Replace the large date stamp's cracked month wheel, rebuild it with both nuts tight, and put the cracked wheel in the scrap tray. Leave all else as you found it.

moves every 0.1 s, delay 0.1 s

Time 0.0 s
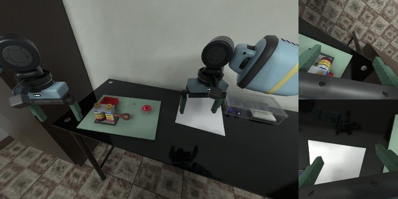C539 R546578333501600500400501497110e606534287 L427574321500600501400500497110e375531264

hold
B505500494
B518500479
B531499464
B537499459
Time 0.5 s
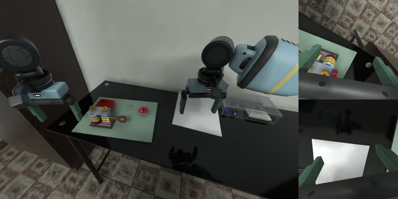C538 R546577333501600500400501497110e606534287 L427574321500600501400500497110e375531265

B531499467
B515499484
hold
hold
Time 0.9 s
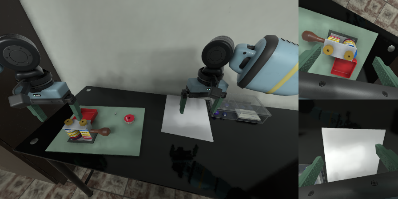C539 R546577333501600500400501497110e606534287 L427574321500600500400500497110e375531265

hold
hold
hold
hold
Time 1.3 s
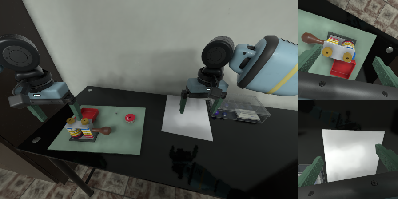C539 R546578333501600500400501497110e606534286 L427574321500600500400500497110e375531264

hold
hold
L502500501500517500494
L504499502500535500487
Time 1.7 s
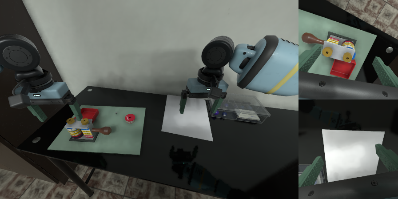C539 R546578333501600500400501497110e606534287 L427574321500600501400500508109e375532265

L505499502500543500500
L506500503500546500494e504501506
L506500503500548500500e505499505
L505499503500549500493e504499504
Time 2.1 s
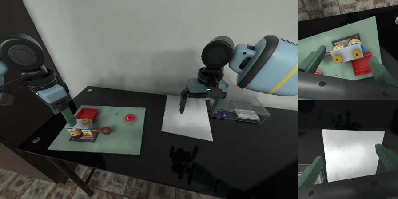C539 R546578333501600500400501497110e606534287 L430574322500600500428500570091e377532267

L505499502500548500500e504500505
L506499502500548500493e504503504
L506499503500548500500e504501505
L505500503500548500493e505502505
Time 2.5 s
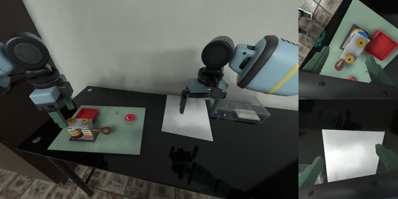C539 R546577333501600500400501497110e606534287 L433573323500600500503500600071e379532269

L505501503500548500500e504501504
L506501503500548500493
L506502502500548499500
L505503502500548499493
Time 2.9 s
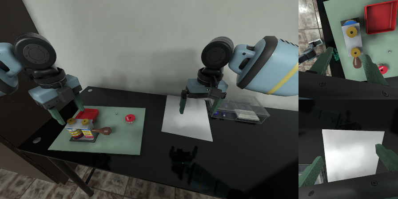C539 R546578333501600500400501497110e606534287 L435574324500600500562500578063e380534271

L505503502500549500500e504501504
L505503502500549500494
L505503502500548500500
L504504502500547500494
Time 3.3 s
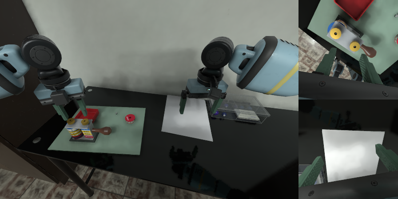C539 R546578333501600500400501497110e606534287 L437576325500600500600500507044e382536273

L503504502500544499500e502501502
L503504502500539499500
L502502501500523500500
L501501500500508500500
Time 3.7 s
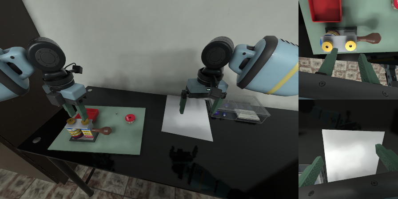C539 R546578333501600500400501497110e606534287 L438577326500600500593500463044e383536274

hold
hold
L501506502500504500497
L503512504500509500500
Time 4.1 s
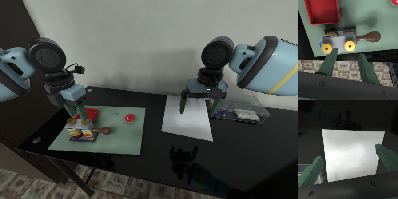C539 R546578333501600500400501497110e606534287 L439579327500600500590500457041e383537274

L503516504500512500495
L502516504501512500494
L501514502500510500500
L501510500500509500500
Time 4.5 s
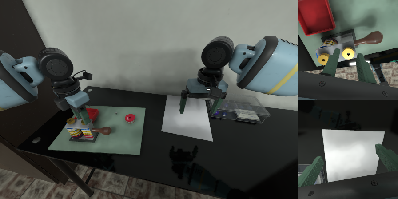C539 R546578333501600500400501497110e606534287 L439585328500600500582500443035e384540275

L501506500
L500503500
L500501500500500500500
hold
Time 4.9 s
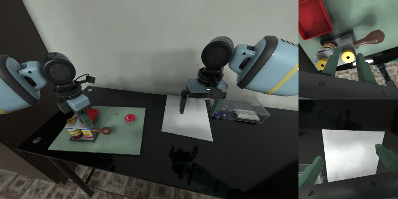C539 R546578333501600500400501497110e606534287 L440586328500600500580500440035e384541275

L500500500500500500480
hold
hold
hold
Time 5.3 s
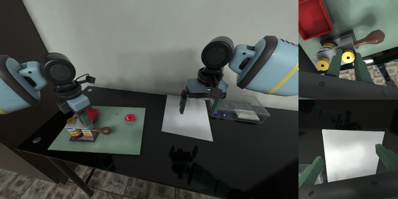C539 R546578333501600500400501497110e606534287 L440586328500600500580500440025e384541275

L500500500500498500500
L500500500500486500500
L500500500500472500500e500497500
L500500500500459500500
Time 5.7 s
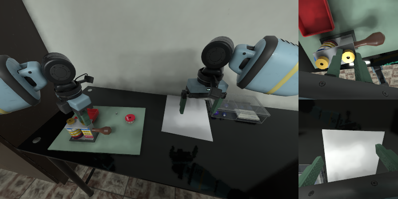C539 R546578333501600500400501497110e606534287 L440586328500600500594500466025e384541275

L500500500500449501500
L500500500500446501500e500498500
L500500500500446501500
L500500500500445501500
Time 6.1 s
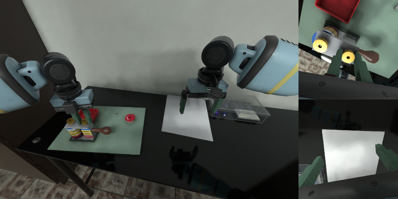C539 R546577333501600500400501497110e606534287 L440586328500600500593500536025e384540275

L500500500500445501500e500499500
L500500500500445500500
L500500500499445500500e500498500
L500500500499445501500
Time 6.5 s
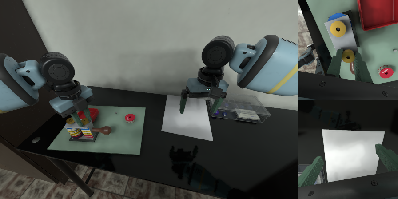C539 R546577333501600500400501497110e606534287 L440586328500600500526500597025e384539274

L500500500499445501500
L500500500500445500500e500498500
L500500500500445500500
L500500500499445500500
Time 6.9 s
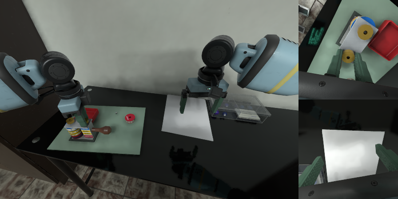C539 R546577333501600500400501497110e606534287 L439585328500600501454500589025e384539274

L500500500499445500500e501496500
L500500500500446500500
L500500500500446500500
L500500499499445500500
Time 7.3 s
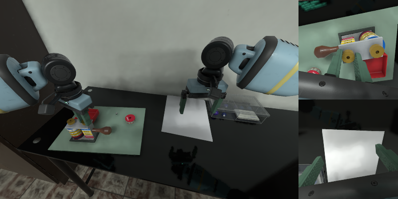C539 R546578333501600500400501497110e606534287 L439587328500600500401500516025e384539275

L500500500499445500500e500497500
L500500500500445500500
L500500500500445500500
L500500500500445500500e500498500
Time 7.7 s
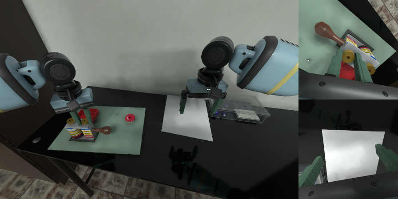C539 R546578333501600500400501497110e606534287 L440586328500600500416500446025e384538275

L500500500500445501500
L500500500500445501500
L500500499500445500500e499497499
L500500499500445500500
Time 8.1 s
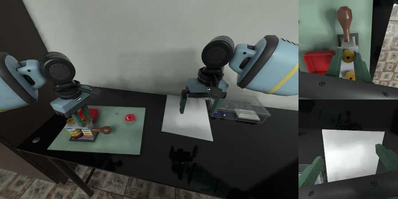C539 R546577333501600500400501497110e606534287 L440586328500600501484501401025e384537274

L500500500499449500500
L500500500499469500500
L500500499500489500500
hold
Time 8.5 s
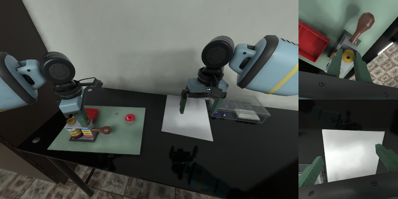C539 R546577333501600500400501497110e606534287 L440586328500600501533501405025e383537274

hold
L500500500499502500510
L500500500499506500500
L500500500500524500500e500499500
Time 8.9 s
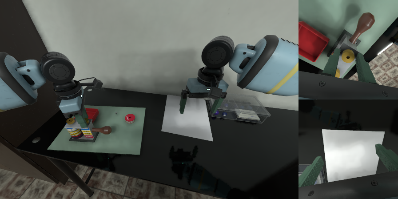C539 R546577333501600500400501497110e606534287 L440586328500600500524500403035e384537274

L500500500500544500500
L500499500500552500500
L500499500500553500500e500500500
L500500500500554500500
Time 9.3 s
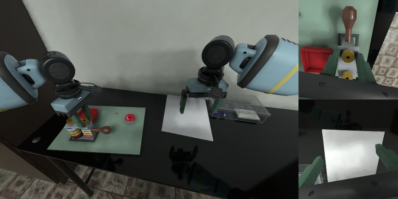C539 R546577333501600500400501497110e606534287 L440585328500600500458500409035e384537274

L500500500500554500500
L500501500500554500500e500500500
L500500500500554499500
L500499500500554499500
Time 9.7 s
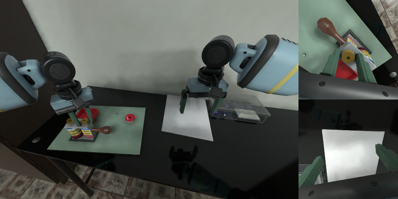C539 R546577333501600500400501497110e606534287 L440586328500600500405500469035e384538274

L499500500500554500500e500500500
L500500500500553500500
L500500500500553500500
L500500500500554500500e500501500
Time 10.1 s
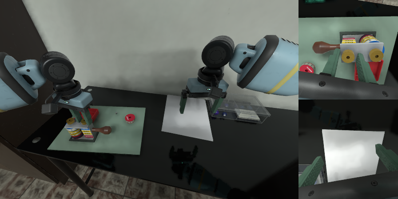C539 R546577333501600500400501497110e606534287 L439586328500600500413500548035e384539274

L500501500500554500500
L500500500500554500500
L500500500500554500500e500500500
L500500500500554500500
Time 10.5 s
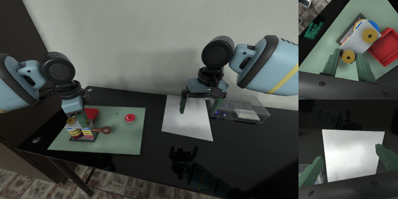C539 R546577333501600500400501497110e606534287 L440586328500600500486500599035e384539275

L500500500500554500500
L500500500500553500500e500500500
L500500500500553500500
L500500500500554499500
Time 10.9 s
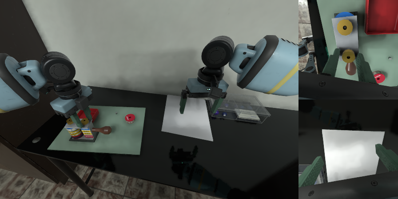C539 R546577333501600500400501497110e606534287 L440586328500600500555500584035e384540275

L500500500500554499500e500500500
L499500500500554500500
L500500500500550500500
L500500500500532500500
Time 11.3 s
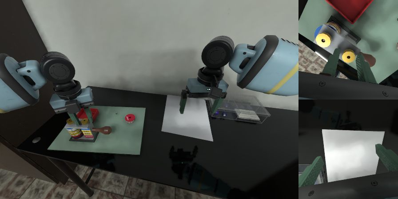C539 R546577333501600500400501497110e606534287 L439586328500600500598500519035e384541275

L500500500500512500486
hold
L500500500500495500500
L500500500500475500500e500496500
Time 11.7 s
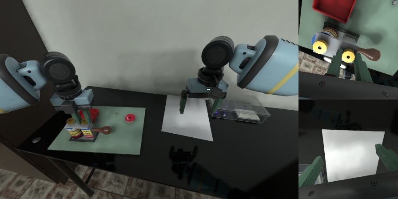C539 R546578333501600500400501497110e606534287 L440586328500600500599500516025e384541275

L500500500500455500500
L500500500500447500495
L500500500500445500500e500499500
L500500500500445501500
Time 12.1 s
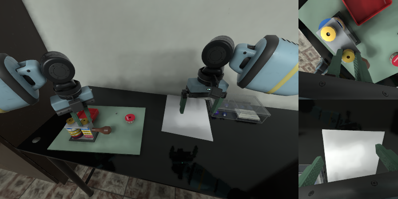C539 R546577333501600500400501497110e606534287 L440586328500600500565500576025e384540275

L500500500500445501500
L499500500500445501500e500496500
L499500500500446500500
L499500500500446500500
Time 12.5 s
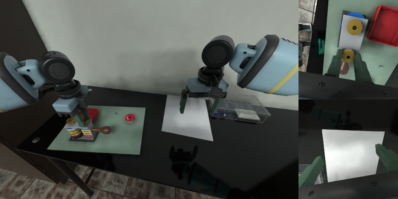C539 R546577333501600500400501497110e606534287 L440585328500600500488500599025e383539274

L500500500499445500500
L500500499499445500500e500497500
L500500499500445500500
L500500499499445500500
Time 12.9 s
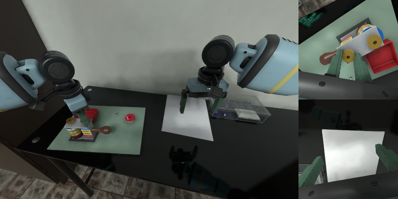C539 R546577333501600500400501497110e606534287 L440585328500600501418500558025e383538274

L500500499499445500500e501497500
L500500500499445500500
L500500500500445500500
L500500500500445501500
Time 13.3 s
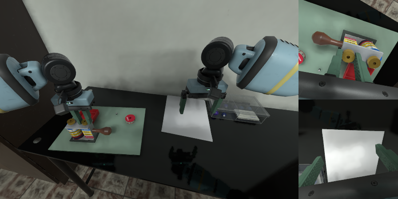C539 R546578333501600500400501497110e606534287 L440587328500600500403500478025e384539275

L500500500500445500500e500496500
L500500500500445500500
L500500500500446501500
L500500500500446501500
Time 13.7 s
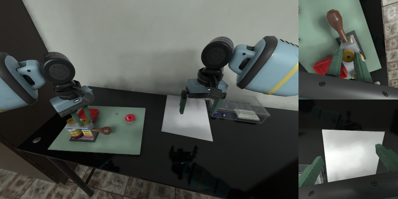C539 R546578333501600500400501497110e606534287 L439586328500600500451500413025e384538274

L500500500500445500500e500497500
L500500500500445500500
L500500500500449500500
L500500500500468500500
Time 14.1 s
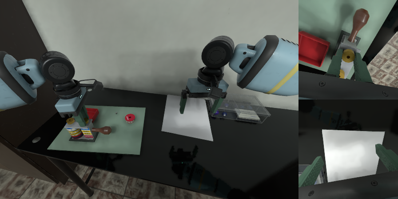C539 R546577333501600500400501497110e606534287 L439585328500600500535500406025e383537274

hold
hold
hold
L500500500500501500510
L500500500500506500500
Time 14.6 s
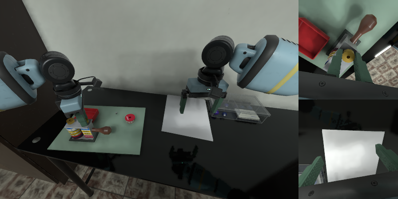C539 R546577333501600500400501497110e606534287 L439585328500600500539500408025e383537274

L500500500499525500500e501499501
L500500500499544500500
L500500500500552500500e500500500
L500500500500554499500
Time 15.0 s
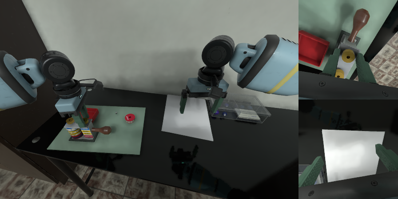C539 R546577333501600500400501497110e606534286 L439585327500600500483500401035e384537274

L500500500500555499500
L500500500500555500500e500501500
L500500500500554500500
L501500500500554500500e500500500
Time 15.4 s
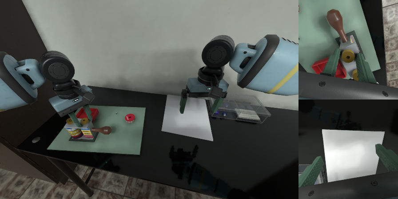C539 R546577333501600500400501497110e606534287 L439585328500600500416500446035e384538274

L500500500500555500500
L500499500500555499500
L500500500500554499500e500501500
L500501500500554500500
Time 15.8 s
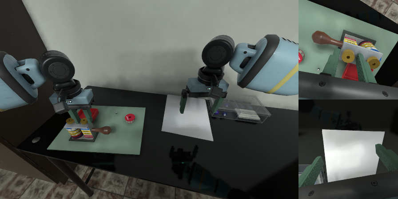C539 R546577333501600500400501497110e606533287 L440585327500600500401500516035e384538274

L500500500500555500500e500500500
L500500500500555500500
L500500500500554500500e500500500
L500501500500554500500
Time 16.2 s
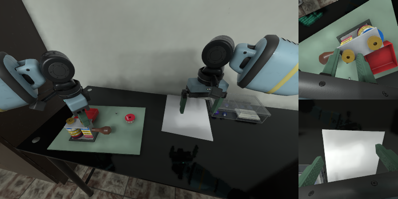C539 R546577333501600500400501497110e606534287 L440585328500600500454500589035e384539274

L500500500500555500500
L500500500500555500500e500501500
L500500500500554499500
L500500500500554499500e500500500
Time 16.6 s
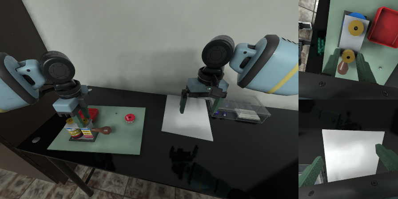C539 R546577333501600500400501497110e606534287 L440585328500600500535500594035e384540275

L499500500500555500500
L500499500500555500500e500500500
L500500500500554500500
L500500501500550500500e500500500
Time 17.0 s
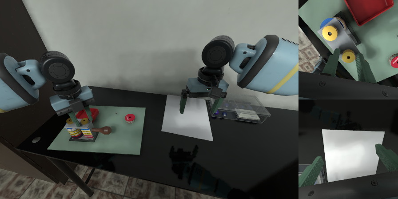C539 R546577333501600500400501497110e606534287 L439585328500600500593500537035e384540275

L500500500500533500500
L500500500500513500486
L500500500500502500500
L500500500500494500500
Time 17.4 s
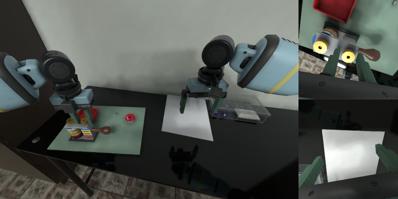C539 R546577333501600500400501497110e606534287 L440585328500600500600500508025e384540275

L500500500500475500500
L500500500500455500500e499499499
L500500500500447500494
L500500500500446500500e499498499
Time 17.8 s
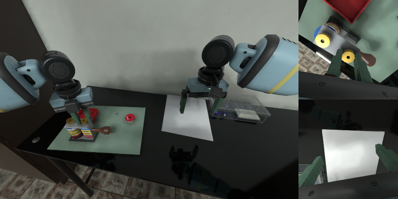C539 R546577333501600500400501497110e606534287 L440585328500600500580500560025e384540275

L500500500500445501500
L500500500500445501500
L500500500500445500500e500498500
L500500500500445500500
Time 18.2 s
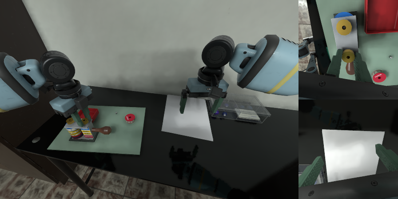C539 R546577333501600500400501497110e606534287 L440585328500600500519500598025e384539274

L500500500500445501500
L500500500500445501500e501496500
L500500500500446500500
L500500500500445500500
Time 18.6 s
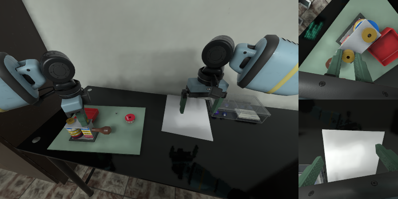C539 R546578333501600500400501497110e606534287 L440586328500600500440500580025e384539275

L500500500500445500500
L500500500500445500500e500496500
L500500500500445501500
L500500500500445501500
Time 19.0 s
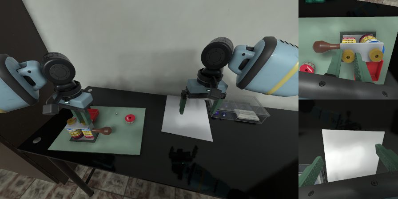C539 R546578333501600500400501497110e606534287 L440586328500600500400500498025e384538275

L500500500500445500500
L500500500500446500500e500497500
L500500500500446501500
L500500500500445500500
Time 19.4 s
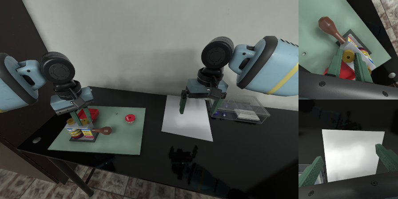C539 R546578333501600500400501497110e606534287 L440585328500600500434500425025e384538274

L500500500500445500500e500499500
L500500500500445500500
L500500500500445500500e500497500
L500500500499449500500
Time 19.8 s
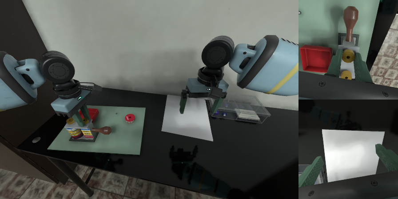C539 R546577333501600500400501497110e606534287 L440585328500600500501500400025e383537274

L500500500499468500500
hold
hold
L500500500500500500500
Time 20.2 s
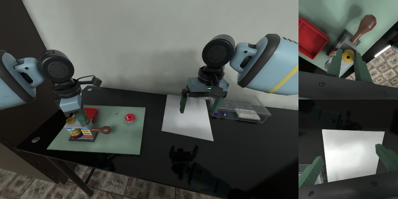C539 R546577333501600500400501497110e606533287 L440585328500600500539500408025e384536274

hold
L500500500500500500510
L500500500500501500500
L500500500500506500500
L500500500500525500500
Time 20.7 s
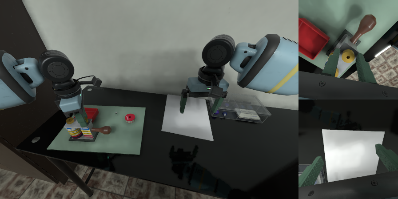C539 R546577333501600500400501497110e606533287 L440585327500600500535500406035e384536274

L500500500500544500500e500500500
L500500500500552500500
L500500500500554500500e500501500
L500500500500555500500
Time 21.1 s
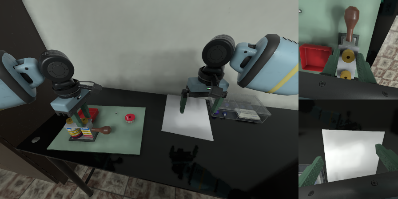C539 R546577333501600500400501497110e606533287 L440585328500600500463500407035e384537274

L500500500500555500500e500501500
L500501500500554500500
L500500500500554500500e500501500
L500500500499555500500
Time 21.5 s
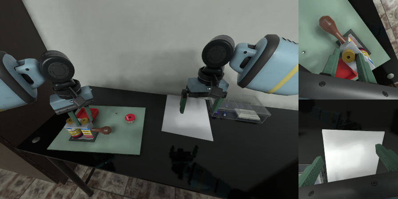C539 R546577333501600500400501497110e606534287 L440585328500600500406500465035e384538274

L500500500500555500500e500499500
L500500500500554499500
L500499500500554500500
L500500500500555500500e500501500
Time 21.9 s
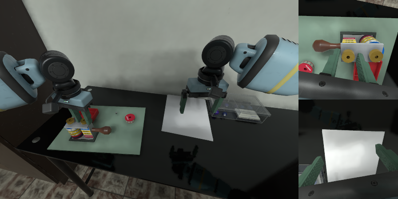C539 R546577333501600500400501497110e606534287 L440585328500600500411500545035e384538274

L500501500500555500500
L500500500500554500500
L500500500500554500500e500501500
L500500500500555500500
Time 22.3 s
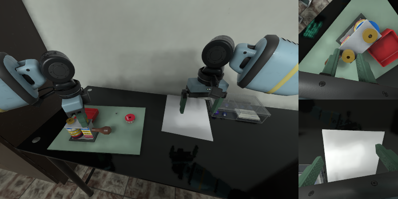C539 R546577333501600500400501497110e606534287 L440585328500600500484500599035e384539275

L500500500500555500500e500498500
L500500500500554500500
L500500500500554500500
L500501500500555500500
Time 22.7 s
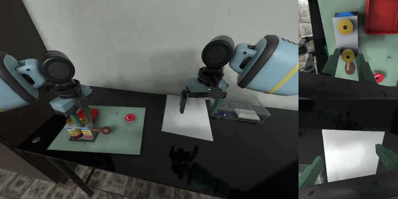C539 R546577333501600500400501497110e606534287 L440585328500600500562500578035e384539275

L500500500500555499500e500500500
L500500500500554499500
L499500500500551500500
L499500500500533500500
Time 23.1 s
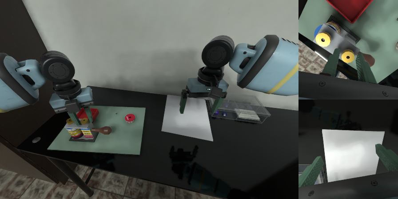C539 R546577333501600500400501497110e606534287 L439585328500600500599500513035e384540275

L500500500500512500485
L500500500
L501500500500495500500
L500500500500475500500e500497500
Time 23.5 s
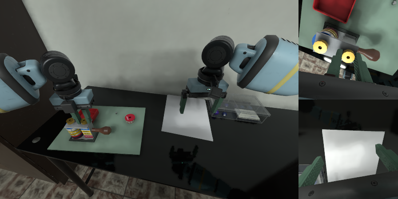C539 R546577333501600500400501497110e606534287 L439585328500600500599500511025e384541275

L500500500500455500500
L500500500500447500494e500498500
L500500500500446501500
L500500500500445501500
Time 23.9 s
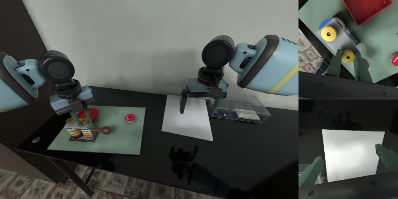C539 R546577333501600500400501497110e606534287 L440585328500600500557500582025e384539275

L500500500500445500500e500498500
L500500500500445500500
L500500500500445500500
L500500500500445500500e500498500
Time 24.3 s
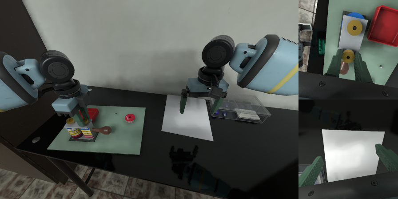C539 R546577333501600500400501497110e606534287 L440585327500600500477500597025e384539274

L500500500500445500500
L500500500500445500500
L500500500499446500500e501496500
L500500500499446500500
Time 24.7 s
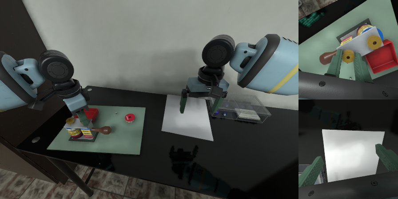C539 R546577333501600500400501497110e606534287 L439585328500600500418500558025e384539274

L500500500500445501500
L500500500500445501500
L500500500500445500500e500497500
L500500500500445500500
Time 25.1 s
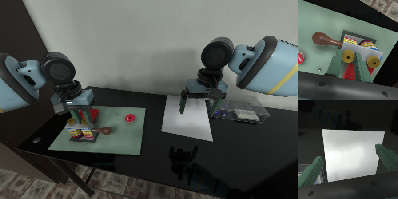C539 R546578333501600500400501497110e606534287 L440586328500600500405500468025e384538275

L500500500500445500500
L500500500500445500500e500498500
L500500500500445501500
L500500500500445501500
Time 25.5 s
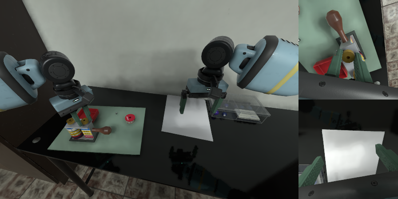C539 R546577333501600500400501497110e606534287 L440585328500600500451500413025e384537274

L500500500500446500500e500498500
L500500500500446500500
L500500500500449500500
L500500500500468500500e501496500
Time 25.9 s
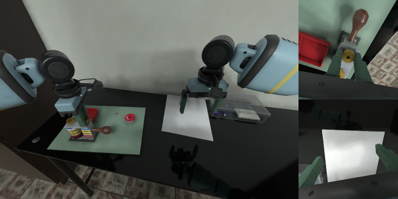C539 R546577333501600500400501497110e606534287 L440585328500600500535500406025e384537274

L500500500500489500500
hold
hold
L500500500499501500510
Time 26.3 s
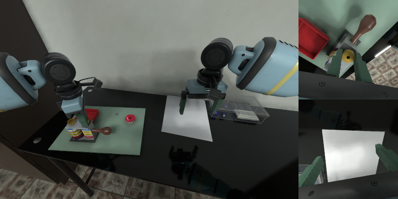C539 R546579333501600500400501497110e606534287 L440586328500600500539500408025e384537274

L500500500500506500500
L500500500500525500500
L500500500500544500500
L500500500500552500500
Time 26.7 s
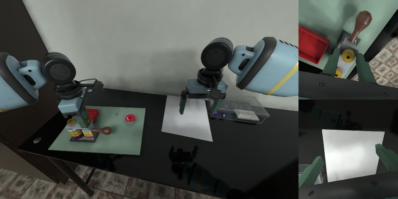C539 R546578333501600500400501497110e606534287 L440586328500600500493500400035e384538275

L500500500500554500500e499499499
L500500500500555500500
L500500500500555500500
L500500500499554500500
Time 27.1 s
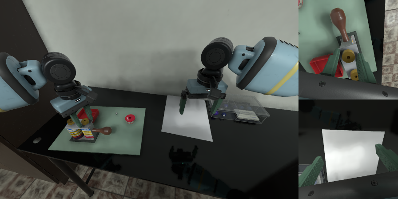C539 R546578333501600500400501497110e606534287 L440586328500600500428500430035e384539275

L500500500499554499500e500499500
L500500500500555499500
L499500500501555500500
L500500500500554500500
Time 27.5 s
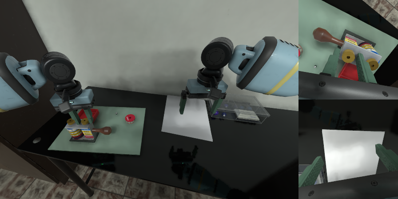C539 R546578333501600500400501497110e606534287 L439586328500600500401500516035e384539275

L500500500500554500500e501500501
L500500500500555500500
L500500500500555500500
L500500500500554500500e500499500
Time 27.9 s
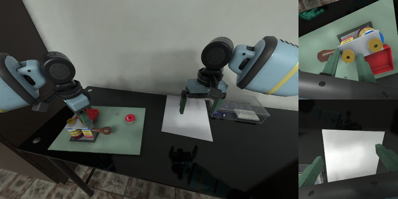C539 R546578333501600500400501497110e606534287 L440586328500600500446500584035e384540275

L500500500500554500500
L500500500500555500500
L500500500500555499500
L500500500500554499500e500499500
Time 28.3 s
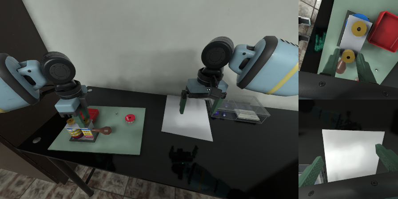C539 R546578333501600500400501497110e606534287 L440586328500600500515500599035e384540275

L499500500500554500500
L500500500500555500500
L500500500500555500500
L500500500500554500500e500498500
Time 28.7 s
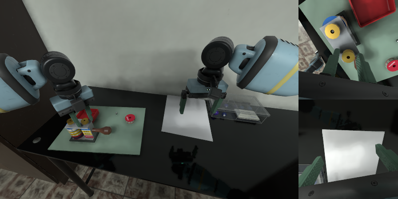C539 R546578333501600500400501497110e606534287 L439586328500600500589500546035e384541275

L500500500500551500500
L500500500500532500500
L500500500500512500486
hold
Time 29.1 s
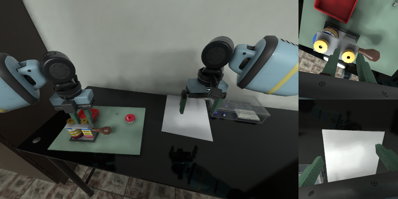C539 R546578333501600500400501497110e606534287 L440585328500600500600500508025e384540275

L500500500500495500500
L500500500500475500500
L500500500500455500500
L500500500500447500494e499498499
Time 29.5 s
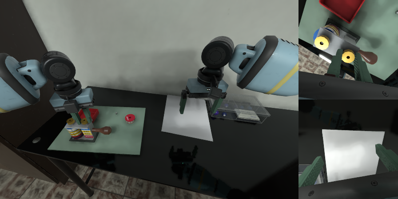C539 R546578333501600500400501497110e606534287 L440585328500600500585500552025e384541275

L500500500500446500500
L500500500500445500500
L500500500500445501500e499498499
L500500500500445501500
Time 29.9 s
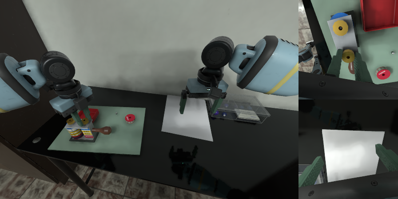C539 R546578333501600500400501497110e606534287 L440585328500600500529500596025e384540275

L500500500500445500500
L500500500500445500500e499497499
L500500500500445501500
L500500500500445501500
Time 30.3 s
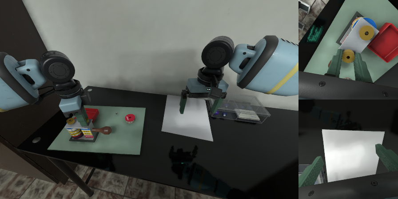C539 R546577333501600500400501497110e606534287 L440585328500600500448500586025e384539275

L500500500500445500500e500499500
L500500500500446500500
L500500500500446501500
L500500500500445501500e500498500
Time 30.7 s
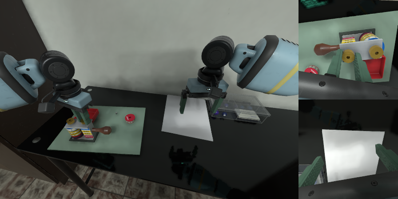C539 R546577333501600500400501497110e606534287 L440585328500600500400500509025e384539275

L500500500500445501500
L500500500500445500500e499498499
L500500500500445500500
L500500500500445501500e501496500
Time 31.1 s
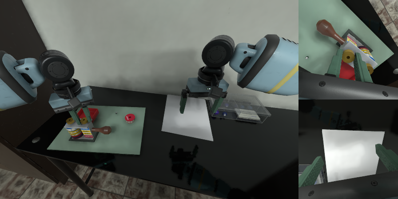C539 R546577333501600500400501497110e606534287 L440585328500600500427500432025e384538274

L500500500500445500500
L500500500500445500500
L500500500500445500500e500497500
L500500500500445500500
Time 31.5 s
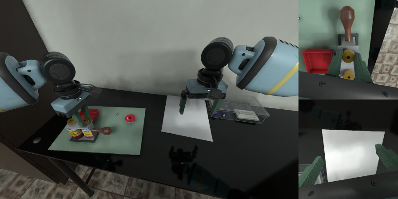C539 R546578333501600500400501497110e606534287 L440585328500600500501500400025e384537274

L499500500500449501500
L499499500500469500500
L500497500500489500500
hold
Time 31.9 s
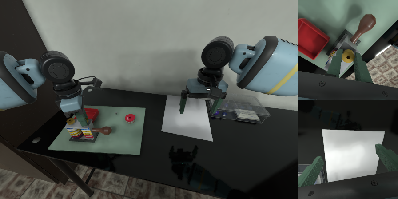C539 R546578333501600500400501497110e606534287 L439585328500600500539500408025e384537274

hold
hold
L500494500500503500500
L502488500500508500500
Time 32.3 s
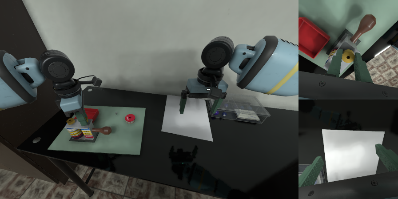C539 R546578333501600500400501497110e606534287 L440583328500600500536500407025e384536274

L510484502500523500500
L519484505500539500500e515491511
L527490506500546500500e521493515
L532497507500547500500e523498516
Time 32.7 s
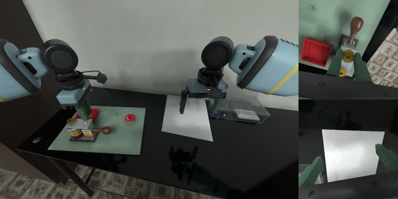C539 R546578333501600500400501497110e606534287 L447578330500600500488500401025e390534279

L533501508500548499500e524501516
L533502507500548499500e526501516
L534499508500548500500
L534500507500548500500
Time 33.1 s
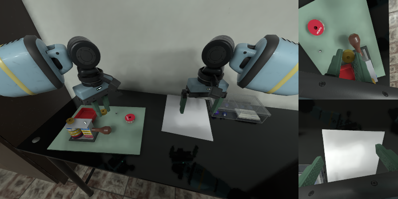C539 R546577333501600500400501497110e606534287 L462577333500600500424500435025e401533286

L533501507500548499500
L533501508500548499500e529500511
L533503507500548500500e531498510
L532505507501549500500
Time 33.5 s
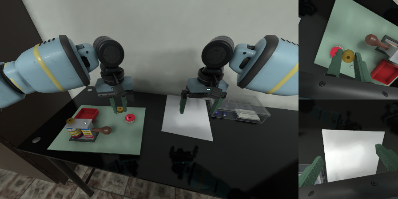C539 R546577333501600500400501497110e606534287 L477578336500600499400500502025e415534291

L529513506501549499500
L523521505500548499500
L515528504500548500500e515513504
L508531502500548500500e506514501
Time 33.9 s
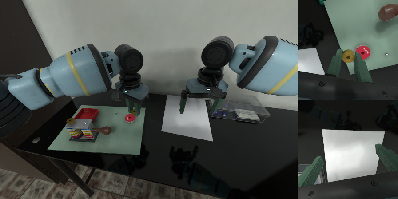C539 R546578333501600500400501497110e606534287 L487587338500600500428500569025e424539294

L503533500500548499500e500516500
L501533500500547499500e498517499
L500530500501541500500e498515499
L500525500501533500500e500512500
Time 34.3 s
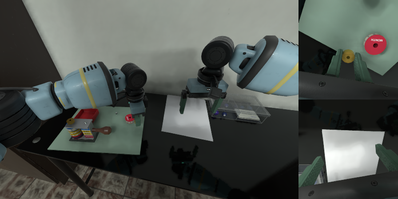C539 R546578333501600500400501497110e606534287 L488603339500600500494500600025e425546294

L500516500500519500500
L499509500500506500500
L500504500
hold
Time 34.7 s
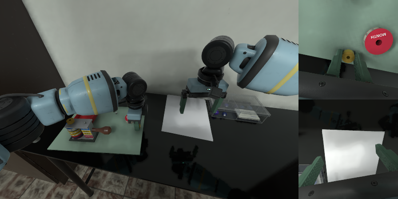C539 R546577333501600500400501497110e606534287 L488606339500600500505500600025e425548294

hold
L500501500499500500510
hold
L500502500500500500500
hold
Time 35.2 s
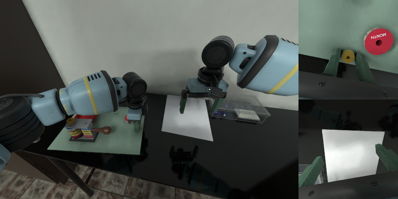C539 R546577333501600500400501497110e606534287 L488606339500600500505500600035e425548294

hold
hold
L500495500
L500487500500502500500
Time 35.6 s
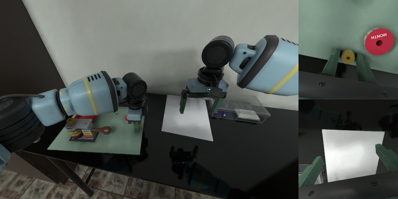C539 R546577333501600500400501497110e606534287 L488605339500600500506500600035e425548294

L500475500500508500500
L500461500500518500500
L495453499500525499503
L487453498500527500500e489475497
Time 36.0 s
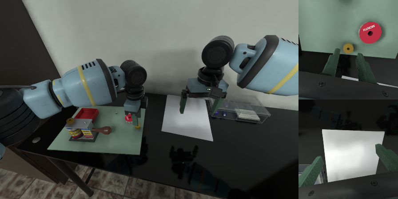C539 R546577333501600500400501497110e606534287 L486588338500600500534500594038e424541294

L474463496500528500500e478477494
L460477494500528500500
L451490493500528500500
L449497492499528500500
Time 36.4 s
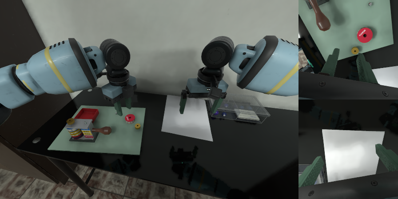C539 R546578333501600500400501497110e606534287 L471579336500600501566500575038e410536290

L448499492499528500504
L448499492500528500500
L449499492500528500500e460501476
L449500491500528500500e464500476
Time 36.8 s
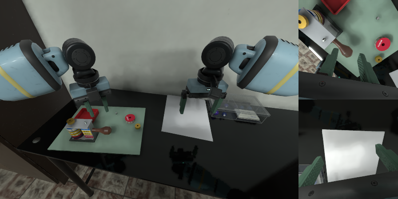C539 R546577333501600500400501497110e606534287 L448578332500600500592500540042e392537280

L450500492500528500500e467502475
L450500492500527500500e470502474
L461505494500526500500
L479514497500526500500
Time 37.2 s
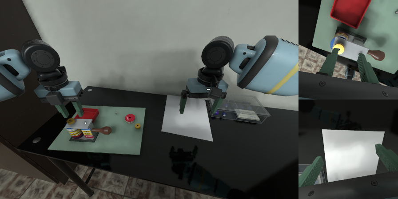C539 R546578333501600500400501497110e606534287 L426581329501600500600499495042e379539270

L493519499499527501497
L499516500500527501500
L501510500500521500500
L500504500
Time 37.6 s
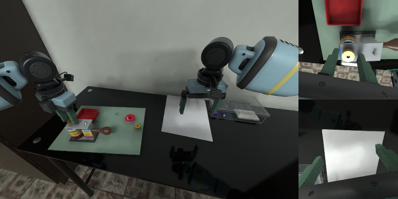C539 R546578333501600500400501497110e606534287 L426587329500600500592500462039e378542269

L500501500500502500500
hold
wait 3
L500500500500506500500
L500500500500511500476
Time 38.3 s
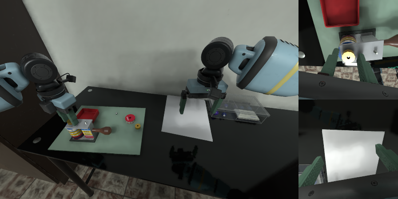C539 R546578333501600500400501497110e606534287 L425587329500600500592500460039e378542269

L501500499500508500500
L501500499500503500500
L500500500
L500500500500498500500
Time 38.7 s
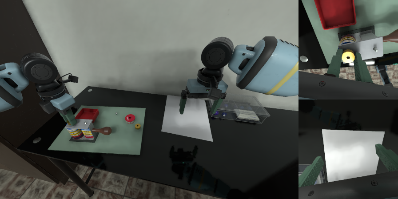C539 R546578333501600500400501497110e606534287 L426587329500600500587500451025e378543269

L500500500500487500500e498497498
L500500500500472500500
L500500500500458500500
L500500500500450500500
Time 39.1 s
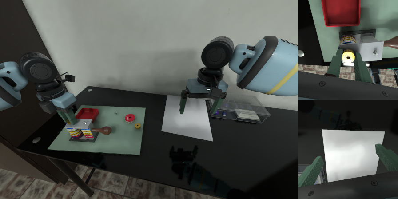C539 R546578333501600500400501497110e606534287 L426586328500600500598500479025e377542269

L500500500500446500500e500497500
L500500500500445500500
L500500500500445500500
L500500500500445501500
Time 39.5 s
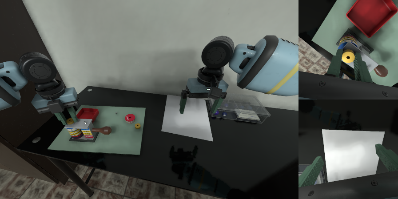C539 R546578333501600500400501497110e606534287 L426586328500600500576500565025e377541268

L500500500500446501500e501497501
L500500500500446501500
L500500500500445500500
L500500500500445500500e500498500
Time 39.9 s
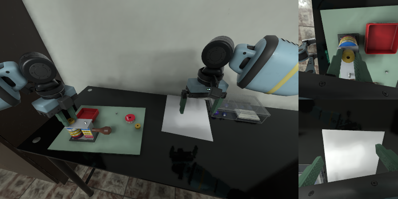C539 R546577333501600500400501497110e606534287 L426586328500600500513500599025e377541268

L500500500499445500500
L500500500499445500500
L500500500500445500500
L500500500500445500500e500497500
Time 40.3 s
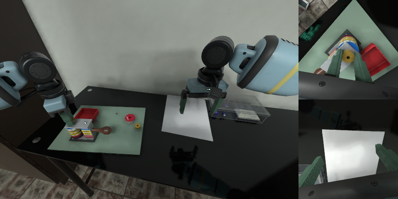C539 R546577333501600500400501497110e606534287 L426586328500600500427500569025e377541268

L500500500500445500500
L500500500499445500500
L500500500499445500500
L500500500500445500500e501497501
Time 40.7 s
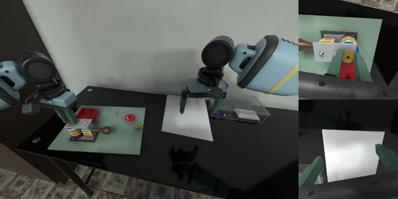C539 R546577333501600500400501497110e606534287 L426586328500600500400500492025e377541268

L500500500500445500500
L500500500500445500500
L500500500500445500500
L500500500500446500500e500497500
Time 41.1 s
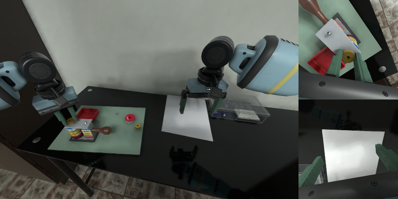C539 R546578333501600500400501497110e606534287 L426586328500600500431500427025e377541268

L500500500499446500500
L500500500499445500500
L500500500500445501500e501499501
L500500500500449501500
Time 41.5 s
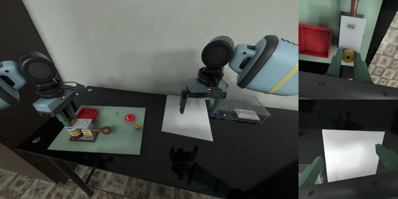C539 R546577333501600500400501497110e606534287 L426586328500600500518500402025e377540268

L500500500500468500500
hold
hold
L500500500499500500500
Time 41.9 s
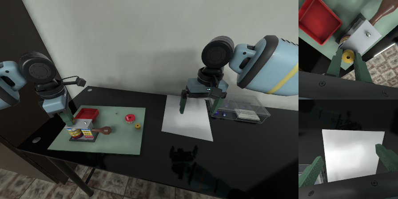C539 R546578333501600500400501497110e606534287 L426586328500600501544500410025e377540268

hold
hold
L500500500500501500510
L500500500500506500500
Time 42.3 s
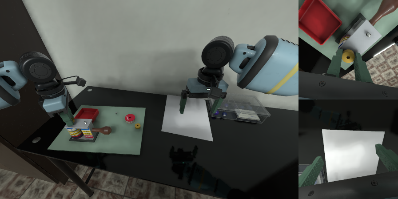C539 R546578333501600500400501497110e606534287 L426586328500600500544500410030e377540268

L500500500500524500500e500498500
L500500500500543500500
L500499500500552500500
L500500499499554500500e501500501
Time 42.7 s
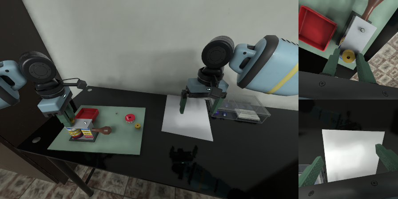C539 R546577333501600500400501497110e606534287 L426586328500600500490500400035e377540268

L500500500499554500500
L500500500500553499500
L500500500500554499500e499500499
L500500500500554500500
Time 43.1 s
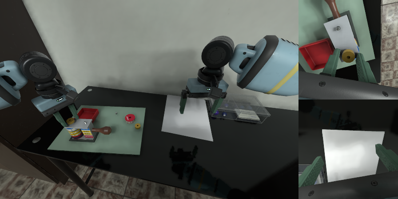C539 R546578333501600500400501497110e606534287 L426586328500600500427500431035e377540268

L500500500500553500500
L500500500500554500500e500500500
L500500500500554500500
L500500500500554500500
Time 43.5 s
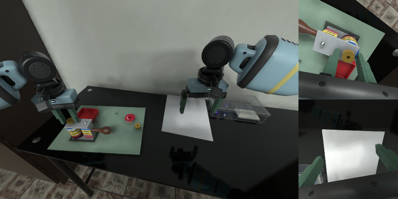C539 R546577333501600500400501497110e606534287 L426586328500600500401500517035e377540268

L500501500500554500500e500499500
L500500500500553499500
L500499500500553499500
L500500500500554500500
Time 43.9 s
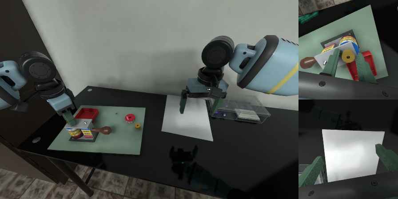C539 R546577333501600500400501497110e606534287 L426586328500600500437500577035e377541268

L500501500500554500500e501499501
L500500500500554500500
L500499500500553500500
L500500500500554500500e500500500
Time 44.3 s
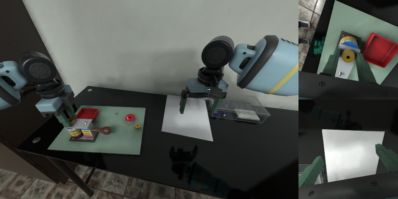C539 R546578333501600500400501497110e606534287 L426586328500600500523500597035e377541269

L500500500500554500500
L500500500500553500500
L500500500500553499500e500499500
L500500500500550499500
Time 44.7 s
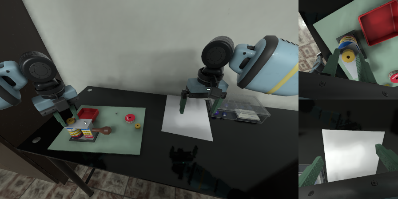C539 R546578333501600500400501497110e606534287 L426586328500600500587500549035e377541269

L500500500500532500500
L500501500500513500486
L500500500500502500500
L500500500500494500500
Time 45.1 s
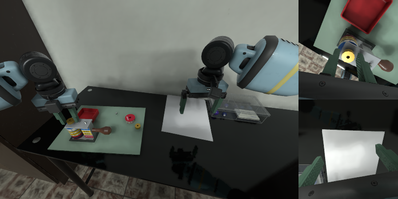C539 R546578333501600500400501497110e606534287 L426586328500600500598500522025e377541269

L500500500500475500500
L500500500500456500500e500498500
L500499500500447501494
L500499500500445501500
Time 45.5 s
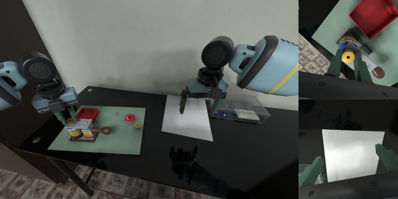C539 R546578333501600500400501497110e606534287 L426586328500600500578500563025e377541269

L500500500500445501500e500498500
L500500500500445500500
L500500500500445500500
L500500500500446500500
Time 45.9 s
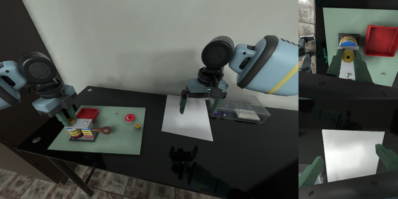C539 R546577333501600500400501497110e606534287 L426586328500600500494500600025e377541268

L500500500500446501500e501497501
L500500500500445501500
L500500500500445500500
L500500500500445500500e500498500
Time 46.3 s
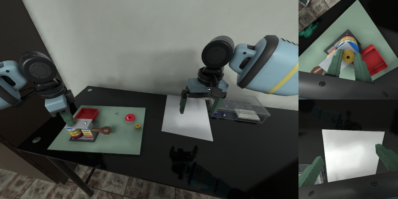C539 R546577333501600500400501497110e606534287 L426586328500600500423500563025e377541268

L500500500500445500500
L500500500500445500500
L500500500500445500500
L500500500500445501500e501497501
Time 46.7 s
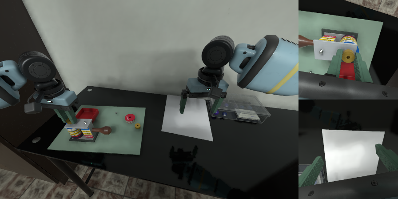C539 R546577333501600500400501497110e606534287 L426586328500600500400500495025e377540268

L500500500500445501500
L500500500500445500500
L500500500500446500500e501498501
L500499500500446500500
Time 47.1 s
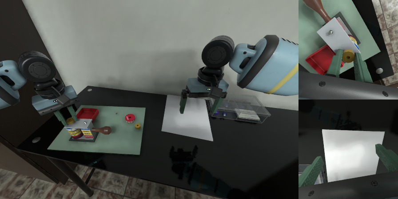C539 R546577333501600500400501497110e606534287 L426586328500600500445500417025e377540268

L500500500500445500500
L500500500500445500500e500498500
L500500500500445500500
L500500500500449500500
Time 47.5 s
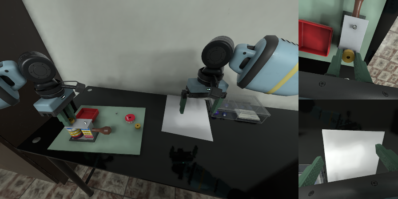C539 R546577333501600500400501497110e606534287 L426586328500600500525500403025e377539268

L500500500499468500500
hold
hold
L500500500500500500500
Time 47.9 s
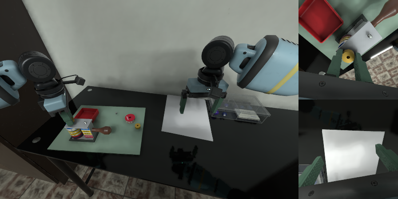C539 R546577333501600500400501497110e606534287 L426586328500600500551500414025e377539268

hold
L500500500500500500510
L500500500500501500500
L500500500500506500500
L500500500500525500500e500498500
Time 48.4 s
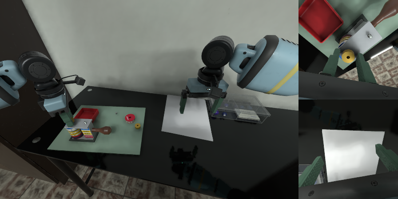C539 R546577333501600500400501497110e606534287 L426586328500600500548500412035e377540268

L500500500500544500500
L500499500500552500500
L500500500500554500500e500500500
L500500500500555500500
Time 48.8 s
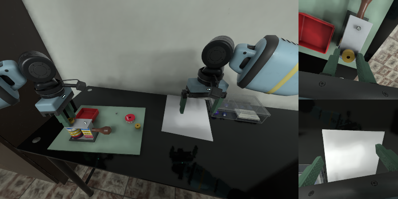C539 R546577333501600500400501497110e606534287 L426585328500600500487500401035e377539268

L500500500500555500500
L500500500499554500500e501500501
L500500500499554499500
L501500500500555499500
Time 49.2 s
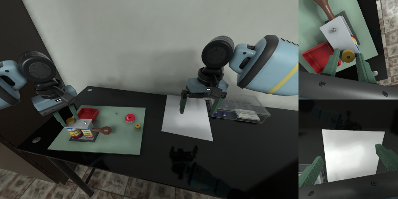C539 R546577333501600500400501497110e606534287 L426585328500600500418500443035e377540269

L500500500500555500500e500499500
L500500500500554500500
L500500500500554500500
L500500500500555500500e501500501
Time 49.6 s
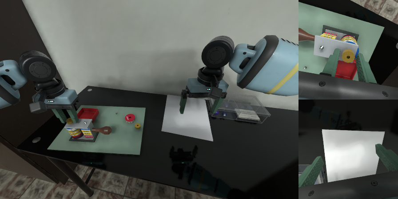C539 R546577333501600500400501497110e606534287 L426585328500600500406500533035e377540269

L500500500500555499500
L500500500500554499500
L500501500500554500500e500500500
L500500500500555500500
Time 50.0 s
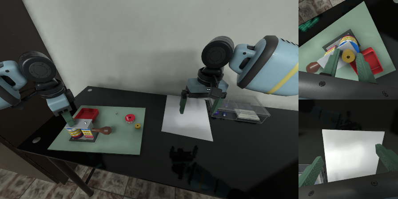C539 R546578333501600500400501497110e606534287 L426586328500600500451500587035e377541269

L500499500500555500500
L500500500500554500500e500499500
L500500500500554500500
L500500500500555499500
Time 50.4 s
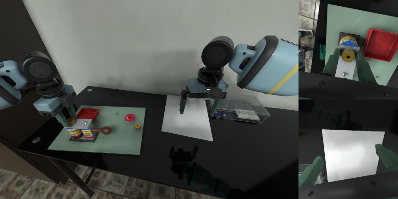C539 R546578333501600500400501497110e606534287 L426586328500600500532500595035e378541269

L500500500500555499500e499500499
L499500500500554500500
L500500500500551500500
L501500500500533500500
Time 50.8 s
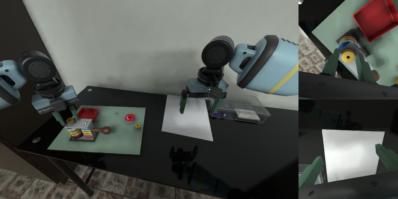C539 R546577333501600500400501497110e606534287 L426585328500600500591500541035e378541269

L500500500500512500486
hold
L500500500500495500500
L500500500500475500500e500497500
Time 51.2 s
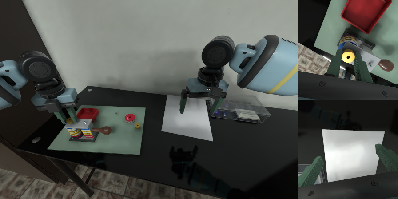C539 R546577333501600500400501497110e606534287 L426585328500600500597500525025e378541269

L500500500500455500500
L500500500500447500494
L500500500500445501500e501498501
L500500500500445501500
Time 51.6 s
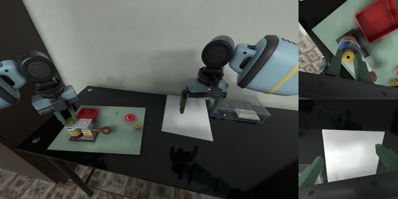C539 R546577333501600500400501497110e606534287 L426585328500600500563500578025e377540268

L500500500500445501500
L500500500500445500500e500499500
L500500500500446500500
L500500500500445500500
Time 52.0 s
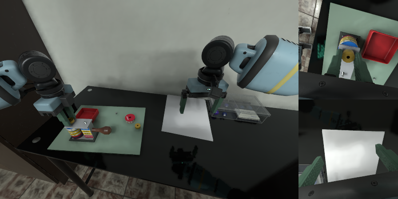C539 R546577333501600500400501497110e606534287 L426585328500600500474500597025e377540268

L500500500500445500500e501498501
L500500500500445500500
L500500500500445500500
L500500500500445501500e501498501
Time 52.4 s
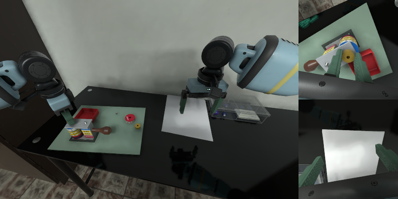C539 R546578333501600500400501497110e606534287 L426586328500600500411500545025e377541268

L500500500500446501500
L500500500500445500500
L500500500500445500500e500498500
L500500500500445500500
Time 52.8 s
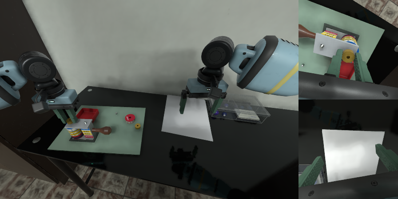C539 R546578333501600500400501497110e606534287 L426586328500600500403500474025e377540268

L500500500500445500500
L500500500500446500500e500498500
L500500500500446500500
L500500500500445501500
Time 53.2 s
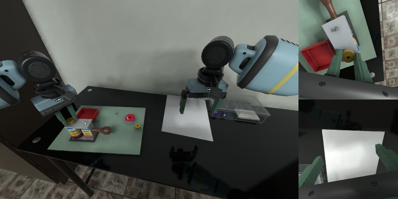C539 R546577333501600500400501497110e606534287 L426585328500600500454501411025e377539268

L500500500499445501500
L500500500500445500500e501497501
L500500500500449500500
L500500500500468500500
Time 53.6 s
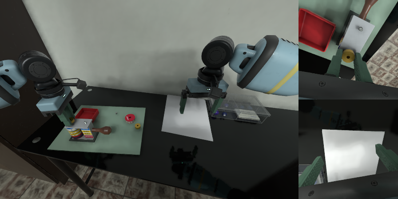C539 R546577333501600500400501497110e606534287 L426585328500600500534500406025e377539268

hold
hold
hold
L500500500500501500510
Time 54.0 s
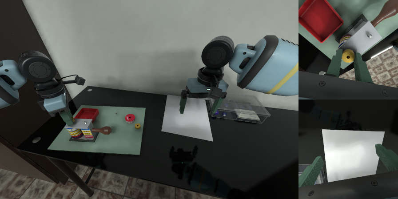C539 R546577333501600500400501497110e606534287 L426585328500600500551500414025e377539268

L500500500500506500500
L500500500500525500500
L500500500500544500500e500499500
L500500500500552500500
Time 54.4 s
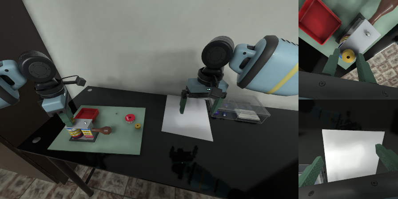C539 R546578333501600500400501497110e606534287 L426585328500600500527500404035e377539268

L500500500500554499500
L500501500499555499500e500500500
L500500500500555500500
L501499500500555500500
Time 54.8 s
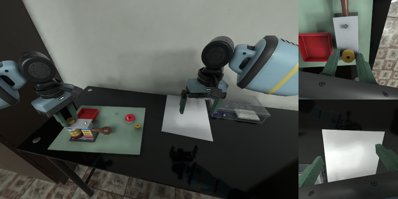C539 R546578333501600500400501497110e606534287 L426585328500600500439500421035e377539268

L500500500500554500500
L500500500500554500500e500499500
L500500500500554500500
L500500500500555500500
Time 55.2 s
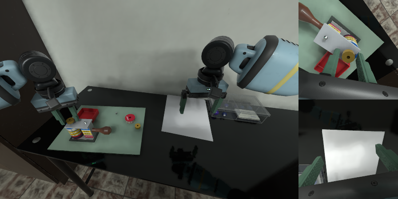C539 R546577333501600500400501497110e606534287 L426585328500600500402500482035e377540268

L500500500500555499500e500500500
L500500500500554499500
L500500500500554500500
L500501500500555500500e500500500
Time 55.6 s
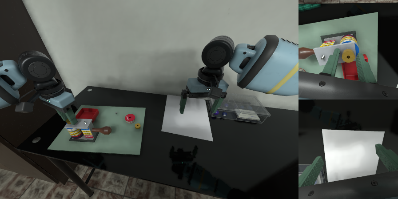C539 R546577333501600500400501497110e606534287 L426585328500600500427500568035e377541269

L500500500500555500500
L500499500500554500500
L500500500500554500500e500500500
L500501500500554500500
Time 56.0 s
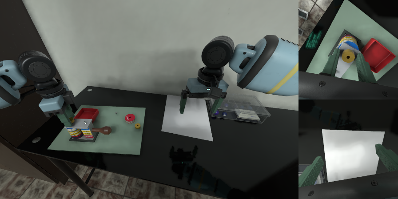C539 R546577333501600500400501497110e606534287 L426585328500600500501500600035e377540269

L500500500500555500500
L500500500500555499500e500499500
L500500500500554499500
L500500500500554500500
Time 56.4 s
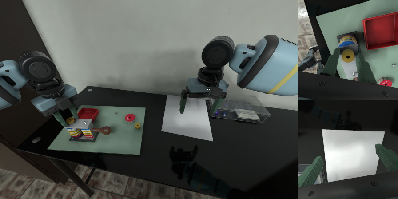C539 R546577333501600500400501497110e606534287 L426585328500600500568500574035e377541268

L500500500500551500500
L500500500500533500500
L500500500500513500485
L500500500500502500500e500496500
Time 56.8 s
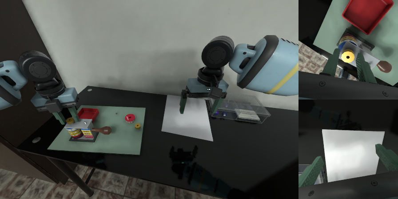C539 R546577333501600500400501497110e606534287 L426585328500600500598500521030e378542269

L500500500500494500500
L500500500500475500500
L500500500500455500500
L500500500500447501495e501498501
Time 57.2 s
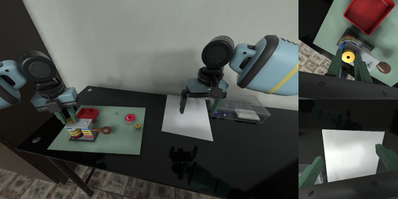C539 R546577333501600500400501497110e606534287 L426585328500600500584500555025e377541269

L500500500500446501500
L500500500500445501500
L500500500500445500500e500499500
L500500500500445500500
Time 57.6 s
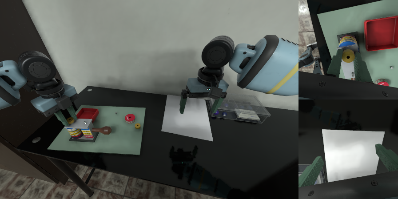C539 R546577333501600500400501497110e606534287 L426585328500600500526500597025e377541268

L500500500500445501500
L500500500500445501500e501498501
L500500500500445500500
L500500500500445500500
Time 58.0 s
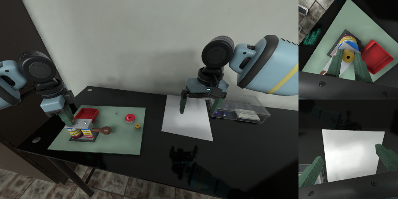C539 R546577333501600500400501497110e606534287 L426585328500600500445500584025e377540268

L500500500500446500500e500498500
L500500500500445500500
L500500500500445500500
L500500500500445500500e501498501
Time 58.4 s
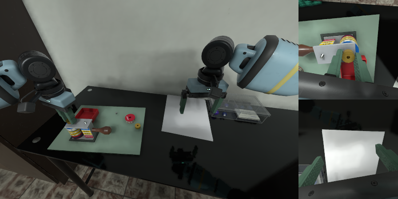C539 R546577333501600500400501497110e606534287 L426585328500600500400500505025e377540268

L500500500500445500500
L500500500500445500500
L500500500499446500500e500498500
L500500500499446500500
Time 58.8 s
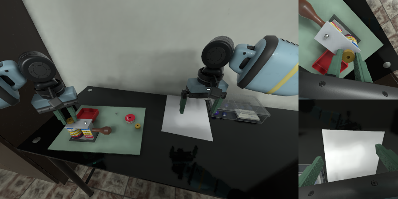C539 R546578333501600500400501497110e606534287 L426585328501600500429500430025e377539268

L501500500500445501500
L501500500500445501500
L500500500500445500500e501497501
L500500500500445500500
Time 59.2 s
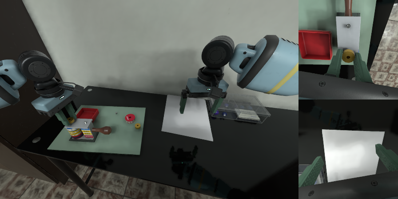C539 R546577333501600500400501497110e606534287 L426585328500600500494500400025e377539268

L500500500500449500500
L500500500500469500500
L500500500499489500500
hold
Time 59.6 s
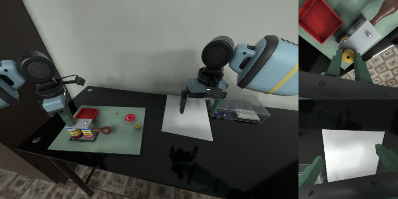C539 R546577333501600500400501497110e606534287 L426585328500600500551500414025e377539268

hold
L501500499500501500510
L501500499500506500500
L500500500500525500500
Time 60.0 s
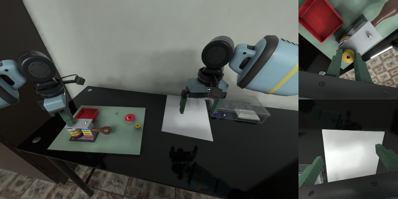C539 R546577333501600500400501497110e606534287 L426585328500600500548500412035e377539268

L499500501500544500500e501498501
L500500500500553500500
L500499500500554500500
L500500500500554500500e500500500
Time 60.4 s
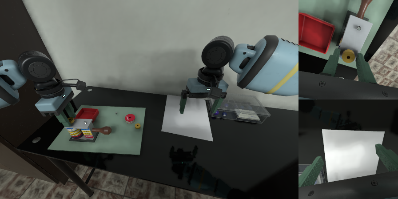C539 R546578333501600500400501497110e606534287 L426585328500600500476500403035e377540268

L500500500500555500500
L500500500500555500500
L500500500499554500500e501500501
L500500500499554500500
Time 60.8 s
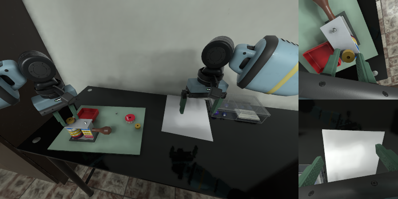C539 R546578333501600500400501497110e606534287 L426585328500600500412500452035e377540269

L500500500500555499500
L500500500500555499500e499500499
L500500500500554500500
L500500500500554500500
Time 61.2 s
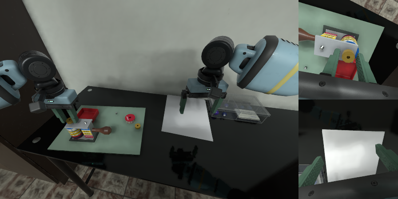C539 R546577333501600500400501497110e606534287 L426585328500600500406500533035e378540269

L500500500500555500500e500501500
L500500500500555500500
L500500500500554499500e500499500
L500501500500554499500
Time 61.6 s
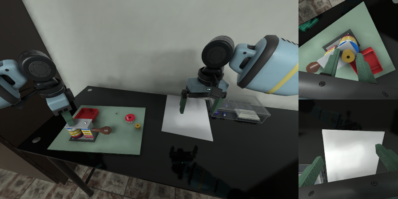C539 R546577333501600500400501497110e606534287 L426585328500600500452500588035e378540269

L500500500500555500500
L500500500500555500500e501499501
L500500500500554500500
L500500500500554500500
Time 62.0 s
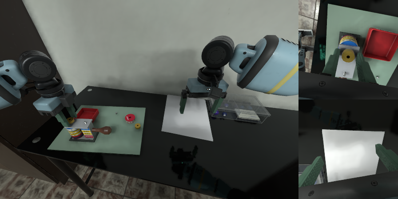C539 R546577333501600500400501497110e606534287 L426585328500600500532500595035e378541269

L500500499500555499500e499500499
L500500500500555499500
L500500500500551500500
L500500500500532500500
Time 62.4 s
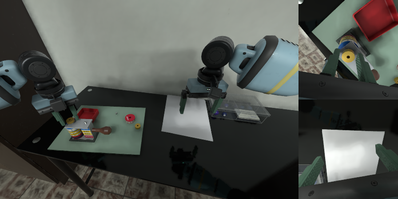C539 R546578333501600500400501497110e606534287 L426585328500600500591500541035e378541269

L500500500500512500486
hold
L500500500500495500500
L500500500500475500500e499497499
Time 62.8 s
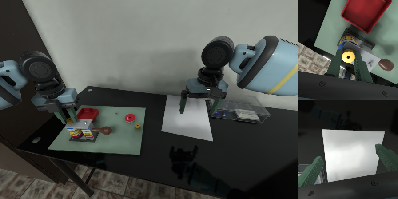C539 R546578333501600500400501497110e606534287 L426585328500600500597500525025e378542269

L500500500500455500500
L500500500500447501494
L500500500500445501500e501498501
L500500500500445501500
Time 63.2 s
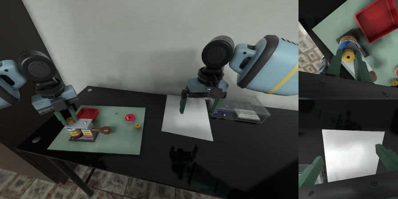C539 R546577333501600500400501497110e606534287 L426585328500600500554500584025e377540269

L500500500500445500500
L500500500500445500500e500498500
L500500500500446501500
L500500500500446501500
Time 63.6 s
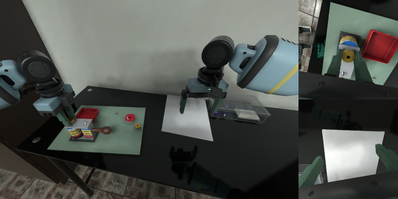C539 R546577333501600500400501497110e606534287 L426585328500600500474500597025e377540268

L500500500500445500500
L500500500500445500500e500499500
L500500500500445500500
L500500500500445500500e500498500
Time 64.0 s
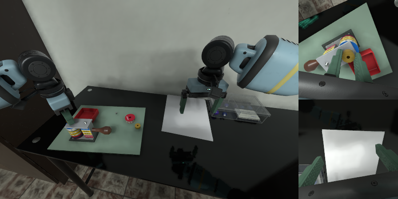C539 R546577333501600500400501497110e606534287 L426585328500600500411500546025e377540268

L500500499500445500500
L500500499500445500500
L500500500500446501500e501498501
L500500500499445501500
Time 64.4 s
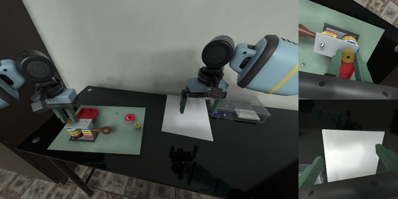C539 R546577333501600500400501497110e606534287 L426585328500600500406500465025e377540268

L501500500499445500500
L500500500500445500500e500498500
L500500499500445500500
L501500500500445501500
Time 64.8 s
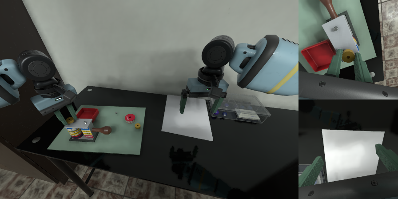C539 R546577333501600500400501497110e606534287 L426585328500600500454500411025e377539268

L501500500500446501500e501498501
L501500500500445500500
L500499500500449500500
L500498500500469500500
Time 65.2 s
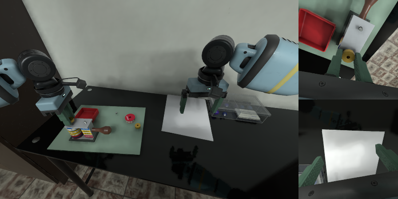C539 R546577333501600500400501497110e606534287 L426584328500600500534500406025e377539268

L500497500500489500500
hold
hold
hold
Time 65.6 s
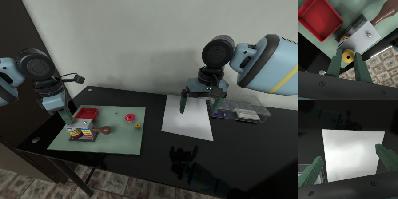C539 R546577333501600500400501497110e606534287 L426584328500600500551500414025e377539268

L500494500500504500500e500493499
L502488501500510500500
L509484507500525500500
L517486513500540500500
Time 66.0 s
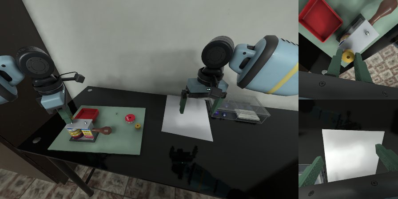C539 R546578333501600500400501497110e606534287 L427580330500600500533500406025e379537270

L523490517500547500500
L526497519500549500500e524497520
L527501520500550499500e526497520
L528501521500550499500
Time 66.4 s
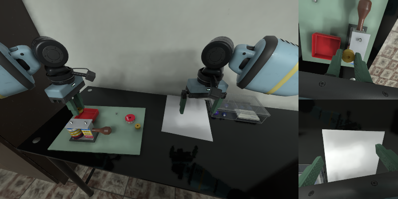C539 R546578333501600500400501497110e606534287 L438578338500600500461500408025e390535279

L528500521500549499500
L527501520500549500500
L527501520501550500500e530499515
L527501520501550499500e531497514
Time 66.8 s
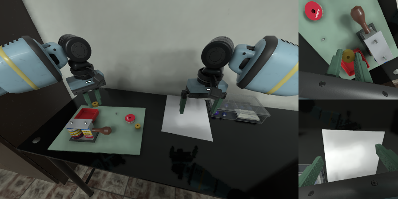C539 R546577333501600500400501497110e606534287 L450578347500600499408500460025e403535287

L527502520500549499500e534499513
L527505520501549500500e536499512
L525512518501550500500
L520520514500550500500
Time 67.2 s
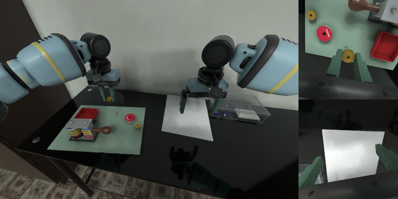C539 R546578333501600500400501497110e606534287 L462581356500600500406500533025e419536292

L512528509500550499500
L507531505501550499500
L502533502501549499500e500515501
L500533501500548500500e500514500
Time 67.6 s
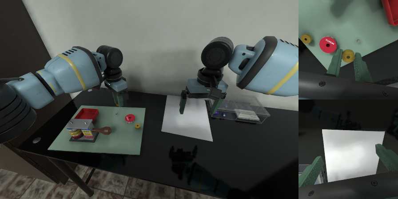C539 R546578333501600500400501497110e606534287 L466592358500600500447500585025e424543294

L500530500500543500500e501514500
L501525500500536499500e500512499
L500518500500521500500
L499511500500507500500
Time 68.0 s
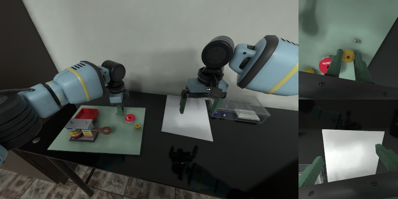C539 R546577333501600500400501497110e606534287 L466604358500600500503500600025e424548294

L500504500
hold
hold
L500500500500500500500
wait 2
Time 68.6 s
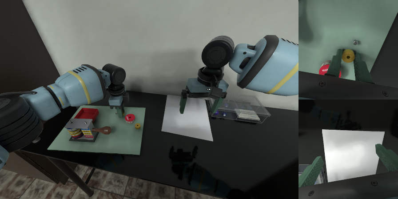C539 R546577333501600500400501497110e606534287 L466606358500600500506500600025e424548293

hold
L500500500500500500510
hold
hold
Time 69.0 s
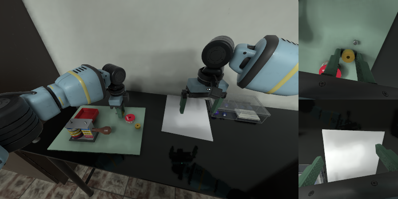C539 R546577333501600500400501497110e606534287 L466606358500600500506500600035e424548293

hold
hold
L500494500
L500485500500499500505
L499469500
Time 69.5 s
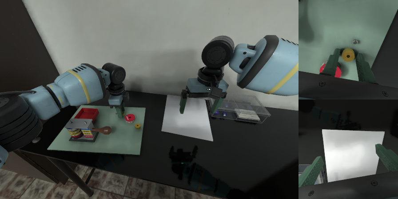C539 R546577333501600500400501497110e606534287 L466601358500600500505500600040e424547293

L499455499500500500508
L493450493
L484455485500500500505e476476494
L472470475
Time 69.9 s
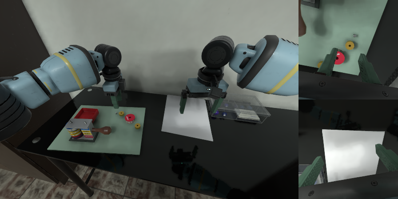C539 R546578333501600500400501497110e606534287 L461581354500600501505499600050e418538292

L463486467499500500505
L459497464
L459499463500500500505
L459501462e451500470
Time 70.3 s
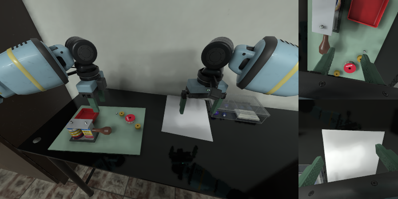C539 R546578333501600500400501497110e606534287 L443579338500600501505499600060e395538282

L460503463499501500497
L471511473
L485522486499500500493
L495523495
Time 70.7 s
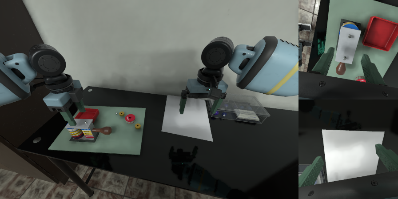C539 R546578333501600500400501497110e606534287 L433586328500600500506500600053e381540272

L499516499
L500508500
L500503500
hold
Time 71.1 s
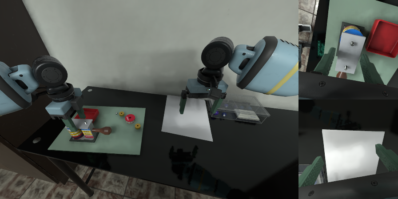C539 R546578333501600500400501497110e606534287 L433589328500600500506500600053e380542271

hold
L500500501500499500500
L500500501500499500486
hold
hold
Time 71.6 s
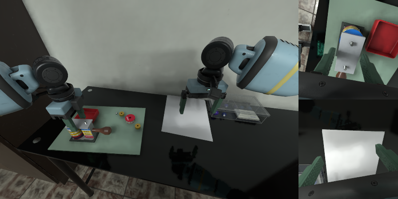C539 R546578333501600500400501497110e606534287 L433589328500600500505500600044e380542272

hold
hold
L500495500500500500494
L500490500
L500486500
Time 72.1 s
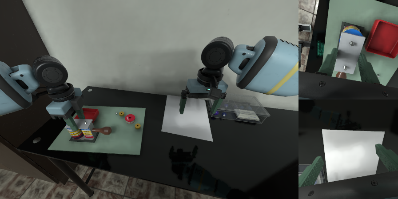C539 R546578333501600500400501497110e606534287 L433587328500600500505500600043e380541272

L502484500
L512483499
L524484498
L537489496e518491515
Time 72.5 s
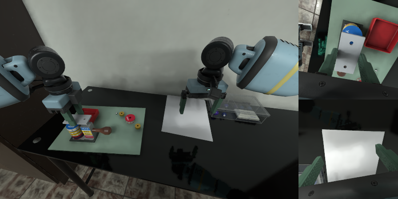C539 R546578333501600500400501497110e606534287 L438580328500600500505500600043e384539274

L547496495e526493520
L550501494e528498520
L550501494e530497519
L549505494
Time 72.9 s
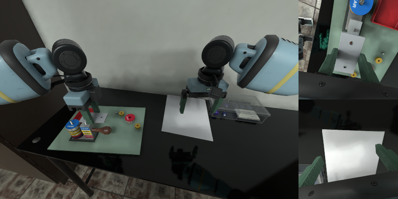C539 R546578333501600500400501497110e606534287 L459579325500600500505500600043e396536283

L548509495
L538523496
L527535497
L514544498
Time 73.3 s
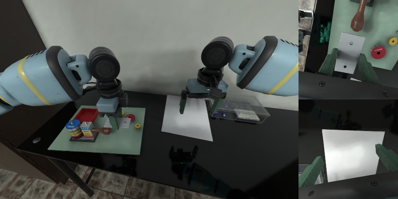C539 R546578333501600500400501497110e606534287 L476588323500600500505500600043e407541289

L504546499500501500500e502520501
L500537500
L499526500
L500516500
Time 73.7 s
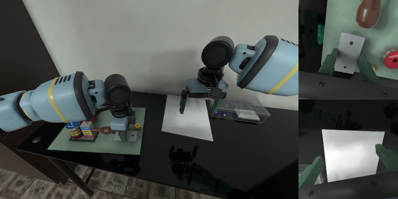C539 R546577333501600500400501497110e606534287 L477604323500600500506500600043e408548289

L500509500
L500504500
hold
hold
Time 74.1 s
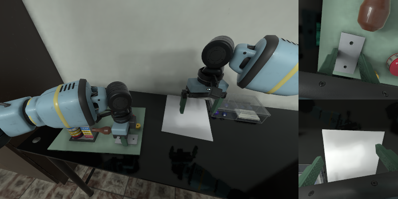C539 R546577333501600500400501497110e606534287 L478607323500600500506500600043e408549289

L500500500
hold
hold
hold
L500500500500500500510
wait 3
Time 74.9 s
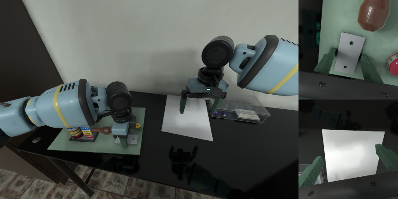C539 R546577333501600500400501497110e606534287 L478607323500600500506500600053e408550289

L500497500
L500489500
L499477500
L499462500500500500503
L496452501500500500504
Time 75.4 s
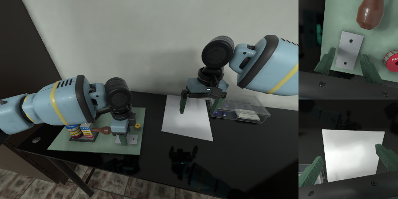C539 R546577333501600500400501497110e606534287 L477599323500600500506500600054e408545289

L487451502e491474496
L473460503e481479491
L458477504500499500500e470489485
L449491505500499500504e466497482
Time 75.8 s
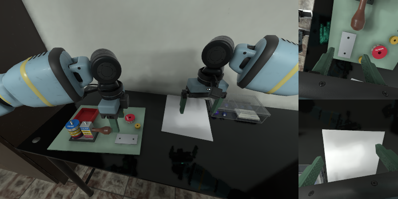C539 R546577333501600500400501497110e606534287 L466580324500600500505500600057e400537285

L446498506e466501480
L446500506e467502478
L445500505e469502477
L447503505500500500505e473502478
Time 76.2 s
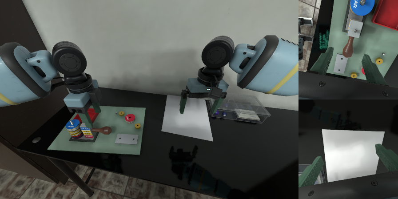C539 R546578333501600500400501497110e606534287 L445579327500600500505500600061e385537275

L452509505
L462517504500500501495
L480528502
L495534501500499500496
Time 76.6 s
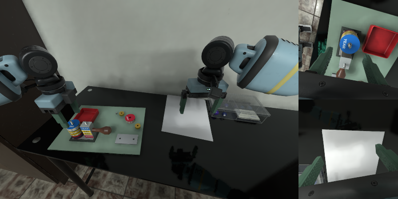C539 R546577333501600500400501497110e606534287 L426585328500600500505500600061e377541269

L501532500
L501526500500500500500
L500519500
L500512500
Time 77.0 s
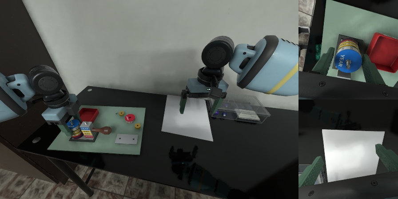C539 R546577333501600500400501497110e606534287 L426599328500600500504500600057e377546268

hold
hold
hold
L500500500
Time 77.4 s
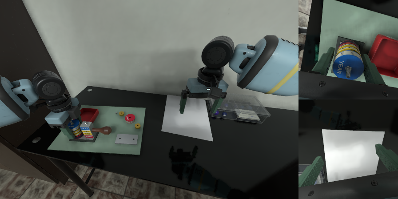C539 R546577333501600500400501497110e606534287 L426600328500600500504500600057e377547268

L500500500500500500483
hold
hold
hold
hold
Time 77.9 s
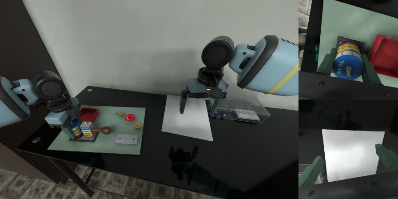C539 R546578333501600500400501497110e606534287 L426600328500600500504500600048e377547268

L500494500
L500487500500500500490
L500480500e501489502
L500475500e500487500
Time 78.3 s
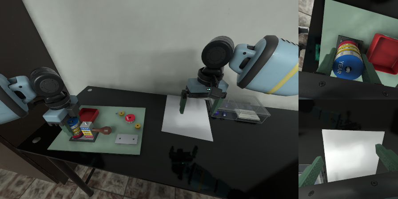C539 R546577333501600500400501497110e606534287 L426595328500600500504500600048e377544268

L500472500e501488501
L501472501e503488503
L504474505
L510473511
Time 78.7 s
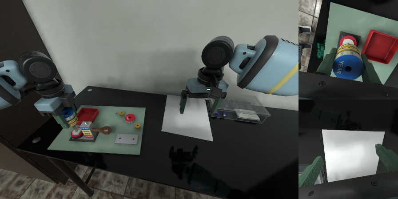C539 R546577333501600500400501497110e606534287 L426582329500600500504500600047e378539270

L519482521
L529495531
L533504537
L533509537501501500500
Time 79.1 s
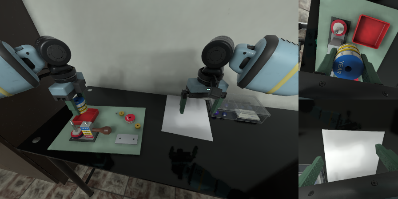C539 R546577333501600500400501497110e606534287 L439579344500600499505501600047e392537281

L527521529501501500500e533505519
L518535520e524512514
L509544512e512519507
L503548504e503523502
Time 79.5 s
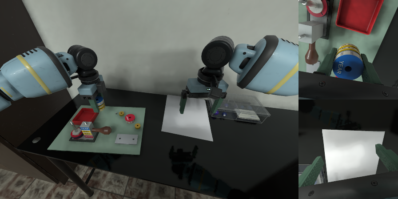C539 R546577333501600500400501497110e606534287 L446594351500600500505500600047e403542287

L500539500e499519499
L500528499e500512500
L500517500e500509499
L500511500e500507499
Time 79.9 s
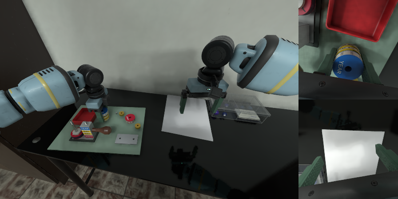C539 R546577333501600500400501497110e606534287 L446605351500600500505500600047e403549287

Le500502500
hold
hold
hold
L500502500500500500510
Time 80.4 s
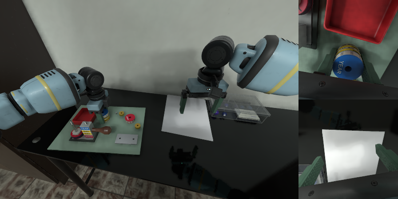C539 R546577333501600500400501497110e606534287 L446606351500600500505500600047e403549287

L500502500500500500509
hold
hold
L499499500
L499493500
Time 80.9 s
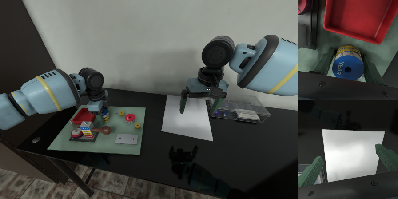C539 R546577333501600500400501497110e606534287 L446607351500600500505500600056e403549287

L500485500
L501473500
L500462500500500500497
L496455496
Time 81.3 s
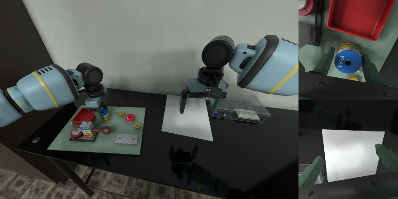C539 R546577333501600500400501497110e606534287 L446598351500600500505500600055e403544287

L491454491e491476496
L482464480e478481488
L473478470e464490478
L467491464
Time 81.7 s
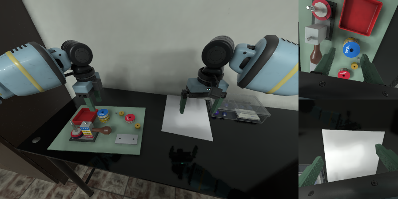C539 R546578333501600500400501497110e606534287 L441581345500600501505499600053e393537281

L465499462499499500496
L472510468
L480522477499500500495
L489531488
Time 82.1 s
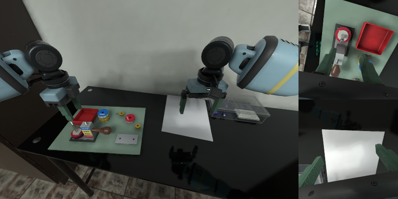C539 R546578333501600500400501497110e606534287 L428582331500600500504500600045e379540270

L496534496
L500532500
L501527500500500500497e499508499
L500521500
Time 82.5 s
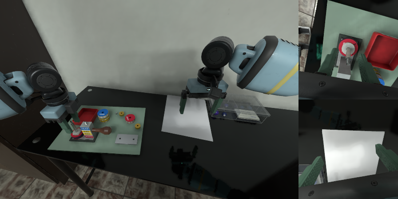C539 R546578333501600500400501497110e606534287 L426598328500600500505500600042e377545268

L500514500
L500507500
hold
hold
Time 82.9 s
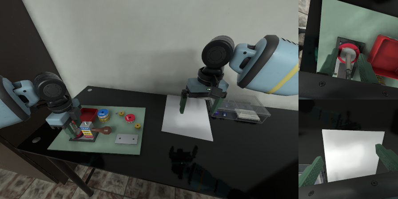C539 R546577333501600500400501497110e606534287 L426601328500600500505500600042e377547268

L500500500500500500486
L500499500
L500492500
L500483500
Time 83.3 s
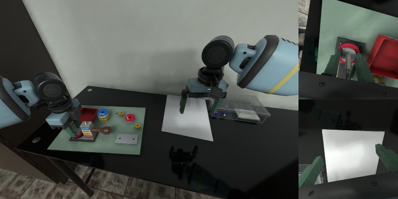C539 R546577333501600500400501497110e606534287 L426600328500600500505500600031e377546268

L500476500
L500471500500500500495
L500470500
L502471501
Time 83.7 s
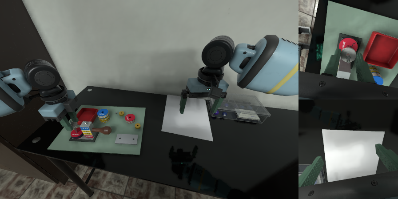C539 R546577333501600500400501497110e606534287 L426588328500600500505500600031e377542268

L512473505e509485508
L524476509
L538486515
L548497519
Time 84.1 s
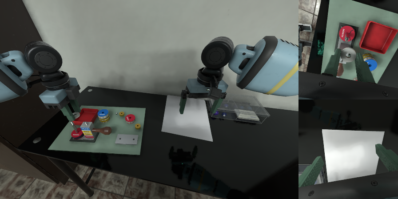C539 R546578333501600500400501497110e606534287 L436579333500600500505500600031e385538276

L551502520
L551505519e540498524
L546516517
L537529514501501500500
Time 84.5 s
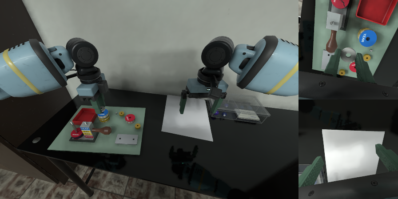C539 R546577333501600500400501497110e606534287 L460583341499600500505500600031e403537287

L522543509
L508550503
L501544500e499520499
L500533500e499513499
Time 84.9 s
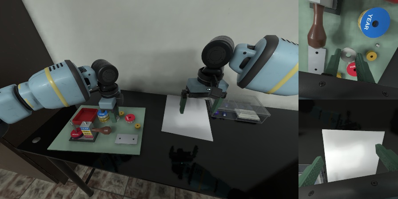C539 R546577333501600500400501497110e606534287 L464601343500600500505500600031e408547289

L500521500
L500512500
hold
hold
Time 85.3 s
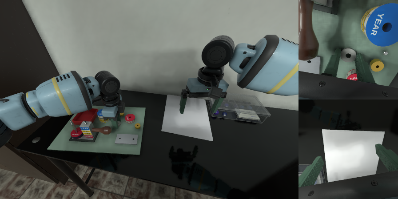C539 R546577333501600500400501497110e606534287 L464606343500600500506500600031e408549289

hold
L499501500500500500510
hold
L500501500
hold
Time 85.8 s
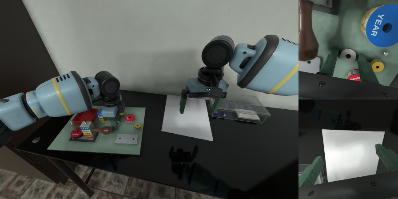C539 R546577333501600500400501497110e606534287 L463607343500600500506500600041e408549289

L500496500
L500488500
L500474500500500500505
L500461500
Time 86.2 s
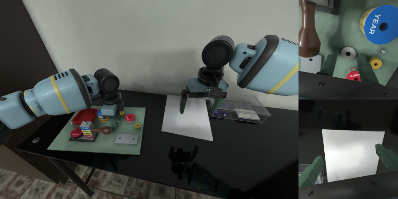C539 R546577333501600500400501497110e606534287 L463599343500600500506500600046e408547289

L496453499500500500507
L489452496e490475495
L476461491500499500505e481479491
L462477486e468489484
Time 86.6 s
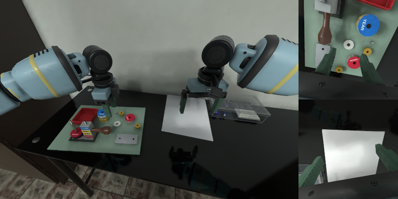C539 R546578333501600500400501497110e606534287 L458582341500600501505499600056e403538287

L454491482499500500504e461498479
L451498481499500500500e460501475
L451499482500500500505
L452502481
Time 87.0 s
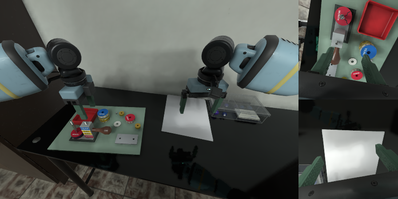C539 R546578333501600500400501497110e606534287 L434580332500600501505499600065e386538276

L461512485
L478525492
L492534497500499500495
L498536499
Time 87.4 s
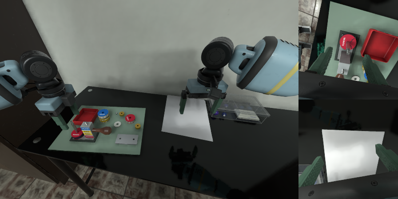C539 R546578333501600500400501497110e606534287 L426591328500600500504500600060e377543268

L499533499500500500492e498510498
L500529500
L500522500
L501516500
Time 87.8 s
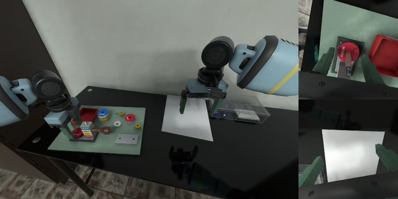C539 R546578333501600500400501497110e606534287 L426602328500600500504500600057e377547268

L500510500
hold
hold
hold
L500500500500500500486
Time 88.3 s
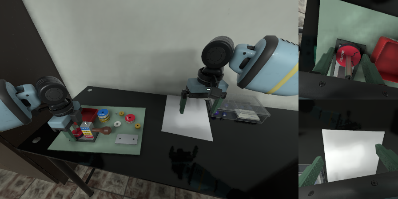C539 R546578333501600500400501497110e606534287 L426604328500600501504499600057e377548268

hold
hold
L500499500
L500493500
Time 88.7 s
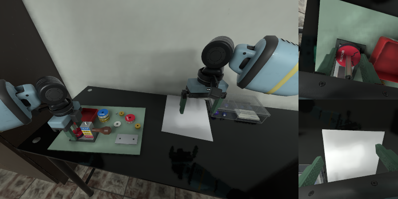C539 R546578333501600500400501497110e606534287 L426604328500600500504500600047e377548268

L500485500500500500494
L500478500
L500474500
L500472500
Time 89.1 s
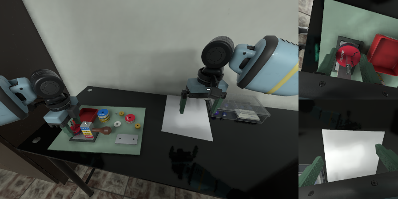C539 R546578333501600500400501497110e606534287 L426595328500600501504499600047e377545268

L500472500
L500473500e501486501
L500473502499498500500
L500475512499490500500
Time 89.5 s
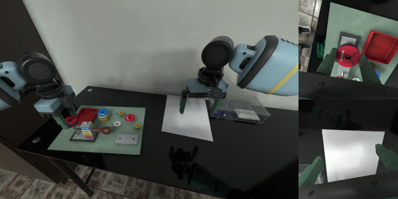C539 R546577333501600500400501497110e606534287 L425583329500600500503500600047e378539269

L500479524500480500500
L499490537500473501500
L498503545500471501500
L499520541500471500500
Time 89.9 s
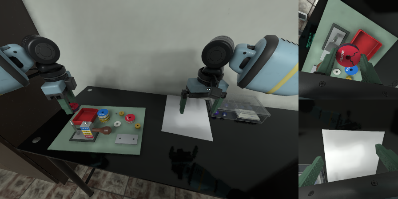C539 R546577333501600500400501497110e606534287 L425578343500600499467501594047e388537278

L499531530501472500500e519509514
L498529517501479501500
L499520507501487501500
L500511501500493500500
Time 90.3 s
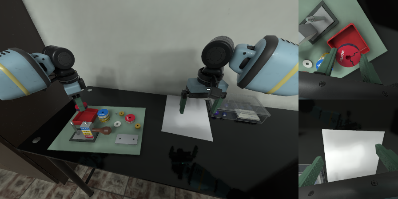C539 R546578333501600500400501497110e606534287 L425590352500600500437500578047e393541282

hold
L500500500
hold
L500501500
L500506500
L500513500501500500500
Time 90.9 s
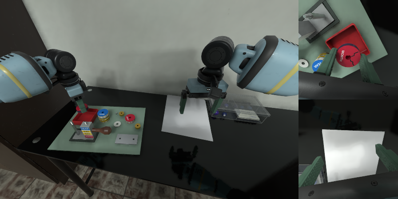C539 R546578333501600500400501497110e606534287 L425591352500600500437500577047e393542282

L500521501
L500526501
L500524500
L501518500
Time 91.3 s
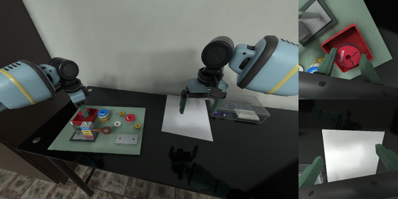C539 R546578333501600500400501497110e606534287 L425601352500600500437500577047e393547281

L500511500
L500507500
L500504500
hold
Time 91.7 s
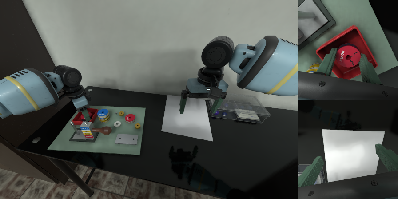C539 R546578333501600500400501497110e606534287 L425605352500600501437499577047e393549281

hold
L500500500500500500500
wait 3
L500500500500500500510
L500500500500500500509
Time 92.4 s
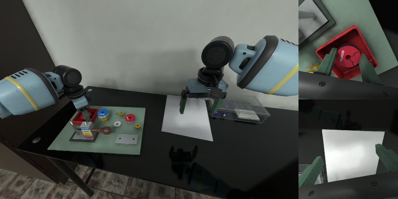C539 R546578333501600500400501497110e606534287 L425604352500600501437499577054e393549281

hold
hold
L500497500
L500490500
L504480500500503500500
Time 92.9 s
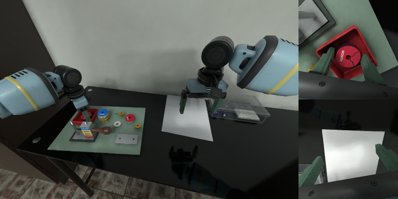C539 R546578333501600500400501497110e606534287 L425603352500600501437499577056e393548281

L513469499500509500500
L526468499499514500504
L541481499499517500500
L551495498500518500503e525495514
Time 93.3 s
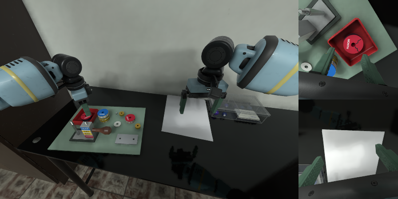C539 R546578333501600500400501497110e606534287 L433592352500600500449500586060e398544285

L554500498500518500500e528496513
L554499498500518500500
L554500498500518500500
L552503498500518500504
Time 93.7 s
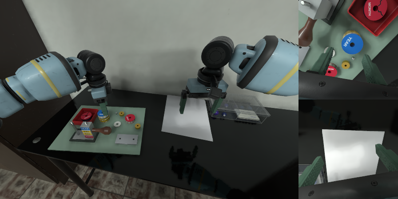C539 R546578333501600500400501497110e606534287 L460591351500600500479500598061e412543291

L550508498500518499500
L541513498500516499500
L523516499500511500500e517505503
L508515500500507500500
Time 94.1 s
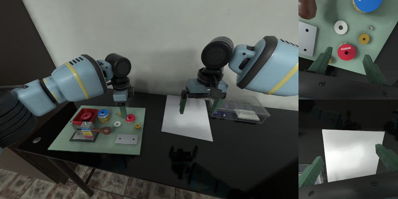C539 R546578333501600500400501497110e606534287 L477596350500600500502500600065e424545294

L502509500
hold
hold
hold
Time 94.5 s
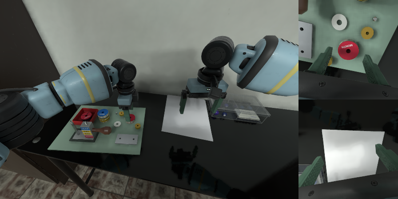C539 R546578333501600500400501497110e606534287 L478598350500600500505500600065e425546294

L500505500501500500497
L500510500501500500493
L500512500
L500511500
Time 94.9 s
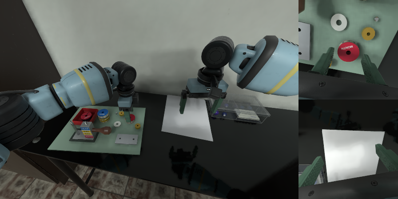C539 R546578333501600500400501497110e606534287 L478602350500600501505499600058e425548294

L500511500
L500509500
L500505500
L500501500500500500497
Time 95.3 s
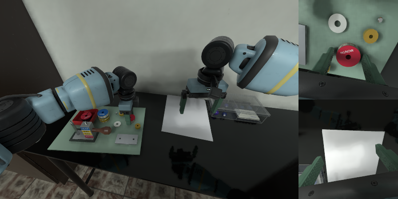C539 R546578333501600500400501497110e606534287 L478606350500600501505499600058e425550294

L500500500
L500500500500500500486
hold
hold
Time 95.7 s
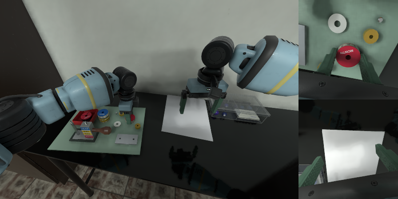C539 R546578333501600500400501497110e606534287 L478606350500600501505499600047e425550294

hold
L500500500500500500494
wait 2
L500492500
L500482500
L500469501
L499458500e500476501
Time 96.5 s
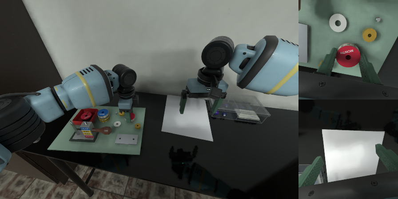C539 R546578333501600500400501497110e606534287 L478598351500600501505499600047e425546294

L494452497e494473499
L486453493e487476497
L472466487e471485493
L460480482e456493487
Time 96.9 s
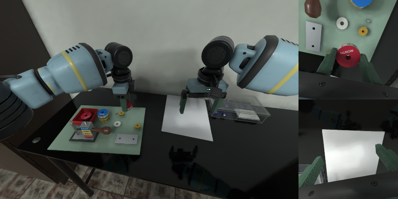C539 R546578333501600500400501497110e606534287 L471579347500600501505499600047e417537292

L453491478e452498484
L452494478
L452497477
L452498477
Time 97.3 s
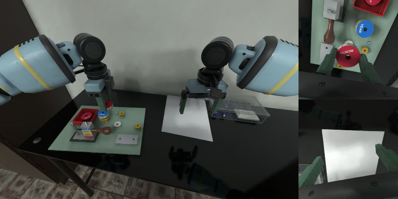C539 R546578333501600500400501497110e606534287 L450576338500600501505499600047e396537284

L453498478
L457498479e465499473
L470503485
L484508493
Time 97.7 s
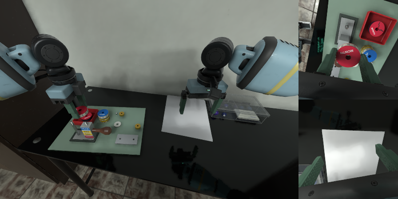C539 R546578333501600500400501497110e606534287 L433576330500600501504499600047e382538273

L494508498
hold
hold
hold
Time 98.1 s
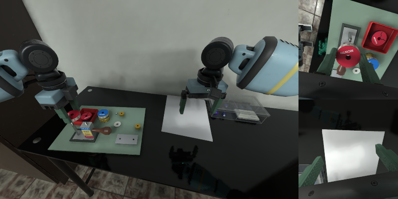C539 R546578333501600500400501497110e606534287 L431578328500600500505500600047e380539271

L495502500
L489506501
L488510501
L490513500
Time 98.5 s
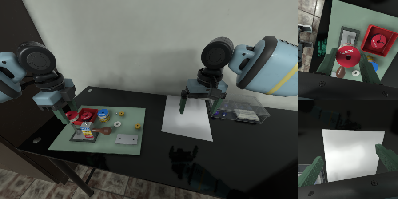C539 R546578333501600500400501497110e606534287 L427582329500600500505500600047e379540270

L494516500
L498517500
L500514500
L500509500
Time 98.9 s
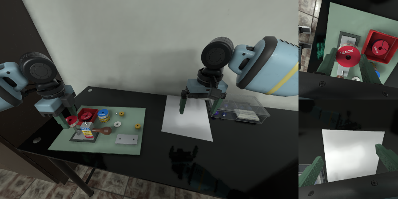C539 R546578333501600500400501497110e606534287 L426588329500600500505500600047e377543269

L500504500
hold
hold
hold
L500507500
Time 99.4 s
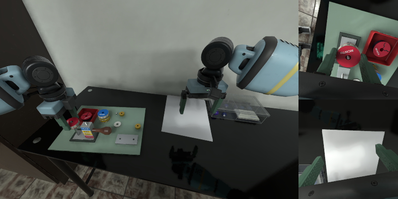C539 R546578333501600500400501497110e606534287 L426589329500600500505500600047e377544269

L500515500
L500522500
L500525500
L500524500
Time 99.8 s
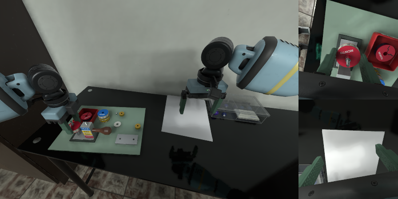C539 R546578333501600500400501497110e606534287 L426599329500600500505500600047e377548268

L500521500e499505499
L500515500
L500509500
hold
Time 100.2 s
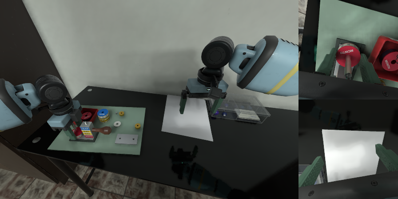C539 R546578333501600500400501497110e606534287 L426604328500600500505500600047e377549268

hold
hold
L500501500500500500510
L500501500500500500509
hold
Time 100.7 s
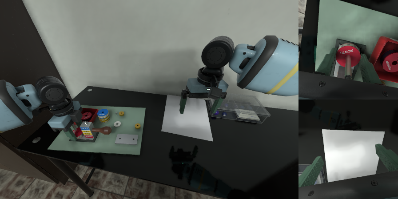C539 R546578333501600500400501497110e606534287 L426605328500600500505500600056e377549268

hold
L500496500
L500489500
L500478500
L500467500
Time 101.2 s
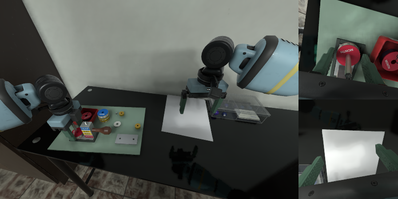C539 R546578333501600500400501497110e606534287 L426599328500600500505500600056e377547268

L501461501
L503458501
L512464505e510482510
L528477511
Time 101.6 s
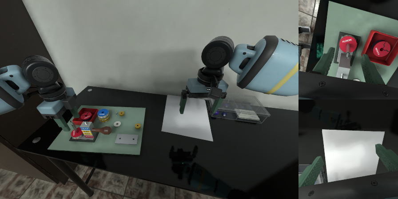C539 R546578333501600500400501497110e606534287 L427584329500600501505499600056e379541270

L540489516500500500497
L545496517
L546500517
L546502518e539496524
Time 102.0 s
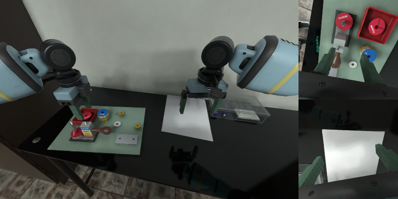C539 R546578333501600500400501497110e606534287 L447579337500600500505500600053e394539282

L543509517
L537521514
L525535509500500500497
L512542504
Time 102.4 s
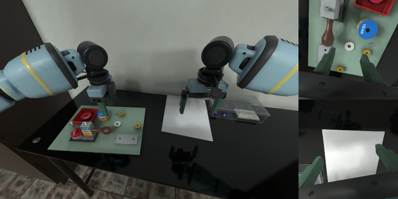C539 R546578333501600500400501497110e606534287 L462586342500600500505500600053e407542289

L503538501
L500527500
L500515500
hold
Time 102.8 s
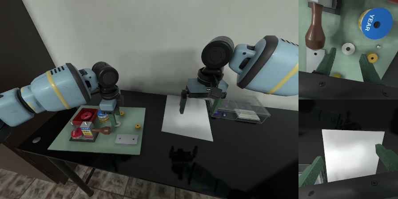C539 R546578333501600500400501497110e606534287 L464600343500600500505500600050e408549289

hold
hold
hold
L500507500500500500495e500499500
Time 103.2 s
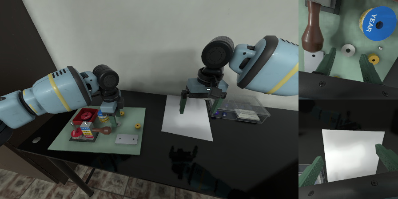C539 R546578333501600500400501497110e606534287 L464601343500600500505500600050e408549289

L500513500500499500491
L500514500
L500511500
L500506500
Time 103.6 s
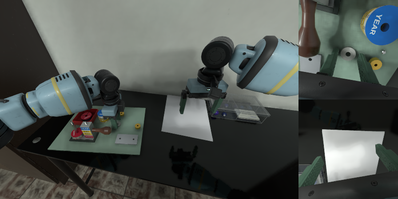C539 R546578333501600500400501497110e606534287 L464607343500600500504500600041e408551289

hold
hold
L500500500500500500487
hold
hold
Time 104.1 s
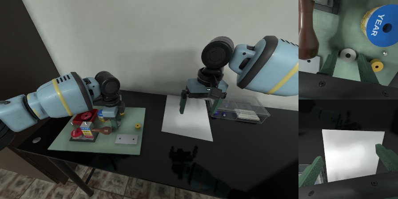C539 R546578333501600500400501497110e606534287 L464607343500600500504500600032e408551289

hold
hold
L500500500500501500495
hold
hold
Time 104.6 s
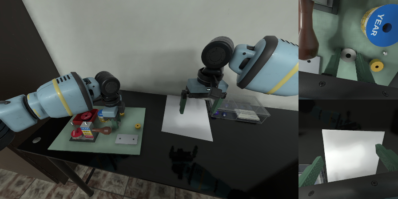C539 R546578333501600500400501497110e606534287 L464607343500600500505500600031e408551289

L500493500
L500483500
L500470500
L499460500
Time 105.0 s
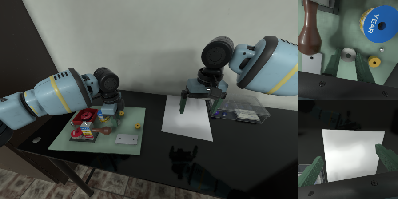C539 R546578333501600500400501497110e606534287 L464597343500600501505499600031e408548289

L495453498
L488454495e489475495
L474464489
L462477484
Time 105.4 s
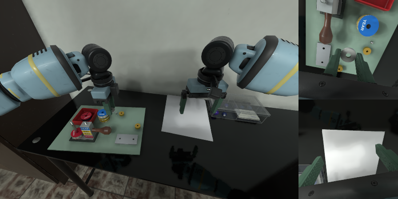C539 R546578333501600500400501497110e606534287 L457580340500600501505499600031e402538287

L455487482
L453493480
L454497480
L457498482e468499474
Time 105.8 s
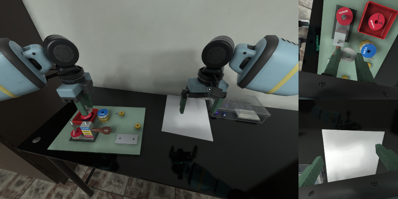C539 R546577333501600500400501497110e606534287 L435576331500600501505499600031e386538276

L470503488
L485508494
L495508498
hold
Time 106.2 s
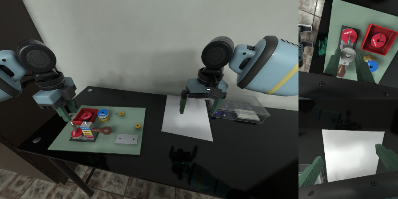C539 R546578333501600500400501497110e606534287 L429579328500600500505500600031e379539270

L500500500
hold
L499501500
L496504500
L493507500
L493512500
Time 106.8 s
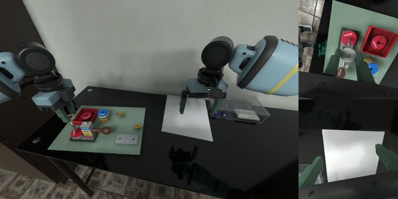C539 R546578333501600500400501497110e606534287 L427581328500600500505500600031e378540270

L495515500500499500500
L498516500
L499514500
L500512500
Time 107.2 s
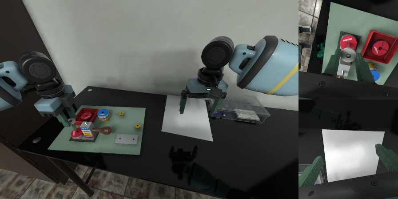C539 R546578333501600500400501497110e606534287 L426588328500600500504500600031e377543269

L500508500
L500504500
hold
hold
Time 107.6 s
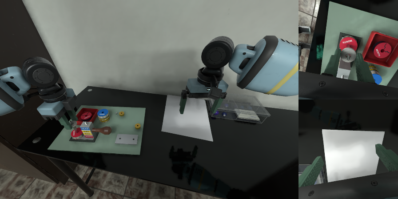C539 R546578333501600500400501497110e606534287 L426589328500600500504500600031e377544268

L500505500
L500511500
L500517500
L500520500
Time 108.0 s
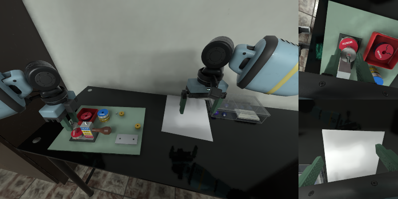C539 R546578333501600500400501497110e606534287 L426594328500600500504500600031e377546268

L500519500e500504500
L500515500
L500510500
L500507500
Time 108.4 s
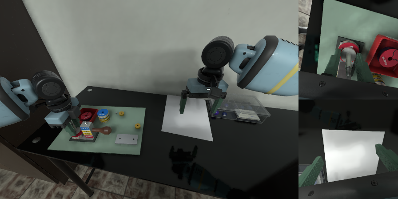C539 R546578333501600500400501497110e606534287 L426601328500600500504500600031e377548268

hold
hold
hold
L500501500500500500510
hold
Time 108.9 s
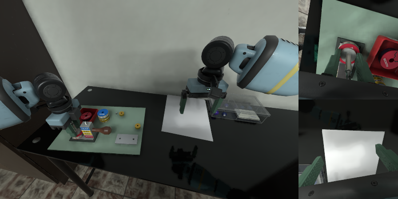C539 R546578333501600500400501497110e606534287 L426601328500600500504500600035e377548268

hold
hold
L500496500
L500489500
L500479500
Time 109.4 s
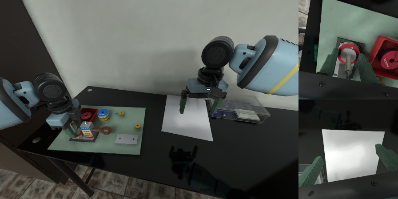C539 R546578333501600500400501497110e606534287 L426600328500600500504500600041e377547268

L500468500
L502461503500500500504
L506460507
L515469515500500500510e516484515
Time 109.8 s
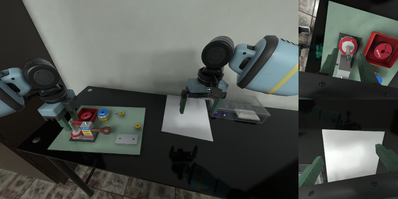C539 R546578333501600500400501497110e606534287 L427584330500600500504500600045e379542270

L525484527e528488525
L531495534500500500506e537494530
L533501536e541497529
L530509533500500500506
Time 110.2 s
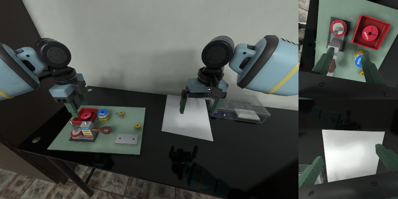C539 R546577333501600500400501497110e606534287 L437579341500600500504500600058e394538282

L524523526
L516528518
L507524509
L502514502
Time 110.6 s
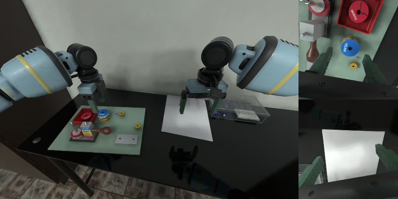C539 R546578333501600500400501497110e606534287 L447588351500600499504501600064e404542287

L500506500
L499501500501500500503
hold
L500500500
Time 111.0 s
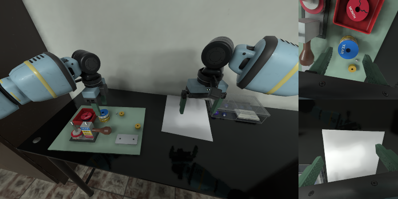C539 R546578333501600500400501497110e606534287 L447591352500600501504499600067e403543287

hold
hold
L500506500500500500497
L500514500499500500493
L500522500
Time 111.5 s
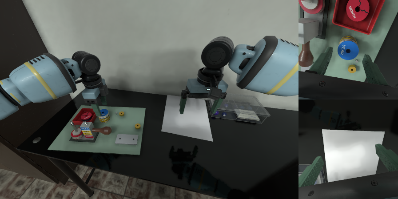C539 R546578333501600500400501497110e606534287 L447594352500600500504500600060e404545287

L500526500
L500524500
L500519500501500500496
L500514500e499503500
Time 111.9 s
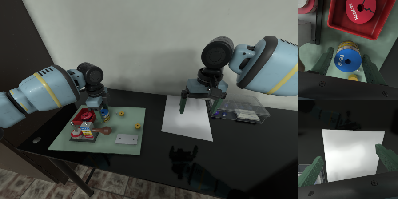C539 R546578333501600500400501497110e606534287 L447605352500600500504500600056e404550287

L499511499
L500505500
hold
hold
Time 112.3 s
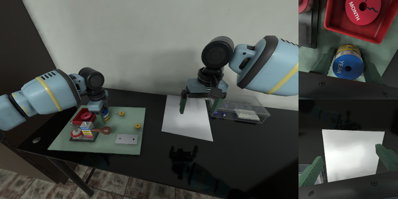C539 R546578333501600500400501497110e606534287 L447607352500600501504499600056e404550287

L500500500500500500485
hold
hold
hold
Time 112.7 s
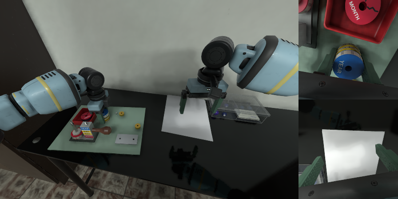C539 R546578333501600500400501497110e606534287 L447606352500600501504499600048e404550287

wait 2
L500492500500500500490
L500482500
L500468500
L499457499
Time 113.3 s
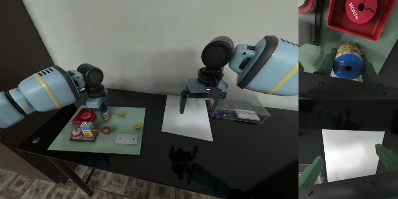C539 R546578333501600500400501497110e606534287 L447596351500600501504499600047e403547287

L496452495
L491453487e487477493
L483464475e475482487
L476477465e464492479
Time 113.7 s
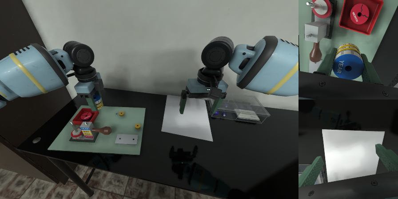C539 R546578333501600500400501497110e606534287 L442580345500600501504499600047e397538284

L472488459e459498472
L473493460
L481503471
L490510484
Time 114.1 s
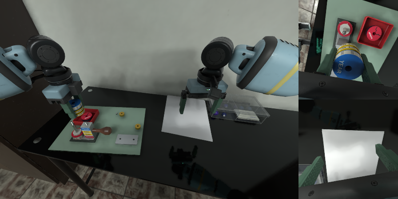C539 R546578333501600500400501497110e606534287 L432578329500600501504499600047e382539273

L497508495
L499503499
hold
hold
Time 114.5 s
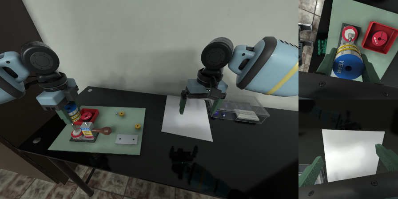C539 R546578333501600500400501497110e606534287 L431579328500600500504500600047e380540271

L495503500
L489507501
L488510501
L490513500
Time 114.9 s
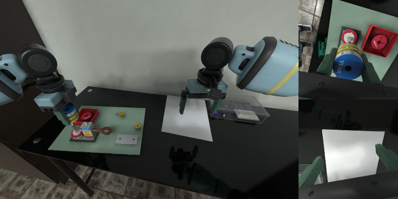C539 R546578333501600500400501497110e606534287 L427582329500600500504500600047e379541270

L494515500
L498516500
L500513500
L500509500
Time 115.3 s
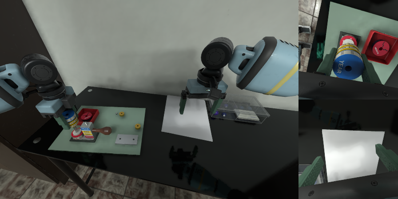C539 R546578333501600500400501497110e606534287 L426589328500600500504500600047e377544269

L500504500
L500501500
hold
hold
L500505500
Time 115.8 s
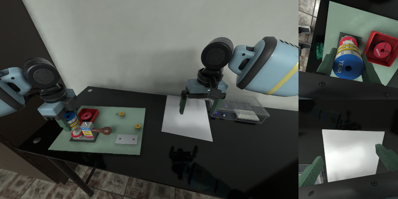C539 R546578333501600500400501497110e606534287 L426590329500600500504500600047e377545269

L500510500
L500513500
L500515500e500502501
L500515500
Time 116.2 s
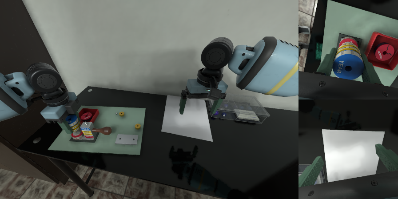C539 R546578333501600500400501497110e606534287 L426595328500600500504500600047e377546268

L500513500
L500510500
L500509499
hold
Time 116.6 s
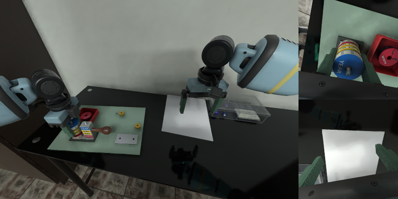C539 R546577333501600500400501497110e606534287 L426600328500600500504500600047e377547268

L500501500
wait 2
L500501500500500500510
L500501500500500500509
hold
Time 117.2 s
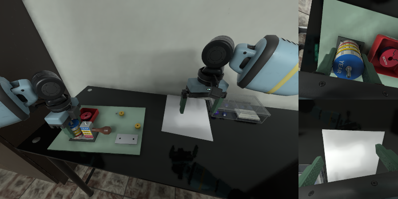C539 R546577333501600500400501497110e606534287 L426600328500600500504500600057e377547268

hold
L500495500
L500488500
L500477500
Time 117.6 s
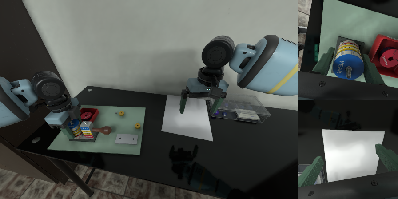C539 R546577333501600500400501497110e606534287 L426597328500600500504500600056e377547268

L500465500
L507461500
L520464499
L534475497e517487516
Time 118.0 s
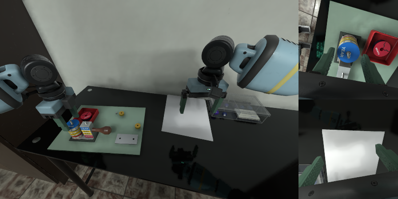C539 R546577333501600500400501497110e606534287 L430582328500600501504499600056e379541270

L545489495499501500500e523490520
L551498494500501500503
L552501495
L552501495
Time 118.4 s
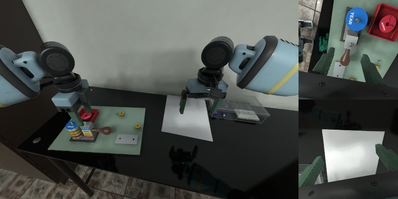C539 R546578333501600500400501497110e606534287 L451580326500600501505499600059e390539280

L552500495e534498521
L549507495e533498518
L544518495
L533530496500501500500
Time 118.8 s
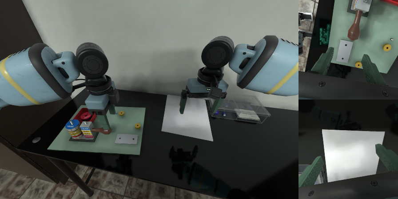C539 R546578333501600500400501497110e606534287 L473583324500600501505499600059e405539288

L517542498500501500503
L506541500
L501530500
L500517500
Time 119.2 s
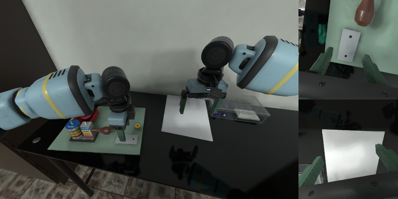C539 R546578333501600500400501497110e606534287 L478599323500600500506500600062e408548289

hold
hold
hold
L500500500
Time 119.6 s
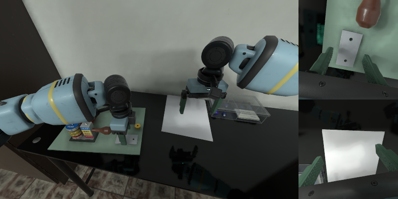C539 R546578333501600500400501497110e606534287 L478601323500600501506499600062e408549289

L500501500500500500494
L500507500
L500513500499500500493
L501514500
L501512499e500502500
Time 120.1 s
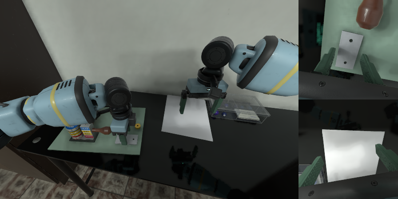C539 R546578333501600500400501497110e606534287 L478605323500600500506500600053e408552289

L500507499
hold
hold
L500500500500500500486
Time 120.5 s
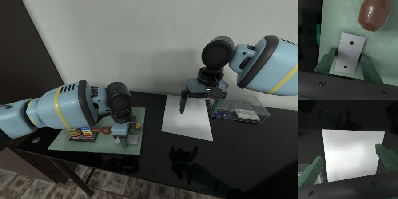C539 R546577333501600500400501497110e606534287 L478607323500600500506500600053e408551289

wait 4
L500500500500500500494
hold
hold
L500493500
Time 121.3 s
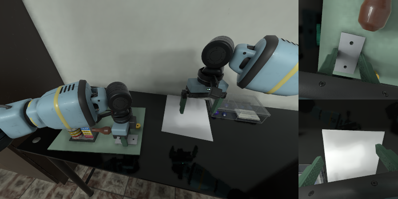C539 R546578333501600500400501497110e606534287 L478607323500600500506500600043e408551289

L500484501
L500472501
L499462500
L496455500
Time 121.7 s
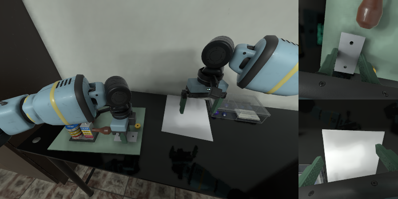C539 R546578333501600500400501497110e606534287 L477595323500600500506500600043e408546289

L490455501
L476464503e484480493
L463476505500499500500e473486487
L455488505e469494484
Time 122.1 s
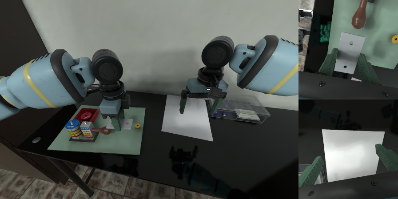C539 R546578333501600500400501497110e606534287 L467580324500600500505500600043e401538286

L452497505
L451501506
L451501506
L453501505
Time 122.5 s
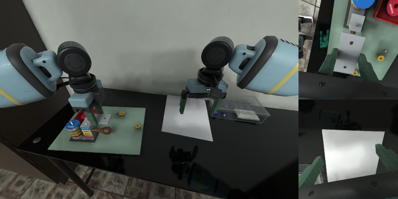C539 R546578333501600500400501497110e606534287 L449579326500600500505500600043e388539278

L457502505
L471507504
L487512502e493502494
L496509500
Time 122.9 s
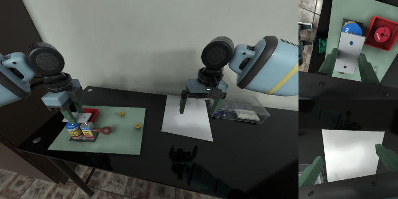C539 R546578333501600500400501497110e606534287 L433582328500600500505500600043e381541272

hold
hold
hold
hold
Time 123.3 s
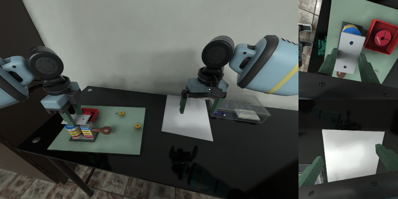C539 R546577333501600500400501497110e606534287 L433583328500600500505500600043e381540272

L501501500
L501503500
L500505500
L500505500
L500504500
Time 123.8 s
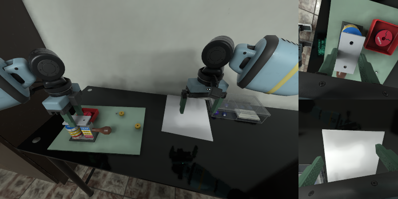C539 R546577333501600500400501497110e606534287 L433585328500600500505500600043e381541272

L500504500
L500504500
L500505500
L500505500
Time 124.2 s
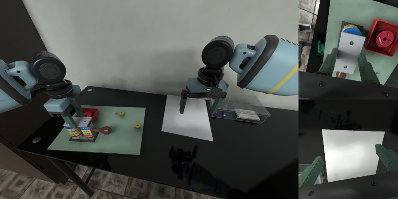C539 R546577333501600500400501497110e606534287 L433587328500600500505500600043e381542272

L500504500
L500504500
L500504500
hold
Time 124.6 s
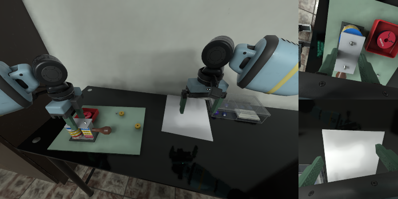C539 R546577333501600500400501497110e606534287 L433588328500600500505500600043e381543272

hold
L500500500500500500510
hold
hold
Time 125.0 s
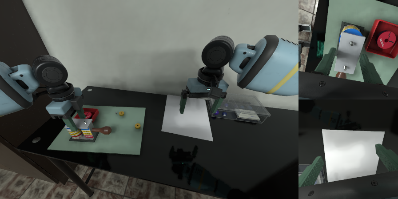C539 R546577333501600500400501497110e606534287 L433588328500600500505500600053e380543272

hold
L500499500
L500492501
L503484503
L513479511500500500497
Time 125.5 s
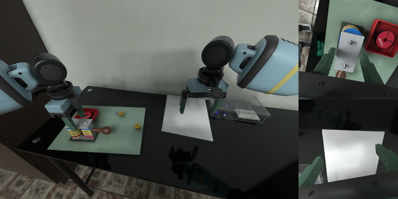C539 R546577333501600500400501497110e606534287 L434584329500600500505500600052e381542272

L524480522500500500496
L533488530
L538497534e543493528
L539500535e547493526
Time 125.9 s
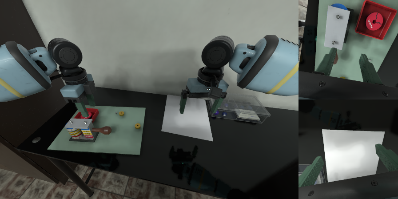C539 R546577333501600500400501497110e606534287 L449579343500600500505500600049e396538283

L539501535501500500497e551495524
L537509534
L534519531
L523533522
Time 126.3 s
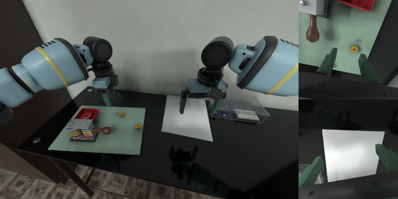C539 R546578333501600500400501497110e606534287 L463583356500600500505500600046e419539293

L512542511
L503537504500499500500
L501524501500499500497
L500511501
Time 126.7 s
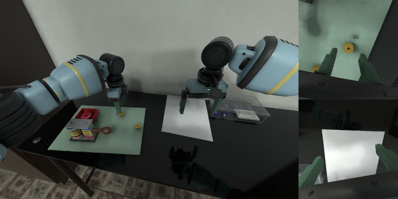C539 R546578333501600500400501497110e606534287 L466598358500600500504500600043e424546294

L500504500
hold
hold
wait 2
L500505500500500500497
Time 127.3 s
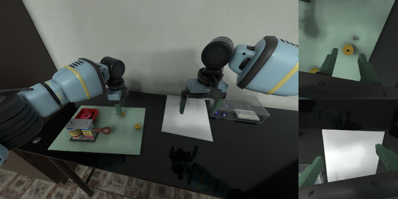C539 R546578333501600500400501497110e606534287 L466599359500600500504500600043e424547294

L500510500500501500494
L500513500
L500512500
L500511500e500503500
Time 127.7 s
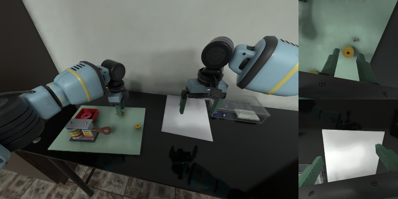C539 R546578333501600500400501497110e606534287 L466603359500600500505500600037e424549293

L500509500e500502500
Le500502500
L500501500500500500497
hold
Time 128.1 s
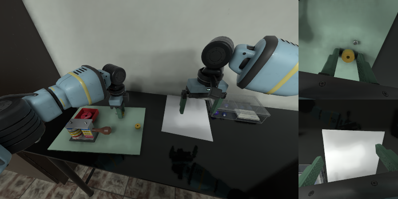C539 R546578333501600500400501497110e606534287 L466606359500600500505500600036e424550293

L500500500500500500486
hold
hold
hold
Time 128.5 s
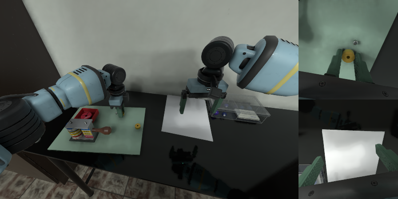C539 R546578333501600500400501497110e606534287 L466606359500600500505500600025e424550293

L500500500500500500494
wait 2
L500493500500497500500
L500484500500492500500
L500474500500477500500
L500468500500461500500e499482501
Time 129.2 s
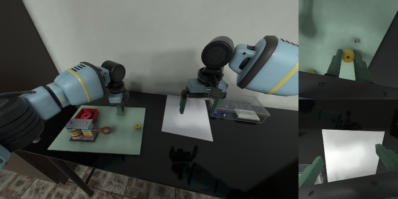C539 R546578333501600500400501497110e606534287 L466598358500600500479500598025e424547294

L499466500500454500500e499481500
L497466499500453501500e500483500
L493468495500452501500e492484498
L488471491500452500500e484487497
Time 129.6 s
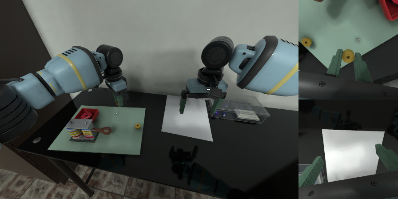C539 R546578333501600500400501497110e606534287 L464585358499600501425499566025e422539293

L481477487500452500500e475492494
L476484483499452500500e469495491
L474493480499453500500e466499489
L473495480500453500500e465501487
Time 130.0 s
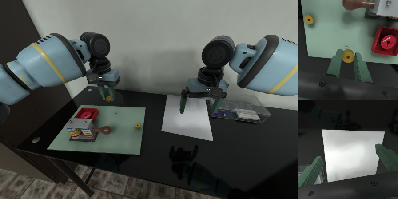C539 R546577333501600500400501497110e606534287 L453577349500600500400500491025e409536289

L472497480500452500500e467501486
L472498480499452500500e469502485
L473497480499452500500e471502484
L472498479499452501500e471501482
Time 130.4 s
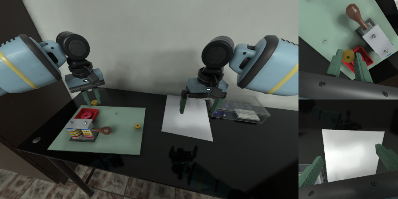C539 R546578333501600500400501497110e606534287 L443576341500600500425500433025e395538282

L472497480500452501500e473499482
L473497480500452500500e474500481
L473496480500452500500e474499478
L474498481500454500500
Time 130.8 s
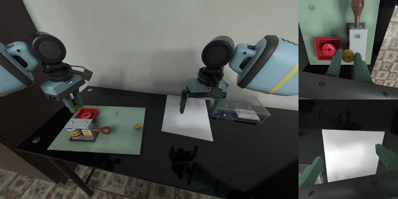C539 R546578333501600500400501497110e606534287 L429575331500600500498500400025e383538274

L480504486500462500500
L488510491499472500500
L495507497499484500500
hold
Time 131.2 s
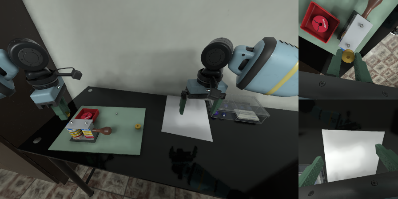C539 R546579333501600500400501497110e606534287 L424578328500600500532499405025e378540269

hold
hold
L502504500501494501500
L503508501501487501500
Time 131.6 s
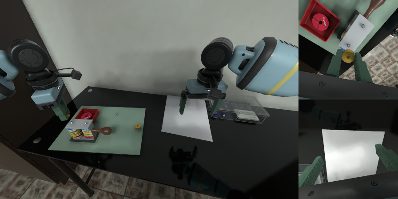C539 R546578333501600500400501497110e606534287 L425579328500600500539500408025e378540269

L503511501500486500500
L503512501500488500500
L502511500500493500500
L501509500
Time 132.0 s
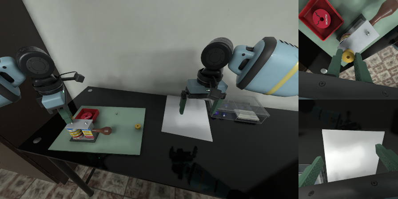C539 R546578333501600500400501497110e606534287 L426584329500600500552500415025e378542269

L500507500
L500506500
hold
hold
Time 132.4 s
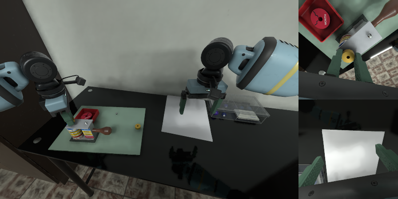C539 R546578333501600500400501497110e606534287 L426586329500600500552500415025e378543269

L500501500500523500500e500497501
L500501500500546499500
L500501500500554499500
L500501500500555500500e501499501
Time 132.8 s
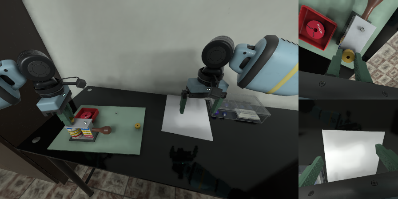C539 R546577333501600500400501497110e606534287 L426585328500600501489501401025e377542268

L500501500500554500500
L500501500500554500500
L500501500500554500500e501500501
L500501500499554500500
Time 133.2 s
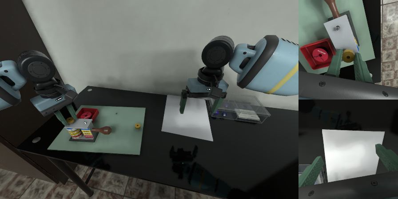C539 R546578333501600500400501497110e606534287 L426585328500600500420500440025e377542269

L500501500500554500500
L500501500500554500500e500499500
L500501500500554500500
L500501500500554500500
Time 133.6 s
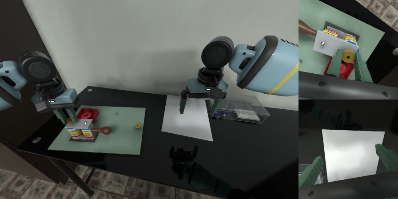C539 R546578333501600500400501497110e606534287 L426585328500600501400500508025e377542269

L500501500500554500500
L501501500499554500500e500499500
L501501500499554500500
L501501500500555499500
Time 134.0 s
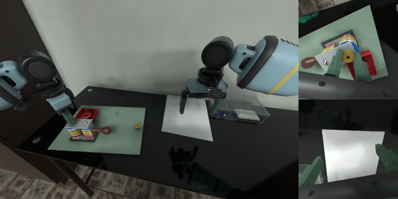C539 R546578333501600500400501497110e606534287 L426585328500600500438500578025e378542269

L500501500500554499500e499500499
L500501500500554499500
L501501500500554500500
L501501500500554500500e501499501
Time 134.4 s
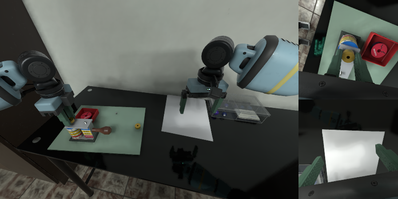C539 R546577333501600500400501497110e606534287 L426585328500600500526500597025e378543269

L501501500500554500500
L500501500500554500500
L500501500499555499500
L500501500499555500500e500499500
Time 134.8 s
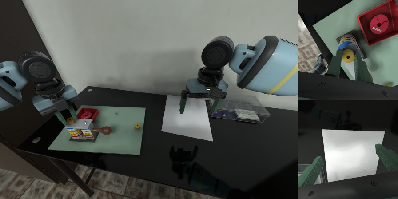C539 R546578333501600500400501497110e606534287 L426585328500600500589500546025e378543269

L501501500500554500500
L500501500500554500500
L500501500500554499500e500499500
L500501500500550499500
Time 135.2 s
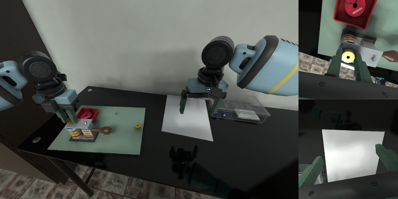C539 R546578333501600500400501497110e606534287 L426585328500600500597500476025e378543269

L500501500500531500500
L500501500500511500500
hold
hold
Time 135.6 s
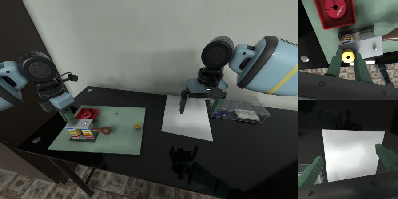C539 R546578333501600500400501497110e606534287 L426585328500600500587500450025e378543269

L500501500500499500510
L500501500500494500500
L500501500500475500500
L500499500500456500500e500498500
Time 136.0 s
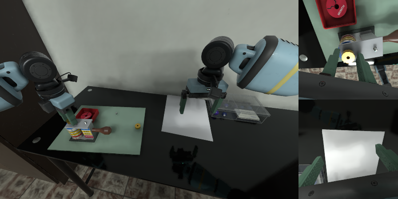C539 R546578333501600500400501497110e606534287 L426586328500600500594500465035e378543269

L500499500500447500500
L500500500500446500500
L500500500500446500500e500499500
L500500500500446501500
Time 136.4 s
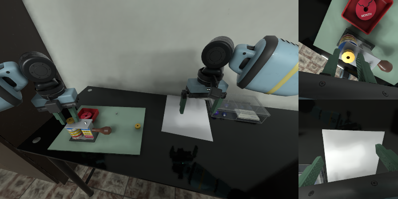C539 R546578333501600500400501497110e606534287 L426586328500600500585500553035e378543269

L500500500500446501500
L501500500500446500500e499499499
L500500500500446500500
L500499500500446500500
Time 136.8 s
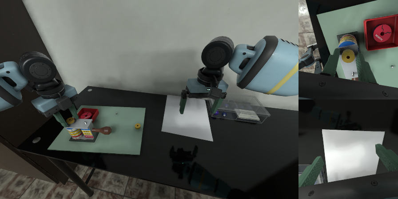C539 R546578333501600500400501497110e606534287 L426586328500600500528500596035e377543269

L500500500500446500500
L500500500500446500500e500498500
L500500500500446501500
L500500500500446501500
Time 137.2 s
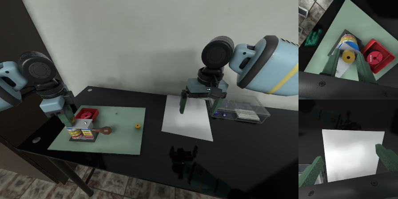C539 R546578333501600500400501497110e606534287 L426586328500600500449500586035e377543269

L500500500500446500500e500499500
L500500500500446500500
L500500500500446500500
L500500500500446500500e500499500
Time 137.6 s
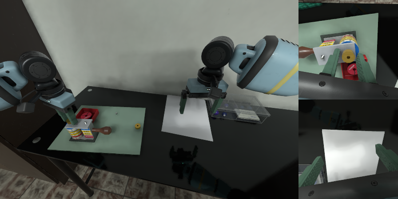C539 R546578333501600500400501497110e606534287 L426586328500600500401500511035e378543269

L500499500500446500500
L500500500500446500500
L500501500500446500500e500499500
L500500500500446500500
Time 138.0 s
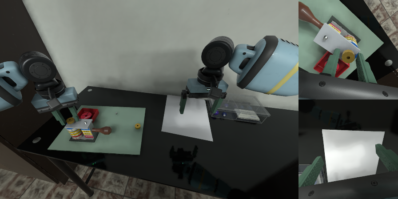C539 R546578333501600500400501497110e606534287 L426586328500600500425500434035e378543269

L500499500500446500500
L500500500500450500500
L500500500500468500500e500498500
L500500500500488500485
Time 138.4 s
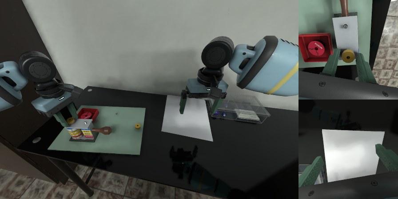C539 R546578333501600500400501497110e606534287 L426586328500600500475500403035e378543269

hold
L500501500500505500500
L500501500500525500500
L500501500500544500500
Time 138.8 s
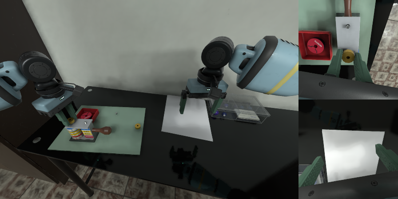C539 R546578333501600500400501497110e606534287 L426586328500600500451500413025e377543269

L500501500500553500495e499499499
L500501500500555500500
L500501500500554500500
L500501500500554500500
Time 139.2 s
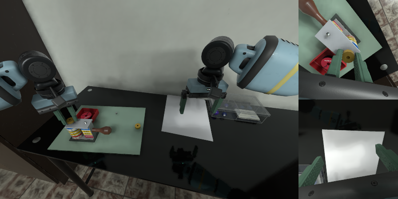C539 R546578333501600500400501497110e606534287 L426585328500600500403500476025e377543269

L500501500500554500500e500499500
L500501500500554499500
L500501500500555499500
L501501500500554500500e501499501
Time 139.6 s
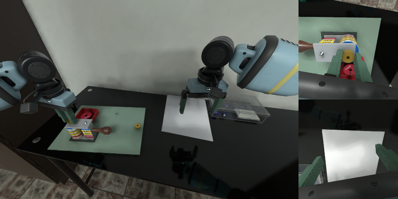C539 R546578333501600500400501497110e606534287 L426585328500600500417500555025e377543269

L501501500500554500500
L501501500500555500500
L501501500499555500500
L501501500499554499500e500498500
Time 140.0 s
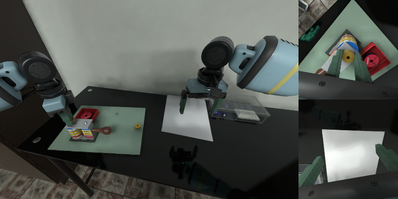C539 R546578333501600500400501497110e606534287 L426586328500600500485500599025e378543269

L501501500500554499500
L501501500500554500500
L501501500500555500500
L501501499500555499500e500499500
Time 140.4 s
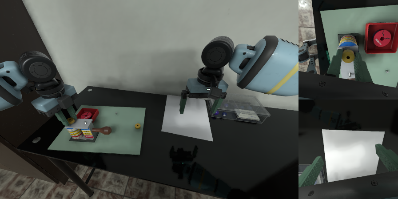C539 R546578333501600500400501497110e606534287 L426586329500600500562500578025e378543269

L501501499500554499500
L501501499499554499500
L501501500499554500500
L501501500500554500500e500499500
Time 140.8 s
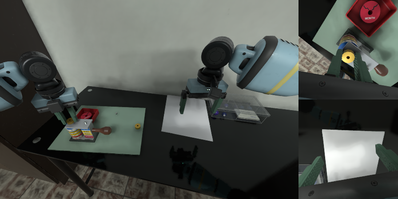C539 R546578333501600500400501497110e606534287 L426586329499600500600501508025e378543269

L500501499500555499500
L500501499500551499500
L500501499500531499500
L500501500499511500500
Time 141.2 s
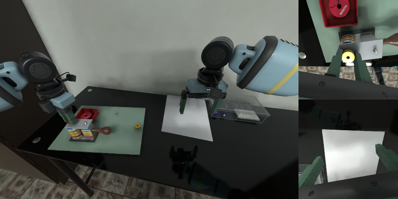C539 R546578333501600500400501497110e606534287 L426586328500600501588500452025e377543269

L500500500499502500500
hold
L500500499500499500510
hold
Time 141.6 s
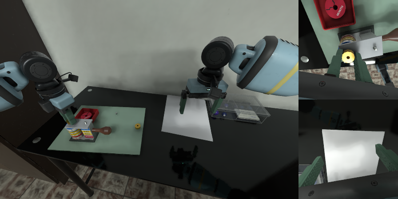C539 R546578333501600500400501497110e606534287 L426586328499600500587500450033e378543269

L500500500500494500500
L500500500500475500500e499497499
L500500500500456500500
L500500500500448500500
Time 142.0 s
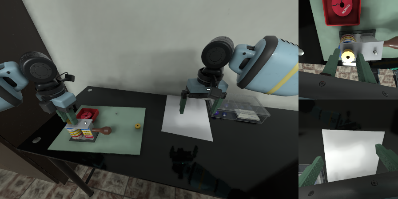C539 R546578333501600500400501497110e606534287 L426586328500600500600500495035e378543269

L500500501500447500500e500499500
L500500501500446500500
L500499500500446500500
L500500499500446501500
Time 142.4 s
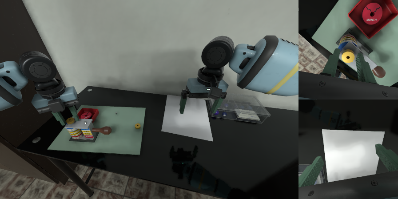C539 R546578333501600500400501497110e606534287 L426586328500600500579500562035e378543269

L500500500500446501500e500498500
L500501500500446500500
L500500500500446500500
L500500500500446500500e500498500
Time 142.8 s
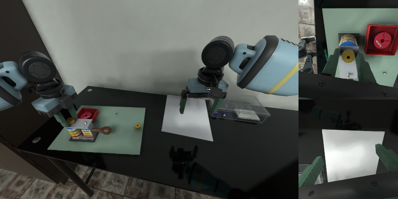C539 R546578333501600500400501497110e606534287 L426586328500600500508500600035e377543269

L500500500500446500500
L500500500500446501500
L500500500500446501500
L500499500500446500500e500498500
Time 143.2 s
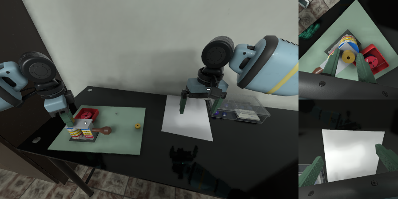C539 R546578333501600500400501497110e606534287 L426586328500600500432500574035e378543269

L500500500500446500500
L500500500500446500500
L500501500500446500500e500499500
L500500500500446500500
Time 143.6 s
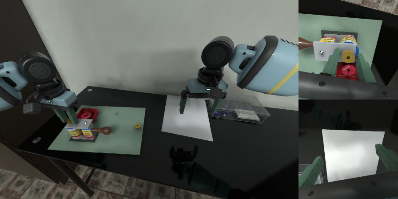C539 R546578333501600500400501497110e606534287 L426586328500600500400500500035e377543269

L500499500500446500500
L500500500500446500500e500499500
L500500500500446500500
L500500500500446501500
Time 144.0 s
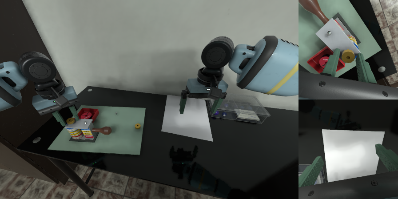C539 R546578333501600500400501497110e606534287 L426586328500600500440500420035e377543269

L500501500500450501500
L500500500500468500500e500498500
L500500500500487500486
L500500500500498500500
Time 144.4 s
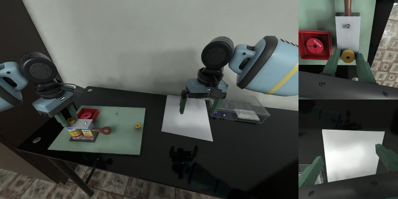C539 R546578333501600500400501497110e606534287 L426586328500600500476500403026e378542269

L500500500500506500500
L500500500500525500500
L500500500500544499500
L500500500500552499494e499499499
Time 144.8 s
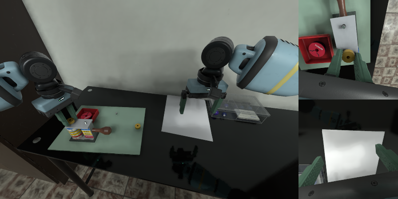C539 R546578333501600500400501497110e606534287 L426586328500600500435500424025e378543269

L500500500500554500500
L500500500500555500500
L500500500500554499500
L500500500500554499500e499498499
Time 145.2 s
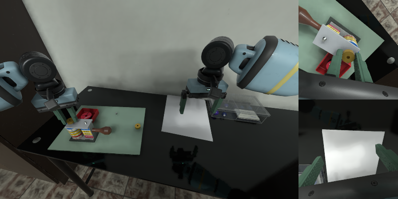C539 R546578333501600500400501497110e606534287 L426586328500600500400500497025e378543269

L500500500500554500500
L500500500500554500500
L500500500500555499500
L500500500500555499500e500499500
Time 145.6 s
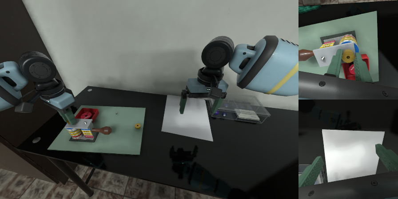C539 R546578333501600500400501497110e606534287 L426586328500600500423500564025e378543269

L500500500500554500500
L500500500500554500500
L500500500500554500500e500499500
L500500500500554499500
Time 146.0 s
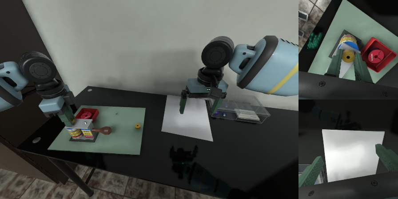C539 R546578333501600500400501497110e606534287 L426586328500600500495500600025e378543269

L500500500500554499500
L500500500500554500500e500499500
L500500500500555500500
L500500500500555500500
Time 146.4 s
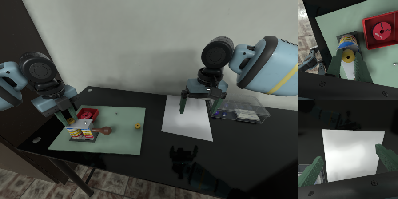C539 R546578333501600500400501497110e606534287 L426586328500600500570500571025e378543269

L500500500500554500500
L500500500500554500500e499498499
L500500500500554500500
L500500500500554499500
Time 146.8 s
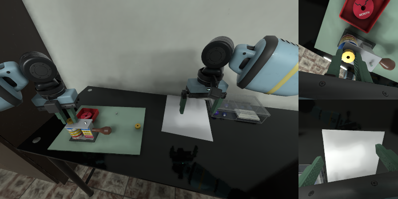C539 R546578333501600500400501497110e606534287 L426586328500600500599500487025e378543269

L500500500500551499500
L500500500500532500500
hold
hold
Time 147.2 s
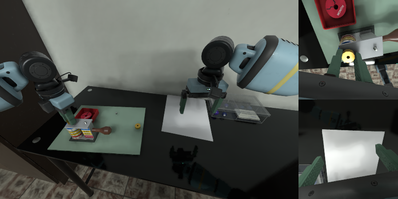C539 R546578333501600500400501497110e606534287 L426586328500600500587500450025e378544269

hold
L500500500500499500510
L500500500500494500500e500496500
L500500500500475500500
L500500500500456500500
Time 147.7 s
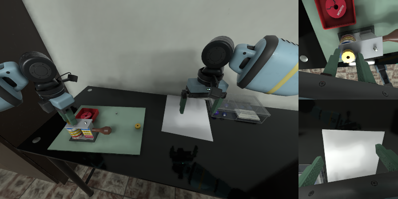C539 R546578333501600500400501497110e606534287 L426586328500600500594500466035e378543269

L500500500500448500500
L500500500500447500500e500498500
L500501499500446500500
L500500500500446500500
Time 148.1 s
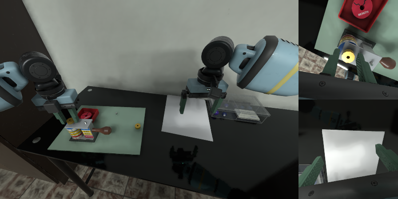C539 R546578333501600500400501497110e606534287 L426586328500600500590500544035e377543269

L500500500500446501500e501499501
L500500500500446501500
L501500500500446500500
L500500500500446500500e499499499
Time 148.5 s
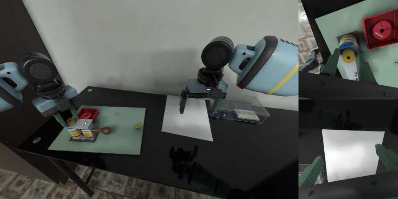C539 R546578333501600500400501497110e606534287 L426586328500600500538500592035e377544269

L500500500500446500500
L500500500500446500500
L500500500500446500500e500499500
L500500500500446500500
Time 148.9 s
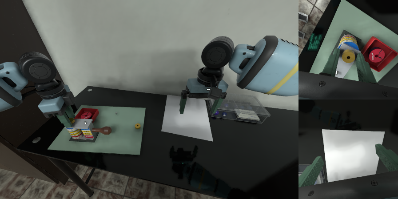C539 R546578333501600500400501497110e606534287 L426586328500600500458500591035e377543269

L500500500500446500500
L500500500500446500500e500499500
L500500500500446500500
L500500500500446500500
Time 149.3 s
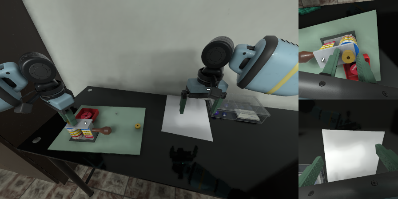C539 R546578333501600500400501497110e606534287 L426586328500600501405500531035e377543268

L500500500499446500500e500498500
L500500500500446500500
L500500500500446501500
L500500500500446500500
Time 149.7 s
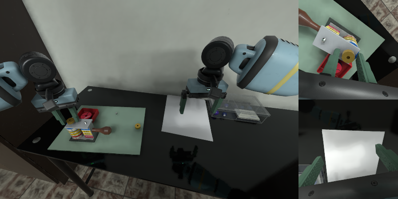C539 R546578333501600500400501497110e606534287 L426586328500600500413500451035e377543269

L500500500500446500500e500498500
L500500500500450500500
L500500500500468500500
L500500500500487500485
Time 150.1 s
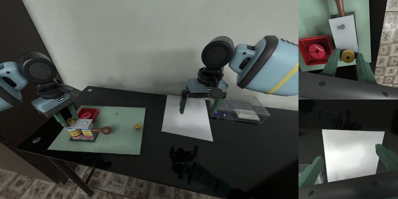C539 R546578333501600500400501497110e606534287 L426586328500600500470500405035e377543269

L500500500500498500500
L500500500500506500500
L500500500500525500500
L500500500500544500500e500499500
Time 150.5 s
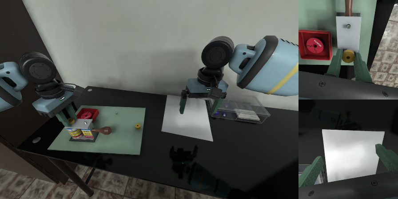C539 R546578333501600500400501497110e606534287 L426586328500600500460500409025e377543269

L500500500500552500495
L500500500500554500500
L500500500500555499500e499499499
L500500500500554499500
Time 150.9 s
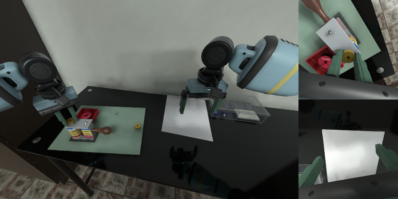C539 R546578333501600500400501497110e606534287 L426586328500600500406500467025e377543269

L500500500500554500500
L500500500500554500500
L500500500500554499500e500498500
L500500500500555499500
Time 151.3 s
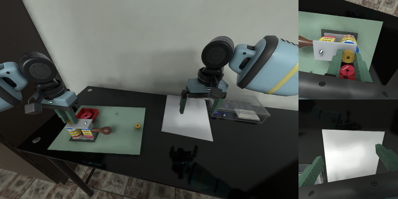C539 R546578333501600500400501497110e606534287 L426586328500600500411500546025e377543269

L500500500500555500500
L500500500500554500500
L500500500499554500500e500498500
L500500500500554500500
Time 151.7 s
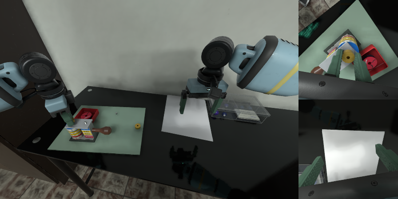C539 R546578333501600500400501497110e606534287 L426586328500600500474500597025e377543269

L500500499500554500500
L500500499499555500500
L500500500499554500500e501498501
L500500500499554500500
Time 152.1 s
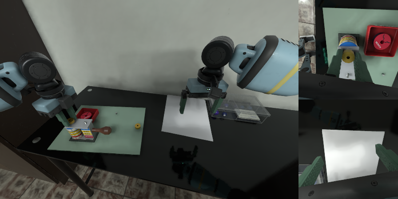C539 R546578333501600500400501497110e606534287 L426586328500600500545500589025e378543269

L500500499500554500500
L500500499500554499500
L500500500499555500500e500498500
L500500500499555500500
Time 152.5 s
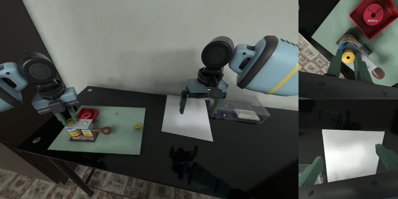C539 R546578333501600500400501497110e606534287 L426586328500600500598500517025e378543269

L500500500500554499500
L500500500500550499500
L500500499500531500500
L500500499500511500500
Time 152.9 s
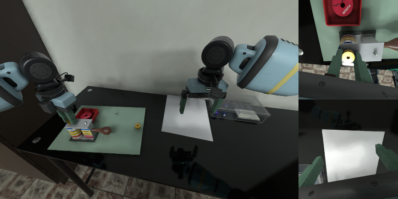C539 R546578333501600500400501497110e606534287 L426586328500600500589500454025e378544269

hold
hold
L500500500499499500510e500496500
L500500500499494500500
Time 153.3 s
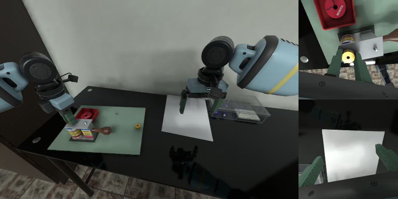C539 R546578333501600500400501497110e606534287 L426586328500600500587500451025e378543269

L500500500500477500500
L500500500500459500500
L500500500500450500500
L500500500500449500500e500498500
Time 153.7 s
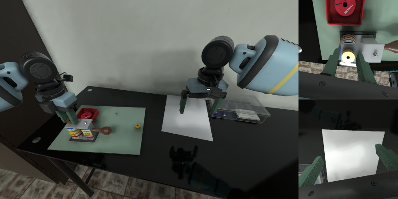C539 R546577333501600500400501497110e606534287 L426586328500600500600500502035e378543269

L500500500500449500500
L500499500500449501500
L500500500500449501500
L500500500500449500500e499498499
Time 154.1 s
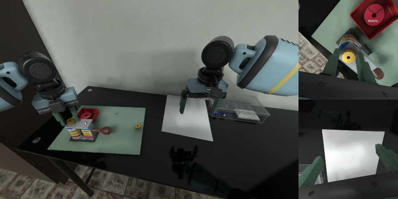C539 R546578333501600500400501497110e606534287 L426586328500600500570500571035e378543269

L500500500500449500500
L500500500500449500500
L500500500500450501500
L500500500500449501500e500498500
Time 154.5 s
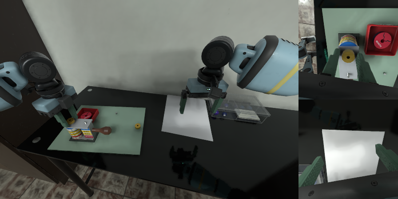C539 R546577333501600500400501497110e606534287 L426586328500600500509500600035e378543269

L501500500500449500500
L500500500500449500500
L499500500500449500500e500499500
L500500500500449500500
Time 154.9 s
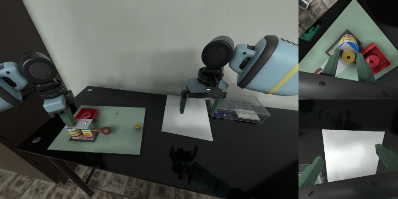C539 R546577333501600500400501497110e606534287 L426586328500600500430500571035e377543269

L500500500500449500500
L500501500500450500500e500499500
L500500500500449500500
L500499500500449500500
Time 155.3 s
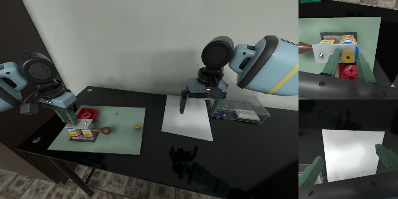C539 R546578333501600500400501497110e606534287 L426586328500600500401500511035e377543268

L500500500500449501500
L500500500500449501500e500497500
L500500500500449500500
L500500500500449500500
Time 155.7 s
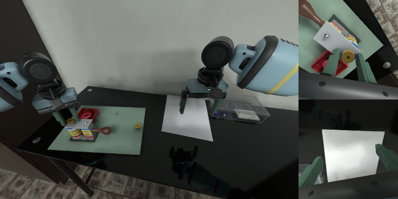C539 R546578333501600500400501497110e606534287 L426586328500600500428500431035e377542269

L500501500500449500500
L500500500500450500500e500498500
L500499500500450500500
L500499500500452500500
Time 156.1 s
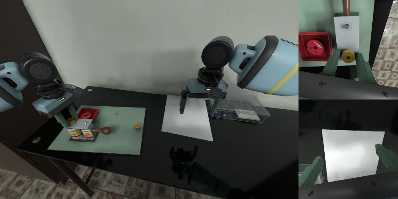C539 R546578333501600500400501497110e606534287 L426586328500600500497500400035e377542269

L500501500500469500500
L500501500500488500480
L500500500500498500500
L500499500500505500500
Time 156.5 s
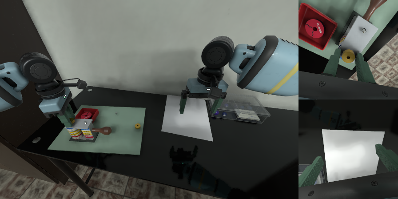C539 R546578333501600500400501497110e606534287 L426586328500600500525500403025e378543269

L500500500500524500500e500497500
L500500500500543500500
L500500500500551500500
L500500500500552500500
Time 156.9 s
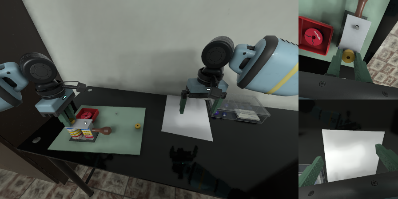C539 R546578333501600500400501497110e606534287 L426586328500600500471500404025e377543269

L500500500500552499500e500498500
L500500500500552499500
L500500500500552500500
L500500500500552500500
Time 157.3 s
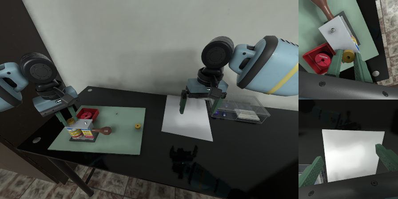C539 R546578333501600500400501497110e606534287 L426587328500600500417500445025e378543269

L500500500500552499500e499498499
L500500500500552499500
L500500500500552499500
L500500500500552499500
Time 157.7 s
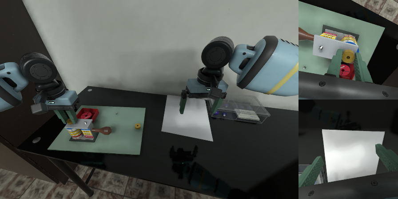C539 R546578333501600500400501497110e606534287 L426586328500600500405500530025e377543269

L500500500500552499500e500499500
L500500500500552499500
L500499500500552499500
L500500500500552500500
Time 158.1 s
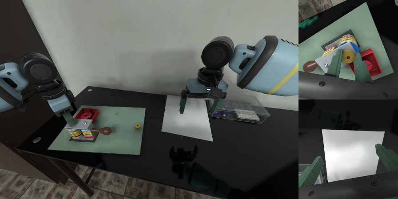C539 R546578333501600500400501497110e606534287 L426587328500600500455500589025e377543269

L500500500500552500500e500499500
L500500500500552500500
L500500500499552500500
L500499500499552500500e500498500
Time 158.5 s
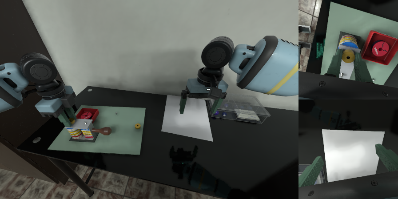C539 R546578333501600500400501497110e606534287 L426587329500600500532500595025e378544269

L500500499500552500500
L500500499500551500500
L500500500499546500500
L500499500499539500500e500498500
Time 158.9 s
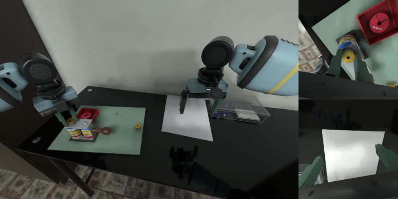C539 R546578333501600500400501497110e606534287 L426586328500600500588500547025e378544269

L500500499500533500500
L500500499500528500500
L500500500500522500500
L500500500500517500500
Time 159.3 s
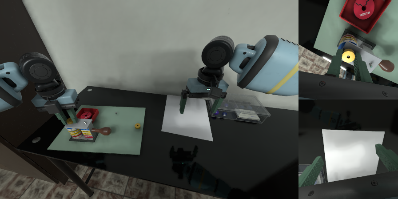C539 R546577333501600500400501497110e606534287 L426586328500600500599500511025e378543269

L500500500500510500500
hold
L500500500500502500500
hold
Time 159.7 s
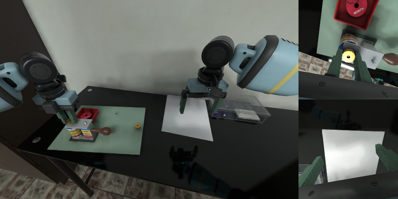C539 R546577333501600500400501497110e606534287 L426586328500600500600500499025e377543269

hold
L500500500500501500511
hold
hold
hold
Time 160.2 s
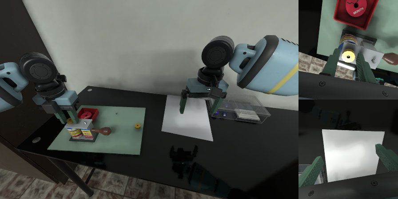C539 R546577333501600500400501497110e606534287 L426586328500600500600500498036e377543269

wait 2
L500498500
L500492500500499500500
L503486501500497500500
L515482503500488500500
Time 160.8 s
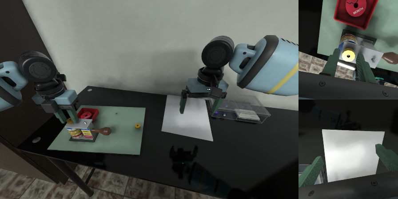C539 R546577333501600500400501497110e606534287 L426583328500600500600500500036e378542269

L530483505500479500503e518490517
L541490507500474500500e525492522
L547497507500473500500e530495524
L549501508500473500500e532497523
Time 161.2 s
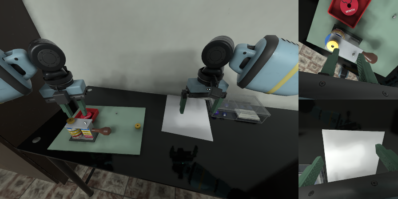C539 R546577333501600500400501497110e606534287 L440578331500600500595500531039e388539278

L549501508500472500500e534497522
L549501508500472500500e537498521
L549501508500472500503e540498520
L549502508500472500500e542498518
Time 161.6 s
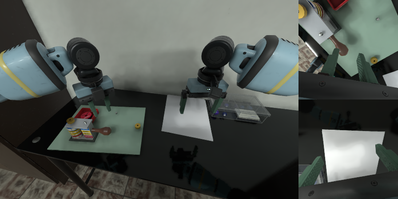C539 R546577333501600500400501497110e606534287 L465579335500600500570500571042e405538288

L549504508500472500500e542499515
L546511508500473500500e539502511
L539521506500473500500
L525533504500473500500
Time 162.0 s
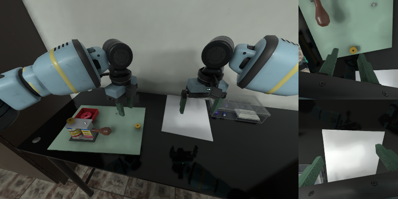C539 R546578333501600500400501497110e606534287 L484584338500600499535501594042e422539293

L512540502501475500503
L504533501501481500500
L501521500500488500500
L500510499
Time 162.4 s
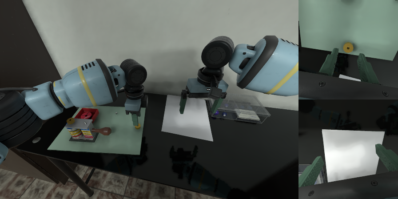C539 R546578333501600500400501497110e606534287 L488597339500600500507500600042e425547294

L500503500500499499500
hold
L500500500500500500500
hold
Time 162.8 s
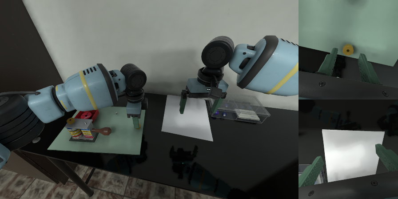C539 R546578333501600500400501497110e606534287 L488599339500600500505500600045e425547294

hold
hold
L500505500500500500496
L500511500500500500493
L500513499
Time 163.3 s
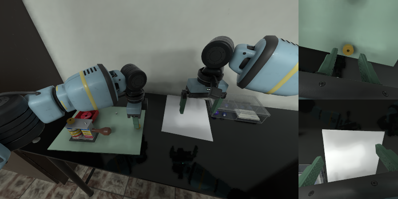C539 R546578333501600500400501497110e606534287 L488600339500600500505500600038e425549294

L500512500
L500510500
L500509500
hold
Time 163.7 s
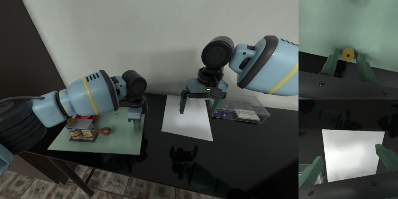C539 R546578333501600500400501497110e606534287 L488605339500600500505500600038e425551293

L500502500500500500497
L500500500501500500483
hold
hold
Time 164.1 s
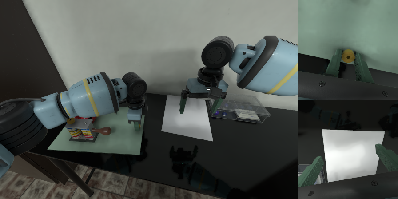C539 R546578333501600500400501497110e606534287 L488606339500600500505500600025e425552293

hold
L500500500500500500494
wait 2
L500491500500497500500e500492501
L500482500500490500500e501487502
L500472500500474500500e500485501
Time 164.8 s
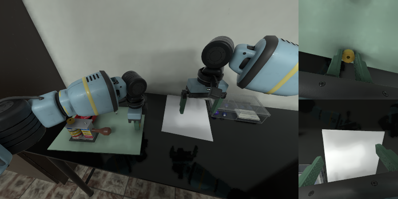C539 R546578333501600500400501497110e606534287 L488601339500600500492500600025e424549294

L499465500499458500500e501484501
L498462500499451500500e501482501
L496463499500449501500e499481500
L488467498500449501500e491483498
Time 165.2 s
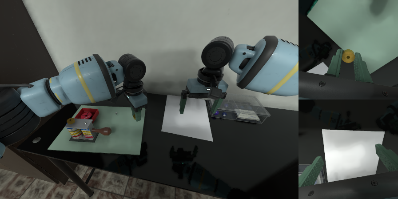C539 R546578333501600500400501497110e606534287 L487587338500600500434500575025e424541294

L479472496500449500500e482487496
L471481494500449500500e473492493
L466488492500449500500e468495491
L463494492499449500500e466499489
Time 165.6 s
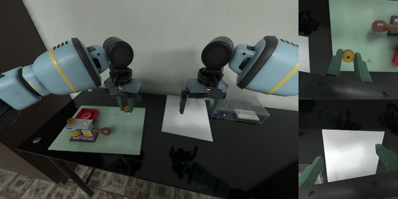C539 R546578333501600500400501497110e606534287 L475578336500600501400500507025e413537291

L463496492499449500500e469500489
L464497492499449501500e470499487
L464498492500449501500e469499485
L463497492500449500500
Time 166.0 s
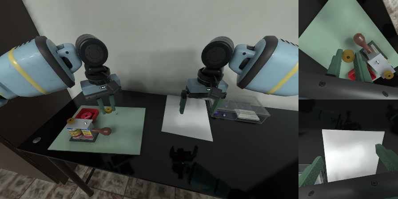C539 R546578333501600500400501497110e606534287 L459576332500600500424500435025e399536285

L463497492500449500500
L463496492500450501500
L465498492499451501500e475499482
L474504494500459500500e481498485
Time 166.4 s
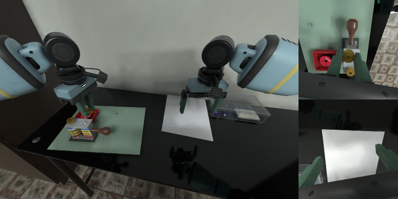C539 R546577333501600500400501497110e606534287 L442574328500600500491500400025e387536277

L484509497500469500500
L493507498500483500500
hold
hold
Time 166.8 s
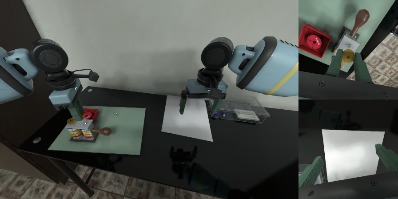C539 R546578333501600500400501497110e606534287 L438578328500600500520500402025e384538274

hold
L501504500500493500500
L503509500500487500500
L503512500500486500500
L502512500500488500500
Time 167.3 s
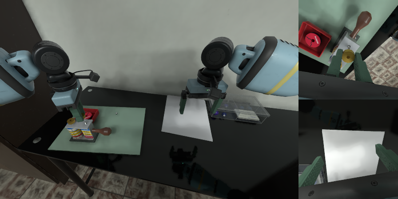C539 R546578333501600500400501497110e606534287 L439581328500600500535500406025e384540275

L501510500500493500500
L501509500
L501507500
L500506500
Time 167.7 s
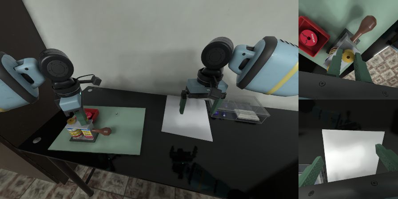C539 R546578333501600500400501497110e606534287 L440585328500600500540500409025e384541275

hold
hold
hold
L500501500500523500500
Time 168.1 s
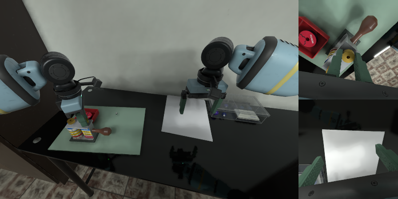C539 R546578333501600500400501497110e606534287 L439586328500600500536500407025e384542275

L500501500500546500500e501499501
L500501500500553500500
L500501500500554500500
L500501500500554500500
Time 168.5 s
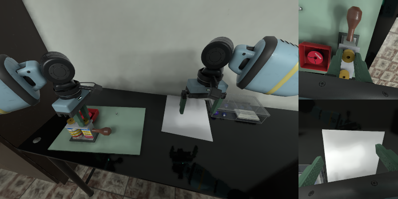C539 R546578333501600500400501497110e606534287 L439586328500600500457500410025e384542275

L500501500500554500500e501499501
L500501500500554500500
L500501500500554500500
L500501500500554500500e500500500
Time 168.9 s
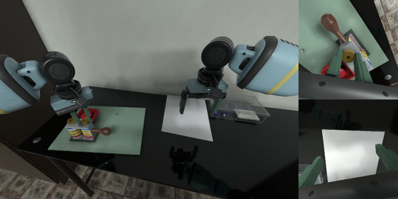C539 R546578333501600500400501497110e606534287 L440586328500600500408500460025e384542275

L500501500500554500500
L500501500500554500500
L500501500499554500500e500500500
L500501500499555500500
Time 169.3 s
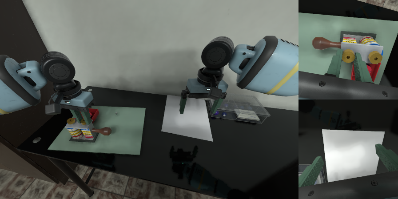C539 R546578333501600500400501497110e606534287 L440586328500600500413500550025e384542275

L500501500500555499500
L499501500500554499500e500500500
L499501500500554500500
L499501500500554500500
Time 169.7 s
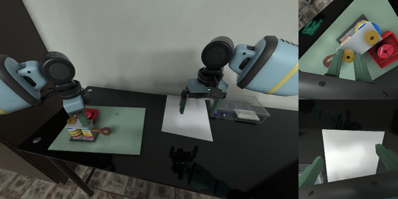C539 R546578333501600500400501497110e606534287 L440586328500600500468500595025e384542275

L499501500500554500500
L499501500500554500500e501499501
L499501500500554500500
L499501500500554500500
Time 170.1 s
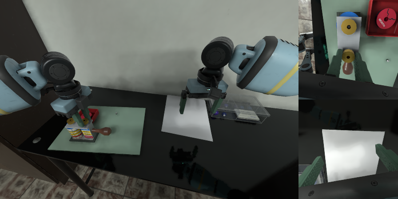C539 R546578333501600500400501497110e606534287 L440586328500600500557500582025e384543275

L499501500499554500500e500499500
L499501500499554500500
L499501500500554500500
L499501500500554500500
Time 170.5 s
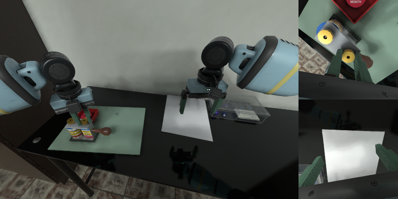C539 R546578333501600500400501497110e606534287 L440586328500600500599500515025e384543275

L500501500500554500500e500498500
L500501500500554500500
L500501500500550499500
L500501500500531500500
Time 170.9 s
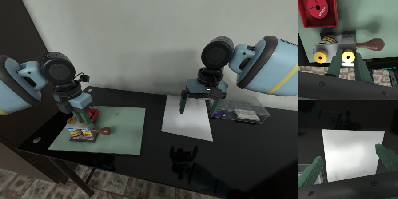C539 R546578333501600500400501497110e606534287 L439586328500600500582500443025e384543275

L500501500500511500500
hold
hold
L500501500500499500510
L500501500500494500500
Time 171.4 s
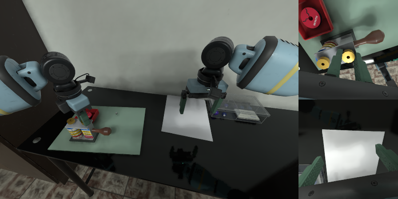C539 R546578333501600500400501497110e606534287 L439586328500600500580500440025e384543275

L500501500500475500500
L500501500500455500500e501498501
L500500500500447500500
L500499501500446500500
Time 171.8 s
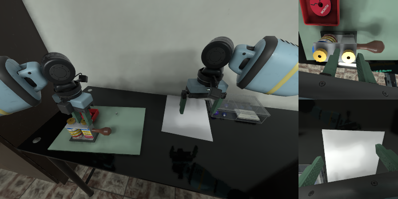C539 R546578333501600500400501497110e606534287 L439586328500600500600500502035e384543275

L500500500500446500500e500498500
L500500500500446500500
L500499500500446500500
L500500500500446500500e500499500
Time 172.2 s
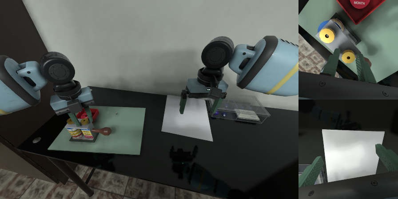C539 R546578333501600500400501497110e606534287 L439586328500600500574500567035e384543275

L500500500500446501500
L500499500500446501500
L500500500500446500500e501499501
L500500500500446500500
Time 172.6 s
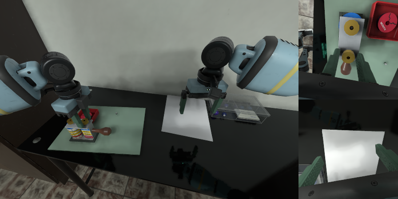C539 R546578333501600500400501497110e606534287 L439586328500600500500500600035e384543275

L500500500500446500500
L500500500500446500500e500498500
L500500500500446500500
L500500500500446500500
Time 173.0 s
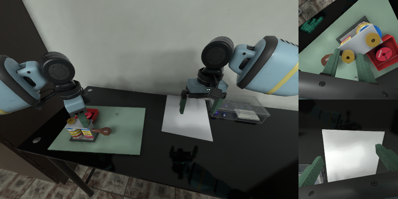C539 R546578333501600500400501497110e606534287 L439586328500600500420500560035e384542275

L500501500500446500500e500499500
L500500500500446500500
L500499500500446500500
L500500500499446500500e501499501
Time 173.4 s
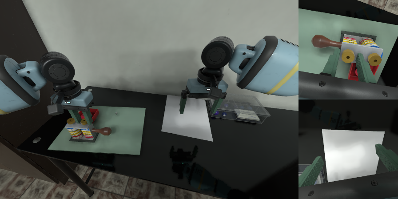C539 R546578333501600500400501497110e606534287 L439586328500600501400500493035e384542275

L500500500499446500500
L500500500500446501500
L500500500500446501500e500498500
L500500500500450500500
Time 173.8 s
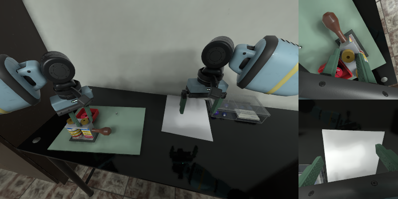C539 R546578333501600500400501497110e606534287 L439586328500600500445500416035e384541275

L500499500500468500500
L500500500500487500486
L500500500500498500500
L500500500500506500500
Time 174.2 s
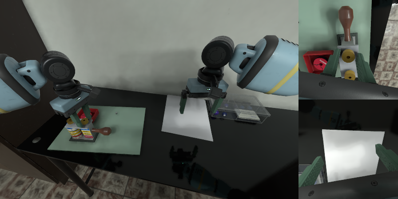C539 R546577333501600500400501497110e606534287 L439585328500600500463500407026e384541275

L500500500500525500500
L500500500500544500500e500499500
L500500500500552500494
L500500500500554499500
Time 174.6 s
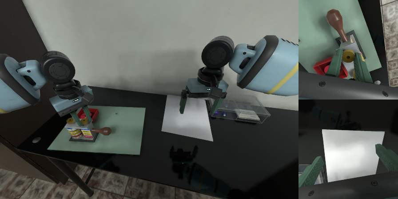C539 R546577333501600500400501497110e606534287 L439585328500600500419500441025e384541275

L500500500500555499500e499500499
L500500500500554500500
L500500500500554500500
L500500500500554499500e499500499
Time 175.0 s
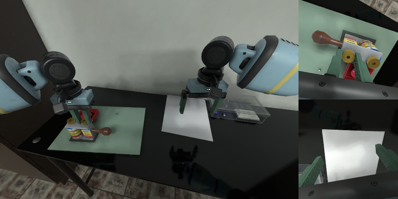C539 R546578333501600500400501497110e606534287 L440586328500600500405500530025e384542275

L500500500500554499500
L500500500500554500500
L500500500500555500500e500500500
L499500500500555499500
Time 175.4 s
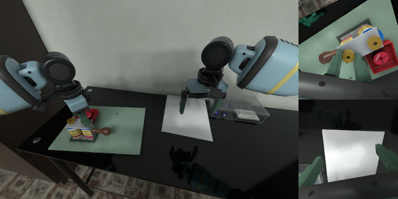C539 R546578333501600500400501497110e606534287 L440586328500600500448500586025e384542275

L499500500500554500500
L499500500500554500500e500499500
L499500500500554500500
L499500500500554500500
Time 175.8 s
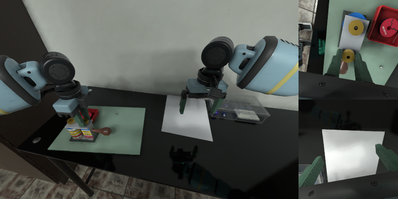C539 R546578333501600500400501497110e606534287 L440586328500600500528500596025e384543275

L500500500500554500500e500499500
L500500500500554500500
L499500500500555500500
L499500500500555500500
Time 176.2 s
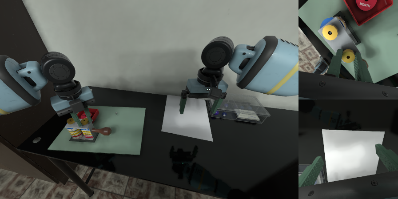C539 R546578333501600500400501497110e606534287 L440586328500600500590500544025e384543275

L500500501500554500500e500499500
L500500501500554500500
L500500500500554499500
L500500500500550499500e500499500
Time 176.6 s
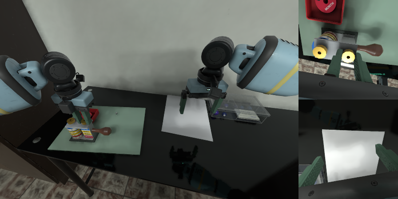C539 R546578333501600500400501497110e606534287 L440586328500600500590500456025e384543275

L500500500500532500500
hold
hold
hold
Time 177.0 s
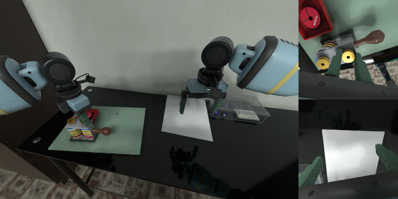C539 R546578333501600500400501497110e606534287 L440586328500600500580500440025e384543275

L500500500500499500510
L500500500500494500500
L500500501500476500500
L500500500500456500500
L500500500500448500500e500498500
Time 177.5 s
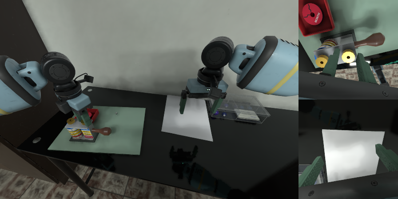C539 R546578333501600500400501497110e606534287 L439586328500600500593500462035e384543275

L500500500500447500500
L500500500500446500500
L500500500500446500500e501499501
L500500500500446501500
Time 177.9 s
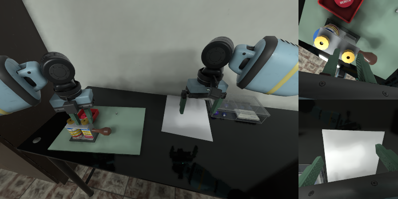C539 R546578333501600500400501497110e606534287 L440586328500600500586500551035e384543275

L500500500500446501500
L500500500500446500500e500499500
L500500500500446500500
L500500500500446500500
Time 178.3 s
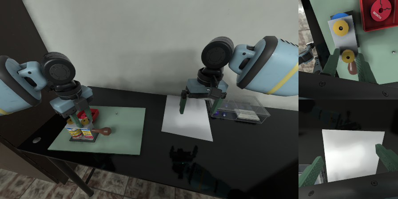C539 R546578333501600500400501497110e606534287 L440586328500600500531500595035e384543275

L500500500500446500500e501498501
L500500500500446500500
L500500500500446500500
L500500500500446500500e500499500
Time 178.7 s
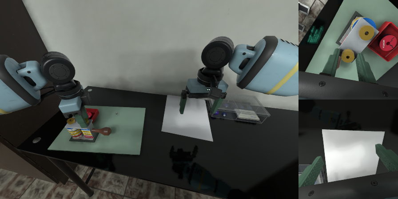C539 R546578333501600500400501497110e606534287 L440586328500600500451500587035e384543275

L500500500500446500500
L500500500500446500500
L500500500499446500500e500499500
L500500500499446500500
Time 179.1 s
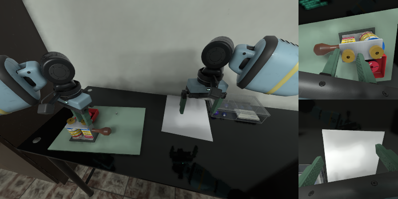C539 R546578333501600500400501497110e606534287 L440586328500600500401500513035e384542275

L500500500500446501500
L500500500500446501500e500498500
L500500500500446500500
L500500500500446500500
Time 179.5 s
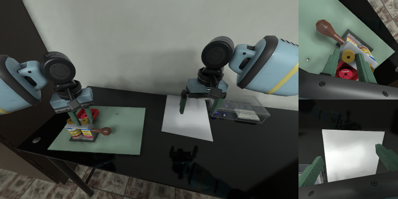C539 R546578333501600500400501497110e606534287 L440586328500600500417500445035e384542275

L500500500500450500500
L500500500500468500500e499497499
L500500500500487500485
L500500500500498500500
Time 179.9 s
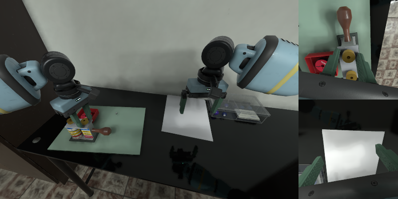C539 R546578333501600500400501497110e606534287 L440586328500600500462500407035e384541275

L500500500500506500500
L500500500500525500500
L500500500500544500500
L500500500500552500494
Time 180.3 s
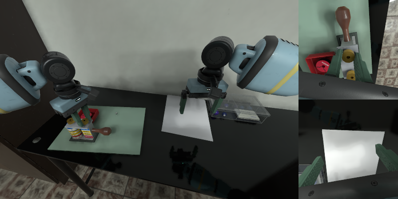C539 R546578333501600500400501497110e606534287 L440586328500600500440500420025e384542275

L500500500500554500500e500499500
L500500500500554500500
L500500500500554500500
L500500500500555499500e500499500
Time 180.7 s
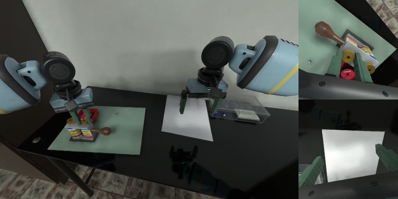C539 R546578333501600500400501497110e606534287 L440586328500600500400500499025e384542275

L500500500500555499500
L500500500500554500500
L500500500500554500500
L500500500500554500500e500499500
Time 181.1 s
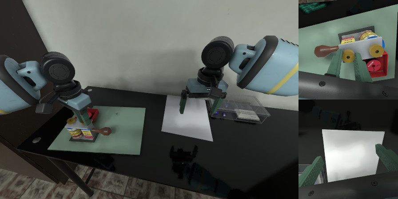C539 R546578333501600500400501497110e606534287 L440586328500600500425500566025e384543275

L500500500500554500500
L500500500500554500500
L500500500500555500500e500499500
L500500500500555499500
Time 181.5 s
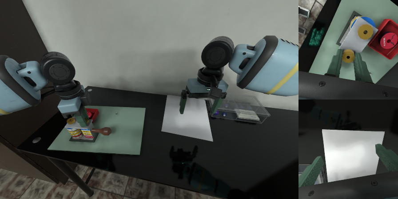C539 R546578333501600500400501497110e606534287 L440586328500600500508500600025e384543275

L500500500500554499500
L500500500500554500500e500499500
L500500500500554500500
L500500500500554500500
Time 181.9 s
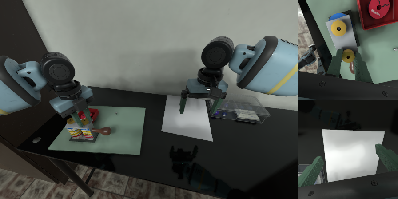C539 R546578333501600500400501497110e606534287 L440586328500600500572500570025e384543275

L500500500500554500500
L500500500500555500500e500499500
L500500500500555500500
L500500500500554499500
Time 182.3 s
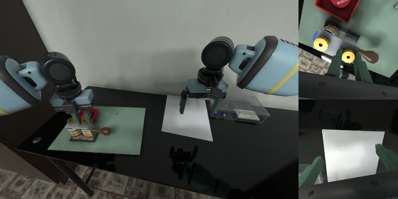C539 R546578333501600500400501497110e606534287 L440586328500600500599500484025e384543275

L500500500500550499500e500499500
L500500500500531500500
L500500500500511500500
hold
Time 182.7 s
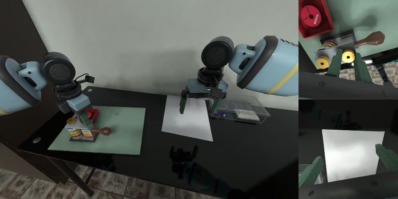C539 R546578333501600500400501497110e606534287 L440586328500600500580500440025e384543275

hold
L500500500500499500510
L500500500500494500500
L500500500500475500500
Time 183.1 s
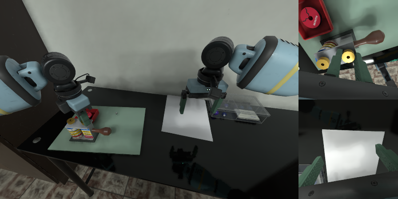C539 R546578333501600500400501497110e606534287 L440586328500600500582500443035e384543275

L500500500500456500500
L500500500500448500500e501498501
L500500500500446500500
L500500500500446500500
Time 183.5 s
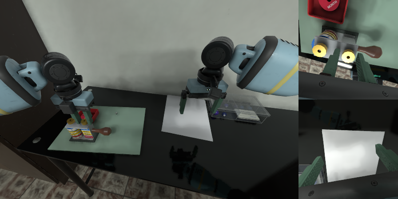C539 R546578333501600500400501497110e606534287 L440586328500600500599500513035e384543275

L500501500500446500500e500499500
L500500501500446501500
L500499500500446501500
L500500500500446500500e500499500
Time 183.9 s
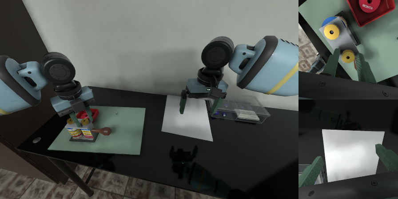C539 R546578333501600500400501497110e606534287 L440586328500600500558500581035e384543275

L500500500500446500500
L500500500500446500500
L500501500500446500500e501499501
L500500500500446500500
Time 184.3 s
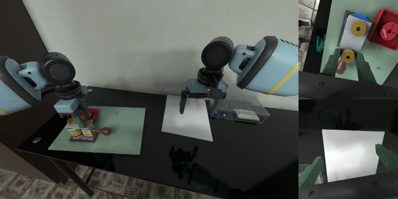C539 R546578333501600500400501497110e606534287 L440586328500600500480500598035e384543275

L499499500500446500500
L499500500500446500500e501499501
L500500500500446500500
L500500500500446500500
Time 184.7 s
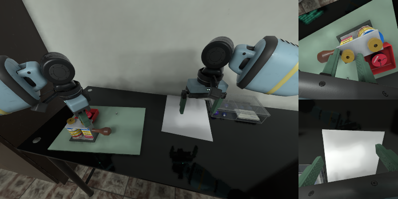C539 R546578333501600500400501497110e606534287 L440586328500600501414500551035e384542275

L500501499499447500500e500498500
L500500500499447500500
L500499500500446501500
L500500500500446501500
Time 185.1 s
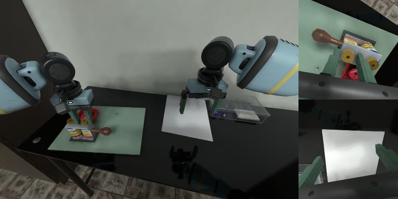C539 R546578333501600500400501497110e606534287 L439586328500600500407500463035e384542275

L500501500500446500500e500498500
L500501500500446500500
L500499500500449500500
L500500500500468500500
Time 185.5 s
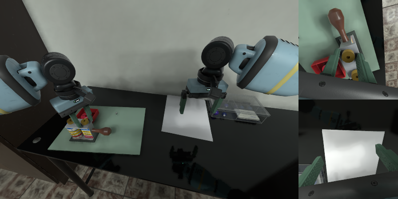C539 R546578333501600500400501497110e606534287 L439586328500600500458500409035e384542275

L500500500500488500486
hold
L500500500500505500500
L500500500500525500500e500497500
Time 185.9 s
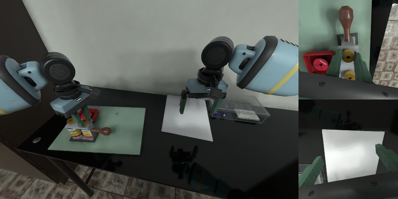C539 R546578333501600500400501497110e606534287 L439586328500600500455500410025e384543275

L500500500500544500500
L500500500500553500494
L500500500500554500500
L500500500500554499500e500499500
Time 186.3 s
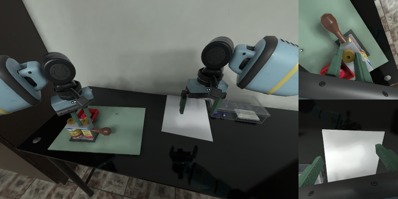C539 R546578333501600500400501497110e606534287 L439586328500600500405500469025e384543275

L500500500500554499500
L500500500500554499500
L500500500500555500500e500499500
L500500500500555500500
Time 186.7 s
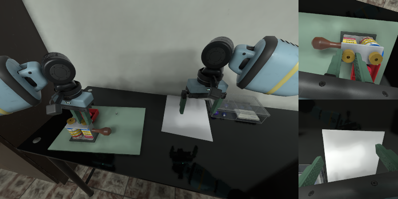C539 R546578333501600500400501497110e606534287 L440586328500600500413500549025e384542275

L500500500500554499500
L499500500500554499500
L499500500500554499500e499498499
L499500500500554500500
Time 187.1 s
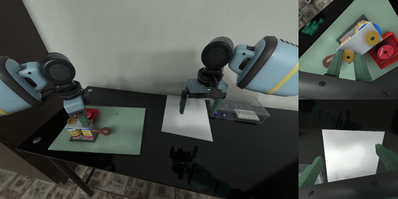C539 R546578333501600500400501497110e606534287 L440587328500600500477500597025e384543275

L499500500500554500500
L499500500500554500500
L499500500500554500500e501499501
L499500500500555500500
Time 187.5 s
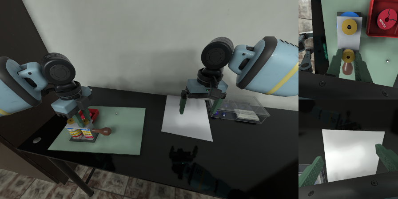C539 R546578333501600500400501497110e606534287 L440587328500600500556500583025e384543275

L499500500500555500500
L500500500500554500500e501499501
L500500501500554500500
L500500501500554499500
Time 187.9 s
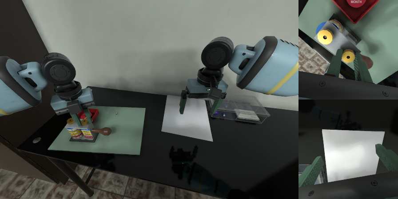C539 R546578333501600500400501497110e606534287 L440586328500600500599500515025e384543275

L500500500500554499500e500499500
L500500500500554499500
L500500500500551499500
L500500500500532500500
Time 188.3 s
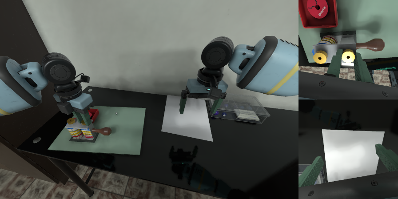C539 R546578333501600500400501497110e606534287 L439587328500600500585500448025e384544275

hold
hold
hold
L500500500500499500510
L500500500500495500500
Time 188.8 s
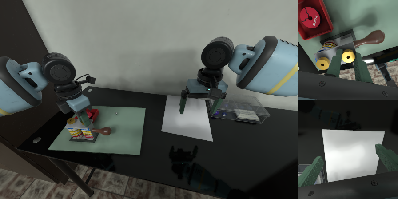C539 R546578333501600500400501497110e606534287 L439587328500600500580500440025e384544275

L500500500500477500500e500497500
L500500500500458500500
L500500500500450500500
L500500500500449500500e501499501
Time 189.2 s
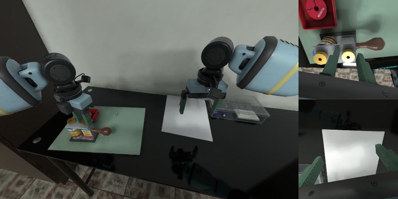C539 R546578333501600500400501497110e606534287 L440587328500600500598500479035e384544275

L500500500500449500500
L500500500500450500500
L500500500500450501500e501498501
L500500500500449501500
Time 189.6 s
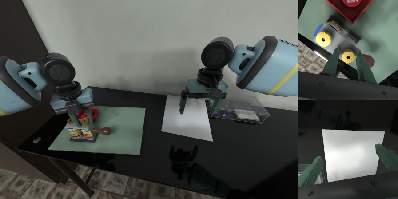C539 R546578333501600500400501497110e606534287 L440587328500600500579500561035e384543275

L500500500500449500500
L500500500500449500500e501499501
L500500500500449500500
L500500500500449500500
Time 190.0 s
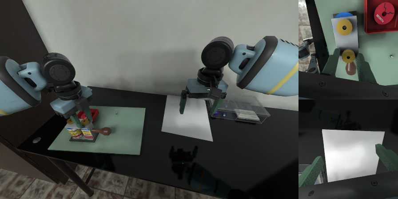C539 R546578333501600500400501497110e606534287 L440586328500600500523500597035e384543275

L499500500500449500500e500498500
L500500500500449500500
L500500500500449500500
L500500500499449501500
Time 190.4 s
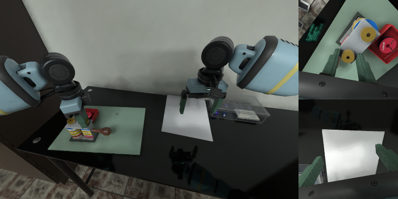C539 R546578333501600500400501497110e606534287 L440586328500600501440500580035e384543275

L500500500499449501500e501497501
L500500500500449500500
L500500500501449500500
L500500500500449500500
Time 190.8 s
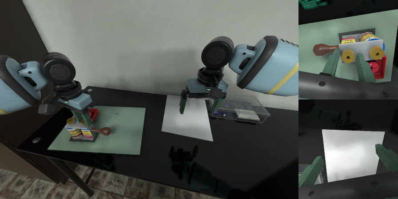C539 R546578333501600500400501497110e606534287 L440586328500600500401500514035e384542275

L500500500500449500500e500498500
L500500500500450500500
L500500500500450500500
L500500500500449500500e500499500
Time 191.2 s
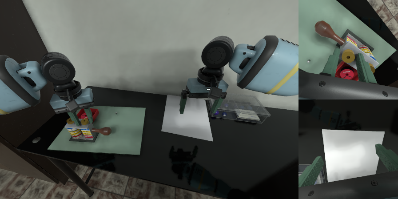C539 R546578333501600500400501497110e606534287 L440586328500600500414500449035e384542275

L500500500500449500500
L500500500500449500500
L500500500500449500500e500498500
L500500500500452501500
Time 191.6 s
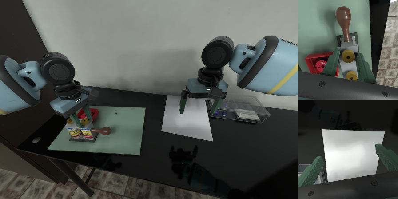C539 R546578333501600500400501497110e606534287 L440586328500600500484500401035e384542275

L500500500500469500500
L500500500500488500480
L499500500500499500500
L500500500500506500500
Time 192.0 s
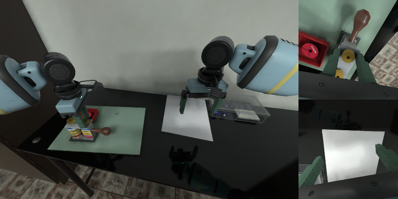C539 R546578333501600500400501497110e606534287 L440586328500600500512500401025e384542275

L500500500500524500500
L500500500500542500500
L500500500500550500500e500498500
L500500500500552500500
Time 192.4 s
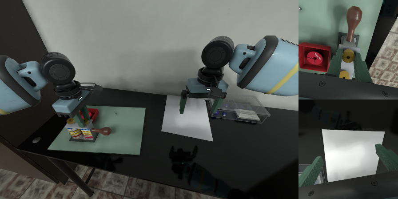C539 R546578333501600500400501497110e606534287 L439586328500600500468500405025e384542275

L500500500500552500500
L500500500500552499500
L500500500500552499500e500499500
L500500500500552500500
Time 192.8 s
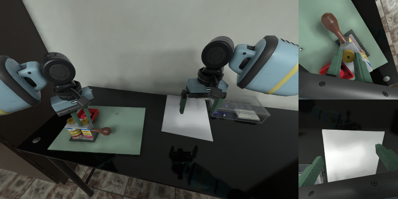C539 R546578333501600500400501497110e606534287 L440586328500600500406500465025e384542275

L500500500500552500500
L500500500500552500500e500499500
L500500500500552500500
L500500500500552499500
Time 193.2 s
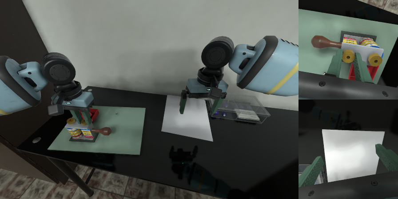C539 R546578333501600500400501497110e606534287 L440586328500600500406500533025e384542275

L500500500499552499500
L500500500499552500500e500498500
L500500500500552500500
L500500500500552500500
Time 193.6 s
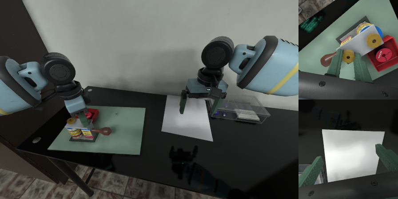C539 R546578333501600500400501497110e606534287 L440586328500600500467500594025e384542275

L500500500500552500500
L500500500500552500500e500499500
L500500500500552500500
L500500500500552500500
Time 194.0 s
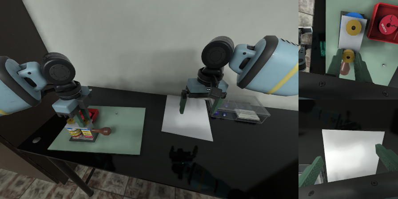C539 R546578333501600500400501497110e606534287 L440586328500600500544500590025e384543275

L500500500500552500500e500499500
L500500500500551500500
L500500500499546500500
L500500500499539500500
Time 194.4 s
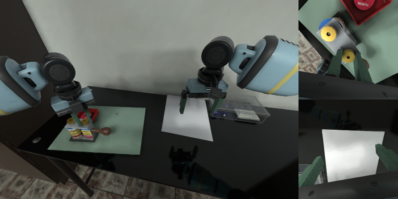C539 R546578333501600500400501497110e606534287 L440586328500600500590500543025e384543275

L500500500500533500500
L500500500500528500500e499497499
L500500500500522500500
L500500500500517500500
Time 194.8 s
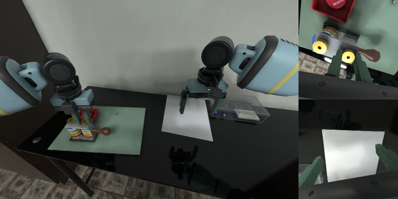C539 R546578333501600500400501497110e606534287 L440587328500600500600500498025e384543275

L500500500500511500500
hold
hold
L500500500500501500510
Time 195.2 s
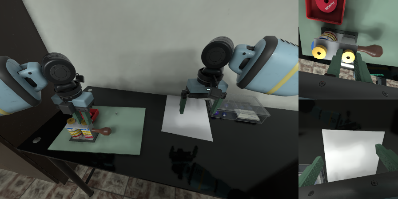C539 R546578333501600500400501497110e606534287 L440587328500600500599500486025e384543275

hold
hold
hold
hold
hold
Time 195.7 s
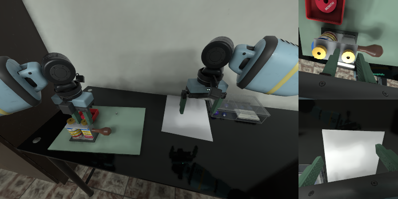C539 R546578333501600500400501497110e606534287 L440587328500600500599500485035e384543275

L500499500
L500492500
L500485500500496500505
L498480500500479500500
L496478499500461500507
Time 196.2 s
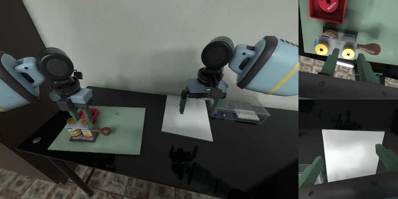C539 R546578333501600500400501497110e606534287 L439581328500600500600500499040e384541275

L492479496500453500500e495487495
L487483494500452500505
L483487493500451500500
L481492492500451500505
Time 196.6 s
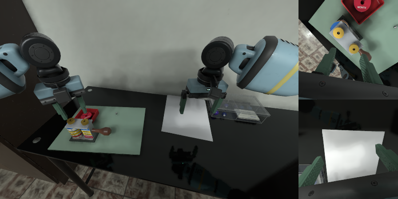C539 R546578333501600500400501497110e606534287 L433573325500600500569499573056e381537272

L479495491500451501500e486497486
L479496491499451501505e487495486
L479496491499451500500e487497485
L479495491500452500505e486498483
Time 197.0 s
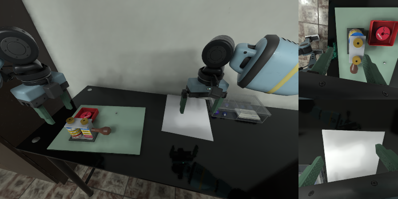C539 R546577333501600500400501497110e606534287 L425570321500600500510500599061e375535265

L479497490500452500500e488499485
L479497491500451500505e487499483
L478497491500451500500
L478496491500451501506
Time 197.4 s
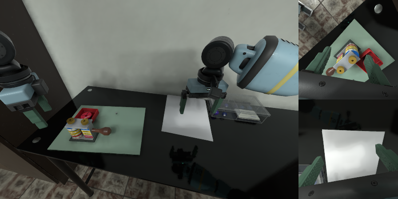C539 R546577333501600500400501497110e606534287 L414569316500600500433500574076e369535258

L479496491499451501500
L480496491500453500503
L482497492500458500500e491498485
L485498494500465500500e494498489
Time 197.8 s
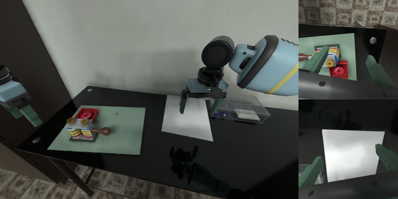C539 R546578333501600500400501497110e606534287 L406568313500600500401500516080e365536251

L491499497500480500500e497499494
L497500499e499500499
Le500500501
L500500500500500500500
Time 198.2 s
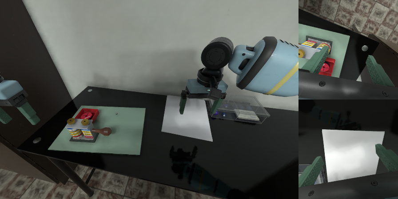C539 R546578333501600500400501497110e606534287 L404568312500600500400500505080e364535250

hold
hold
hold
hold
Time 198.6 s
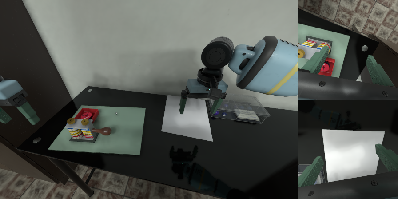C539 R546578333501600500400501497110e606534287 L404568312500600500400500504080e364535250

hold
hold
hold
hold
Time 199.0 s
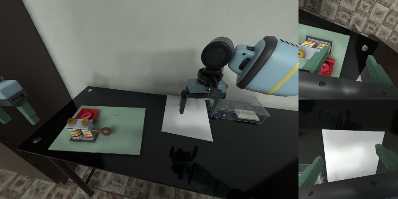C539 R546578333501600500400501497110e606534287 L404568312500600500400500504080e364535250

done
